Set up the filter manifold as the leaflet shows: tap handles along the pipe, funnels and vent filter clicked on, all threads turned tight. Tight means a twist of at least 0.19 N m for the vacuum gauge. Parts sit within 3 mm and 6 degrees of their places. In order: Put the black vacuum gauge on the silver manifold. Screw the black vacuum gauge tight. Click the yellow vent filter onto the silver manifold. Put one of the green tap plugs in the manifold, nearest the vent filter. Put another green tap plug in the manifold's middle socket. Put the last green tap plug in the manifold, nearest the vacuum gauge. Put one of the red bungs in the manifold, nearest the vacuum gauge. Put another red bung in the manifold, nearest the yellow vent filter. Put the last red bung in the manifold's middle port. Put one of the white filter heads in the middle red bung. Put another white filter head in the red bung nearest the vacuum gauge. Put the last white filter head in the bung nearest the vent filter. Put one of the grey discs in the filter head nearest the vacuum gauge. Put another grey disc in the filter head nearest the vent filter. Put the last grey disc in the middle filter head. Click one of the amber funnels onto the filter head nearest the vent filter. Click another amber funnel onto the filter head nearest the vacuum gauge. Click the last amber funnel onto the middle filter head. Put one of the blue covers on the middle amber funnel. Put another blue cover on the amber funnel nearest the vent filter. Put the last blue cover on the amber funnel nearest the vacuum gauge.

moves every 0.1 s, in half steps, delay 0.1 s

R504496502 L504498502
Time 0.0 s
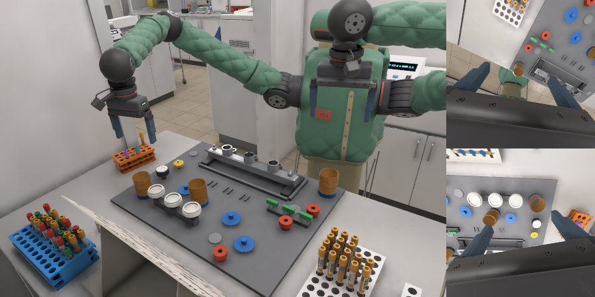C531 R428608449500600500408500540110e444548576 L563587419500600500408500540110e688553417

B501504498
B502515493
B503530486
B505543480
L512496497 B508553476
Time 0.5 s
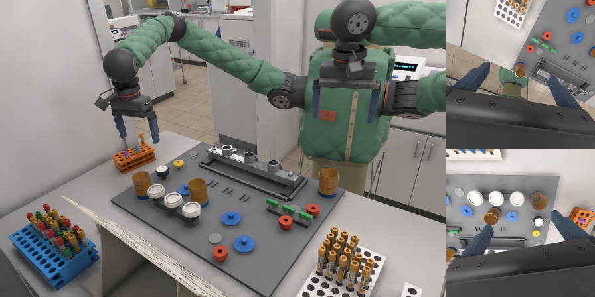C531 R432608451501600500410501543110e450548576 L566587417501600500410501543110e691554412

R506494499 B508558475
B508559474
B507553476
B506545479
B504533485
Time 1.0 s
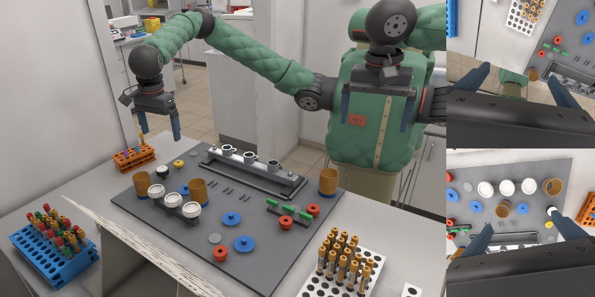C531 R447607451500600500414500551110e475549576 L578587405500600500414500551110e700553390

B502518492
hold
hold
L498498504
hold
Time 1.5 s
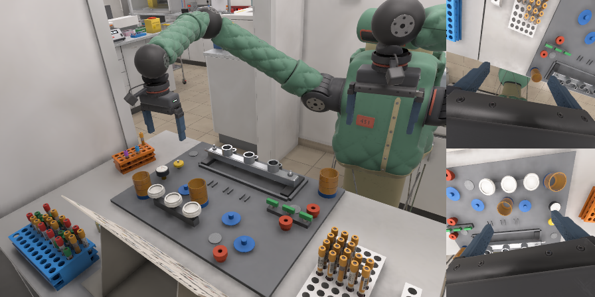C531 R450608452500600500415500553110e483549576 L579587403500600500415500553110e703553383

hold
hold
hold
hold
hold
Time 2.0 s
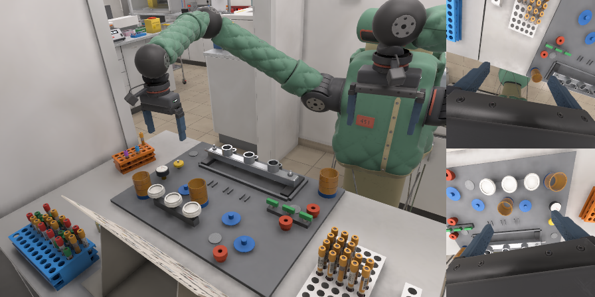C531 R450607452500600500415500552110e483548575 L580587403500600500415500553110e703553383

hold
R499470514500502500460
R489450533500504502460
R476464560500504502460
R468498579500504500464
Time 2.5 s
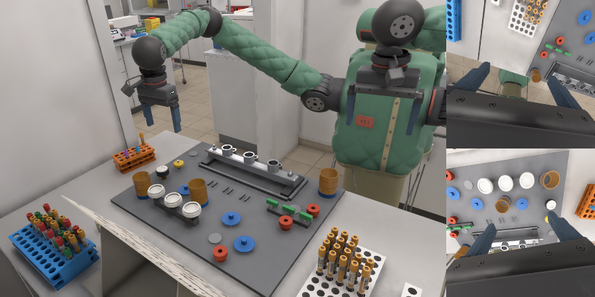C531 R448602457500600500416500554087e484548578 L579587403500600500415500553110e703553383

R464530583500504500500
R466550577502504500500
R471566565502504500500
R476574558500506500500
R483580549
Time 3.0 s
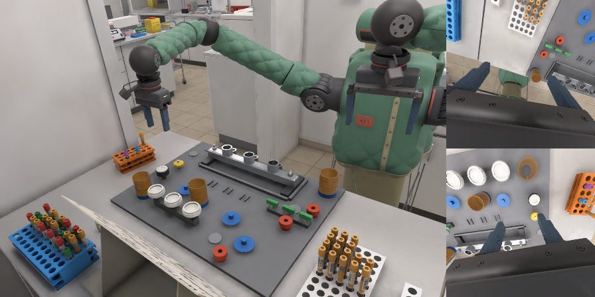C531 R439614477500600500418500557062e480559596 L579587403500600500415500553110e703554383

R486586543500504500500
R486588535500504500500
R489592527502506500500
R494586518
R499574510500504502500
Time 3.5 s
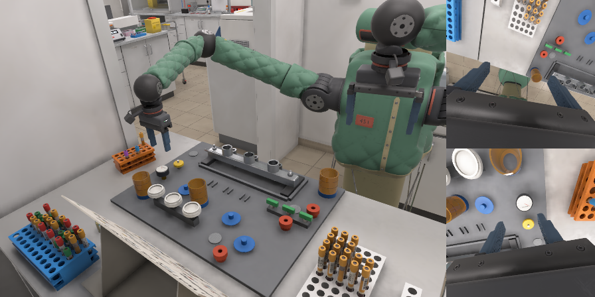C531 R435639486500600500421500561062e476574605 L579587403500600500415500553110e703554383

R501556506500504502500
R504536504500504500500
R504518502
hold
hold
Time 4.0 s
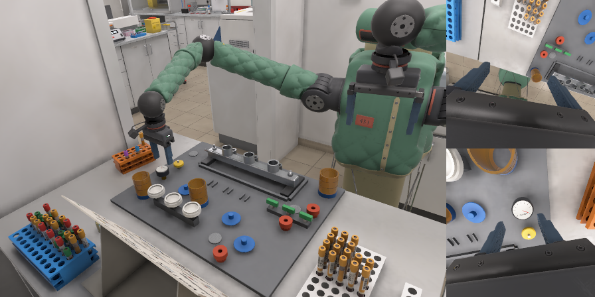C531 R434651487500600500422500563062e474580607 L579587403500600500415500553110e703554383

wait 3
R504492502
R506492503
hold
R504496502
hold
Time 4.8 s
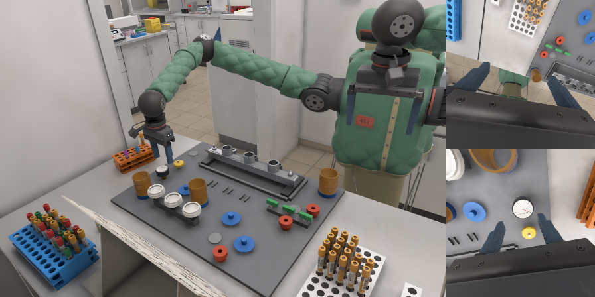C531 R435650487500600500422500563062e474580607 L579587403500600500415500553110e703554383

hold
R490500497
R480506494
R484520496
R496532500
R502538502
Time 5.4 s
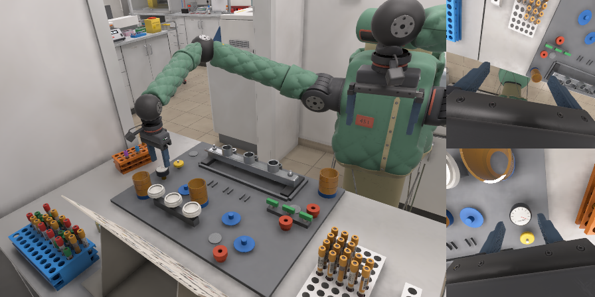C531 R431654486500600500422500563062e474579605 L579587403500600500415500553110e703554383

R504536502
R504532500
R502526500
R502512502
hold
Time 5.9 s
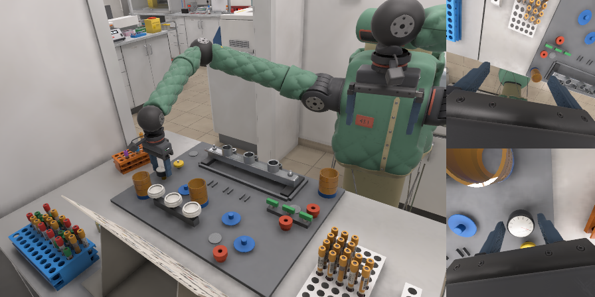C531 R431663486500600500422500563062e472582604 L579587403500600500415500553110e703554383

hold
hold
R502496500500500500477
hold
hold
hold
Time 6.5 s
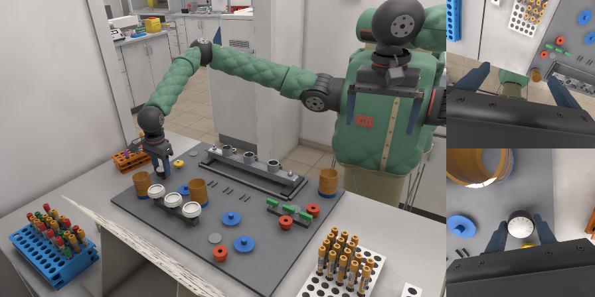C531 R431663486500600500422500563047e472582604 L579587403500600500415500553110e703554383

R504478502
R504450502
R514424499
R535412493
R564418486
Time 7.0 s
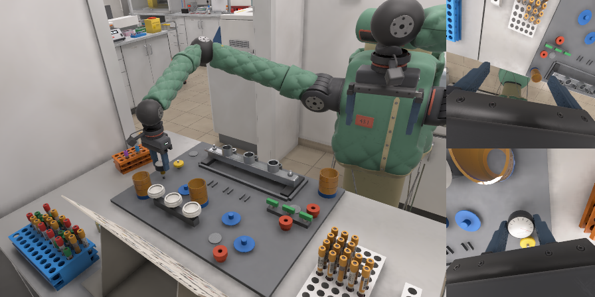C531 R432655486500600500422500563047e474580605 L579587403500600500415500553110e703554383

R590440481
R605462478
R611474477
R613480477
R615484475e505468472
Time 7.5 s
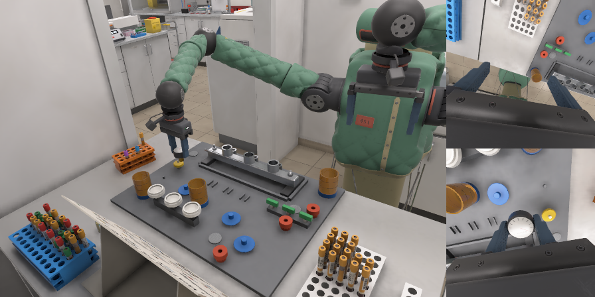C531 R455641480499600500422499563047e477571605 L579587403500600500415500553110e703554383

R615486475
R615490475
R615490475
R617492473
R613494475
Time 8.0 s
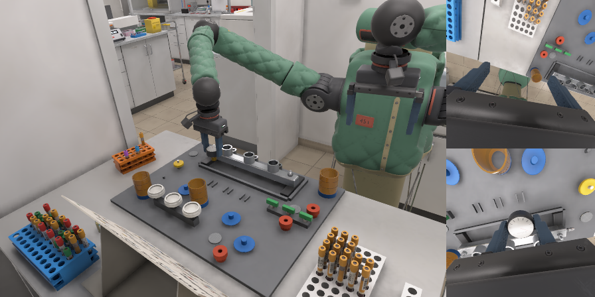C531 R484639474499600501422499563047e480561598 L579587403500600500415500553110e703553383

R615496475
R613498475
R615500475
R613502475e519456426
R615504475e522456418
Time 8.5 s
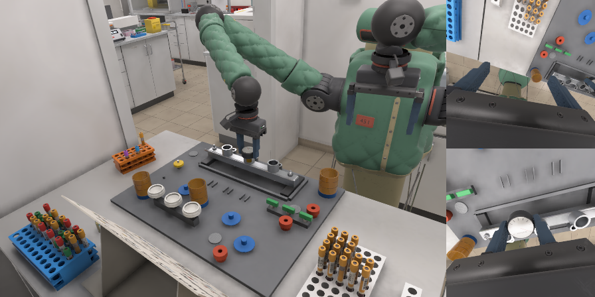C531 R513638466499600501422499563047e486546584 L579587403500600500415500553110e702553383

R611506475e520462416
R601508476e500490418
R582512482e493504429
R553514489e489510445
R533510493e488514461
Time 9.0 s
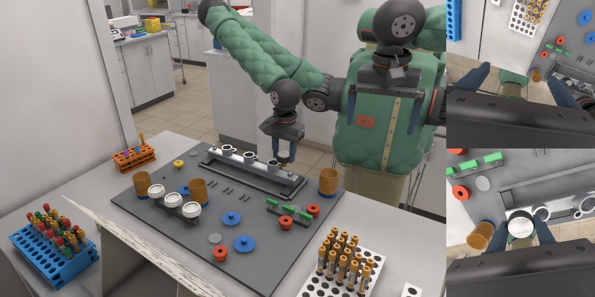C531 R540641460499600501422499563047e490539566 L580587403500600500415500553110e702553383

R514504497e490514477
Re493508485
hold
hold
hold
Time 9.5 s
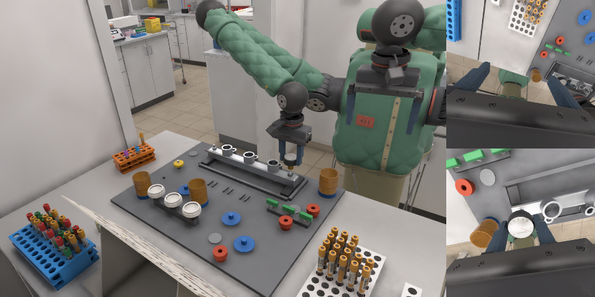C531 R543643459500600500422500563047e488540562 L579587403500600500415500553110e702553383

hold
R502498500
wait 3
R504500504
R505502509
R505504507
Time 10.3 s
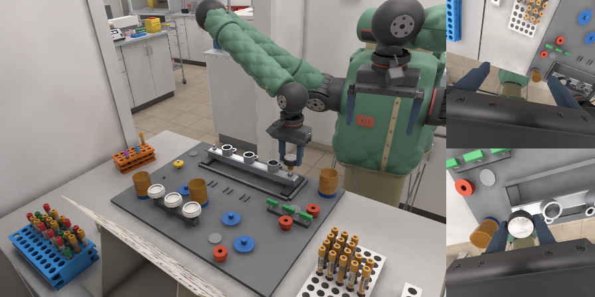C531 R543643459500600500422500563047e488540562 L579587403500600500415500553110e702553383

R504506502
R502514500
R502518500
R504512500
R504502502
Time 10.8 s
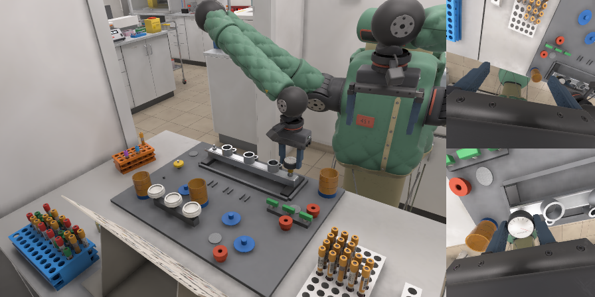C531 R544647460500600500422500563047e488541561 L579587403500600500415500553110e702553383

hold
hold
R504502502500544500500
R504502500500588500500e534462483
R504502500500606502500
R504502500500608502500
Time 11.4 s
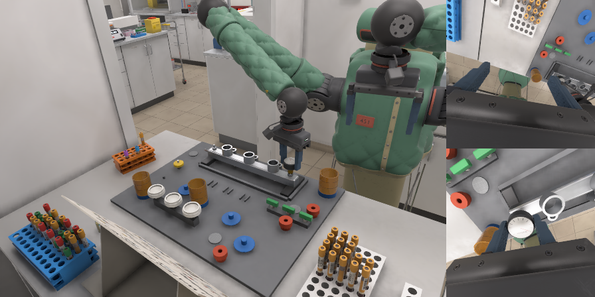C531 R544647460500600500444500583047e491537561 L579587403500600500415500553110e702553383

R504500500500606500500
R504500500500600500500e540462480
R504498500500600502500e522480482
R504498500500598502500
R504498500500574500500
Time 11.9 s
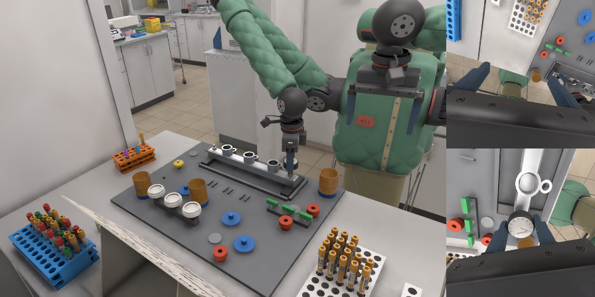C531 R544647460500600500535500594047e503525559 L579587403500600500415500553110e702554383

R504496500500534500500
hold
R504496500500502500500
hold
R504496498500500500513
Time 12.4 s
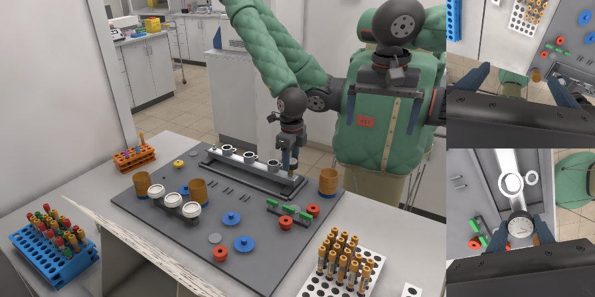C531 R544647460500600500564500577047e509520558 L579587403500600500415500553110e702553383

R504498498
hold
hold
R502496502
R502496502500472500500
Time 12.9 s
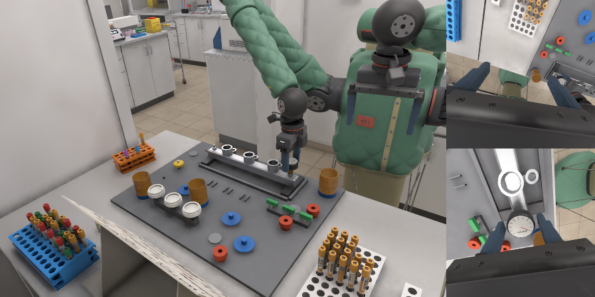C531 R544647460500600500564500577060e509520558 L580587403500600500415500553110e702553383

R502496502500428500500
R500498502500400500500
R500500502500390500500e426572497
R502500502500390500500
R502498502500390500500
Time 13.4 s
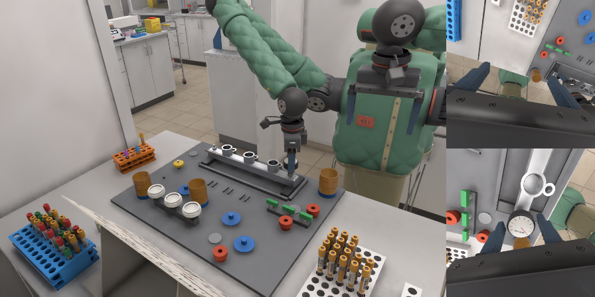C531 R544647460500600500504500600060e496531560 L579587403500600500415500553110e702553383

R504496502500390500500e449562491
R504496500500392500500
R502498500500388500500
R502498500500390500500e463554488
R504498500500390500500
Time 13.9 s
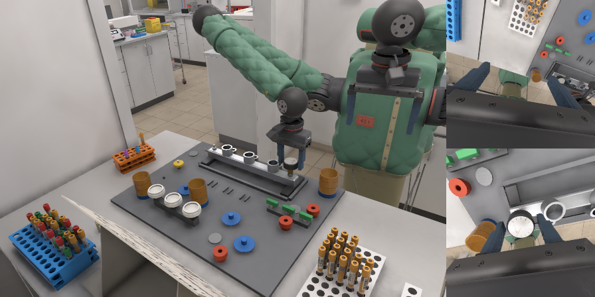C531 R544647460500600500417500555060e484546561 L579587403500600500415500553110e702553383

R504498502500392500500
R502498500500388502500e473544487
R502498500500388500500
R504498500502390500500e475542485
R504496500500388500500
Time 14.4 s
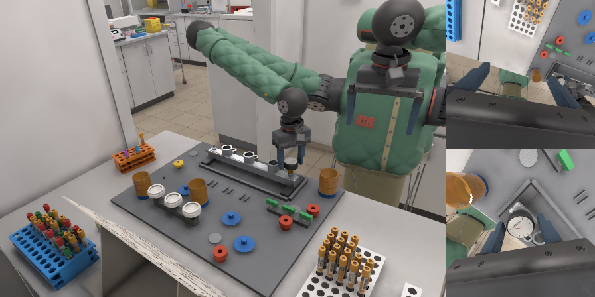C531 R544647460500600500409500458060e476558561 L579587403500600500415500553110e702553383

R502498500500390500500
R502498502500390500500e481536488
R504498502500390500500
R504498500500390500500e481536488
R502498500500388500500
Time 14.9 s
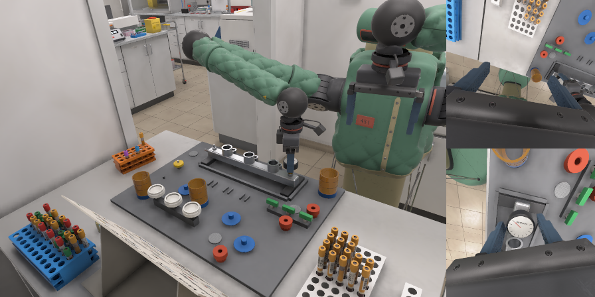C531 R544647460500600500488500401060e472567560 L579587403500600500415500553110e702553383

R502498500500390500500e487532489
R502496500500390500500
R504496500500390500500e487530489
R504496502498390500500
R502498502500390500500e487530491
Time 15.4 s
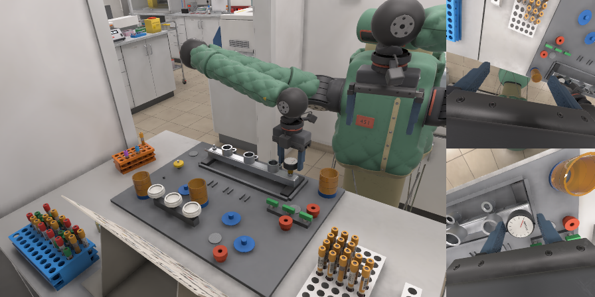C531 R544647460500600500579500439060e468574559 L579587403500600500415500553110e702553384

R502498500500390500500
R502498500500388500500e491528487
R504498500500418500500
R504498500500462500500
hold
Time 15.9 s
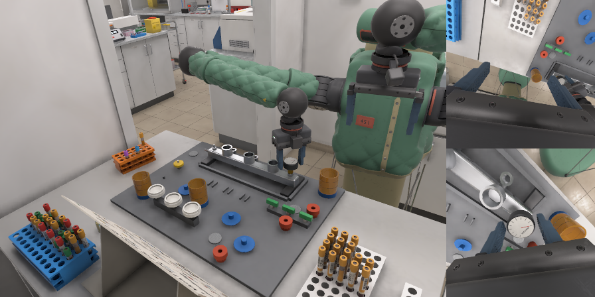C531 R544647460500600500596500528060e466580558 L579587403500600500415500553110e702554383

hold
R502496502500502500479
hold
hold
hold
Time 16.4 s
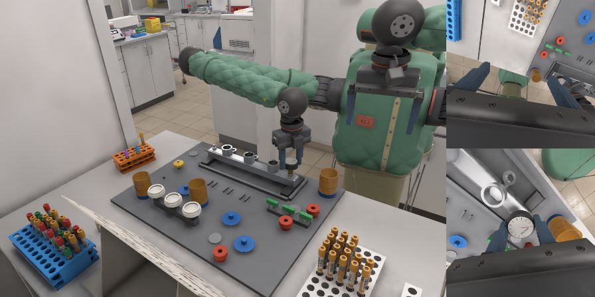C531 R544647460500600500595500532047e466580558 L579587403500600500415500553110e702553383

R502498500500510500500
R502498500500550500500e503496492
R502498500500590500490
R502498500500608500500e507484495
R502498500500612502500
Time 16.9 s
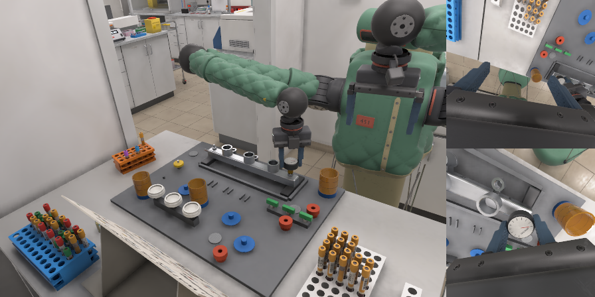C531 R544647460500600500599500488046e467578559 L579587403500600500415500553110e702553383

R502498500500610502500e507482495
R502498500500612500500
R502498500500614502500e509478495
R502498500500612502500
R502498500500612500500e513474493
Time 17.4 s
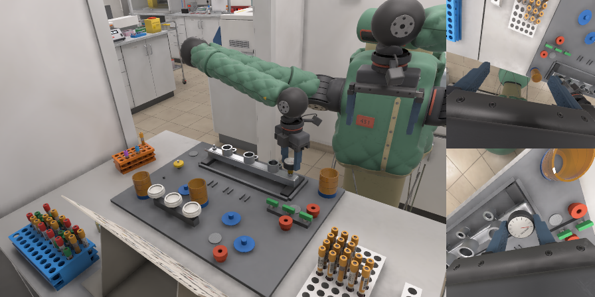C531 R544647460500600500541500409046e469572560 L579587403500600500415500553110e702553383

R502498500500610502500
R502498500500612502500e513474493
R502498500500610500500
R502498500500612500500e515472493
R502498502500612500500
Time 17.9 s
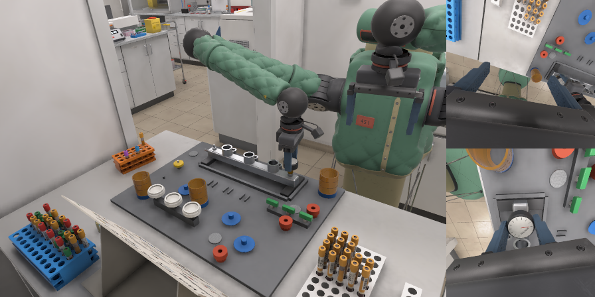C531 R544647460500600500445500417046e473564560 L579587403500600500415500553110e702554383

R502498502500612500500e519468492
R502498502502610500500
R502498502500610500500e521466490
R502498502500610500500
R502498502502612500500e525462488
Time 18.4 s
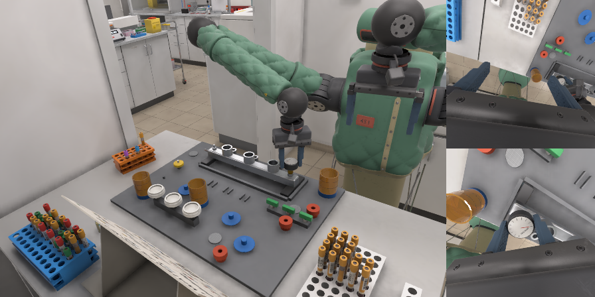C531 R544647460500600500400500505046e478554561 L579587403500600500415500553110e702553383

R502498502500610500500
R504498502500610500500e531458487
R504498502500610500500
R504498502500610500500
R504498502500612500500e542450484
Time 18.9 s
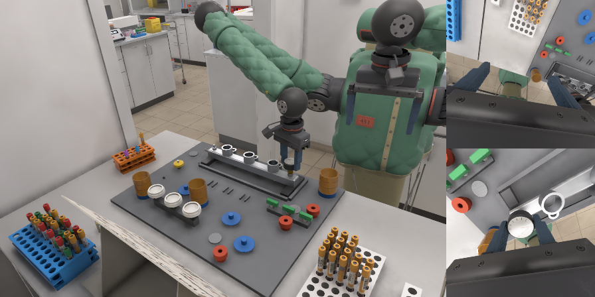C531 R544647460500600500452500588046e487542561 L579587403500600500415500553110e702553383

R504498500500612500500
R504498500500610500500
R504498500500612500500
R504498500500600500500
R504498500500558500500
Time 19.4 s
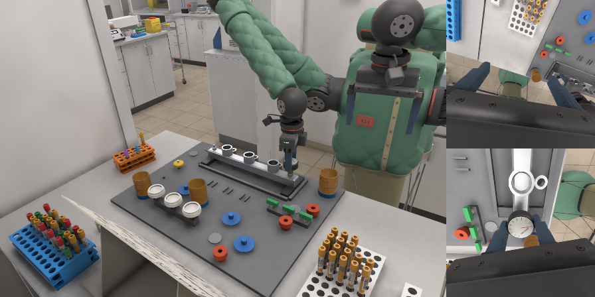C531 R544647460500600500549500587046e501526559 L579587403500600500415500553110e702553383

R502498500500522500500
hold
hold
R504498500500498500514
hold
hold
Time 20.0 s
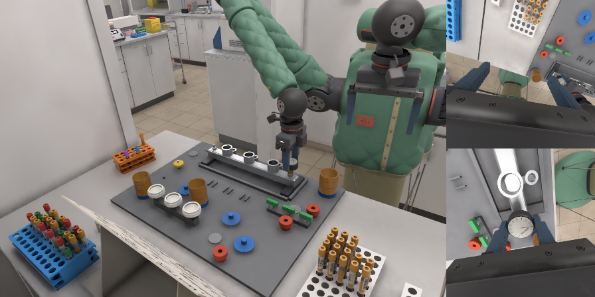C531 R544647460500600500564500577046e507522559 L579587403500600500415500553110e702553383

hold
R502496502500490502500
R502496502500450502500
R502498500500410500500e432562497
R500500500500392498500
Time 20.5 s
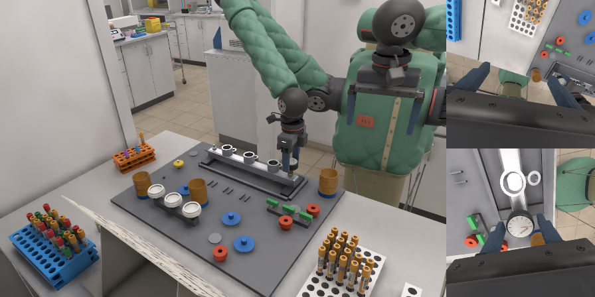C531 R544647460499600500552500586060e504524559 L580587403500600500415500553110e702553383

R500498502500390500500
R502496502500390500500
R504496500500388500500e447564491
R504498500500390500500
R502500500500388500500
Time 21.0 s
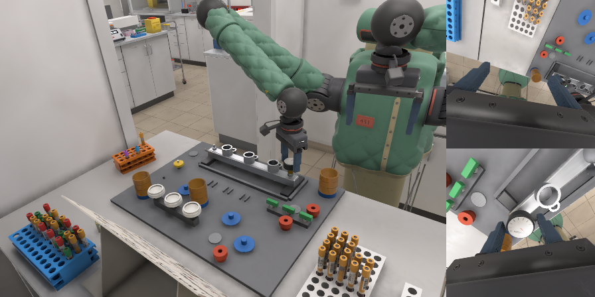C531 R544647460500600500455500589060e488541561 L579587403500600500415500553110e702553383

R502498500500390500500e465552486
R504498500500390502500
R504498502500388502500e469550487
R504496502500388500500
R502498500502390500500
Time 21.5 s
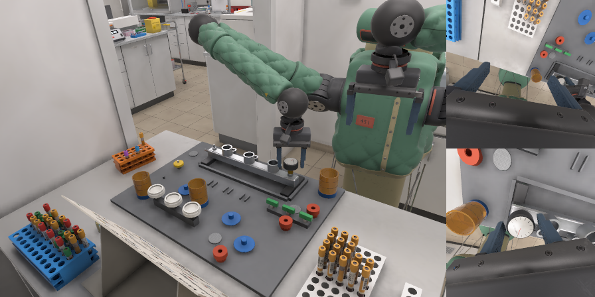C531 R544648460500600500400500508060e479553561 L579587403500600500415500553110e702553383

R502498500500390500500e477540486
R504498500500392500500
R502498502500388500500e479542488
R504496500500390500500
R502496500500388500500e483536488
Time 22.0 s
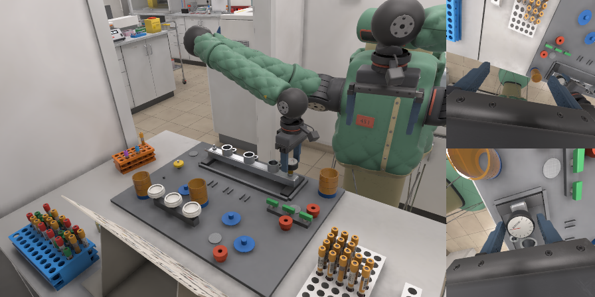C531 R544648460500600500441500419060e473563560 L579587403500600500415500553110e702553383

R502498500500392500500
R502498502500390500500e485536486
R504498500500390500500
R504498500500390500500e487532485
R504496500500390500500
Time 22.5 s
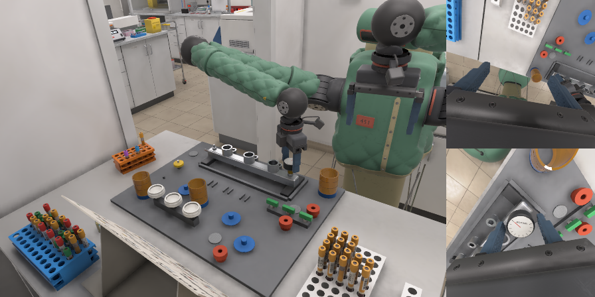C531 R544648460500600500539500408060e470571559 L579587403500600500415500553110e702553383

R502498502500388500500e487530491
R502498502500388500500
R502498500498388500500e491530489
R502498500498390500500
R502496500500398500500e491528489
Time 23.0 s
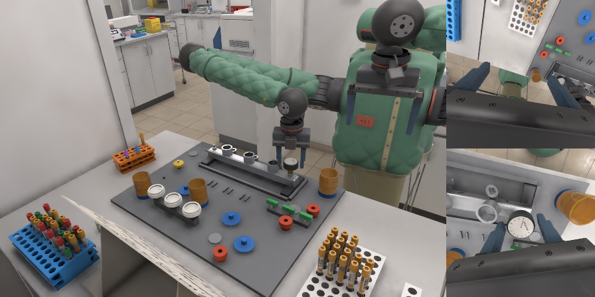C531 R544648460500600500599500484060e467578558 L579587403500600500415500553110e702553383

R504496500500438500500
R504498500500480500500
hold
hold
R502496500500502500479
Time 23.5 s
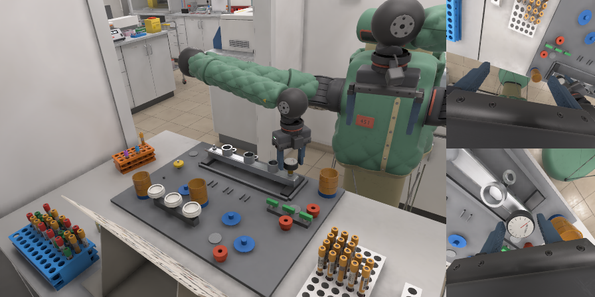C531 R544648460500600500595500532060e466581558 L579587403500600500415500553110e702553383

hold
hold
R504498502
hold
hold
R502498502500510500500
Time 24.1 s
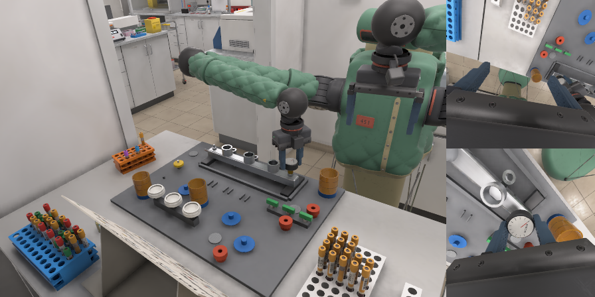C531 R544647460500600500595500532047e466581558 L579587403500600500415500553110e702553383

R502498500500550500490
R502498500500590502500e505486492
R502498502500608502500
R502498502500608500500e509482495
R502498502500610500500
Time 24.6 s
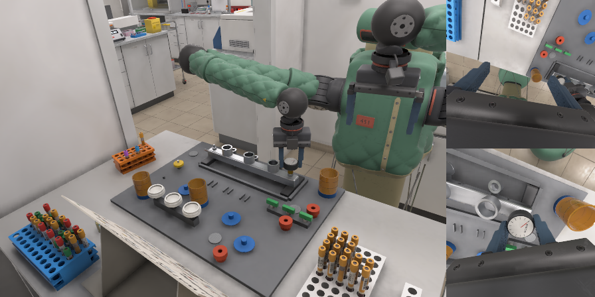C531 R544647460500600500598500478047e467577559 L579587403500600500415500553110e702553383

R502498502500612500500e511480493
R504498500500614500500
R504498500500612500500e509478493
R504498500500612500500
R504498500500612500500e511478493
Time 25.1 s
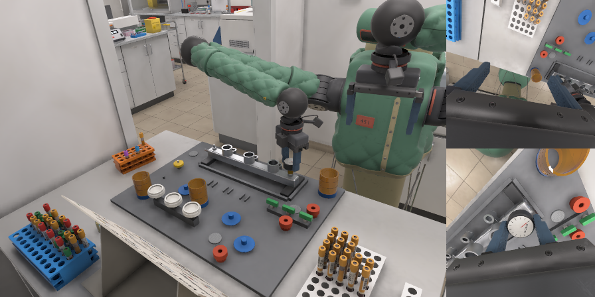C531 R544648460500600500532500405047e470571560 L579587403500600500415500553110e702553383

R504498500500610500500
R504498500500610500500e513476493
R504498500500610500500
R502498500500612500500e515472493
R502498500500612500500
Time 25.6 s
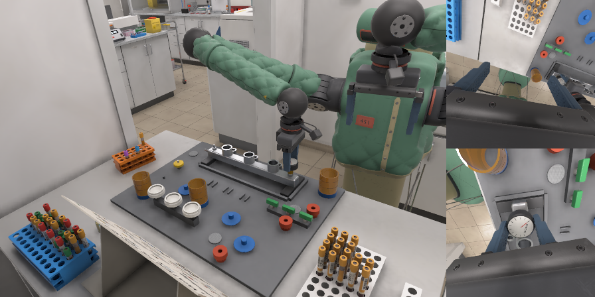C531 R544648460500600500436500423047e474563560 L579587403500600500415500553110e702553383

R502498500500612500500e517470492
R502498500500612500500
R502498500500610500500e521466492
R502498500500612500500
R502498500500612500500e527460491
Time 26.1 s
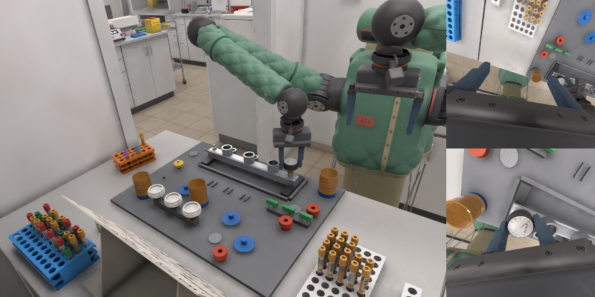C531 R544648460500600500401500514047e479553561 L579587403500600500415500553110e702553383

R502498500500610500500
R502498500500614500500e533456487
R502498500500610500500
R502498500500610500500
R502498500500610502500e544448482
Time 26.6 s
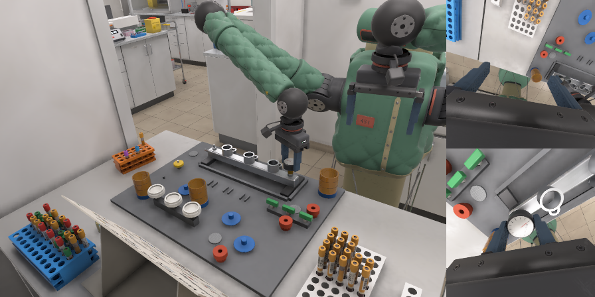C531 R544648460500600500461500592047e488541561 L579587403500600500415500553110e702553383

R502498500500610502500
R502498500500610502500
R502498500500600502500
R502498502500562502500
hold
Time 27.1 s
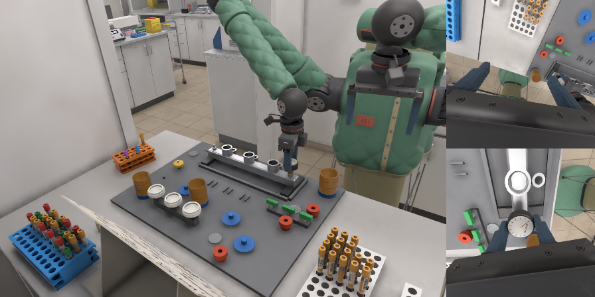C531 R544648460500600500556500583047e502525559 L579587403500600500415500553110e702553383

R502498502500504500500
hold
hold
R502498500500498502513
hold
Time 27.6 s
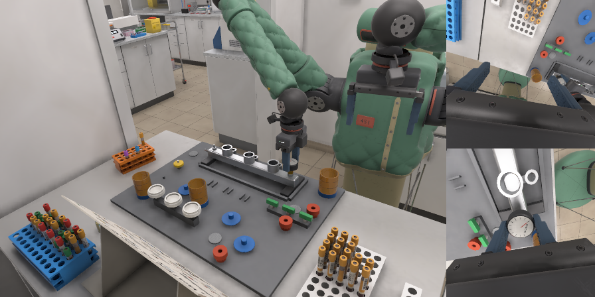C531 R544648460500600500564500577047e504523559 L579587403500600500415500553110e702553383

hold
R502498502500500500500
R502496502500490500500
R502496502500450500500
R502498500500410500500
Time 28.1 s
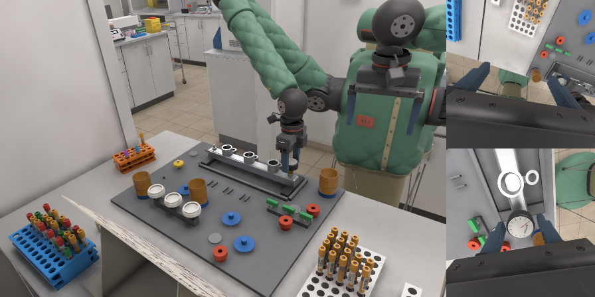C531 R544648460500600500561500579060e504524559 L579587403500600500415500553110e702553383

R500500502500392500500e432570495
R500498502500392500500
R502498502500390500500
R504496500500388500500e449564491
R504498500502386500500
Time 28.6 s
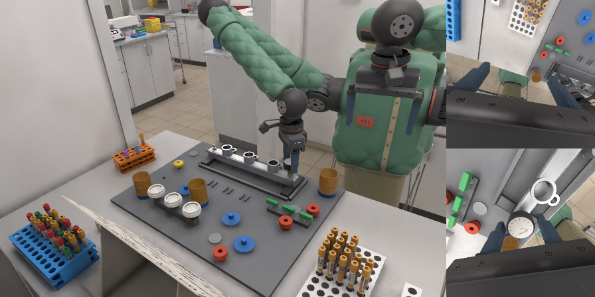C531 R543648460500600500475500597060e490539561 L579587403500600500415500553110e702553383

R502498500502392500500
R504498500500392500500e465550488
R504498500500390500500
R502498502500388500500e469548489
R502496500500390500500
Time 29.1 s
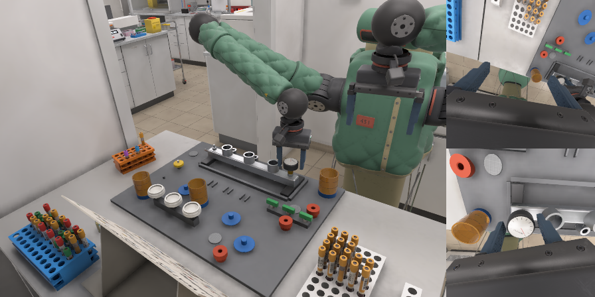C531 R544648460500600500404500528060e480552561 L579587403500600500415500553110e702553383

R504498500500390500500e473544489
R504498500500388500500
R502498502500388500500
R502496500500388500500e481536488
R504498500500390500500
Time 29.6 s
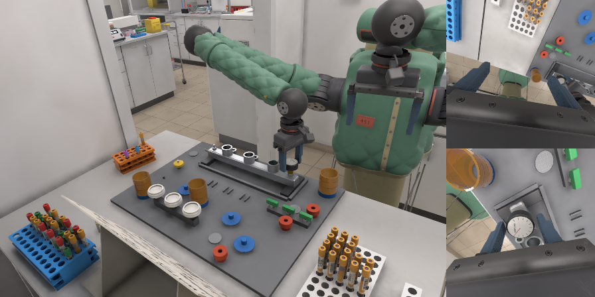C531 R544648460500600500426500432060e474562560 L579587403500600500415500553110e702553383

R504498500500390500500e483536486
R502498502500390500500
R502498502500390500500e485534488
R504496500500388500500
R504498500500392500500e487530489
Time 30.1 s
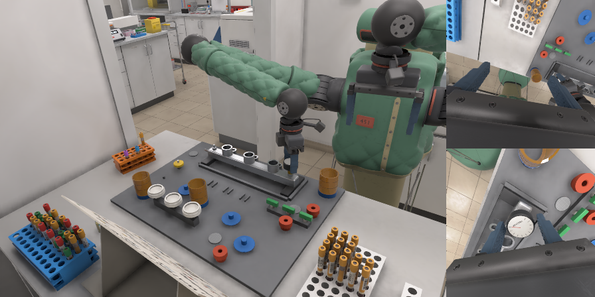C531 R544648460500600500520500402060e470570560 L579587403500600500415500553110e702553383

R502498500500390500500
R502498500500390500500e487532489
R502496500500390500500
R504498500498390500500e489528491
R504496500498388500500
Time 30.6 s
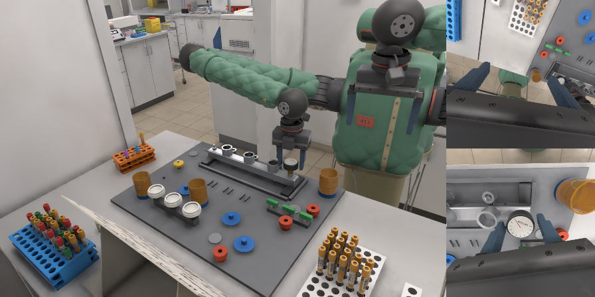C531 R544648460500600501594500465060e467577558 L579587403500600500415500553110e702553383

R502498502500398500500e491528491
R502496502500440500500
R502498500500478500500
hold
hold
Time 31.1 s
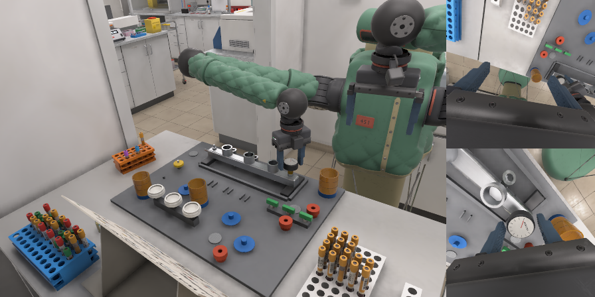C531 R544648460500600500595500532060e466581558 L579587403500600500415500553110e702553383

R504496502500500500479
hold
hold
R502498500
R502498500500512500500
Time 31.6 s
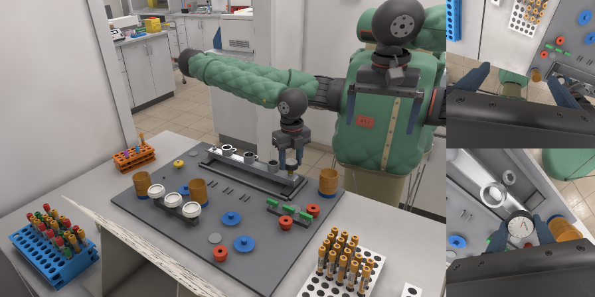C531 R544648460500600500595500532047e466581558 L579587403500600500415500553110e702553383

R502498500500550500500
R502498500500590500500e507486493
R502498500500608500490
R502498500500610500500e507484495
R502498500500612500500
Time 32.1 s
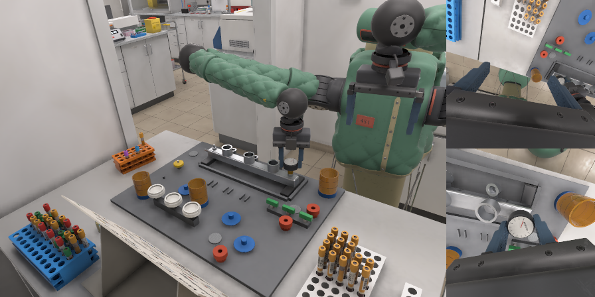C531 R544648460500600500595500468047e467578559 L579587403500600500415500553110e702553383

R502498500500612500500e509480495
R502498500500610500500
R502498500500610500500e511480493
R502498500500610500500
R502498500500612500500e511478493
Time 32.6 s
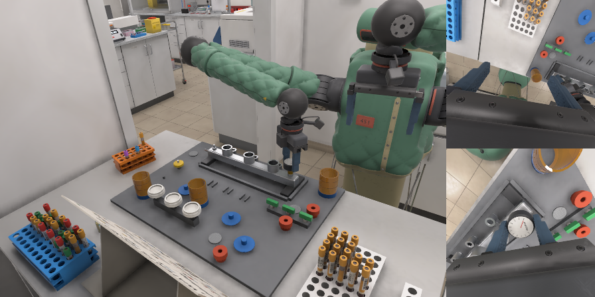C531 R544648460500600500523500403047e470571559 L579587403500600500415500553110e702553383

R502498500500612500500
R502498500500610500500e513476493
R502498500500612500500
R502498500500610500500e515474493
R502498500500610500500
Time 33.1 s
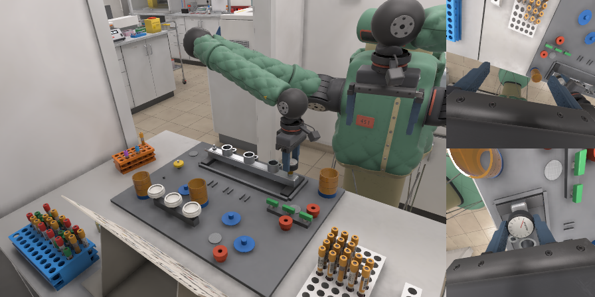C531 R544648460500600500429500430047e473564560 L579587403500600500415500553110e702554383

R502498502500612500500e519468492
R502498502500612500500
R502498502500612500500e521466490
R502498502500610500500
R502498500500612500500e525462488
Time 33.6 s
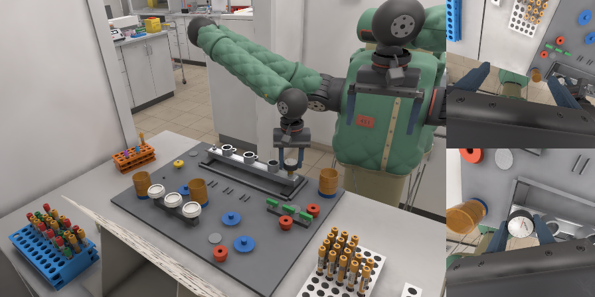C531 R544648460500600500403500524047e479554561 L579587403500600500415500553110e702553383

R504498500500612500500
R504498500500612500500e531458487
R504498502500610500500
R502498502500610500500
R504498500500610500500e542450484
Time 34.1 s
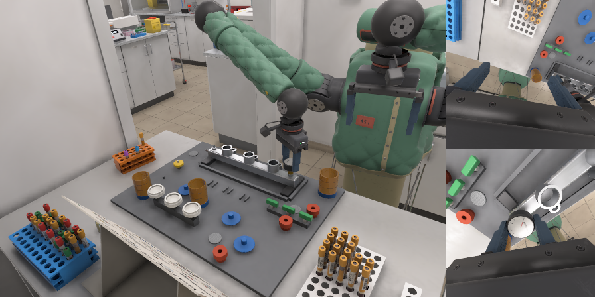C531 R544648460500600500471500596047e487542561 L579587403500600500415500553110e702553383

R504498500500610500500
R504498500500610500500
R504498500500600500500
R502498500500562502500
hold
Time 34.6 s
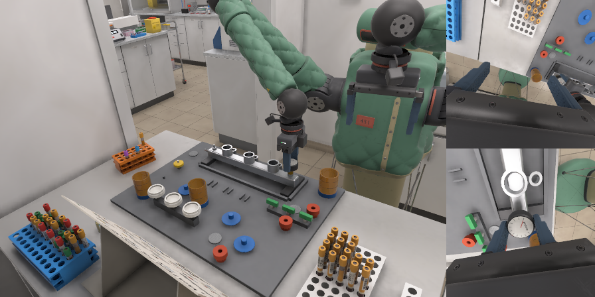C531 R544648460500600500561500580047e501527559 L579587403500600500415500553110e702553383

R502498502500504500500
hold
R502498500500502500514
hold
hold
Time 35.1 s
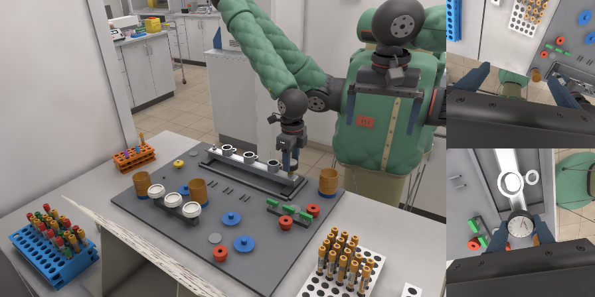C531 R544648460500600500563500577046e503525559 L579587403500600500415500553110e702553383

hold
R502498502500492500500e483516490
R502496502500454500500
R502498502500418500500
R502498500500402500500
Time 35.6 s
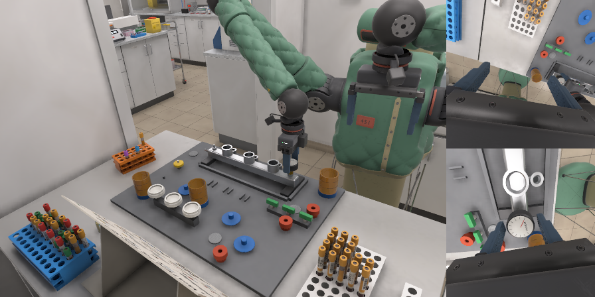C531 R544648460500600500545500589060e500528559 L580587403500600500415500553110e702553383

R502498500500410500500
R502498500500444500500
R504498502
hold
hold
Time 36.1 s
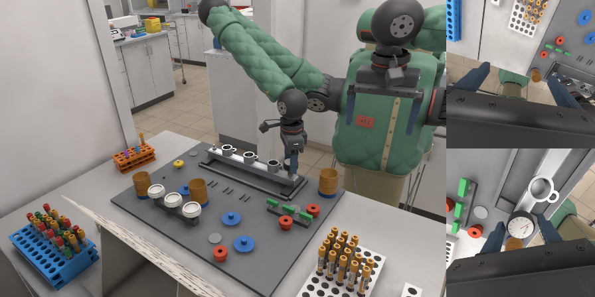C531 R544648460500600500495500600060e491537560 L579587403500600500415500553110e702553383

R502496500500500500479
hold
hold
hold
hold
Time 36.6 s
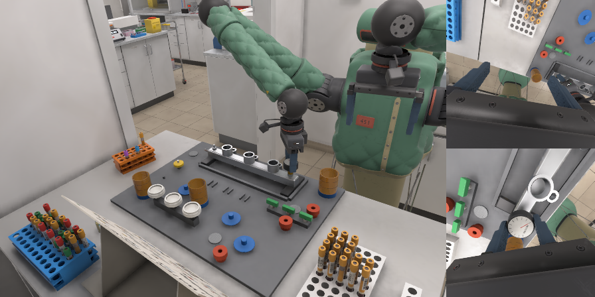C531 R544648460500600500494500600046e491537560 L579587403500600500415500553110e702553383

hold
R502498500500510500500
R502498500500546500490e514484483
R502498500500582500500
R502498500500598500500
R502498500500596502490
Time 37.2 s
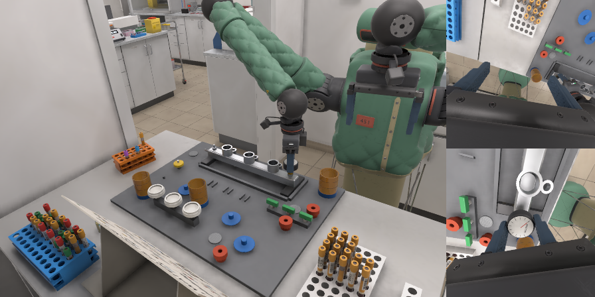C531 R544648460500600500532500595048e495533560 L579587403500600500415500553110e702553383

R502496500500560502500
R502496502
hold
R500496502500504500500
hold
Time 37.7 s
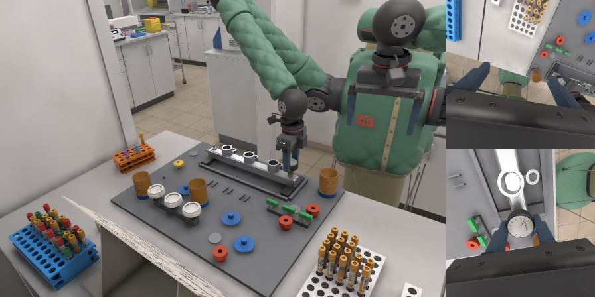C531 R544648460500600500562500578047e503525559 L579587403500600500415500553110e702553383

hold
hold
R502496502500502500513
hold
hold
hold
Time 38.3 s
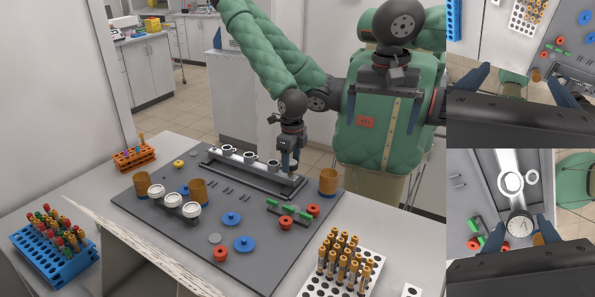C531 R544648460500600500563500578060e503525559 L579587403500600500415500553110e702553383

R502492502e487514493
R498468502e477522510
R487448507500498500500e477522530
R458448520500484500500e466534555
R429462531500468500500e451554571
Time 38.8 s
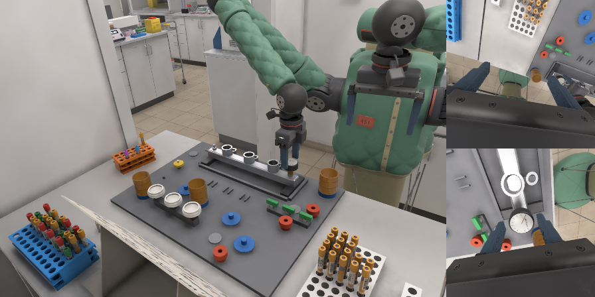C531 R542643460500600500563500578060e500528564 L579587403500600500415500553110e702553383

R412480537500462500500e445570573
R406492541500460502500e447576571
R406500541502462502500e451578566
R406504539502462502500e456578560
R408508539500460502500
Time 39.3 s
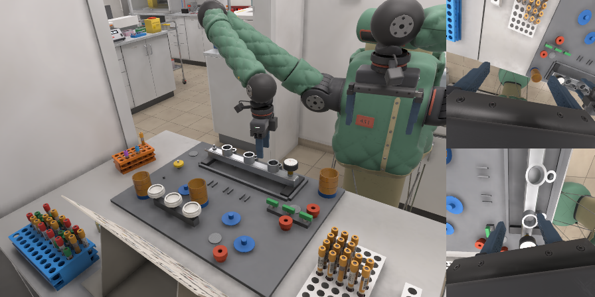C531 R520638470500600500535500594060e487546587 L579587403500600500415500553110e702554383

R410510539500460502500
R406512539502460502500
R408512539502462502500
R410514537500462502500
R408516539500460502500e478584542
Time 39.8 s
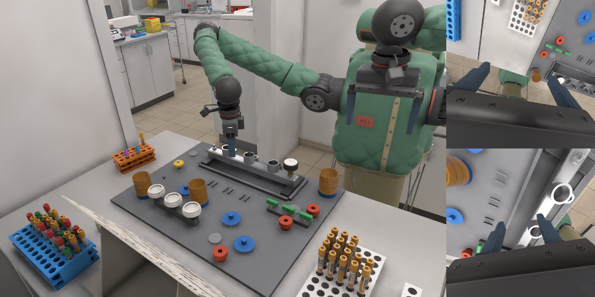C531 R495641480500600500500500600060e479568605 L579587403500600500415500553110e703554383

R408518539502462502500e481582534
R406520539502462502500
R408522539502460502500
R410520539500460502500
R410522539500462502500
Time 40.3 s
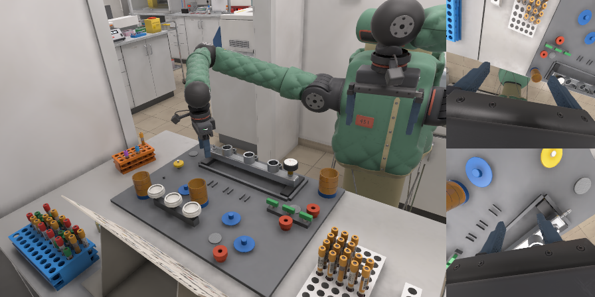C531 R470647491500600500464500593060e475592617 L579587403500600500415500553110e703554383

R414524538502462502500
R420526534502462502500
R431524529500462502500
R451522523500462502500
R470516515502464502500
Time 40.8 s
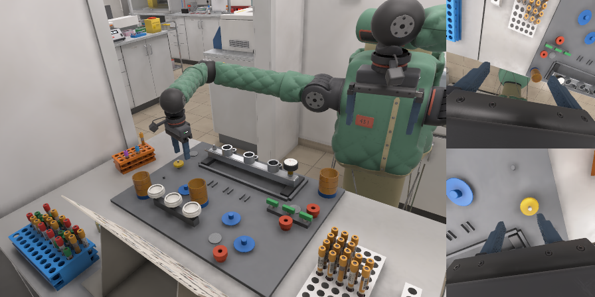C531 R448654500501600500434501575060e474611623 L579587403500600500415500553110e703554383

R487506507502478502500
hold
R504496502
hold
R502502504500500500495
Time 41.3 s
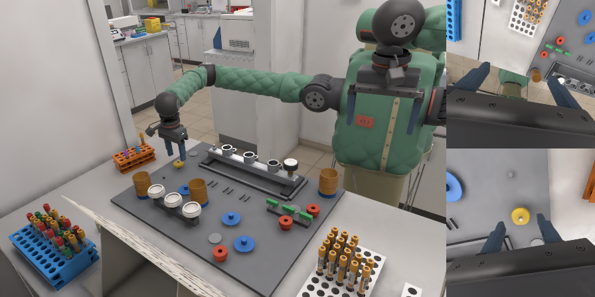C531 R444657502500600500422500563060e474614624 L580587403500600500415500553110e703554383

R504524504
R506542505
R504542502
R504528502
R504510504
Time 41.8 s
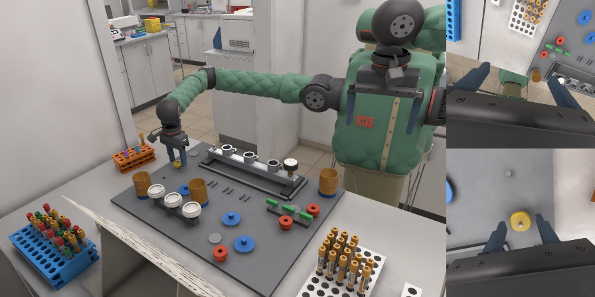C531 R444665502500600500422500563055e474618624 L579587403500600500415500553110e703554383

R504500504
hold
hold
R504498502500500500476
hold
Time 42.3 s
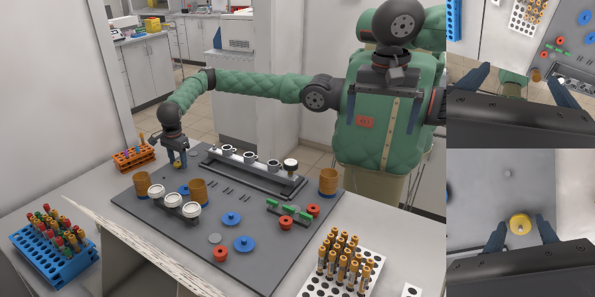C531 R444666502500600500422500563055e474620624 L579587403500600500415500553110e703554383

hold
hold
hold
hold
R502490504
R502466504500500500490
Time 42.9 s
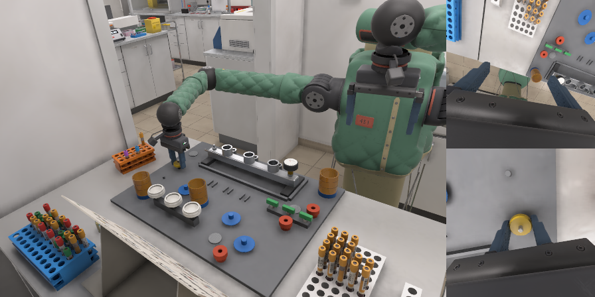C531 R444667502500600500422500563039e474619624 L579587403500600500415500553110e703554383

R510442505e499472494
R531430511e500494500
R555434517e501520508
R574440523e501540506 Le484504496
R584456526e502550504 Le488504497
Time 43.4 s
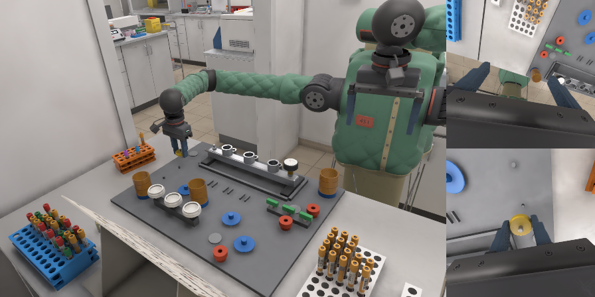C531 R450653503500600500422500563039e474623625 L579587403500600500415500553110e703554383

R602456530500500500500e504560504
R600468530e504550502
R586480527e502530498
R576490524e504518502
R555500517e505502507
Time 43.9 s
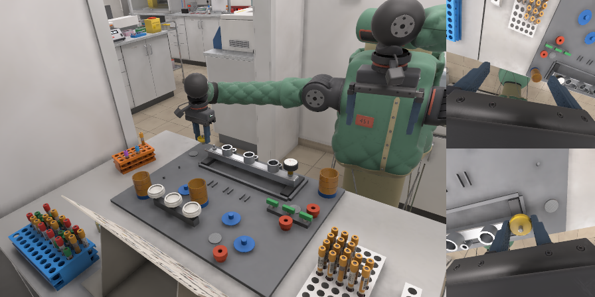C531 R472645510499600500422500563039e475640625 L580587403500600500415500553110e703554383

R535508512e505498511
R518506506e502496504
hold
hold
hold
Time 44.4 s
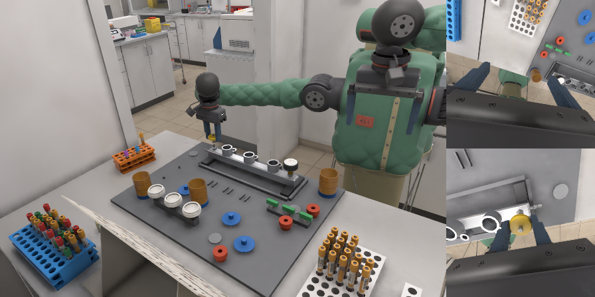C531 R480646512500600500422500563039e476642627 L579587403500600500415500553110e703554383

R504504500
R504510498
R502514498
R502512500e502492504
R504514502e503490508
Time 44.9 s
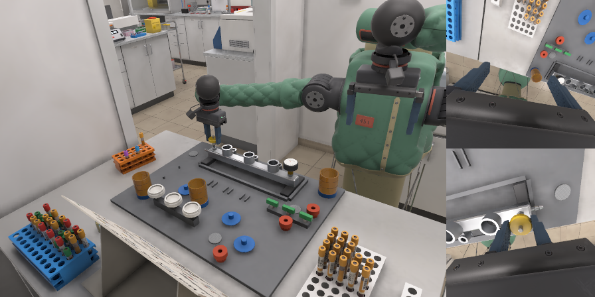C531 R480649512500600500422500563039e476644627 L579587403500600500415500553110e703554383

R504514502e503490508
hold
hold
R504498500
hold
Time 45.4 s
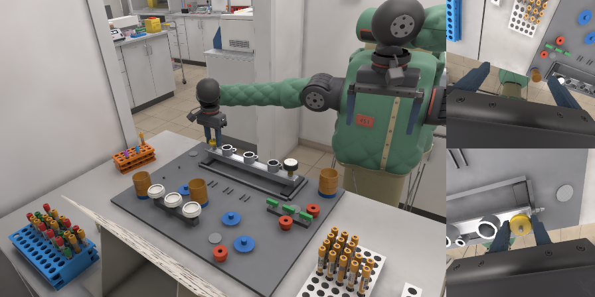C531 R480651512500600500422500563039e477644628 L579587403500600500415500553110e703554383

hold
R504506502
R502512502
R502516502
R502520502
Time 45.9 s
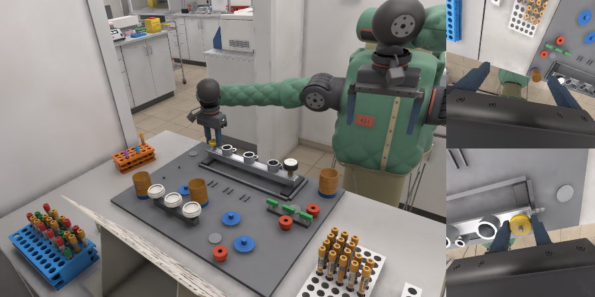C531 R480652512499600500422500563039e477644628 L580587403500600500415500553110e703554383

hold
hold
R504510502
R504500502
R504494502
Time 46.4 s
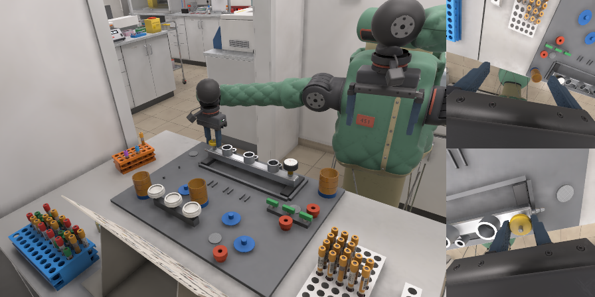C531 R480652512500600500422500563039e477644628 L579588403500600500415500553110e702554383

R504490502
R504488502
hold
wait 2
R504488502500500500513
hold
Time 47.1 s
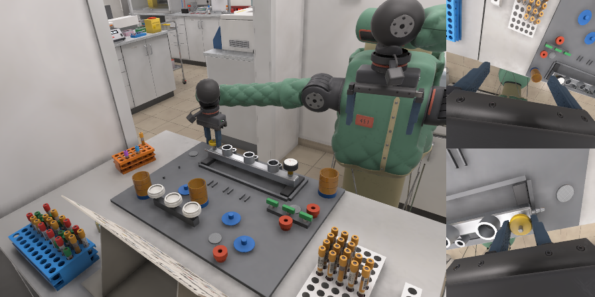C531 R479652512500600500422500563039e477644628 L579587403500600500415500553110e703553383

hold
hold
R502482500
R500454500
R512440485
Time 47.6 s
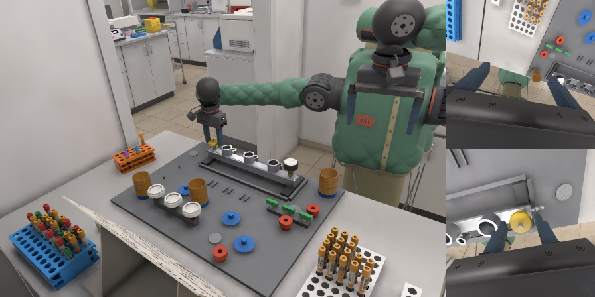C531 R480649512500600500422500563052e477642628 L580587403500600500415500553110e703554383

R528444461
R540460442
R545476430
R548490424
R550496419498500500500
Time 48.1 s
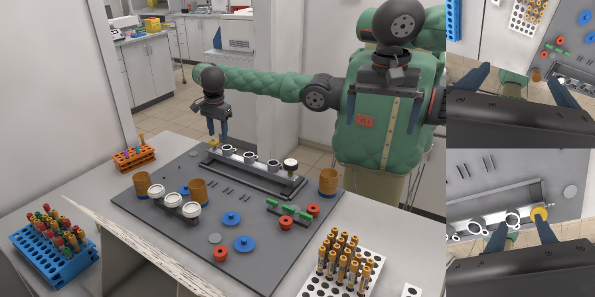C531 R486638501500600501422499563052e474609623 L580587403500600500415500553110e703554383

R553500413
R557504409
R560506405e507388384
R560508403e506408376
R560512403e509422372
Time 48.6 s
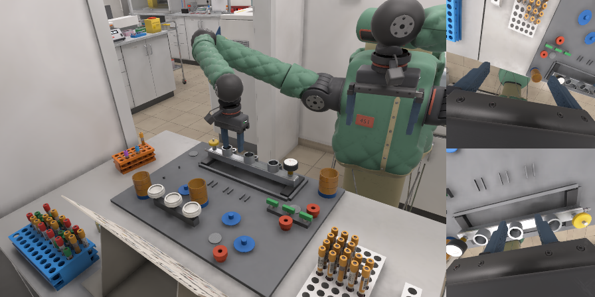C531 R500639477500600501422499563052e476570600 L579587403500600500415500553110e703554383

R560514403e513432367
R562518406e515446367
R559522407e515458367
R557526407e517468365
R555534411e513486371
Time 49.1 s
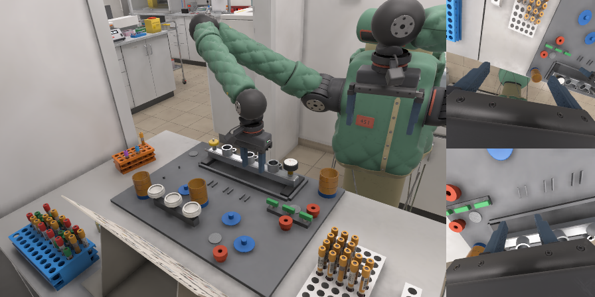C531 R514644452500600501422499563052e480552567 L579587403500600500415500553110e702553383

R548538422e503510386
R536538443e493528411
R523536466e480546440
R511524487e477546466
R504510496
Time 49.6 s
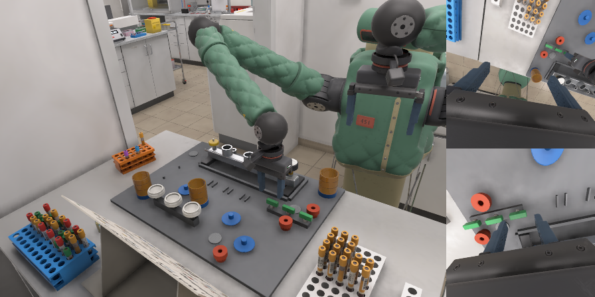C531 R525654434500600501422499563052e481553543 L579587403500600500415500553110e702553383

hold
hold
hold
R502498500500500500493
hold
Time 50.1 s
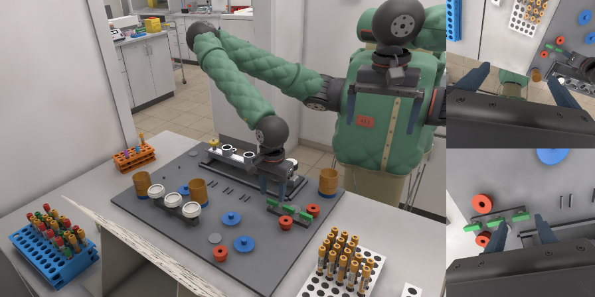C531 R525656433500600500422500563052e479556542 L580587403500600500415500553110e703553383

hold
hold
R502506502
R504520502
R504530502
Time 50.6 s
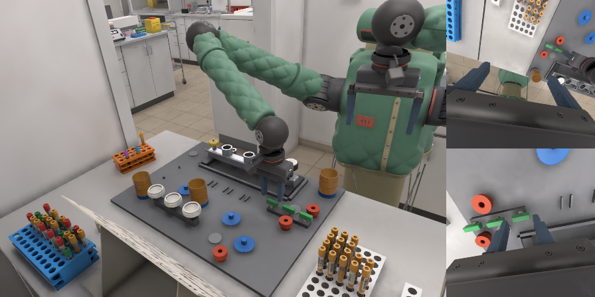C531 R525656433500600500422500563045e479556542 L579587403500600500415500553110e702553383

R504530500
R504520500
hold
R502498502
hold
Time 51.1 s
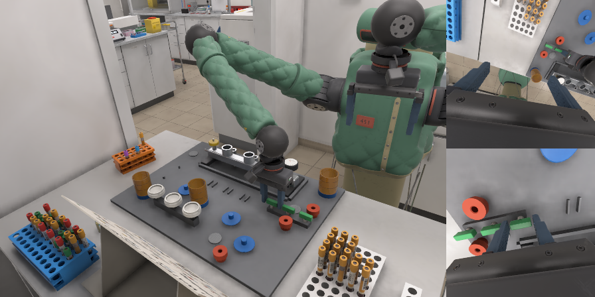C531 R525663433500600500422500563045e478558540 L579587403500600500415500553110e702553383

hold
R504498500500500500484 L504498500500500500460
L504498500500500500460
L502498500500500500460
L502498502500500500460
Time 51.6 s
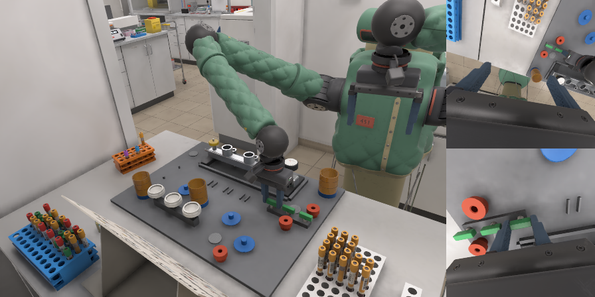C531 R525663433500600500422500563037e478558540 L579587403500600500415500553095e702553383

L504498502500500500460
hold
L504496500
R502496500
R502482500 L502480500
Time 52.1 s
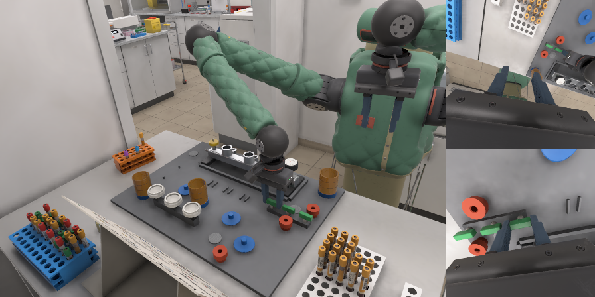C531 R525663433500600500422500563037e478558540 L579587403501600500415500553045e702553383

R502454500 L502452502500502502500
R499426506e504488519 L491446507500504502500
R498408516e503486532 L468466515e453486507
R488414537e499490550 L448508521500502500500e438496502
R476430564e491502575 L441544524500504500500e434512493
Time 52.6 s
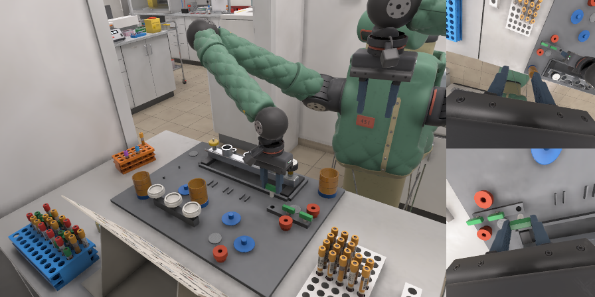C531 R525647435500600500422500563037e479555546 L575579405500600500416500554045e699550385

R469448585e485518593 L446570521e441526486
R469456593e482526601 L452578519500504500500e445532483
R469462593e484534599 L460578518e449532483
R468468595e484544599 L464582515500504502500e451536483
R468470597e486554601 L464584515
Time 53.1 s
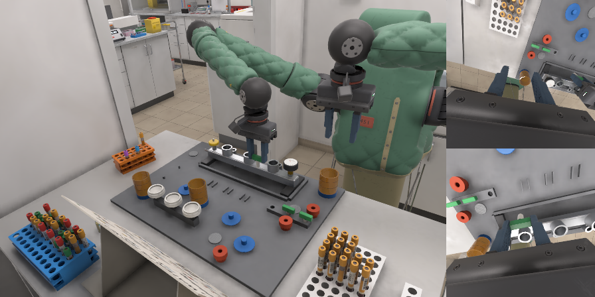C531 R516635458500600499422501563037e476559573 L561599410500600500418500557045e685554384

R466474599e488564601 L466586515500504502500
R464480597e488574597 L471584513
R466484601e490588598 L473588511500502500500
R466490599e491600592 L475586512500504500500
R466498599e494616586 L479588510
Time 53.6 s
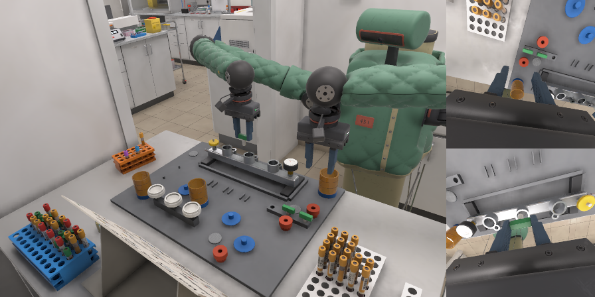C531 R507630484500600499422501563037e474578603 L552622414500600500419500559045e675563380

R466510597e496632576 L483590506500504500500
R469528593 L485592505
R474546576 L489586505500504502500
R485564549 L494578503
R493564525 L500564502500502502500e477534492
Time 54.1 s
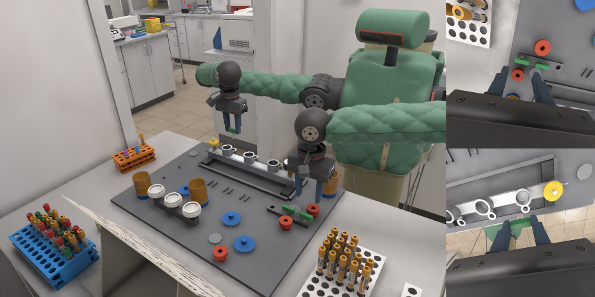C531 R499638507501600499422501563037e474615624 L547647416500600500421500562045e667574376

R499550510 L502546500500502500500
R502528502 L502524502
R504512500 L502508502500502500500
hold
hold
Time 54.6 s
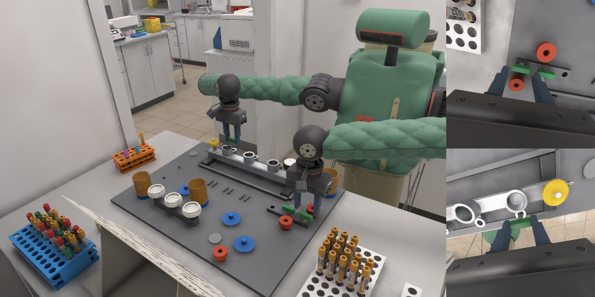C531 R498648509500600500422500563037e475628627 L547656416500600500423500563045e665579375

hold
hold
hold
L506496501
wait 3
R504502502 L502512504
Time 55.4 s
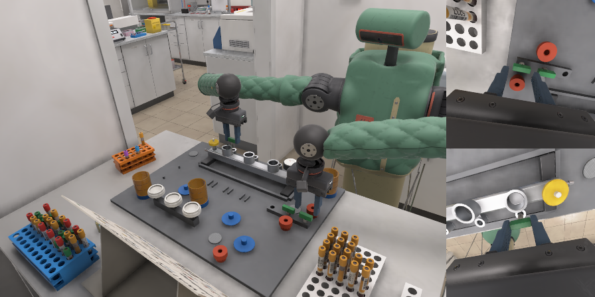C531 R498648509500600500422500563037e475628627 L547656416500600500423500563045e665579375

R504510502 L501528506500498500500
R504520502 L502532504
R502526502 L500524500
R502528502 L502514500
R502524500
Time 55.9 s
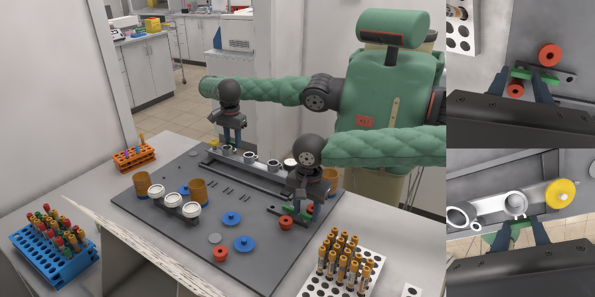C531 R498653509500600500422500563037e475631628 L547662416500600500422500563045e664582374

R504514500
hold
hold
R502498502500500500510 L502498500500500502484
R502496502500500500509
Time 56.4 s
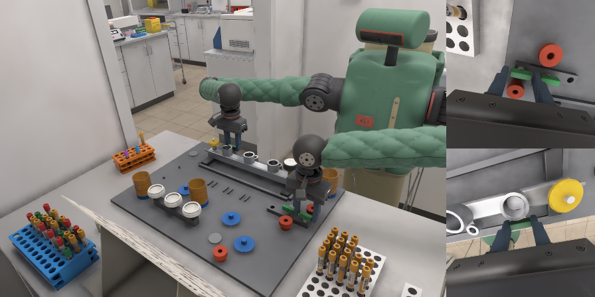C531 R498656509500600500422500563037e476633628 L547663416500600500422500563045e664582374

hold
hold
R502494500 L504492500
R502476500 L504468500e493486507
R502452500 L502438502
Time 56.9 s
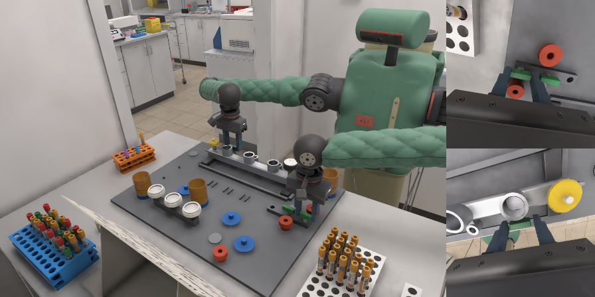C531 R498655509500600500422500563046e476633628 L547662416500600500422500563037e664582374

R501434494 L499410508
R496426483 L496398520
R485434464 L486408545e469456527
R473446449 L475426572
R466460438e490394455 L467444587
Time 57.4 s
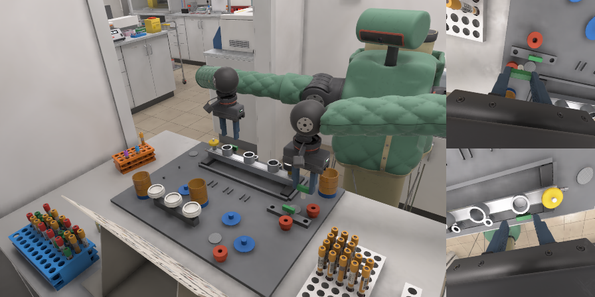C531 R495640504500600500422500563046e474618624 L544640423500600500422500563037e664572378

R467468432e493396449 L464454595
R467476430e496402443 L464462599500500500500
R467478430e498412441 L466468599
R465482428e496422435 L466474601
R465486428498500502500 L464478603
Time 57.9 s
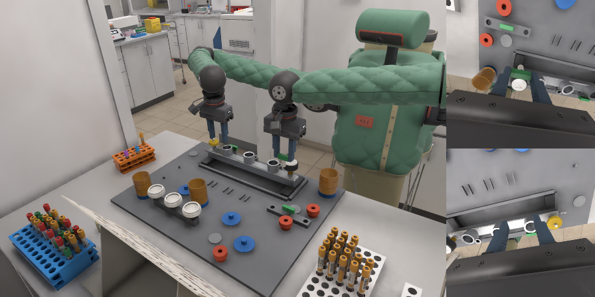C531 R485633485501600501422500563046e473591612 L535630448500600500422500562037e648562389

R465490428 L461486605
R465492428 L464494603e420494552
R463494428 L464500603e420494556
R463494428 L464508603e418500558
R463498428 L464526599e418512554
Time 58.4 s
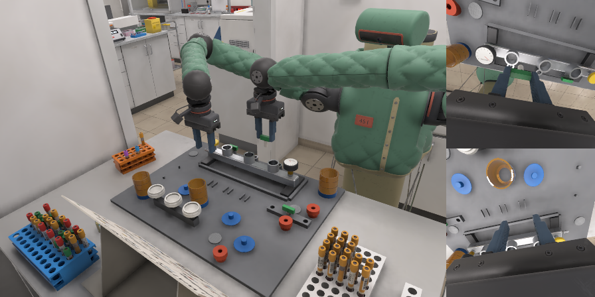C531 R475631466500600501422500563046e473574594 L524628476500600500422500562037e629557403

R465502430 L469544585e423524547
R468504435 L478560564e434534534
R473506443 L488568539e450538517
R482510460 L498558516e470536503
R490510477 L504540504500502500500e480528500
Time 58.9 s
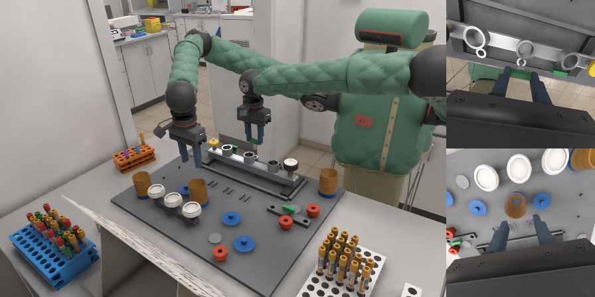C531 R465633449500600500422500563046e473566576 L517643493500600500422500563037e613561413

R497506492 L504520500
hold
hold
hold
L502506500
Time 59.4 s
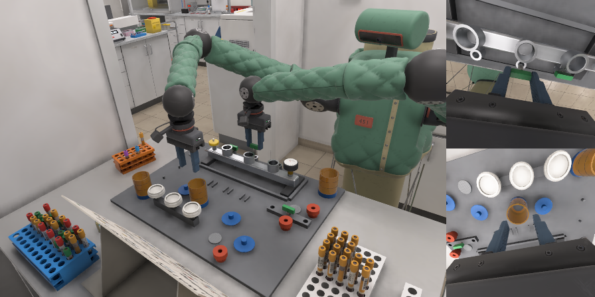C531 R464634447500600500422500563046e472566573 L518647493500600500422500563037e612563414

L502516502
L502522502
R502496500 L502524502
L504528500
L504528500
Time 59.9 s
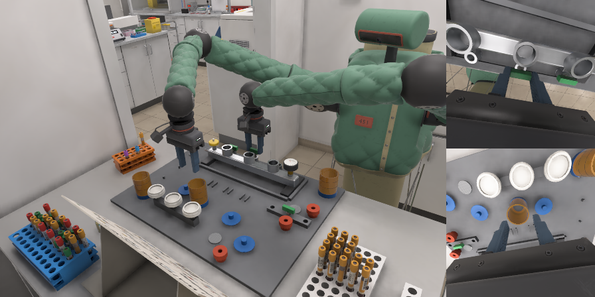C531 R464635447500600500422500563046e472566573 L517652493500600500422500563037e610565413

L502516500
hold
hold
R504496500500500500506 L504498500500500502510
L504498500500500502509
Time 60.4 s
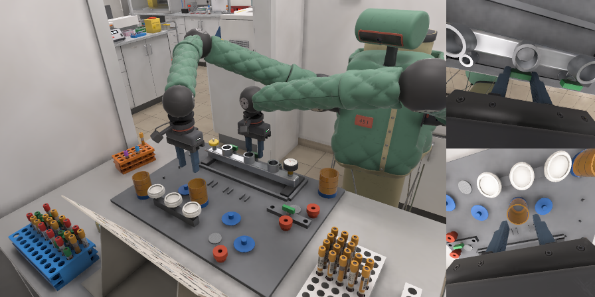C531 R464634447500600500422500563046e472566573 L517656493500600500422500563037e609567413

L504498500500500500500
hold
R504494498 L502492502
R510486481 L502468502
R520478458 L502438500e506484505
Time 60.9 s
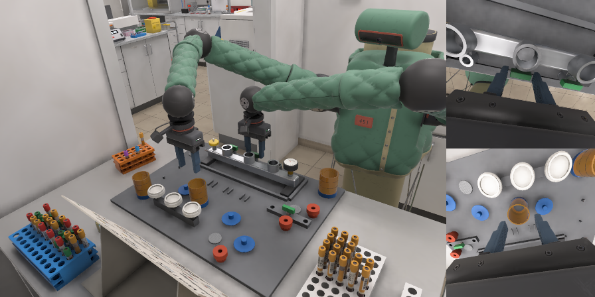C531 R464634446500600500422500563052e472566573 L518655493500600500422500563046e609567413

R529482435 L507414491e516472504
R534492423 L510410479e524474496
R534504419 L517438445e537490474
R534510419 L527480414
R532514421 L530504396
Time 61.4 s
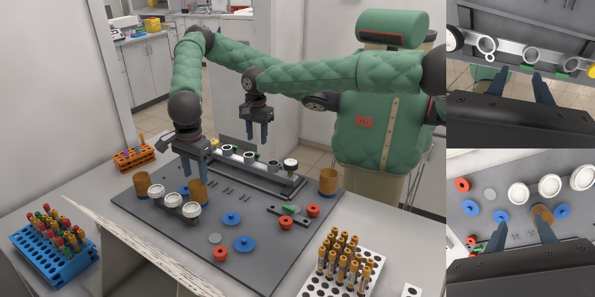C531 R471633428500600500422500563052e475560555 L520637485500600500422500563046e617559411

R534516421 L533514395
R534518423 L532520397e552530445
R532522425 L532520401e549528451
R531526427 L532524401e551532451
R531532427 L532528399500498500500
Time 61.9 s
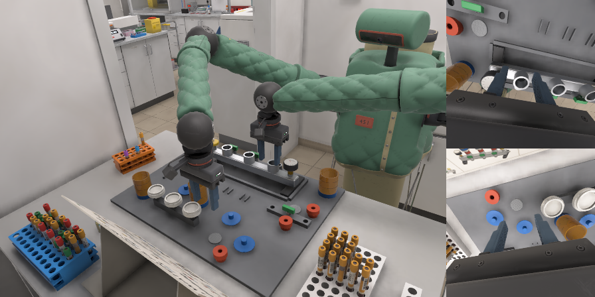C531 R479639407500600500422500563052e480558533 L527642457500600500422500563046e633564395

R531540429 L532530397
R528546436e510536417 L530530400
R521552454e501546434 L529534408
R513554475e493552453 L524532424
R507546493e491544469 L517526449
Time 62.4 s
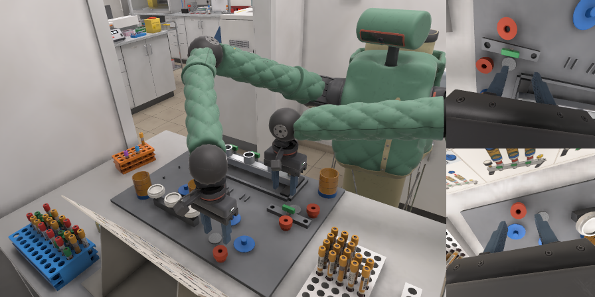C531 R485652390500600501422500563052e483563515 L535652431500600501422499563046e648572383

R504530498 L511522469
R502512500 L507512487
hold
hold
hold
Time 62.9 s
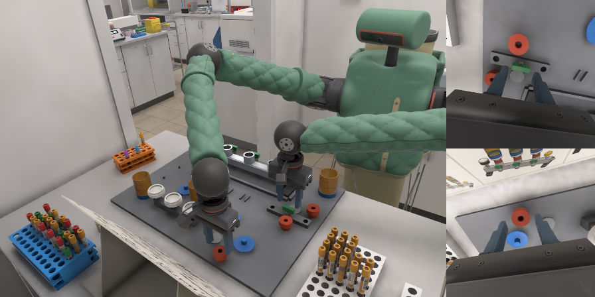C531 R485658389500600500422500563052e481568512 L536656425500600500422500562046e652576380

R504512502 L500512498
R504528502 L500526498
R502532502 L502532498
R502524502 L502526500e488520497
R502510502 L502512500
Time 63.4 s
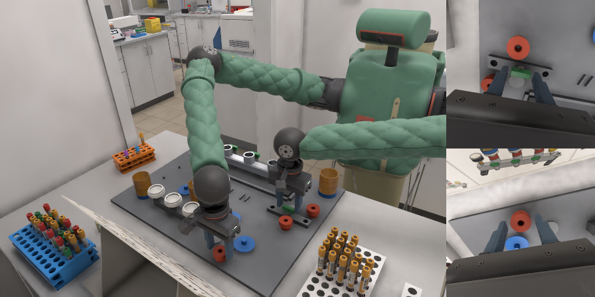C531 R486664390500600500422500563052e481570511 L536662425500600500422500563046e651578379

L504500502
hold
hold
R502498500500500500480 L502498500500500500483
hold
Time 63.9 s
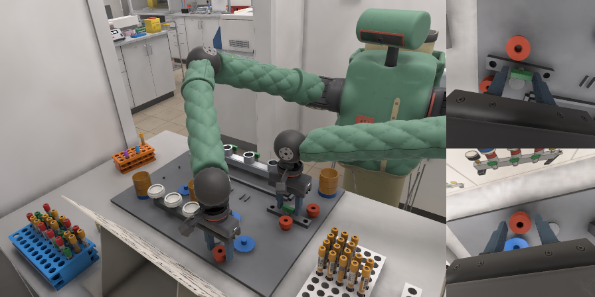C531 R486665390500600500422500563052e481570511 L536663425500600500422500563046e651578380

hold
hold
R502492500 L502492500
R502472500 L502470500
R504454500500500500496 L502442502
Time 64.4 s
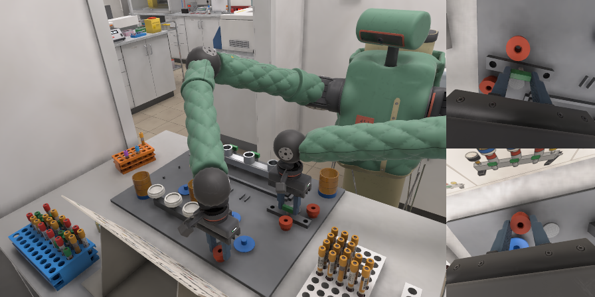C531 R485664390500600500422500563035e481570511 L536662425500600500422500563037e651578380

R504460502 L503416508
R504480502 L504404519e500464516
L502414544e490460523
L501430570
L501444587
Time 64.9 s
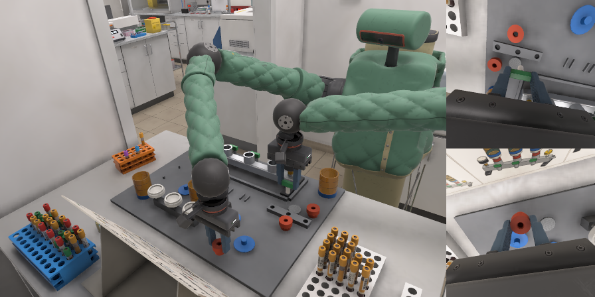C531 R486659390500600500422500563035e481568513 L536642431500600500422500563037e653569383

L503452593
L505460595e463476528
L504466597e461474532
L504476601e457480532
L502490603e451490531
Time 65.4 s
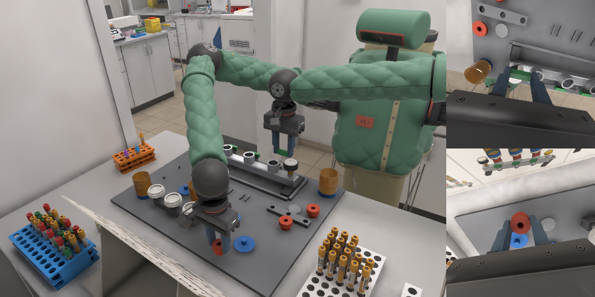C531 R486659390500600500422500563035e481568512 L536631456500600500422500562037e645558392

L502514597e447500529
L504538583e447512523
L505558555e455526510
L503568530e464536498
L503556510
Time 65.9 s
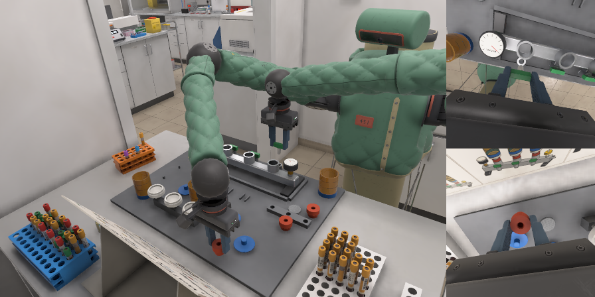C531 R485659390500600500422500563035e481568512 L537640477500600500422500563037e634556400

L504540504
L502518502
L502504502
hold
hold
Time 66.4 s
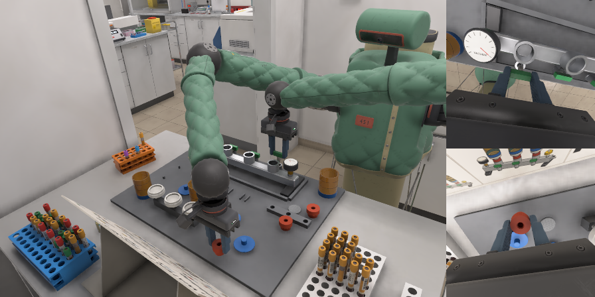C531 R486659390500600500422500563035e482568512 L537648478500600500422500563037e630560400

L504504500
L506512501
L504520500
L502526502
L502528502
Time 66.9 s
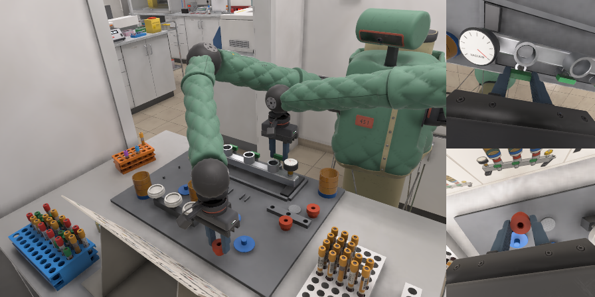C531 R485659390500600500422500563035e482568512 L537651478500600500422500563037e630562399

L504526500e488518497
L504514500
hold
hold
L502498500500500500515
hold
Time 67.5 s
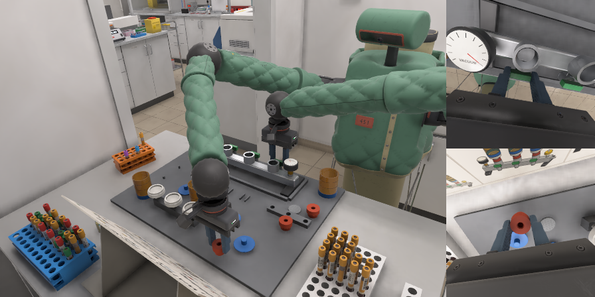C531 R486659390500600500422500563035e481568512 L537656478500600500422500562037e628564399

hold
hold
hold
hold
L504482502
L504456500
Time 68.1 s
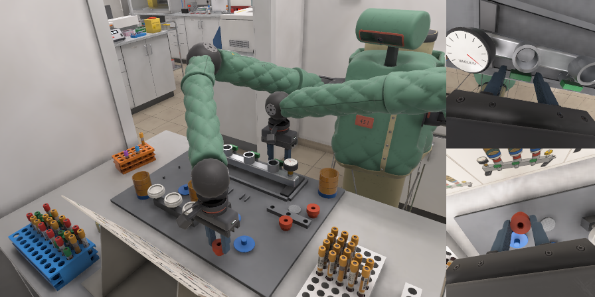C531 R485659390500600500422500563035e482568512 L537656478500600500422500562052e628564399

L502428500
L502408500e520474504
L510410485e530474497
L519430454e546490478
L528458424e558508462
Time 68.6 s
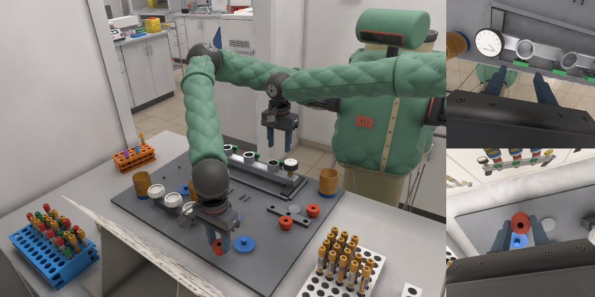C531 R486659390500600500422500563035e482568512 L537639476500600500422500563052e634556400

L533488411
L535508409
L535522409
L533530413e553536457
L533536413e550536461
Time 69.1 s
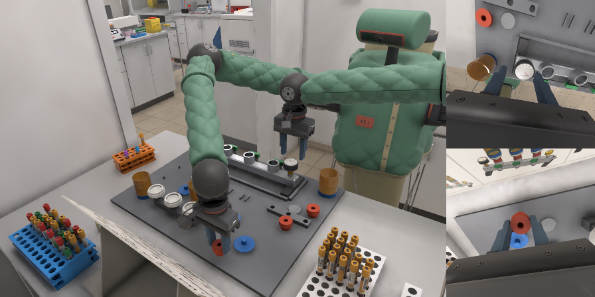C531 R486659390500600500422500563035e481568512 L545636453500600501422500563052e651560388

L532540417e546542462
L532550417e544550462
L527554426e536550465
L522558440e525548470
L516550459
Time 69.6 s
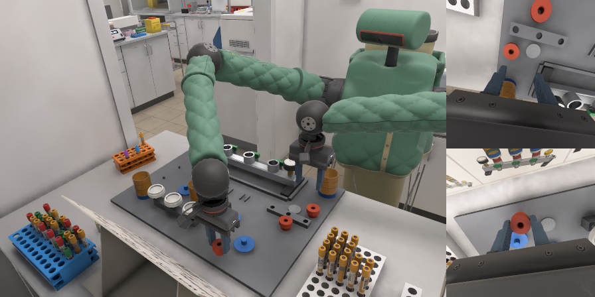C531 R486659390500600500422500563035e481568512 L552649431500600501422500562052e665569379

L512542477
L505524492
L502508498
hold
hold
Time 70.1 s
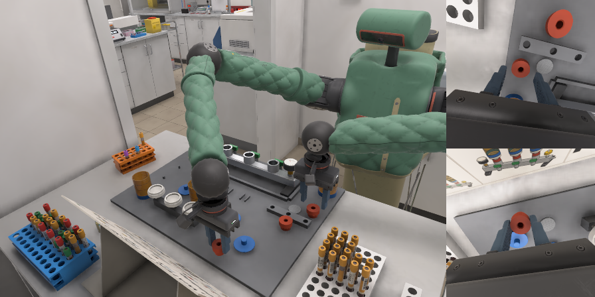C531 R485659390500600500422500563035e481568513 L554658425500600500422500563052e667575376

L502512500
L502528500
L502532500
L502524500e490518495
L502512502
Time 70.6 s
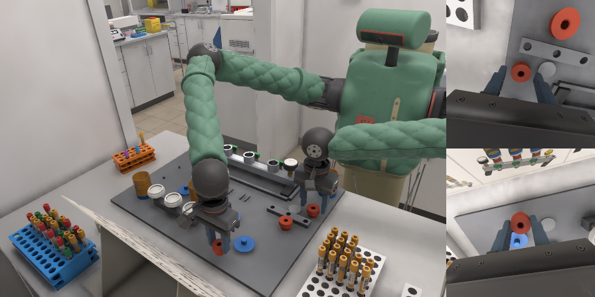C531 R485659390500600500422500563035e481568512 L554663425500600500422500562052e666578375

hold
hold
hold
L504498500500500500480
hold
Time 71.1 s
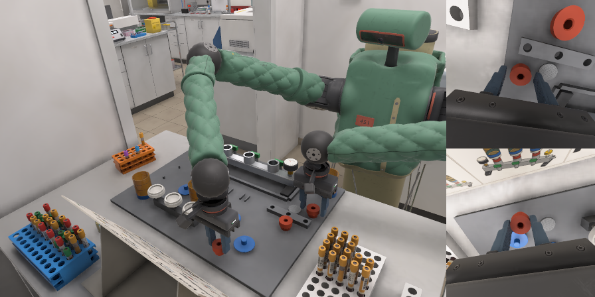C531 R486659390500600500422500563035e481568513 L554665425500600500422500562052e666578375

hold
L502496500
hold
hold
L502492502500500502496
L499470506
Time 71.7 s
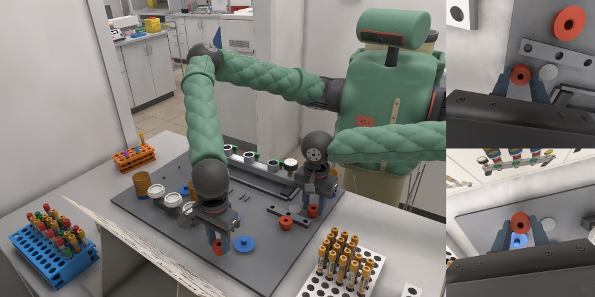C531 R485659390500600500422500563035e481568513 L554665425500600500422500563035e666578375

L497446514
L487428529
L479420546e468466523
L472420560e455462530
L469426565e451466531
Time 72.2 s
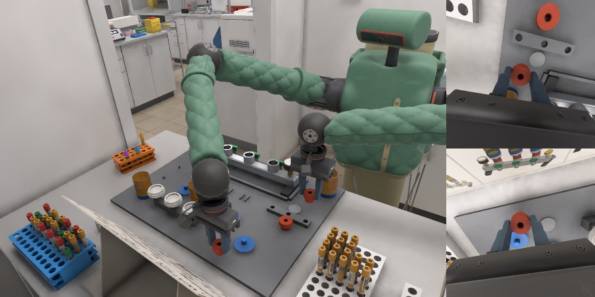C531 R486659390500600500422500563035e481568513 L551652431500600500422500563035e664571379

L467436569e445476531
L465442573e440478534
L462448579e434480538
L459458584e430484539
L457474586e426490539
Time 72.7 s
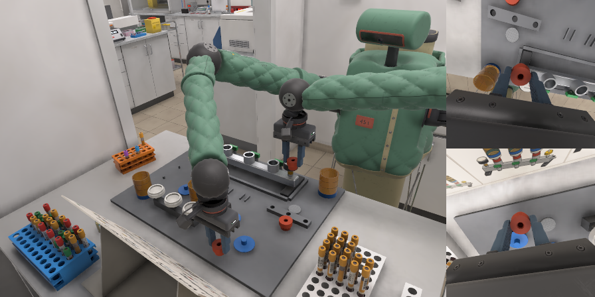C531 R486659390500600500422500563035e481568512 L542635450500600500422500563035e650560389

L459494584e426500539
L467520569e433514530
L477542550e444526517
L489544525e462530502
L499536512e476526498
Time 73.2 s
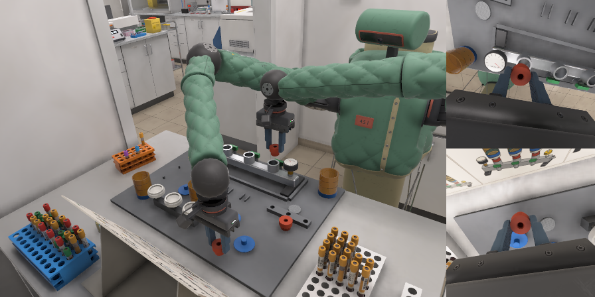C531 R485659390500600500422500563035e482568512 L532637469500600500422500562035e634559399

L504518502
hold
hold
hold
L502504500
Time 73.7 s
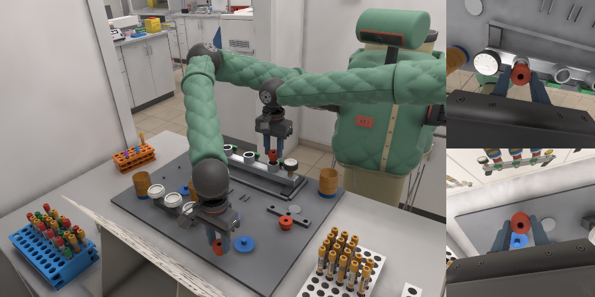C531 R486659390500600500422500563035e482568512 L531642470500600500422500562035e632560399

L502512500
L502518502
L502520502
L502520500
L504518500
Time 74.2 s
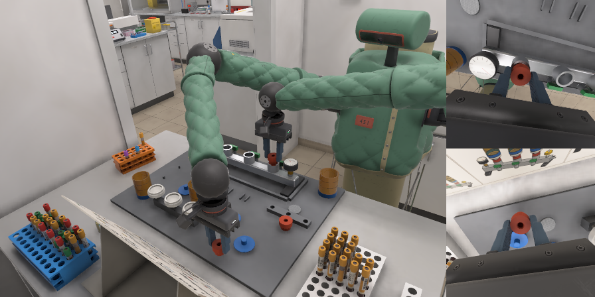C531 R485659390500600500422500563035e482568512 L531646470500600500422500563035e630562398

L504510500
hold
hold
L502498502500500500517
hold
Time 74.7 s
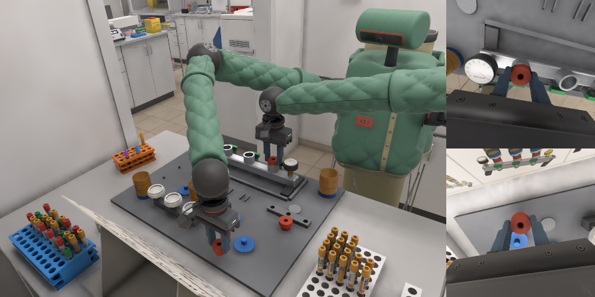C531 R486659390500600500422500563035e482568512 L531649470500600500422500563035e630564398

hold
L502498500
L502492500
L504468500
L504438498e510484505
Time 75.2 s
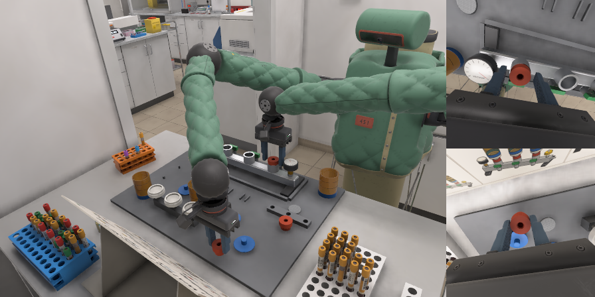C531 R485659390500600500422500563035e482568512 L531649470500600500422500563052e630564398

L503414492e516474506
L504410478e522478500
L506452444
L505496410
L504530394
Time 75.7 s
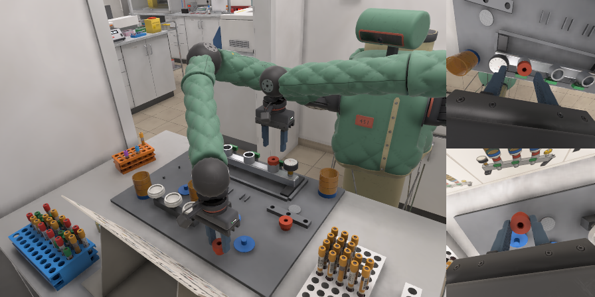C531 R486659390500600500422500563035e481568512 L531632462500600500422500563052e637558397

L505538392e528546459
L506542398e528542463
R503492510 L507544404e524546464
R504488537 L507548404e520552464
R505484567 L505550404e517554468
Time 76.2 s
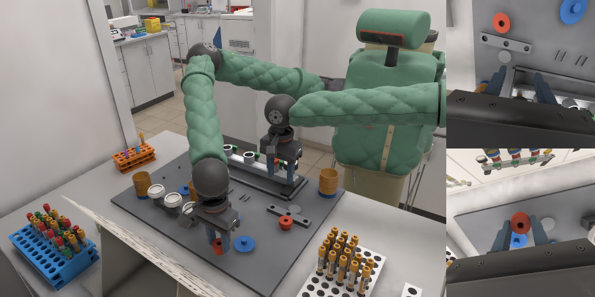C531 R486659391500600500422500563035e481568513 L532644434500600501422500563052e646567387

R505478591 L504550416e511552473
R506476603 L505546428e506548477
R508474605 L503538448
R507474607 L503530468
R507476607e479508588 L503516486
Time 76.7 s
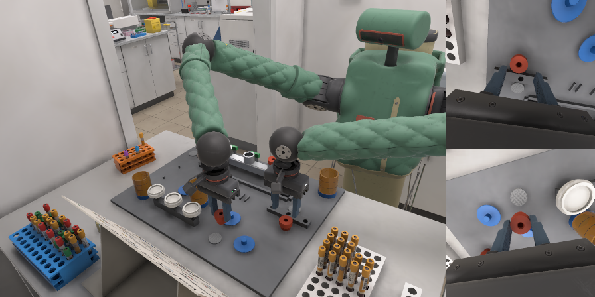C531 R487654416500600499422501563035e476564536 L532657415500600500422500563052e652577380

R507476607e481514591
R507478607e485516589
R508476605e487520591
R508476605e489526593
R507478607e491532596
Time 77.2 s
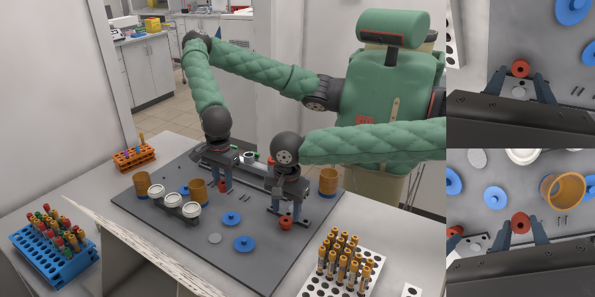C531 R489648444500600499422501563035e472566565 L532658414500600500422500563052e652579379

R507478609e492542600
R507478607e494550598
R505480607e496558596
R505480607e498570596
R507482609e500586597
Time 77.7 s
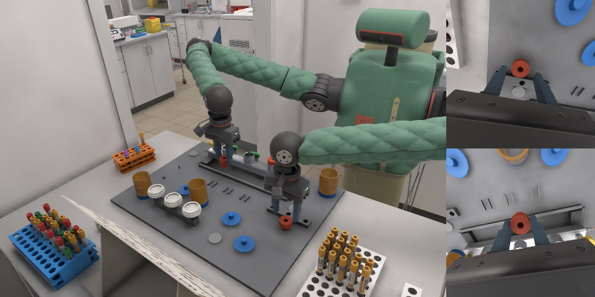C531 R490644472500600499422501563035e471578595 L532658414500600500422500563052e652579379

R507484607e503598591
R506486599e504604579
R505492587
R505498567
R504502545
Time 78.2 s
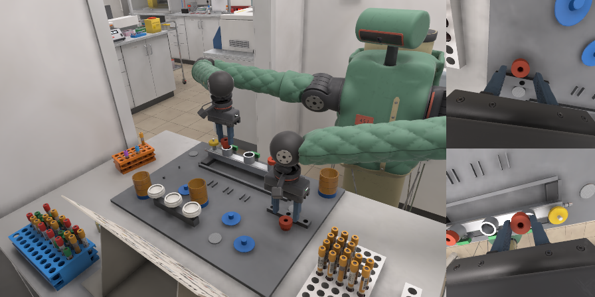C531 R492642498500600499422501563035e472606619 L532658414500600500422500563052e652579379

R504502520
R503498506
R502496502
hold
hold
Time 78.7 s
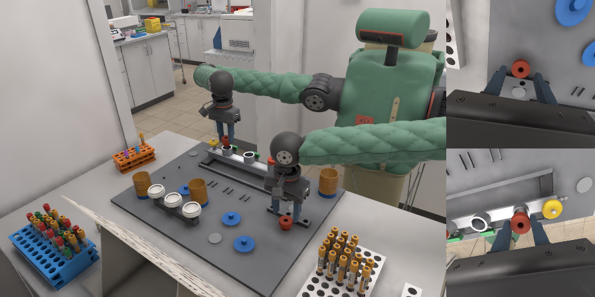C531 R492642502500600500422500563035e473614623 L532658414500600500422500563052e652579379

hold
hold
R504494502
hold
hold
hold
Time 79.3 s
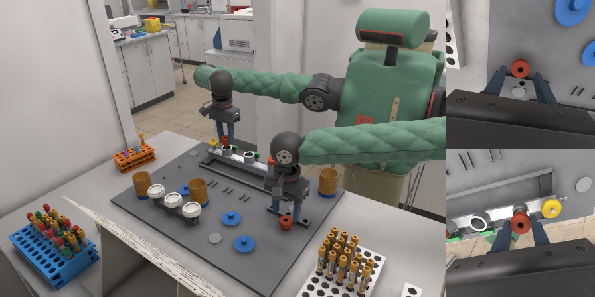C531 R492642502500600500422500563035e473615623 L532658414500600500422500563052e652579379

R502506500 L502514500
R502514498 L502528500
R502518498 L502532500
R504518500 L504526500
R504520502 L504514502
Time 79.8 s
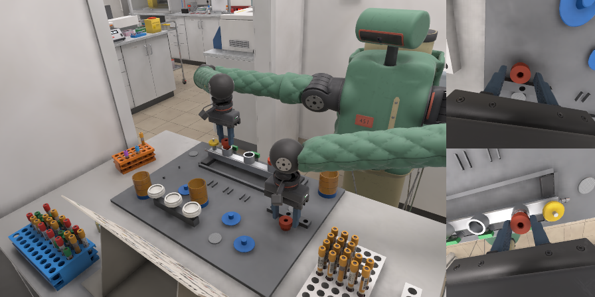C531 R492646502500600500422500563035e473616623 L532664414500600500422500563052e651582378

R504518502
R504510500
hold
hold
hold
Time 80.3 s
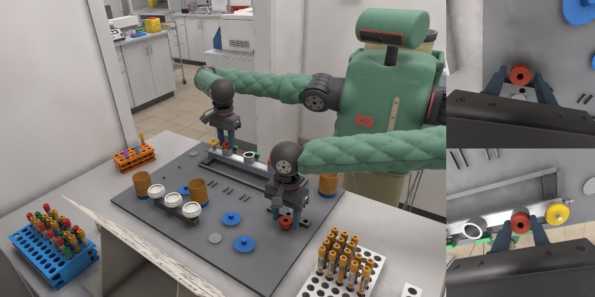C531 R492649502500600500422500563035e473618624 L532665414500600500422500563052e651583378

R502498502500500500513 L502496500500500500480
hold
hold
hold
hold
R504496500
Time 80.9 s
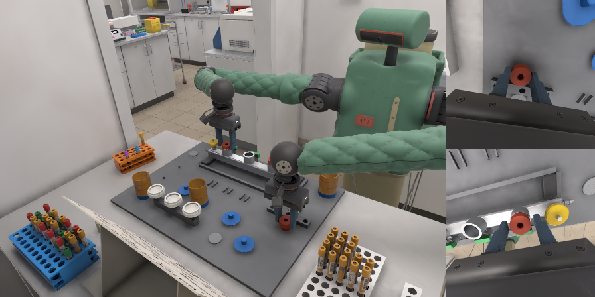C531 R492649502500600500422500563048e473618624 L532665414500600500422500563035e651583378

R500482498 L504480500
R495458493 L504452500e495482510
R478446478500496502500 L502422504e497468514
R452454453500490502500 L499404514e492462517
R432470435500484500500 L490412537e478464524
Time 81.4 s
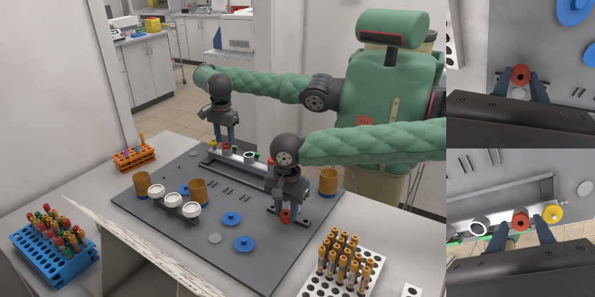C531 R490643500500600500421500562048e473612622 L532657414500600500422500563034e652578379

R425482430500482500500 L481440572e455472530
R421488428500482500500e492422435 L472462602e438480534
R423492430498482502500 L471476608e432484537
R423496428498482502500 L471480610e430486541
R425498430498482502500 L473484608e429490543
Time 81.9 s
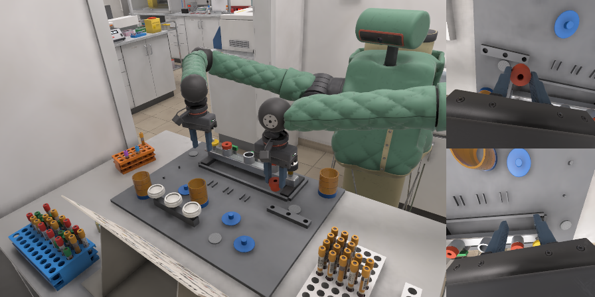C531 R469639481501600501413500549048e471590607 L526642434500600500422500563034e643569387

R425500428500482502500 L473486610e427492547
R423504428500482502500 L471490610e425494549
R425510430498482502500 L471492608e425498551
R423518428498482502500 L471496612e422500555
R430524437498484502500 L472500602e428504553
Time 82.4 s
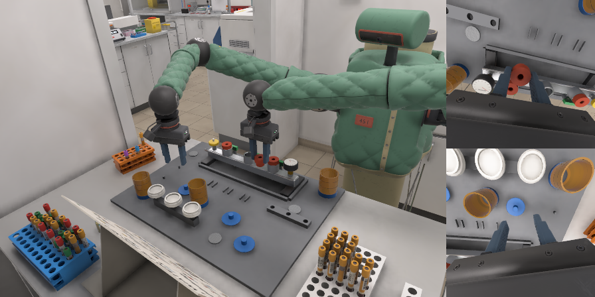C531 R448640462500600501406500534048e469578587 L518640463500600500422500563034e626564400

R441528444500484502500 L475502592
R456532459500482502500 L483506575
R475532473500482502500 L489510553
R491524491498486500500 L495510528
L501504512
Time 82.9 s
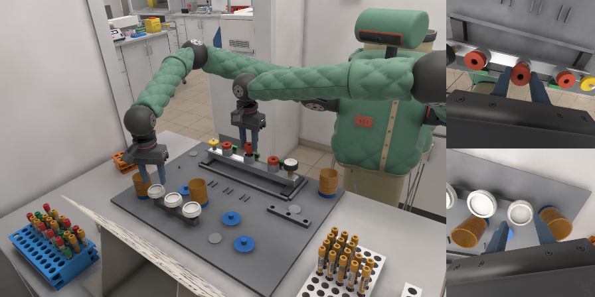C531 R434648449500600501402500518048e468576571 L512642485500600500422500562034e613563412

hold
R504496500500500502500
R502496500
R502496500500500500520
hold
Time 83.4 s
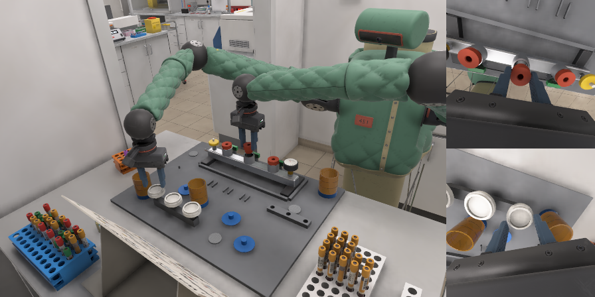C531 R433650449500600500401500515048e467577571 L512643486500600500422500563034e612563412

L502496502
hold
hold
hold
R504504500 L504500500
R504520500 L504506500
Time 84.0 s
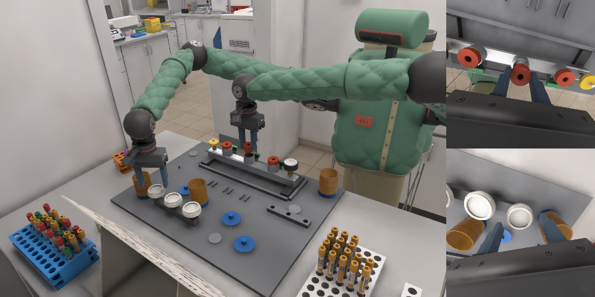C531 R433650449500600500401500515068e467577571 L511643486500600500422500563034e612563412

R504530500 L502514500
R504528500 L502518500
R504518500 L504520500
R504506500 L504520500
L504516500
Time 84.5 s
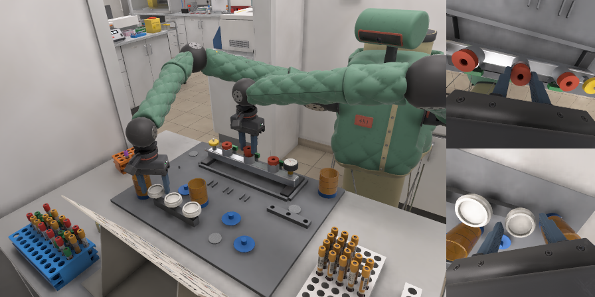C531 R434657449500600500401500515068e467579570 L512647486500600500422500563034e611565412

hold
hold
R502496502 L502498500
hold
hold
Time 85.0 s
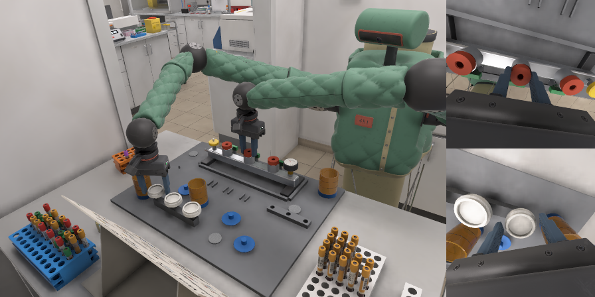C531 R434657449500600500401500515068e467579570 L512649486500600500422500563034e611567411

R504496500500500500479 L502498500500500500518
hold
hold
hold
R502490500 L504492502
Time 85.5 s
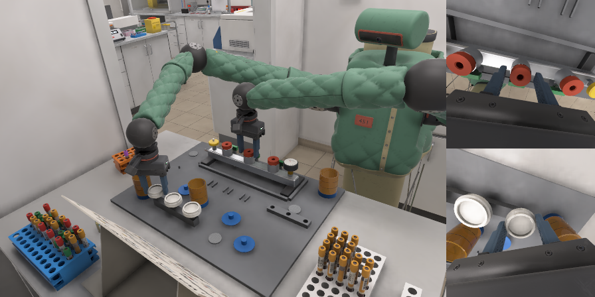C531 R434657449500600500401500515054e467579570 L512650486500600500422500563052e611567411

R502466500 L504474502e495494510
R504436502500502502490 L504454498
R512406505500506502500 L514446485
R525394511500512500500 L523450468
R552410523500516500500e508482521 L533472449
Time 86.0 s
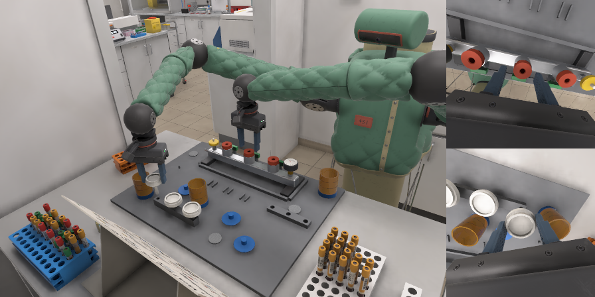C531 R435643450500600500402500518054e468575571 L513641484500600500422500563052e614563412

R579436538500516500500e506494539 L538498437
R594458545500516500500e506502545 L541516434
R600470550502516498500 L541520434
R604476550502516498500 L543522432
R604482550500514498500 L543524434e540520460
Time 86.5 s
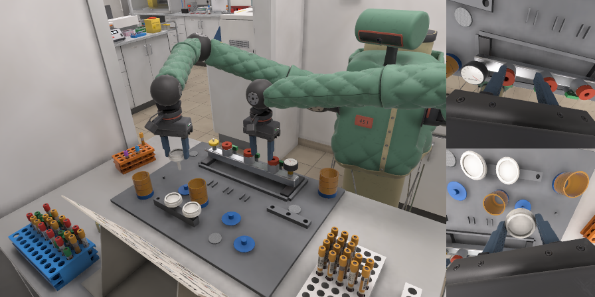C531 R457630460499600500406499533054e471572584 L522643467500600500422500563052e626564400

R604486550500514498500 L541524434
R603490552500516498500e502516536 L541526434
R606492551502516498500e501516532 L541528436
R608496551502516498500e501516528 L541530436
R606498551500516498500 L539532435
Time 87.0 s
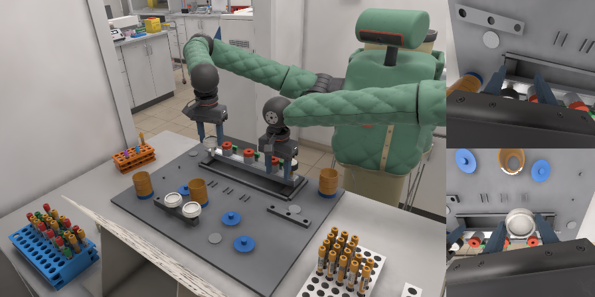C531 R484627473499600500411499546054e473575598 L533650449500600500422500563052e640568389

R604502550500516498500 L538534437
R596504546500516500500 L536532445
R586508541500516500500 L531532453e526524478
R565514531500516498500 L521528466
R540514520500514498500 L514520481
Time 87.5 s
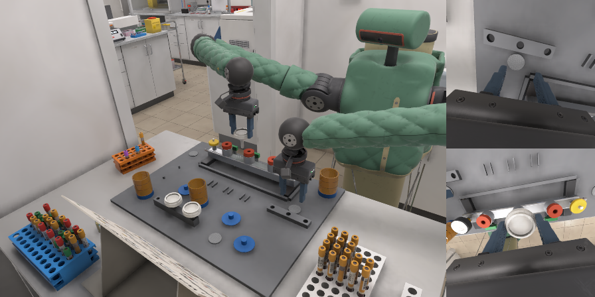C531 R508629484499600500419499558054e475577605 L541660434500600501422500563052e652574381

R521510510 L507510491
hold
hold
hold
hold
R504504500 L502514502
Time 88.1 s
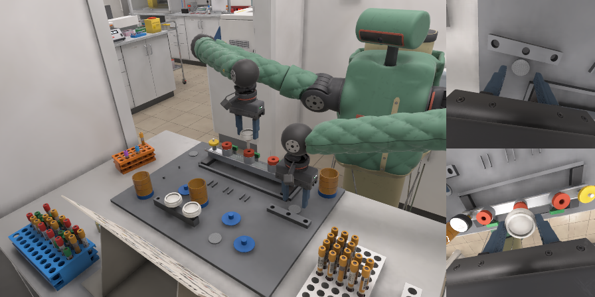C531 R512631486500600500422500562054e475578606 L542662432500600500422500563052e653576380

R504512500 L502528502
R504520500 L504534502
R504526500e491514491 L504526502
R504528500e491516491 L504514502
R502526502500502500500 L502502500
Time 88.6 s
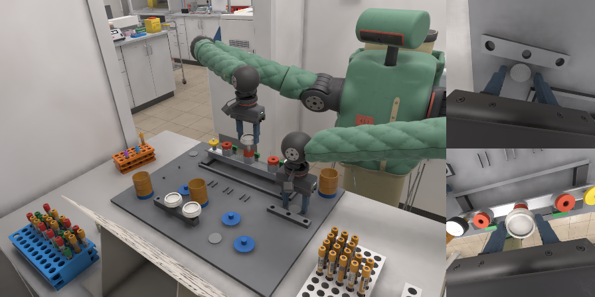C531 R512636486500600500422500562054e474579606 L542669433500600500422500563052e652579379

R502526502
R504526500500500500500
R504514500
hold
R502498500
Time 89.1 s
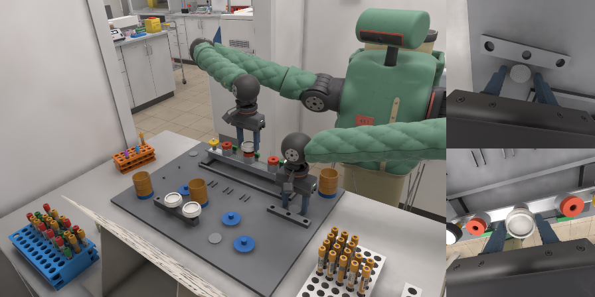C531 R512643486500600500422500563054e473581605 L542669432500600500422500563052e652579379

hold
R502498500500500500514 L502498500500500500479
hold
hold
hold
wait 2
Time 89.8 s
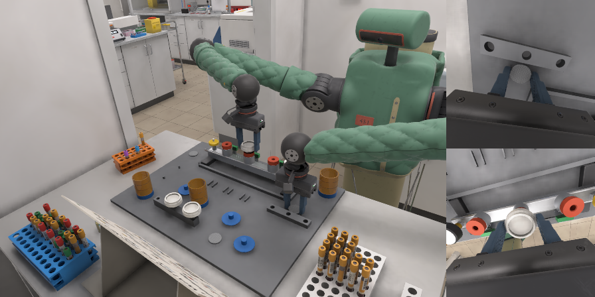C531 R512643486500600500422500563068e473582605 L542669432500600500422500563038e652580379

R504492502 L504492502
R502468500 L504472502500500502490
R497444492 L502454500e501482506
R477442464 L502464500
R456458437e502452444 L502484500
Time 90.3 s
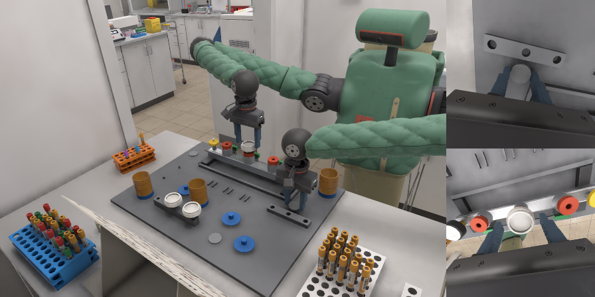C531 R511637485500600500422500563068e474579605 L542664432500600500422499563038e653577379

R442480418e497456427
R438498413e498460421
R438506413e498464417
R440510418e496474417
R442514420e494480415
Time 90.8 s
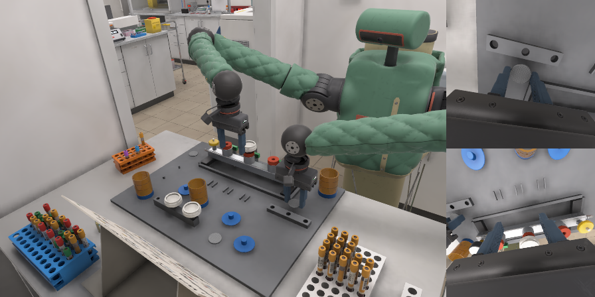C531 R496633465501600501422500563068e474567589 L542663432500600500422500563038e653576380

R442518418e495486411 L504496502
R442522418e495492409
R442526418e495498407
R442530418e495504405
R444532420
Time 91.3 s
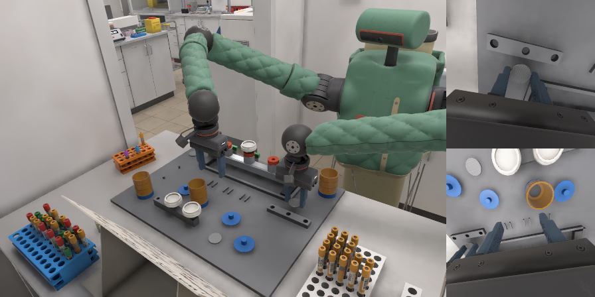C531 R480639443501600501422500563068e474563568 L542663432500600500422500563038e653575380

R449532429
R456530439
R468528457
R482522474
R493510489
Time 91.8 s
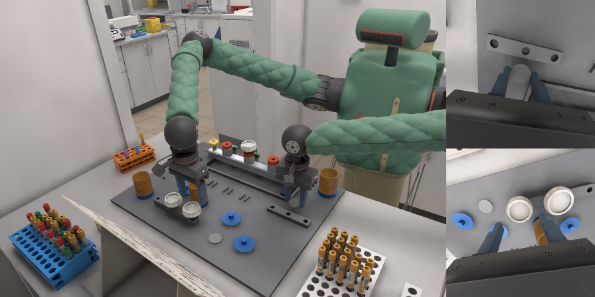C531 R466648425501600501422500563068e473565549 L542663432500600500422500563038e653575380

hold
hold
hold
hold
R502512502
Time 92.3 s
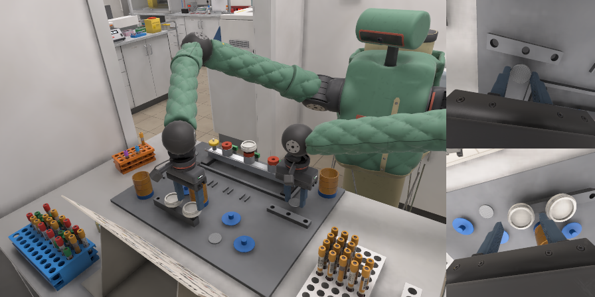C531 R465650424500600500422500563068e473565548 L542663432500600500422500563038e653575380

R502528502
R502532502
R502524500
R504512500
R504502502
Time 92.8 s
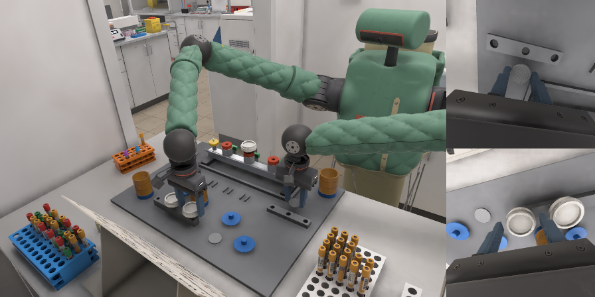C531 R465656424500600500422500563068e472567547 L542663432500600500422500563038e653575380

hold
hold
R502496500500500500479
hold
hold
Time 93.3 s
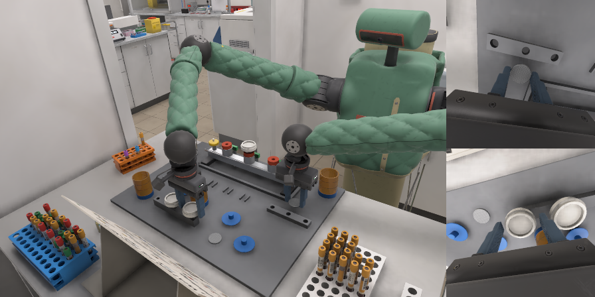C531 R465657424500600500422500563068e472568547 L542663432500600500422499563038e653575380

hold
hold
hold
R504492500 L504494500
R504468500500500500490 L514476501
R504440502 L524458502
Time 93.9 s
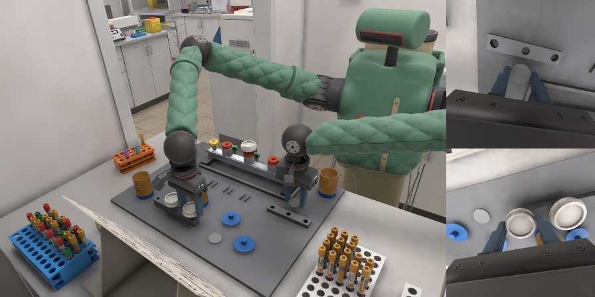C531 R465657424500600500422500563055e472568547 L542663432500600500422500563038e653575380

R511414507e508484501 L532442503
R523408514e509482507 L536436504
R547424533e508482521 L538432502
R569448549e505484535 L536434502500500498500
R581468558e502488538 L536436504
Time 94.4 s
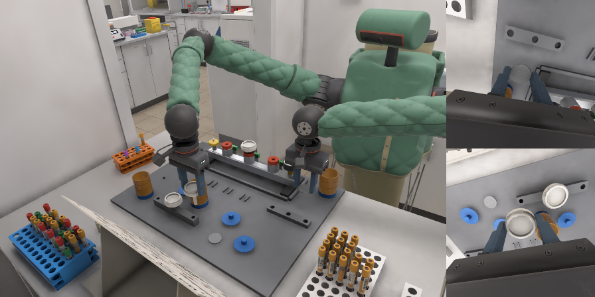C531 R470638427500600500422500563055e475562553 L550649433499600500422499563038e663569380

R582474560e502492538 L536436504
R586478563e504494539 L538434502
R586480561e505496535 L538436502
R588482561e503496532 L538436502
R588484561e503496532 L538436502
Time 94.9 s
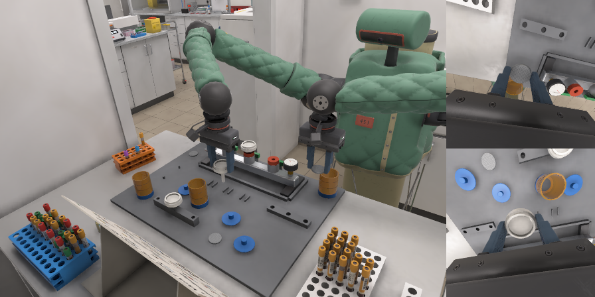C531 R491632443500600500422500563055e476558568 L559632433500600500422500563038e673561381

R586486561e505496529 L536444504
R588488563e505496527 L534450501
R588490563e506496525 L528468501
R588492561e506496523 L522482500
R581496556e504498517
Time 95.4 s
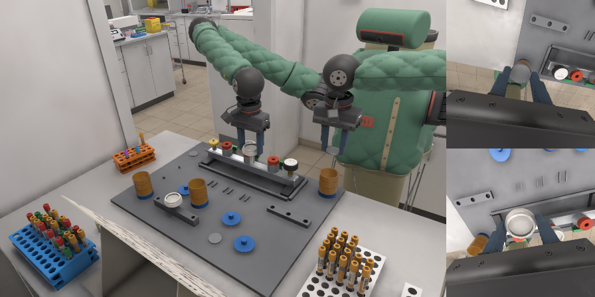C531 R514629459500600500422500563055e478556579 L568619433500600500422500563038e683556383

R571500551e503498512
R553506537e502498504 L502498502
R536512524e498502496
R521508512
hold
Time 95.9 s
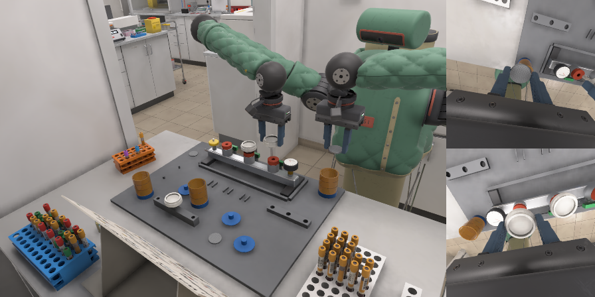C531 R530630470500600500422500563055e480556584 L569618434500600500422500563038e684556383

hold
R502496500
hold
R504504500
R504512500
R502520500
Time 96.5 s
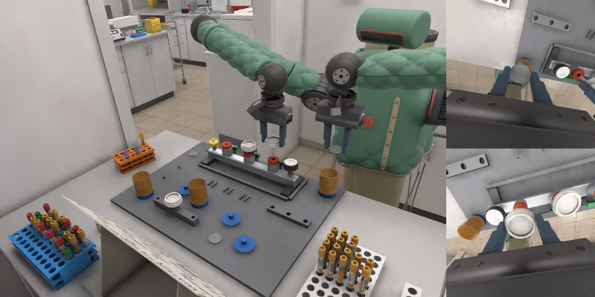C531 R531632470500600500422500563055e480556584 L569618434500600500422500563038e684556383

R502526500
R502528500
R504528500
R504528500
R504526500
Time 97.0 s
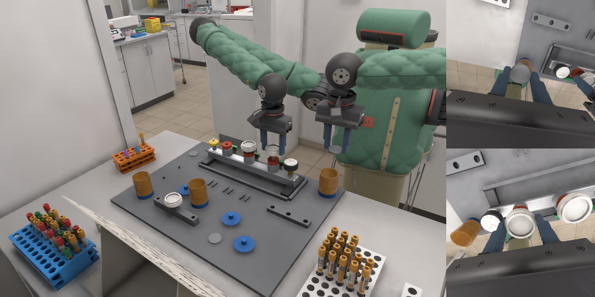C531 R531640470500600500422500563055e478557582 L569618433500600500422500563038e684556383

R502514500
R502502502e495510489
Re495508491
hold
R504498500500500500511
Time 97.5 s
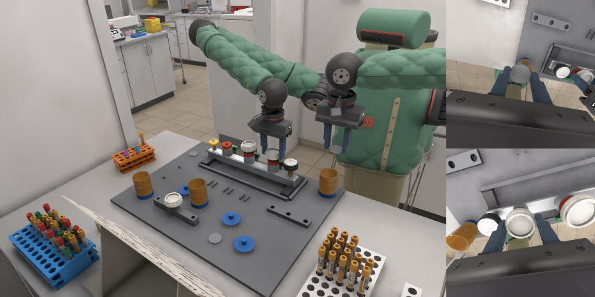C531 R531643470500600500422500563055e477558581 L569618433500600500422500563038e684556383

hold
hold
hold
R502492502
R502468502
R496444498
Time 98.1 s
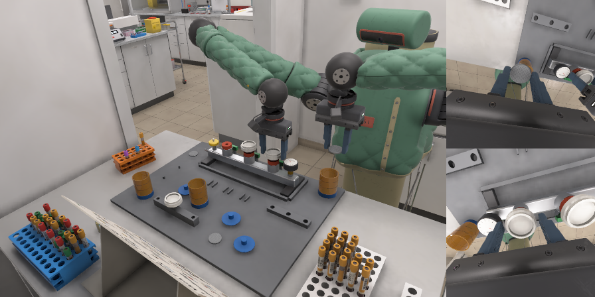C531 R531642470500600500422500563066e478558581 L569619433500600500422500563038e684556383

R471442487e504498502
R440456474e494510497
R417482464e487520491
R406498458e486520481
R406508458500500502500e486518477
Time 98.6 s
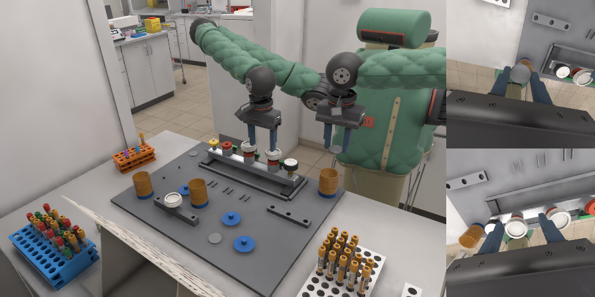C531 R519632465501600500422501563066e478559583 L569618434500600500422500563038e684556383

R404512458e487516473
R405514460e487516469
R405516460e487516465
R404516458e488514461
R406520458e490512457
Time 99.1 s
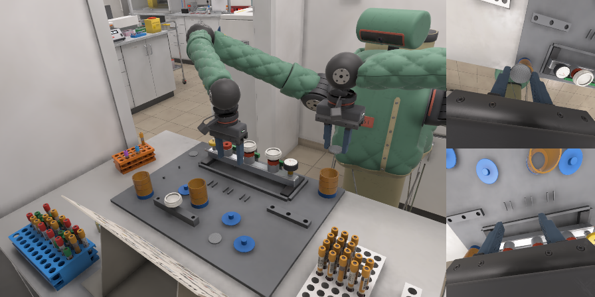C531 R493636454501600500422500563066e474563579 L569618433500600500422500563038e684556383

R407520461e491512453
R407522461e489514449
R407522461e489514445
R407526461e490516441
R415528463e490520441
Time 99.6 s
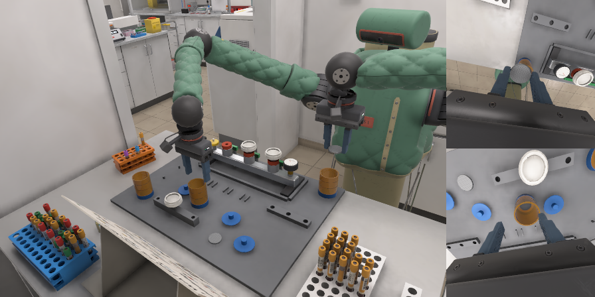C531 R467642444501600500422500563066e472567569 L569618433500600500422500563038e684555383

R427526467
R448524477
R469518485
R489510493
hold
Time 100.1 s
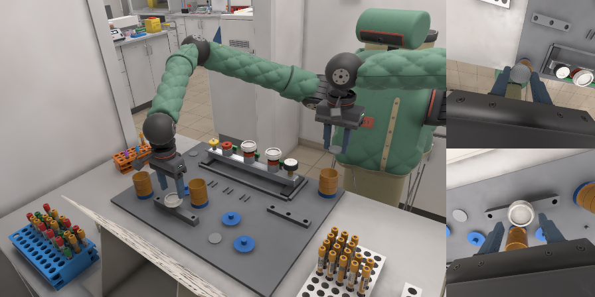C531 R450650437500600500422500563066e470570560 L569619433500600500422500563038e684556383

hold
hold
R502496500
hold
R502504502500500500503
R502518502
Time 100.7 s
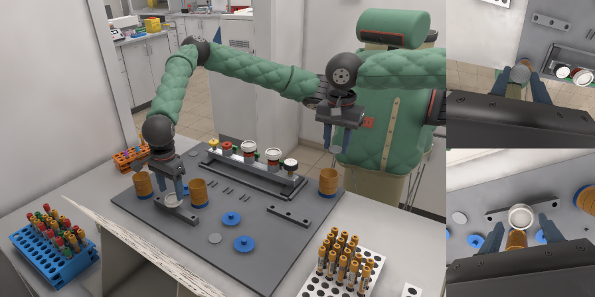C531 R449650436500600500422500563066e470570560 L569618433500600500422500563038e684556383

R502528502
R504530500
R504520500
hold
hold
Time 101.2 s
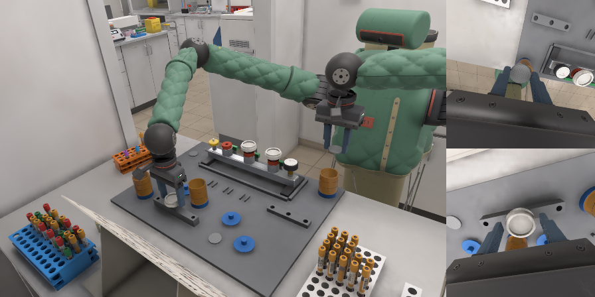C531 R449657436500600500422500563069e469572559 L569619433500600500422500563038e684556383

hold
hold
R502498500500500500478
hold
hold
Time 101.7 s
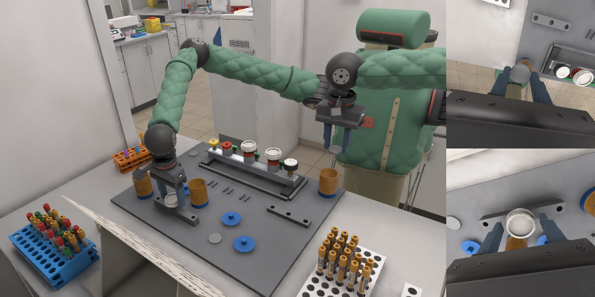C531 R449657436500600500422500563069e469572559 L569618433500600500422500563038e684556383

hold
hold
hold
R502490502
R502466502
R504440502
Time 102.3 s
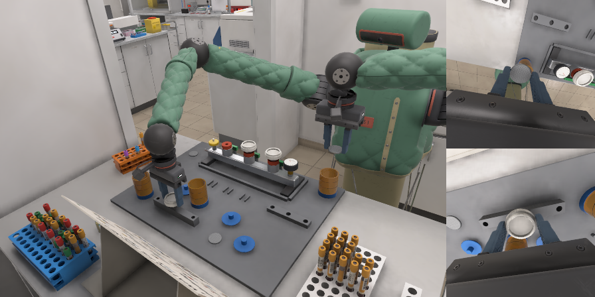C531 R449656437500600500422500563055e469572559 L569619433500600500422500563038e684556383

R506414505
R511402513
R527412535e507484527
R542434560e503498553
R550452579e501506568
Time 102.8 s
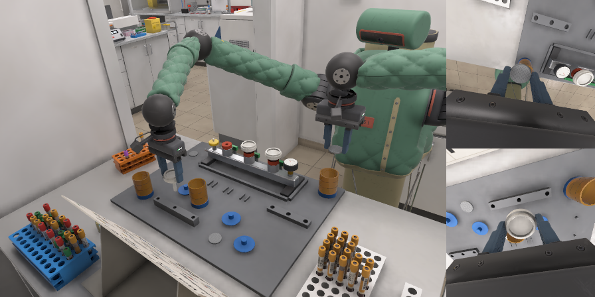C531 R453635442500600500422500563055e472566565 L569619433500600500422500563038e684555383

R554464586e501512572
R558474588e499520574
R560480588e499528574
R560486588e499536572
R562488589e501542572
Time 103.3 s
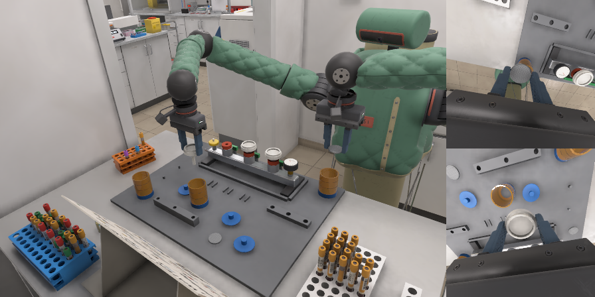C531 R467628464500600499422500563055e473571589 L569618434500600500422500563038e684555383

R561492590e501552572
R559494590e499560568
R557498590e499568566
R558502588e500576562
R554506580e499580550
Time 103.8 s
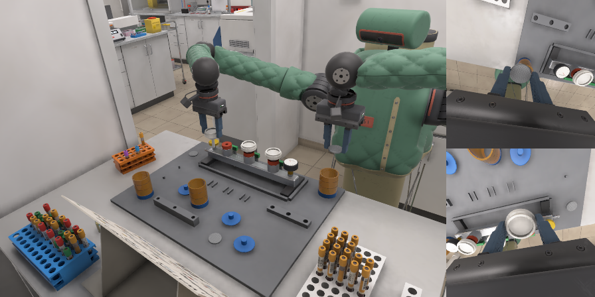C531 R483627487500600499422500563055e473587611 L569618434500600500422500563038e684556382

R549510569
R537514552
R523514534
R512508517
hold
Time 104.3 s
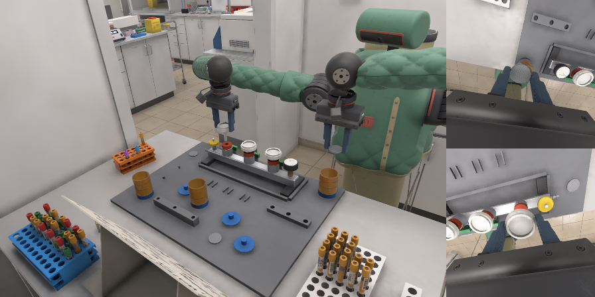C531 R492630501500600500422500563055e474606621 L569618433500600500422500563038e684556382

hold
hold
R504504500
R504514500
R504522502
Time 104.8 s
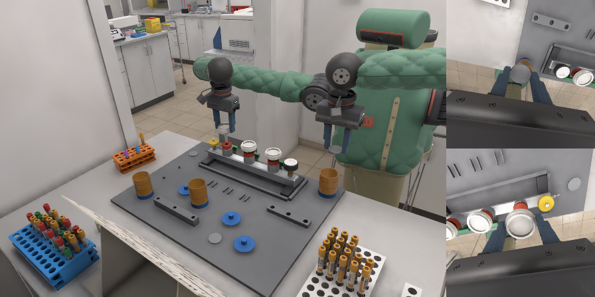C531 R492632501500600500422500563055e474607622 L569618434500600500422500563038e684556382

R504526502
R502526500
R502528500
R504528500
R504526502
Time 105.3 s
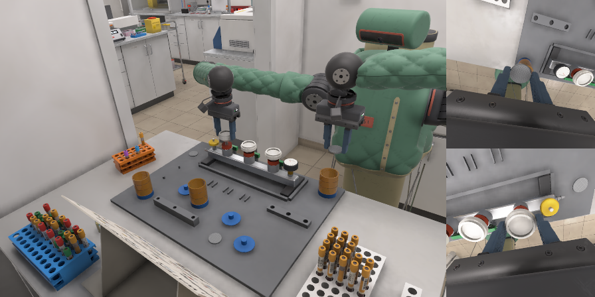C531 R492640501500600500422500563055e473611623 L569618433500600500422500563038e684556382

R504514502
hold
hold
R502496500500500500511
hold
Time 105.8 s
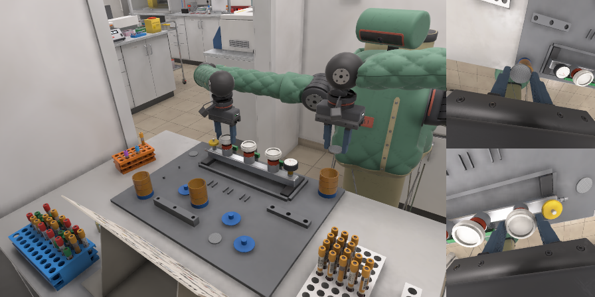C531 R492643502500600500422500563055e473614623 L569618433500600500422500563038e684556382

hold
hold
R504492500 L500496504
R504470500 L488486515
R500444504 L473476529e454486516
R484430515 L457480546e436482522
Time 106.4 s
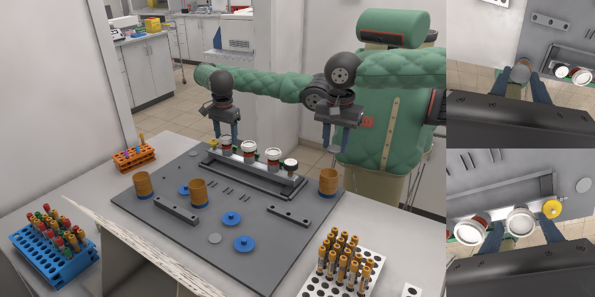C531 R492640501500600500422500563066e473612623 L567618435500600500422500563038e683555383

R467432527 L448494555e422488520
R444462541 L442506559e415494522
R431502547 L444510555e419498522
R431526547 L449514551e424502521
R440532542 L457512544e432504519
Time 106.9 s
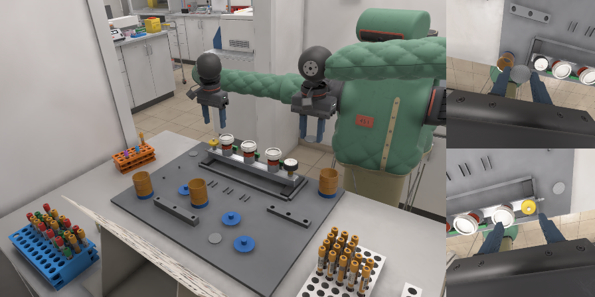C531 R481630509501600499422501562066e474622626 L554617449501600500422501563038e665551390

R450534537e514564519 L464514539500500502500e438506518
R461532532e516538522 L470514535
R463532528e516528522 L473512531
R465532527e516526522 L475512528
R461542528 L466520535
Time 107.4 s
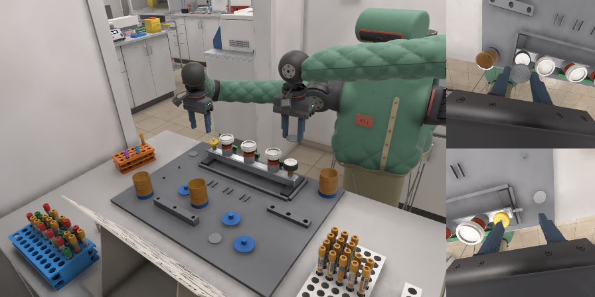C531 R467639519501600500422501562066e478638631 L543621459500600500422500563038e652550395

R454558534 L458530542
R457572532e525550527 L457540544
R472574521e523526528 L464542537
R489560511e518506524 L479540526
R500540504e511498515 L493530511
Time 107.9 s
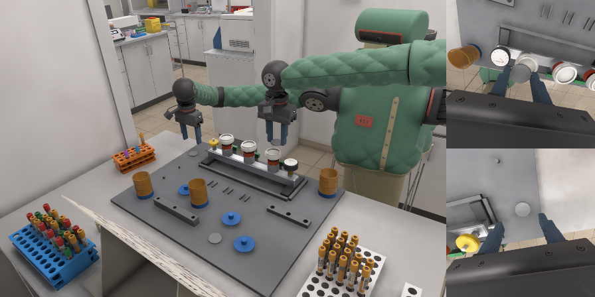C531 R456656526501600500422501563066e484650638 L533631469501600500422501563038e637554400

R504522500 L500516504
L502506502
hold
hold
R502500502500500500486 L502498500
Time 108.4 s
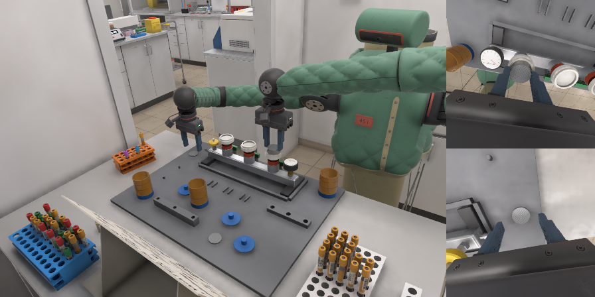C531 R456662526500600500422500563066e486650640 L531635470500600500422500563038e634556400

R502512500 L502504500
R500526500 L502510500
R502528500 L502512500
R502524500 L502510500
R502512500
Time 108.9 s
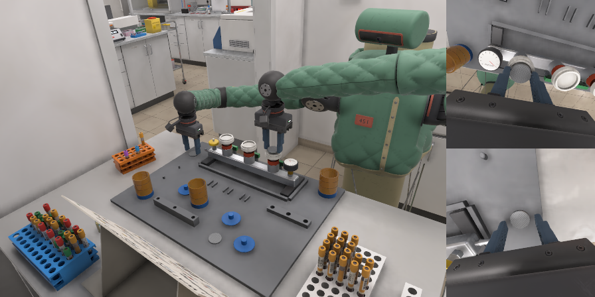C531 R456667527500600500422500563052e487652641 L531638470500600500422500563038e633557400

L504500502
R504496500
hold
hold
hold
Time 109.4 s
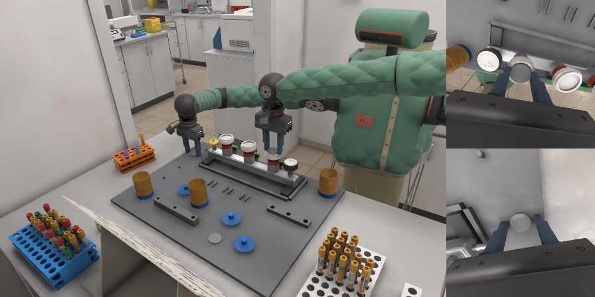C531 R456669526500600500422500563052e488653642 L531639471500600500422500563038e633557400

R502496502500500500479 L502498500500500500510
Le489502505
hold
hold
R504486500 L502482498
R504466498 L499454494
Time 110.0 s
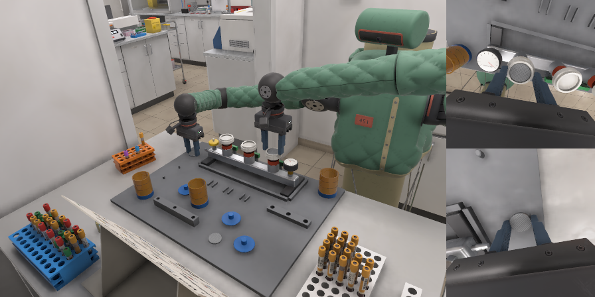C531 R456669527500600500422500563038e488653642 L531639470500600500422500563048e633556400

R509444495500500502490 L482446474
R515430491 L460464442e486512501
R523426486 L440492418e474530497
R530428481 L432514411e464542494
R538434478 L434528413e460550494
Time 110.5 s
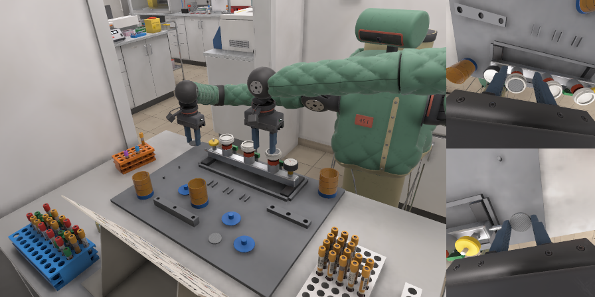C531 R459654524499600500422500563038e484648638 L521631457500600500422500563048e633557400

R545440474 L438532415e458550496
R551444471 L440538418e454554497
R554450467 L438538417e452556501
R558456464 L438546415e449560503
R560464462 L440546420e447562507
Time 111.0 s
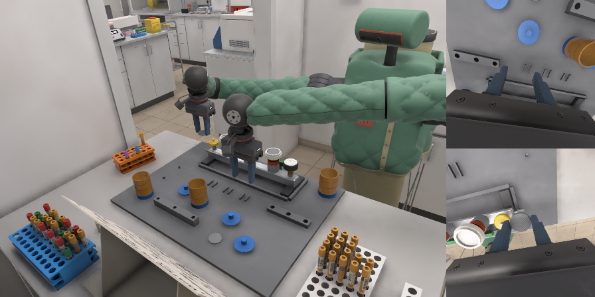C531 R471640516499600500422499563038e478635632 L503641434501600501422500563048e625569398

R562468462 L440548420e445564511
R564474460 L440552420e442570514
R562480462 L445550428e442566518
R558488464 L450550433e444566521
R547496472 L461544448e450558521
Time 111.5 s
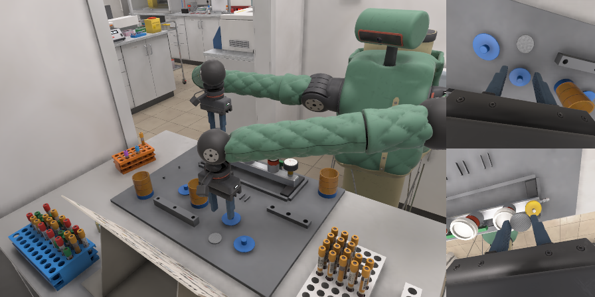C531 R487634505499600500422499563038e474619624 L487655414501600501422500563048e614583400

R532506483 L473536467
R517506492 L487520485
R510502499
R506498501 L502500500
hold
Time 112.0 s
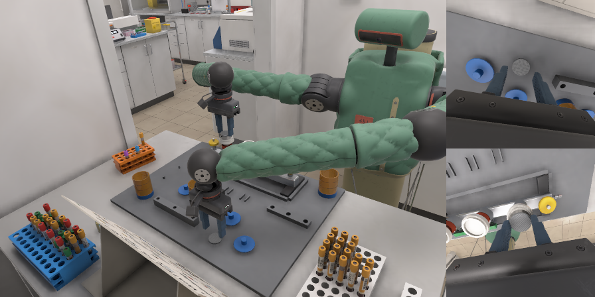C531 R492635502500600500422500563038e472613621 L481662407500600500422500563048e608591402

L502498500
hold
L502496500500500500504
hold
R504498500 L504498502
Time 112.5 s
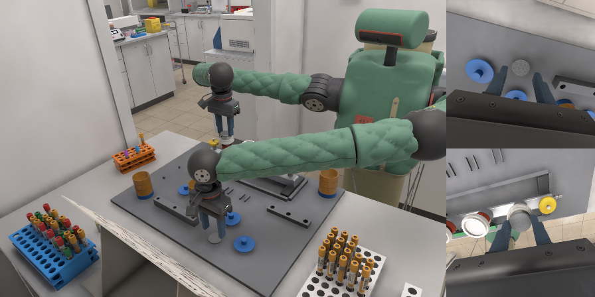C531 R492635502500600500422500563038e472613621 L481662407500600500422500563048e608591402

R504504500 L504512502
R504510500 L502526500
R502512500 L502530500
R502510500 L502526502
L502514502
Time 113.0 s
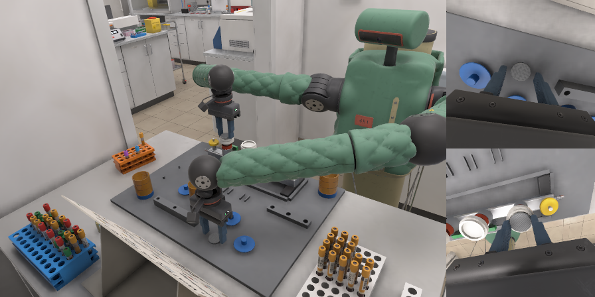C531 R492638502500600500422500563038e473614621 L481668407500600500422500563052e607594401

hold
hold
R504498500500500500535 L504496500500500500479
hold
hold
hold
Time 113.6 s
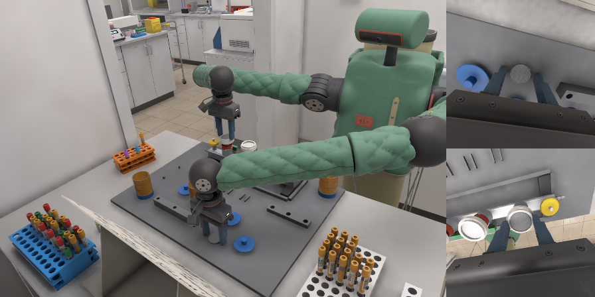C531 R492638502500600500422500563055e473615621 L481669407500600500422500563052e607595401

hold
hold
R502490500 L504492502
R498466498 L505468509500500502490
R491444493 L510442521
R460442478 L523432551500500500500
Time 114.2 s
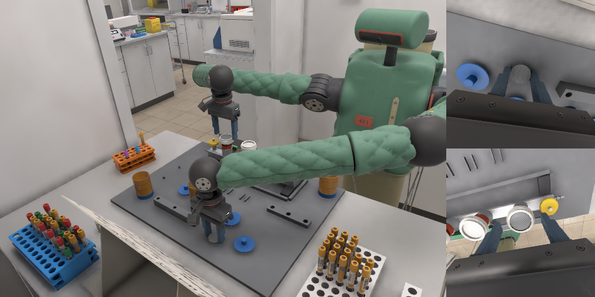C531 R492636501500600500422500563073e472613621 L481667408500600500422500563038e608594401

R428458461e491462467 L534438580e507458511
R408482451 L537444594e505458513
R403498448 L538448600e505462513
R405508448 L540456600e503466514
R405512448 L540456602e500468516
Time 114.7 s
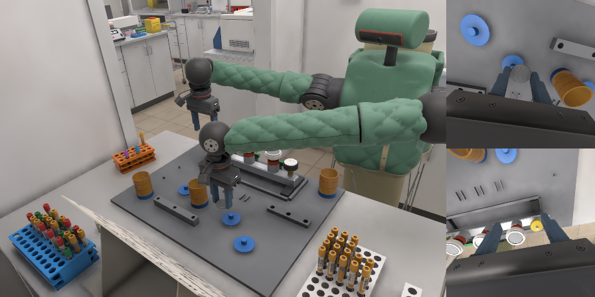C531 R473628491501600500422500563073e470603613 L489652428500600500422500563038e613580402

R407518449 L540456602e498470518
R405522448 L542458605e494470521
R404524450 L542462603e492472523
R404526450 L542462605e489474525
R408530451 L542466605e487476527
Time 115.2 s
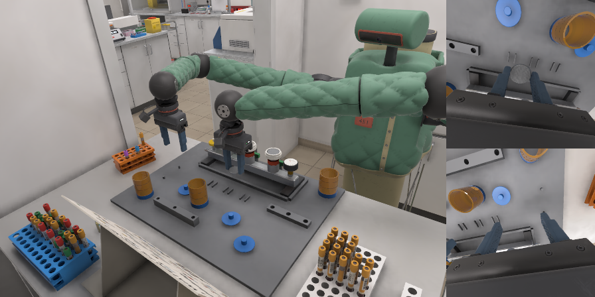C531 R446634478501600500422500563073e468595601 L499642455500600500422500563038e616568406

R408532451 L542468607e485476531
R418532456 L539474596e483480530
R428534461 L536480586e481486528
R449530471 L528490565
R470524483 L518498544
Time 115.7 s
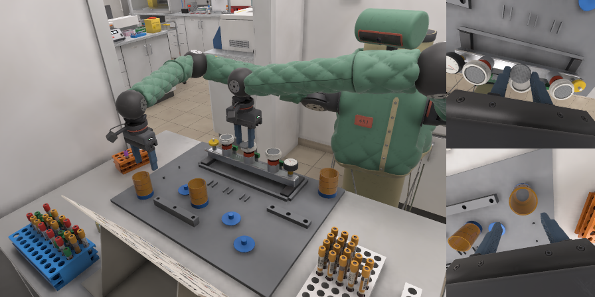C531 R423643466501600500422500563073e465590586 L509635480500600500422500563038e615558413

R487512493 L510502521
L505500509
hold
hold
hold
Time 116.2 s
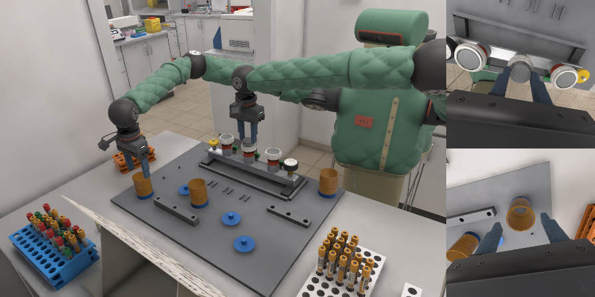C531 R419646463500600500422500563073e465589582 L511635486500600500422500563038e614558415

R504514502 L504504500
R504532502 L504512500
R504540502e496506483 L502514500
R502536500e500492482 L502510500
R504530500e500494484
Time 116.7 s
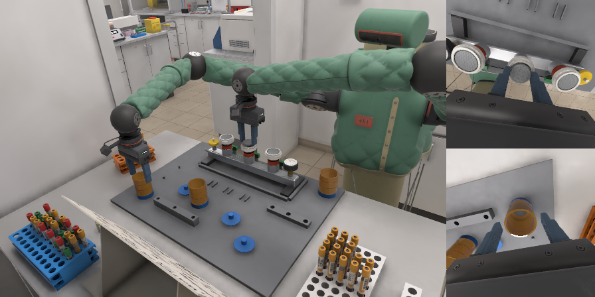C531 R419653464500600500422500563073e464590582 L511638486500600500422500563038e614559414

R504522500
R504512502
hold
hold
hold
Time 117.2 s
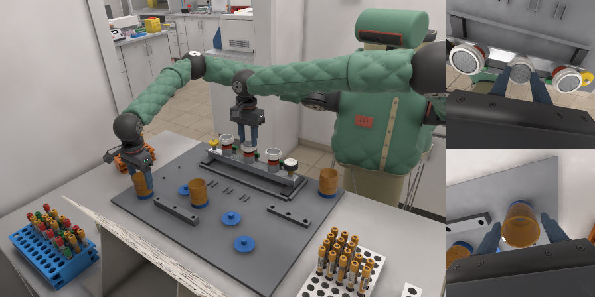C531 R419659464500600500422500563073e465590582 L511639486500600500422500563038e614559414

hold
hold
R502496500500500500476 L504498500500500500535
hold
hold
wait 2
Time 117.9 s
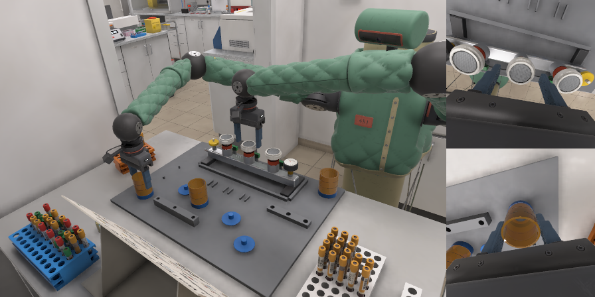C531 R419658464500600500422500563057e465590582 L512639486500600500422500563073e614559414

hold
R508480503 L504484500
R514454505 L508460497
R531436515 L529450487
R558432528 L559462470e545486470
R579436538 L579478456e560490458
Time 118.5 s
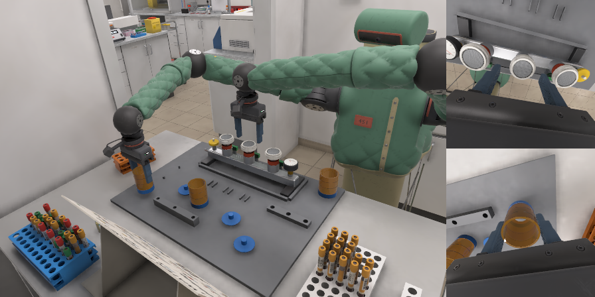C531 R421651465500600500422500563057e465588584 L514633485500600500422500563073e617557413

R588442543 L587488450e567496450
R590448543 L587498452e565504450
R590452543 L585504452e565508452
R590456545 L583508452e567510452
R592456545 L585510452e569512455
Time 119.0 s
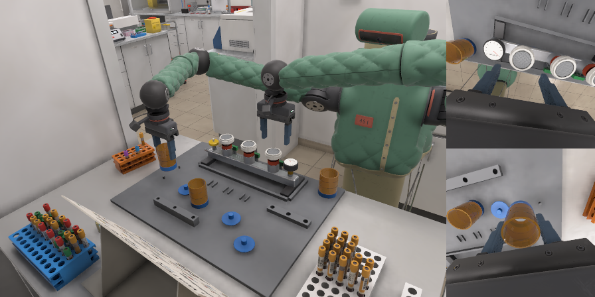C531 R443637475499600500422500563057e468591599 L535631472500600500422500563073e638553400

R594456545 L585512454e571514457
R596458548 L587516452e573518457
R596458546 L585520452e572522459
R596462546 L583526456e570524463
R592468545 L576534459e562528466
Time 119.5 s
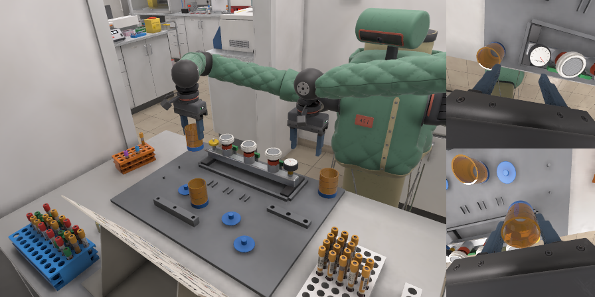C531 R468626487499600499422500563057e471597611 L557635459500600500422500563073e660555388

R584474541 L564538466e551528469
R569482533 L547538474
R550494525 L530534485
R529500515 L513522493
R513500507 L504510498
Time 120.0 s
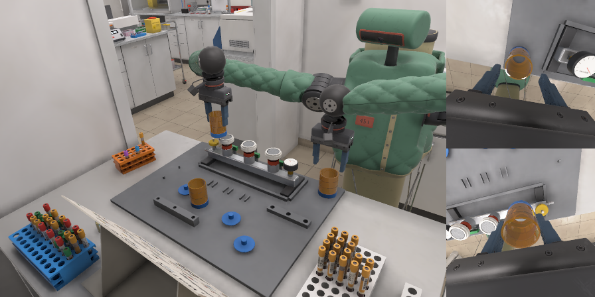C531 R487621496499600500422500563057e472601616 L572645450500600500422500563073e673561381

hold
R504496500
hold
hold
R508510505511500491500 L504514500
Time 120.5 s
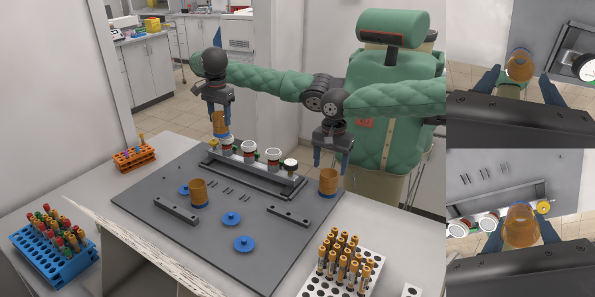C531 R488622497500600500422500563057e472601617 L572647450500600500422500563073e673562381

R511522509520500484500 L504532500
R511522509518500486500 L502540500e483520492
R509516509511500493500 L502538500e482518494
R509508511506500497500 L504532502e482518494
R511502511 L504526502
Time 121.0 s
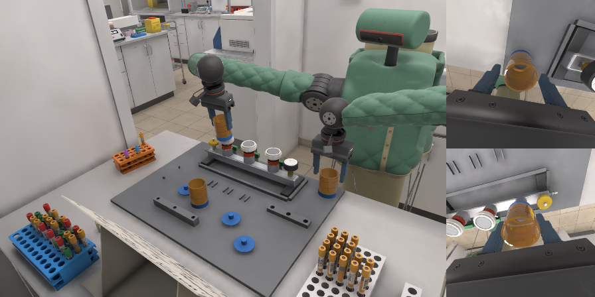C531 R490627499509599511422500563057e472600615 L572655450500600500422500563073e671565380

R511498511500500500500 L504514500
R511496511498500502500
R511496509491500507500
R509500507487500511500
R507504507485500513500
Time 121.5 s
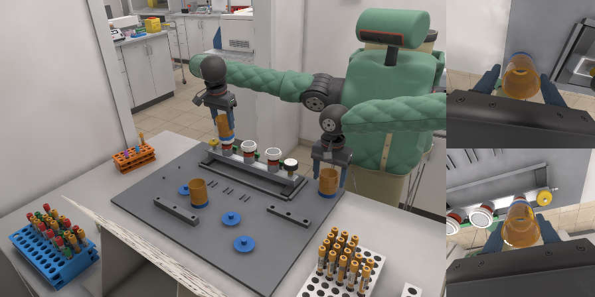C531 R492627501508599510422500563057e472603617 L572659450500600500422500563073e670567379

R506504505485500511500
R504508502
R504514500498500502500
R504516500 L502498500
R502522500
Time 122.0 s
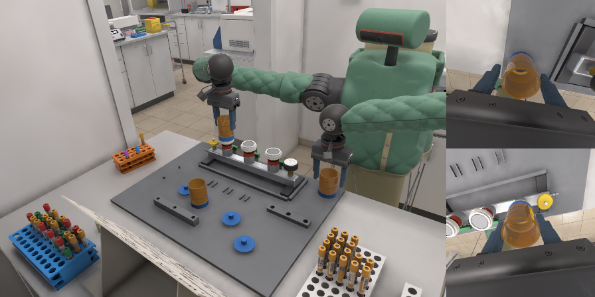C531 R492629502499600500422500563057e473609621 L572658450500600500422500563073e670567379

R502520500
hold
hold
hold
R502506500
R500494500
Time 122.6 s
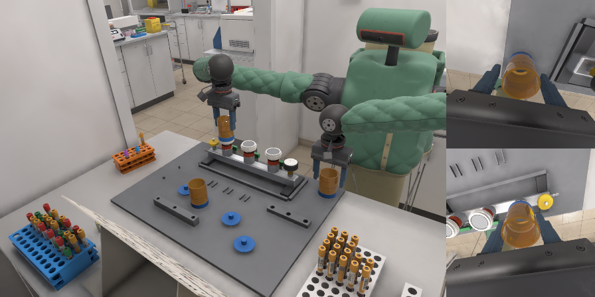C531 R492629502500600500422500563057e473609621 L572659450500600500422500563073e669567379

R502492500
R504492500
hold
hold
hold
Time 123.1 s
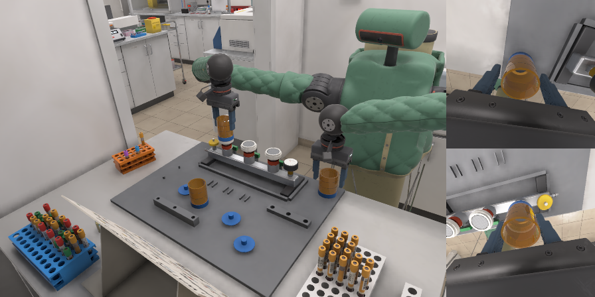C531 R492629502500600500422500563057e473609620 L572658450500600500422500563073e670567379

hold
R502500500
R502502500
R504502500
hold
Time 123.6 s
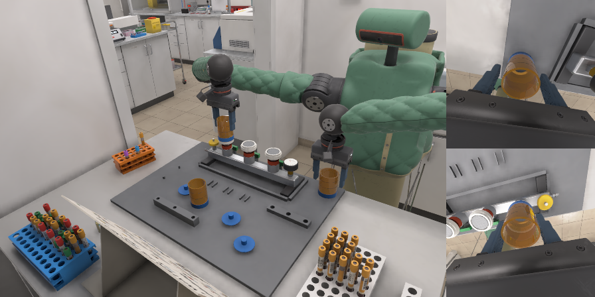C531 R492629501500600500422500563057e473609620 L572658450500600500422500563073e670567379

hold
R502500500500500500516 L502498500500500500476
hold
hold
hold
hold
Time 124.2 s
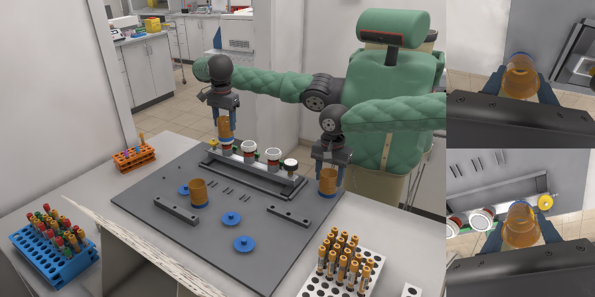C531 R492629501500600500422500563071e473609620 L572658450500600500422500563056e670567379

hold
R504480502 L502486500500500502491
R504454502e497484488 L502464500
R503428494 L500440502
R496412481 L493424505e501472514
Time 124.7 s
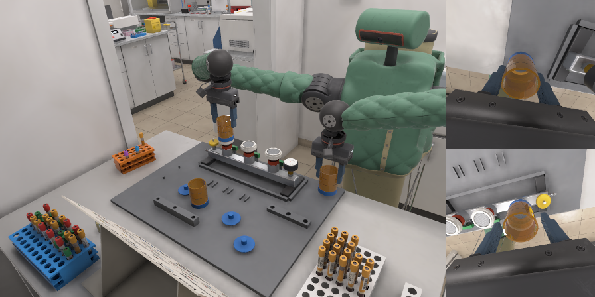C531 R492624501500600500422500563073e473608620 L572654450500600500422500563056e671566379

R484424460 L481420508e488468519
R472462433 L469422513e474472522
R464502416 L458432516e462478522
R463526410 L448436517e453480526
R464542414 L444442521e445482527
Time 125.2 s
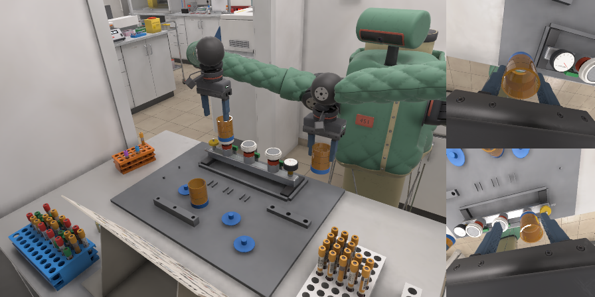C531 R486613488500600500422500563073e472589609 L565636452500600500422500563056e669557384

R466550418 L439448524e437486528
R469552423 L437456526e433490528
R469558423 L431462525e429494531
R469564423 L427468527
R469566427 L427474527
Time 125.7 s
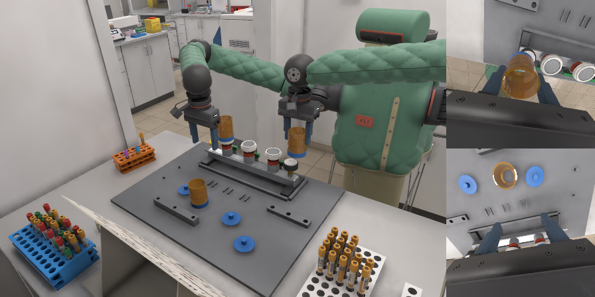C531 R475628464500600501422499563073e470580592 L546623459500600500422500563056e655551393

R472564433 L431482525
R476562441 L435488524e428506533
R482552456 L450498519
R491540473 L468506515
R497524486e493514473 L485508509
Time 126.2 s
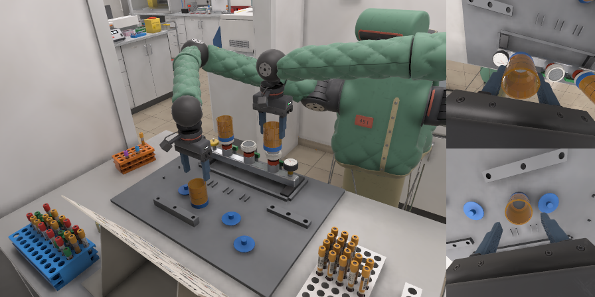C531 R468644449500600501422500563073e468577575 L529621465500600500422500563056e639551401

L496502504
hold
hold
R502498500
hold
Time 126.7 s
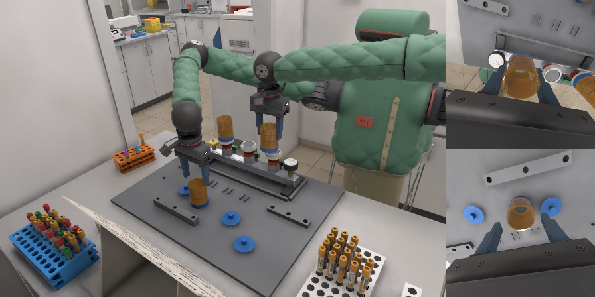C531 R468646448500600500422500563073e467578574 L527622466500600500422500563056e636552402

hold
R502498500
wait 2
R504496500
hold
R504500500 L504500502502500498500
R502514502 L508510505511500491500
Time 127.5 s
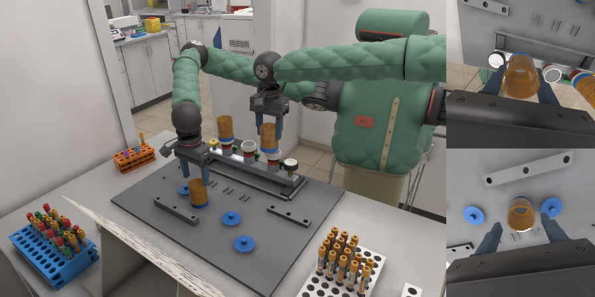C531 R468647447500600500422500563073e467578573 L527622466500600500422500563056e636552402

R502528502 L509522509518500486500
R502536500 L509524509517500488500
R504536500 L509518509511500491500
R504530502 L511506509
R504522504 L511500513502500498500
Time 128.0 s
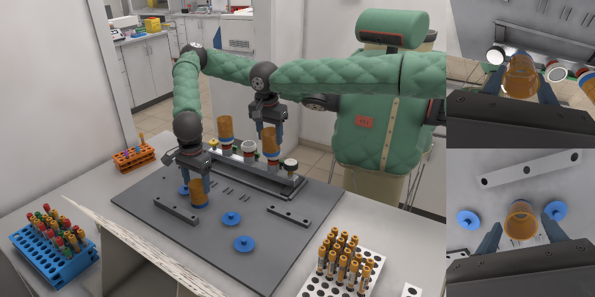C531 R468655447500600500422500563073e467580573 L529627467509599511422500563056e633560398

R504510502 L511498513
R502502500 L511498511500500502500e494502503
L509500507493500507500
L509500507485500511500
L507502509483500512500
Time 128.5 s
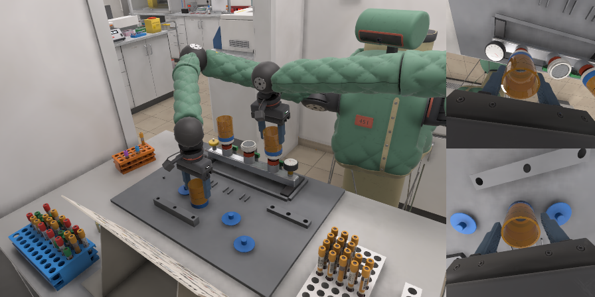C531 R468659448500600500422500563073e466581572 L531628470508599510422500563056e634558399

L507504507485500511500
L504510502493500507500
L502514498
L502518498
L502522500
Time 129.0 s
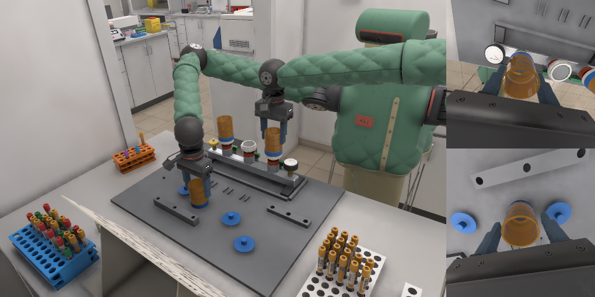C531 R468658448500600500422500563073e466581572 L531629471500600500422500563056e635553401

L502522500
hold
hold
hold
L502508500
L502496498e492502503
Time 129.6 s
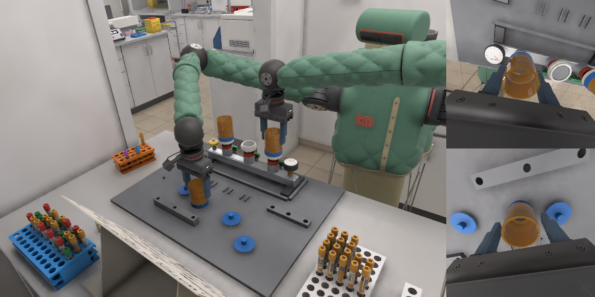C531 R468658448500600500422500563073e466581572 L531629471500600500422500563056e635554401

L502494498
hold
L506494503
hold
hold
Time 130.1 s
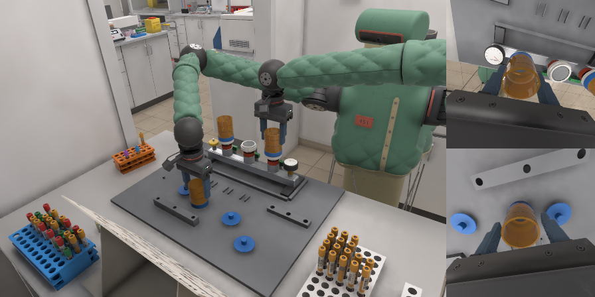C531 R468658448500600500422500563073e466581572 L531629470500600500422500563056e636553401

hold
L502500500
L502502500
hold
L504500502
hold
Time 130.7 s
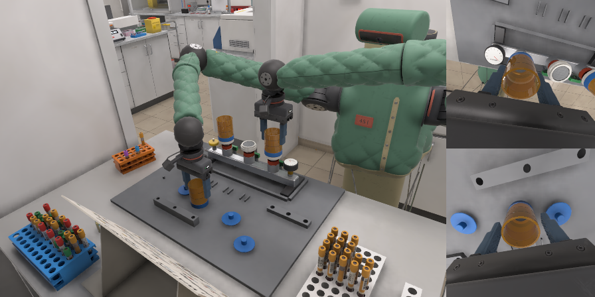C531 R468658448500600500422500563073e466581572 L531629470500600500422500563056e636553401

hold
R504496500500500500476 L502500500500500500514
hold
hold
L504498502
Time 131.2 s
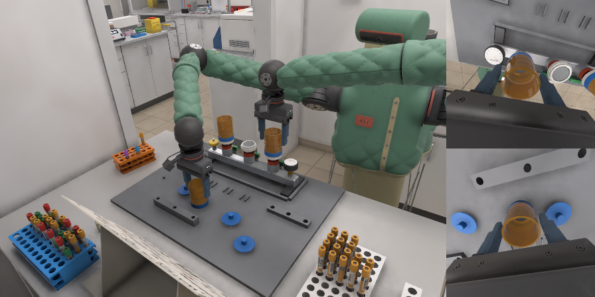C531 R468658448500600500422500563057e466581572 L531629470500600500422500563070e635553402

L504492502
L504466500
R502492502 L502438496
R504474502 L494420479e505486509
R508454505 L484422458e504492504
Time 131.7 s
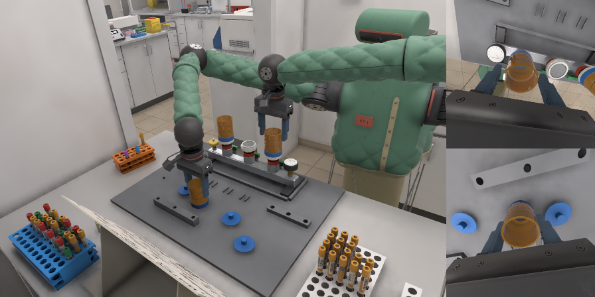C531 R468658448500600500422500563057e466581572 L531623470500600500422500563070e637551402

R521440516 L475454429e499512492
R535438528 L467498408e488536479
R547442537e503500528 L462532400e482550474
R550446541e503502530 L463544404e478552476
R552448545e503502530 L465552408e476554478
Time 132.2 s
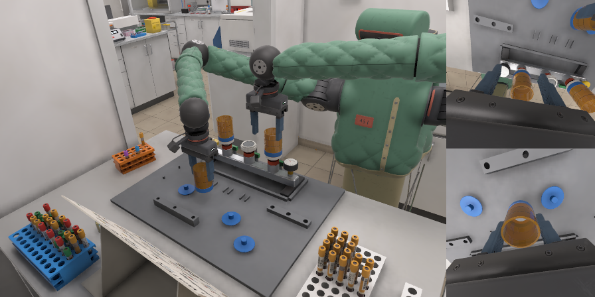C531 R474645453499600500422500563057e468578579 L523616451500600501422500563070e639554399

R556446546e505500531 L467556410e474556477
R556452546 L468560412e474558479
R556454546 L468564412
R556454546 L466566412
R558456548 L468566418
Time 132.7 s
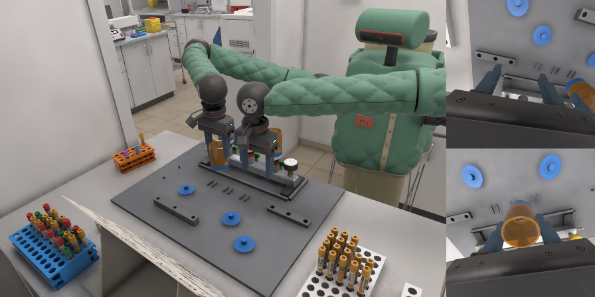C531 R488632464499600500422500563057e470578589 L513632427500600501422500563070e635566393

R559458550 L468570418e465562490
R558462548 L471568423e464558494
R556468544 L475564431
R550474539e500510516 L478562440
R537486530 L486546458
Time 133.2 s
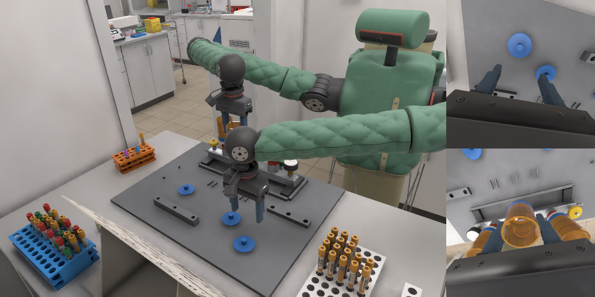C531 R502623477499600500422500563057e472579598 L504651406500600501422500563070e630580389

R524498520 L492534475
R515500512 L497516490
hold
hold
hold
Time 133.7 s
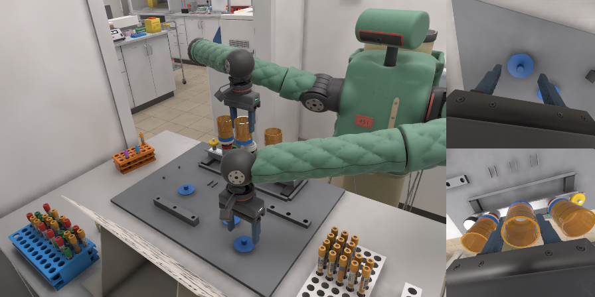C531 R508622481500600500422500563057e472580601 L501659399500600500422500563070e627586389

hold
R508510505511500491500 L502512500500500500462
R511522509520500484500 L502526502
R511524509518500486500 L502532500
R509518509511500491500 L504526500
R509508509 L504512502
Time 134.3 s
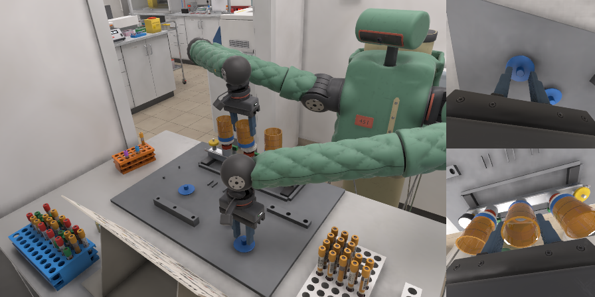C531 R509626482508599510422500563057e472580598 L501664399500600500422500563032e627589388

R511502511
R511496511 L504496502
R511496511
R509498509493500505500
R509500507487500511500
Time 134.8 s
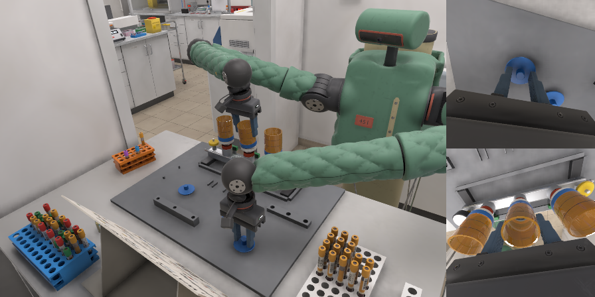C531 R511627485510599512422500563057e471581599 L501666400500600500422500563032e627590388

R507502507485500513500
R508504505485500513500
R504508502e493522505
R502512500
R502518498
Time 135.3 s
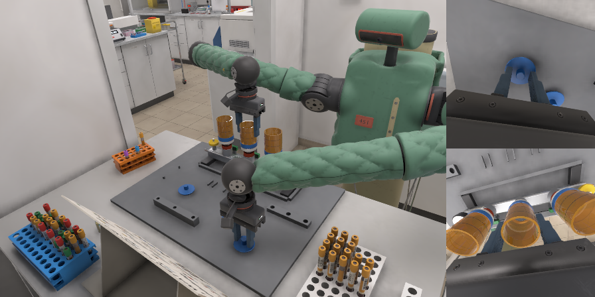C531 R512629486500600500422500563057e471585604 L502666400500600500422500563032e627590388

R502522498
hold
hold
R502520500
R502518500
R502506500
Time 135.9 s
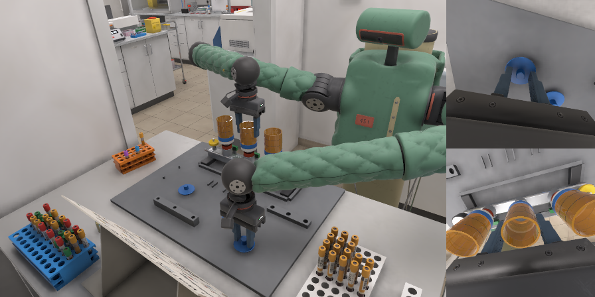C531 R512629486500600500422500563058e471585604 L501666400500600500422500563032e626590388

R500494500
R500492500
hold
hold
hold
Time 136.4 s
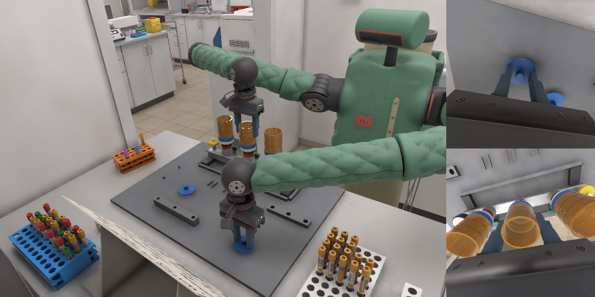C531 R511629486500600500422500563057e471585604 L501666399500600500422500563032e627590388

hold
hold
R504496500
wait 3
R504500502
R502502502
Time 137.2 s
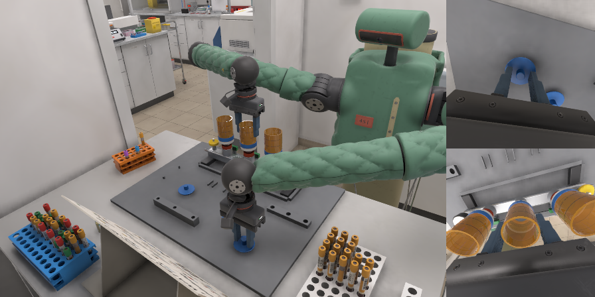C531 R512628486500600500422500563057e471585604 L501666400500600500422500563032e627590388

hold
R504498500
hold
hold
R502498500500500500513 L502496500500500500478
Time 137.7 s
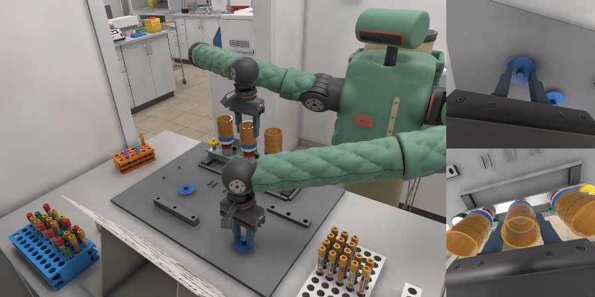C531 R512629486500600500422500563057e471585604 L501666400500600500422500563032e627590388

hold
hold
R504498500 L504498500
hold
hold
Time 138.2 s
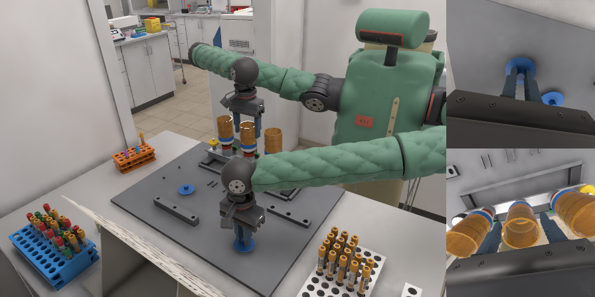C531 R511629486500600500422500563070e471585604 L501666400500600500422500563015e627590388

R504492502 L504494502500500500494
R504466502 L503470506
R500438500 L505444515
R492416495e505474490 L506428539e490466519
R481422492e503480486 L510428563
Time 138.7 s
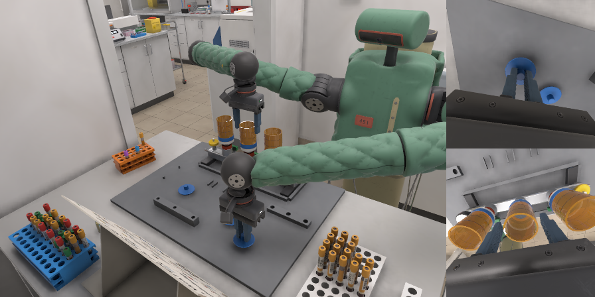C531 R511623486500600500422500563070e472583604 L502661401500600500422500563015e627587388

R452470481 L510430579
R423524470 L510432583
R411556465 L510438581
R413564465 L510440585
R417568466e484528480 L513438590e483464528
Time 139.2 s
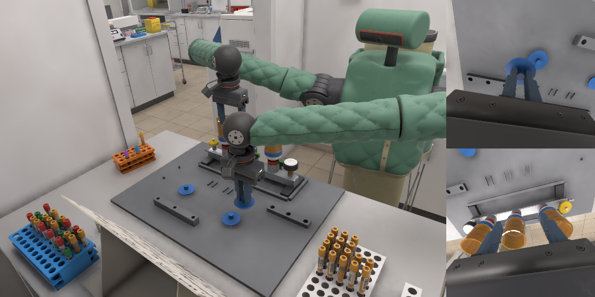C531 R496620480501600501422500563070e472582602 L504643420500600500422500563015e628575393

R421566470 L513440588
R419570468 L515440590
R421570468 L513446588
R423574468 L511446588e476472536
R425574470 L511448590e474470540
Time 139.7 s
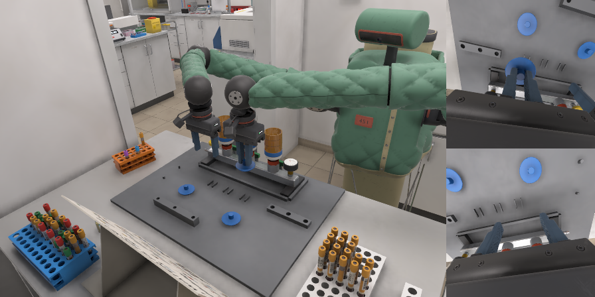C531 R474638471501600501422500563070e469587597 L507628444500600500422500563015e626563400

R432570475 L513448592
R440564478 L515448594
R461548484 L515454594
R477536490e492514477 L513458594e470476543
R492516495 L511468590
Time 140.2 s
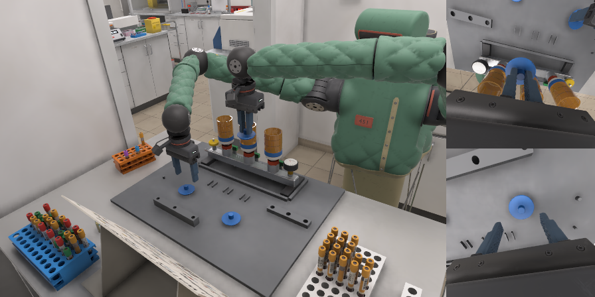C531 R457656465501600501422500563070e466589590 L510616468500600500422500563015e623554410

L512480580
R502498500 L510498557
L507512531
L505510513
hold
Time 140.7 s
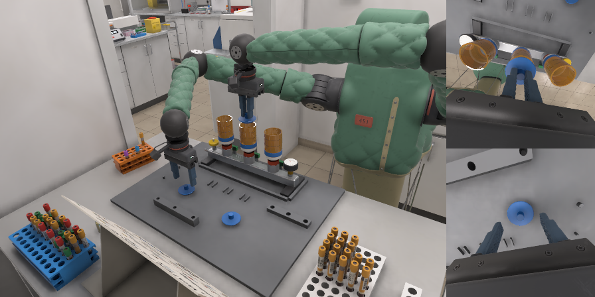C531 R455659464500600500422500563070e466590590 L512613486500600500422500563015e619549417

hold
hold
R504496502
L502498500
R504496502
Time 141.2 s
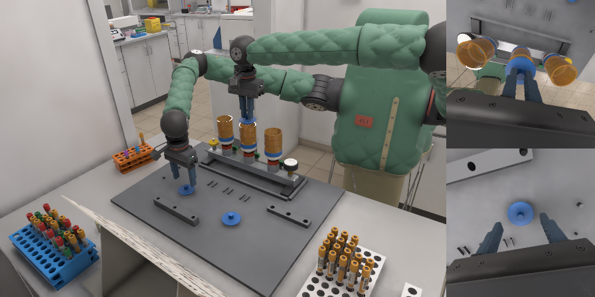C531 R455659464500600500422500563070e466591590 L512614486500600500422500563015e619550418

hold
hold
hold
R502512500500500500462 L504504502
R502526498 L504512502
R502532500 L502520500
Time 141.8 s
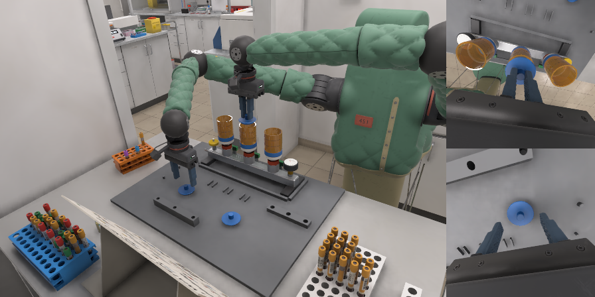C531 R455660465500600500422500563065e466591590 L512614486500600500422500563015e618550417

R502524500 L502520500
R504512500 L504512502e487510505
R504500500
hold
hold
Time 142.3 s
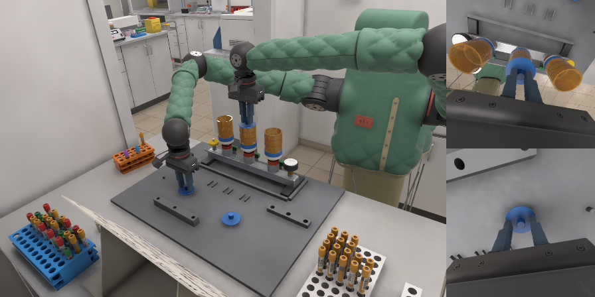C531 R455666464500600500422500563032e465592589 L512618486500600500422500563015e618551417

hold
hold
R502496500
R502496500
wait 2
R502496500500500500477 L504498500498500500517
hold
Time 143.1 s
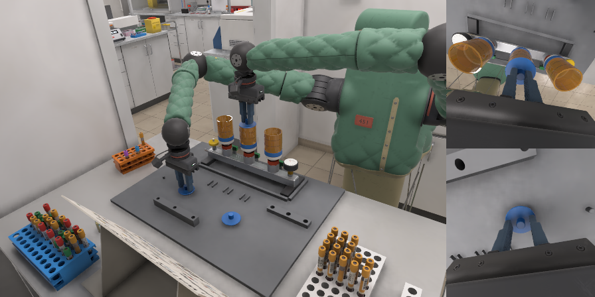C531 R455666464500600500422500563032e465592589 L512618486500600501422500563015e618551417

hold
hold
hold
R504496500500500502494
R504484500 L502482500
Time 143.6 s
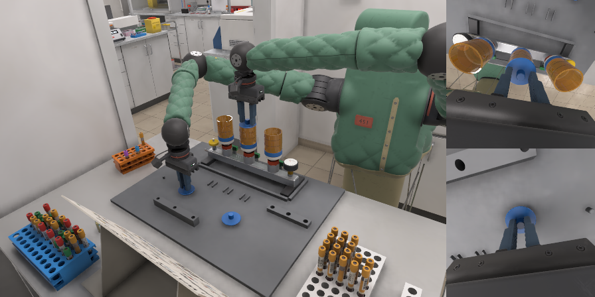C531 R455666464500600500422500563015e465592589 L512618486500600500422500563032e618551418

R502460500500500500504 L502452500
R502456500 L498450482
R504472502 L491476451
L481514424e494532475
L477542411e491544469
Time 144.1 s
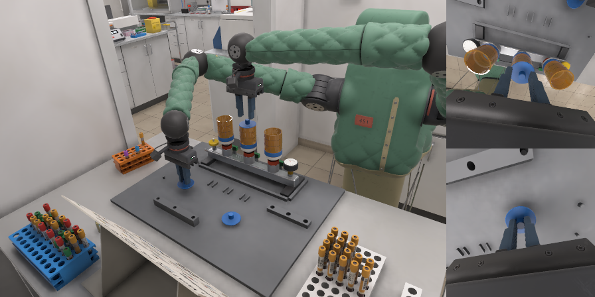C531 R455659464500600500422500563015e466590589 L510612480500600500422500563032e619550417

L477558411e489552467
L478564415e487556469
L478562415500500502500e487556471
L480564418e485558472
L480566418e482558474
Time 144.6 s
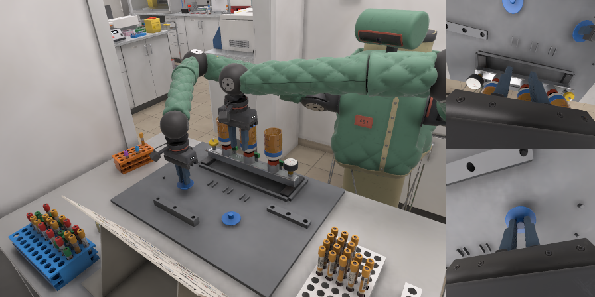C531 R455660464500600500422500563015e466590590 L503628457500600500422500563032e620560408

L478570417e478562478
L480568422e480562480
L479570424e480564482
L481568428e479560486
L484564434
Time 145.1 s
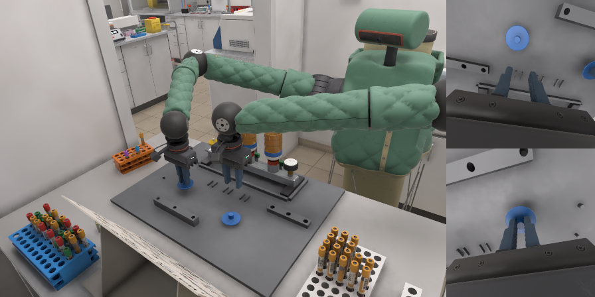C531 R455660464500600500422500563015e466590590 L496647435500600501422500563032e618574401

L489552451
L493542467
L498522484
L503508494
hold
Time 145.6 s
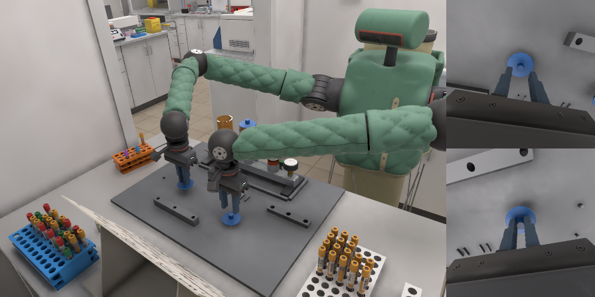C531 R455660464500600500422500563015e466590590 L493659425500600500422500563032e616583398

hold
hold
L502512500
L500528500
L502532500
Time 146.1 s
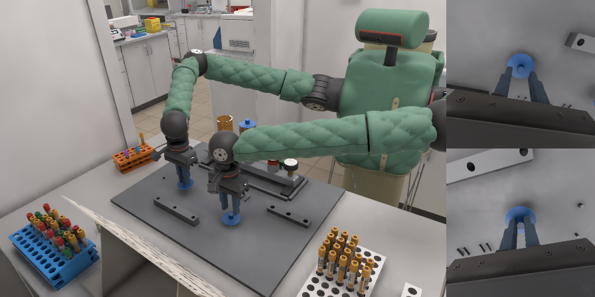C531 R455660464500600500422500563015e466590590 L493661425500600500422500563032e616583398

L502526500
L504512502
L504502502
hold
hold
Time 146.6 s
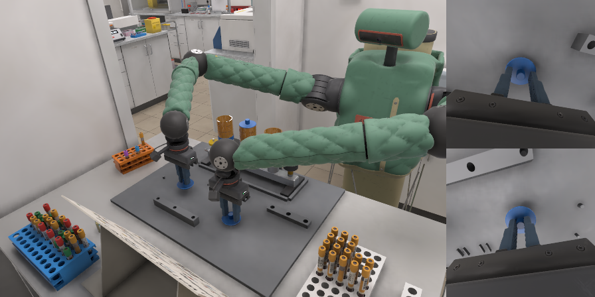C531 R455660464500600500422500563015e466590590 L493666425500600500422500563032e616587397

L502498500500500500478
hold
hold
hold
R504492500 L504490502
R506466503 L504466502500500500494
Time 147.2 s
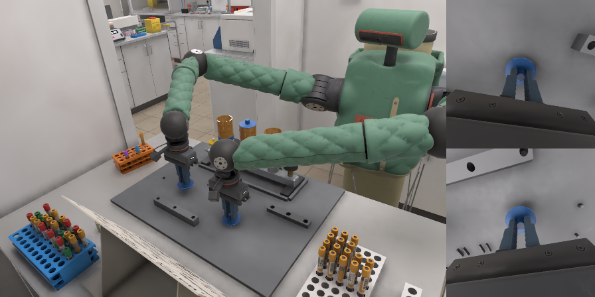C531 R455660464500600500422500563015e466590590 L493666425500600500422500563015e615587397

R511436509e502494500 L507440507e493480513
R518418518 L516416518e503464514
R527412527 L527402529500500500504e507458513
R535412532 L534402538e513458509
R539416536 L540406546e515458510
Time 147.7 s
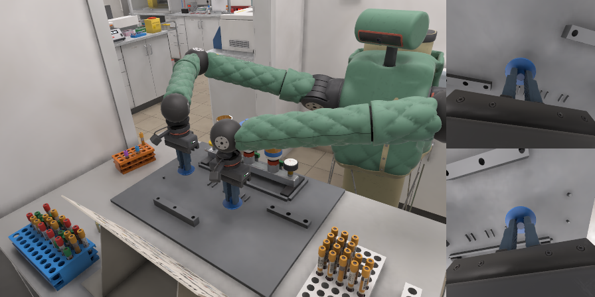C531 R458645467500600500422500563015e467589594 L496651428500600500422500563015e619577398

R542424542 L545414553e515460510
R546426547 L549418557e517460510
R551430549 L552424559e519460512
R555434552 L554426566
R557440554 L556432568
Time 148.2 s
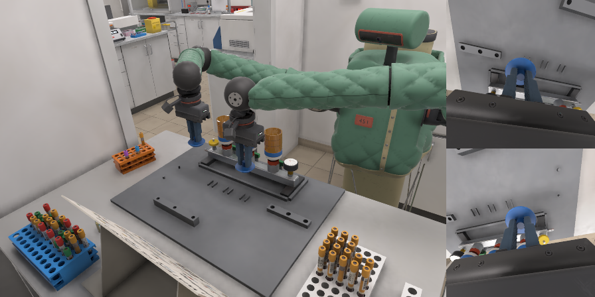C531 R469625479500600500422500563015e470589603 L508628442500600500422500563015e628562400

R557444556 L558436568
R560450560 L561442570e519462514
R562458560 L561450572e517464516
R559474558 L559464570e513474511
R553492553 L556482564e507484509
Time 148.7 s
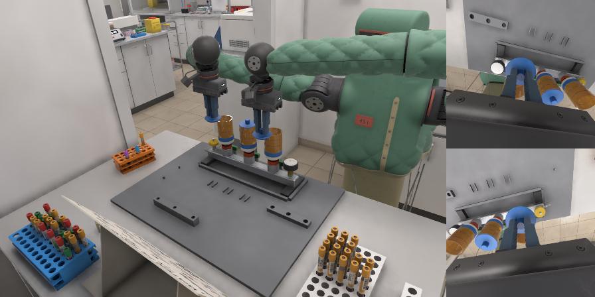C531 R484611494500600500422500563015e472593613 L523613460500600500422500563015e636550403

R539510536 L540504544
R521520516 L522518524
R508514505 L507514509
hold
L504498502
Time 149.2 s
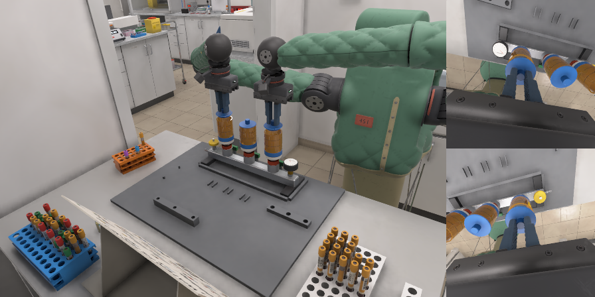C531 R492613501500600500422500563015e473600618 L531614470500600500422500563015e638548404

hold
hold
R504498500
hold
R504500500
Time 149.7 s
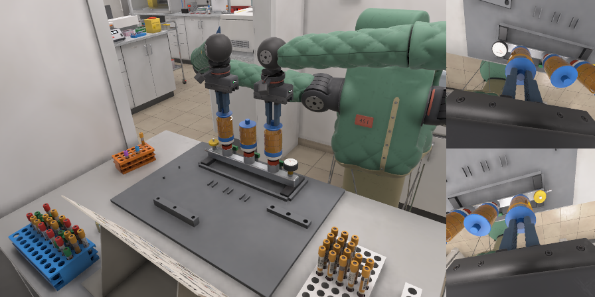C531 R492613502500600500422500563015e473600618 L531614471500600500422500563015e638548404

R504498500
hold
hold
R502502500 L504504500
R500510500 L504512500
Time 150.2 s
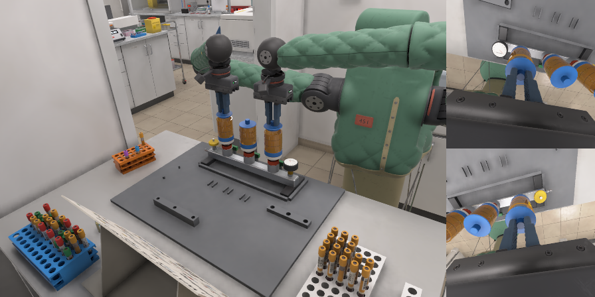C531 R492614502500600500422500563015e473600618 L531614471500600500422500563015e638548404

R502518500 L504518500
R504520500 L502520500
L502512500
R502502500
L504498500
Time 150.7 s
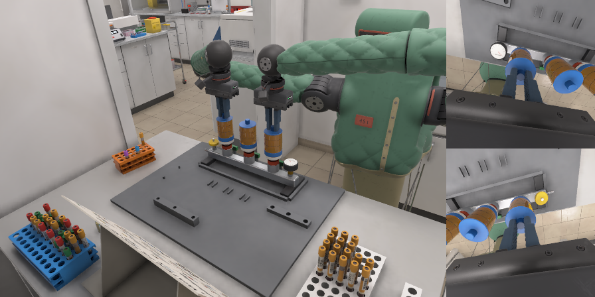C531 R492618501500600500422500563015e473602618 L531618470500600500422500563015e637550403

hold
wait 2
R502498502500500500540 L502496500500500500540
R504498502500500500540 L504496500500500500540
R504498500500500500540 L504498500500500500540
R504498500500500502540 L504498502500500502540
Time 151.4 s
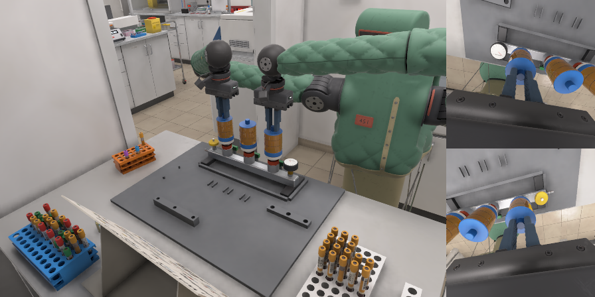C531 R492618501500600500422500563025e473603619 L531618470500600500422500563025e637550403

R502496500500500502523 L502496502500500502523
L504496500
hold
hold
R500482502 L504482498
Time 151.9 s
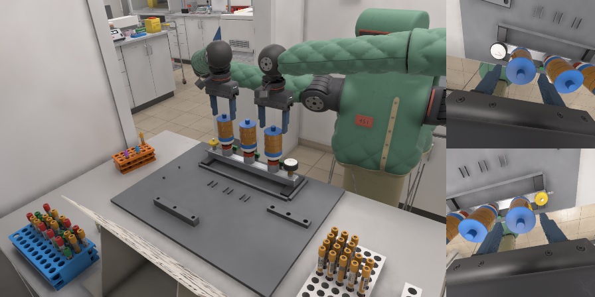C531 R492618501500600500422500563070e473603618 L531619470500600500422500563069e638550402

R494456501 L509456495e503488508
R478432502 L520432484e520480506
R460420502 L535418469e535480495
R444422500 L544420458500500500500e543486488
R438436500500500500500 L545432454e544492484
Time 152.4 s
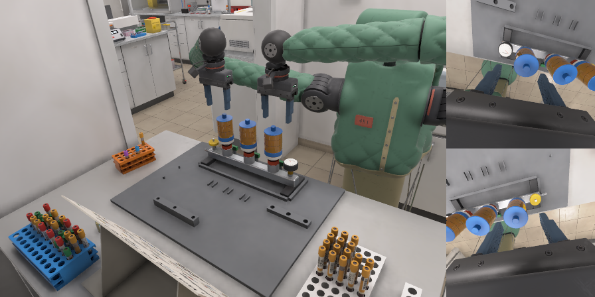C531 R486606502500600500422500563070e473597617 L535606467500600500422500563069e645545402

R443460502 L540454460e536498485
R457484504 L531480473
R476500504 L519498486
L509500495
hold
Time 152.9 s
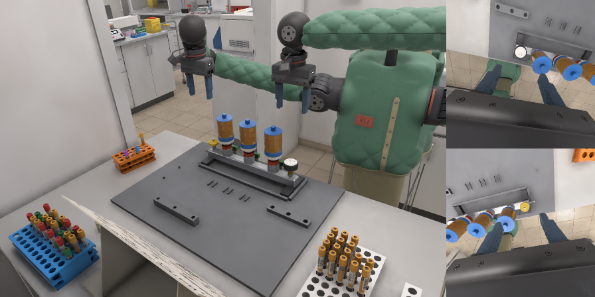C531 R473598502500600500422500563070e474595616 L543597458500600500422500563069e655544398

hold
hold
hold
hold
R504494500
hold
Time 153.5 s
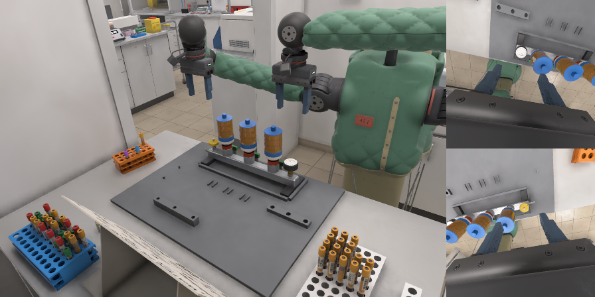C531 R473598502500600500422500563070e474595616 L543597457500600500422500563069e656544398

hold
hold
hold
hold
hold
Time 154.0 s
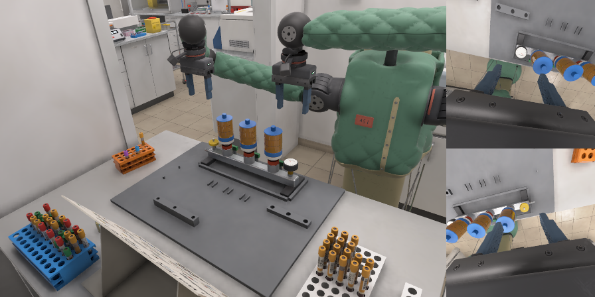C531 R473598502500600500422500563070e474595616 L543597457500600500422500563069e656544398

hold
hold
hold
hold
hold
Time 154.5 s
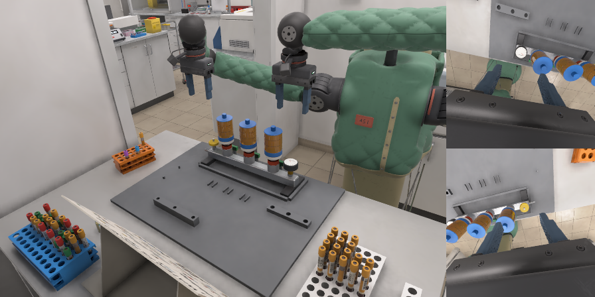C531 R473598502500600500422500563070e474595616 L543597457500600500422500563069e655544398

done
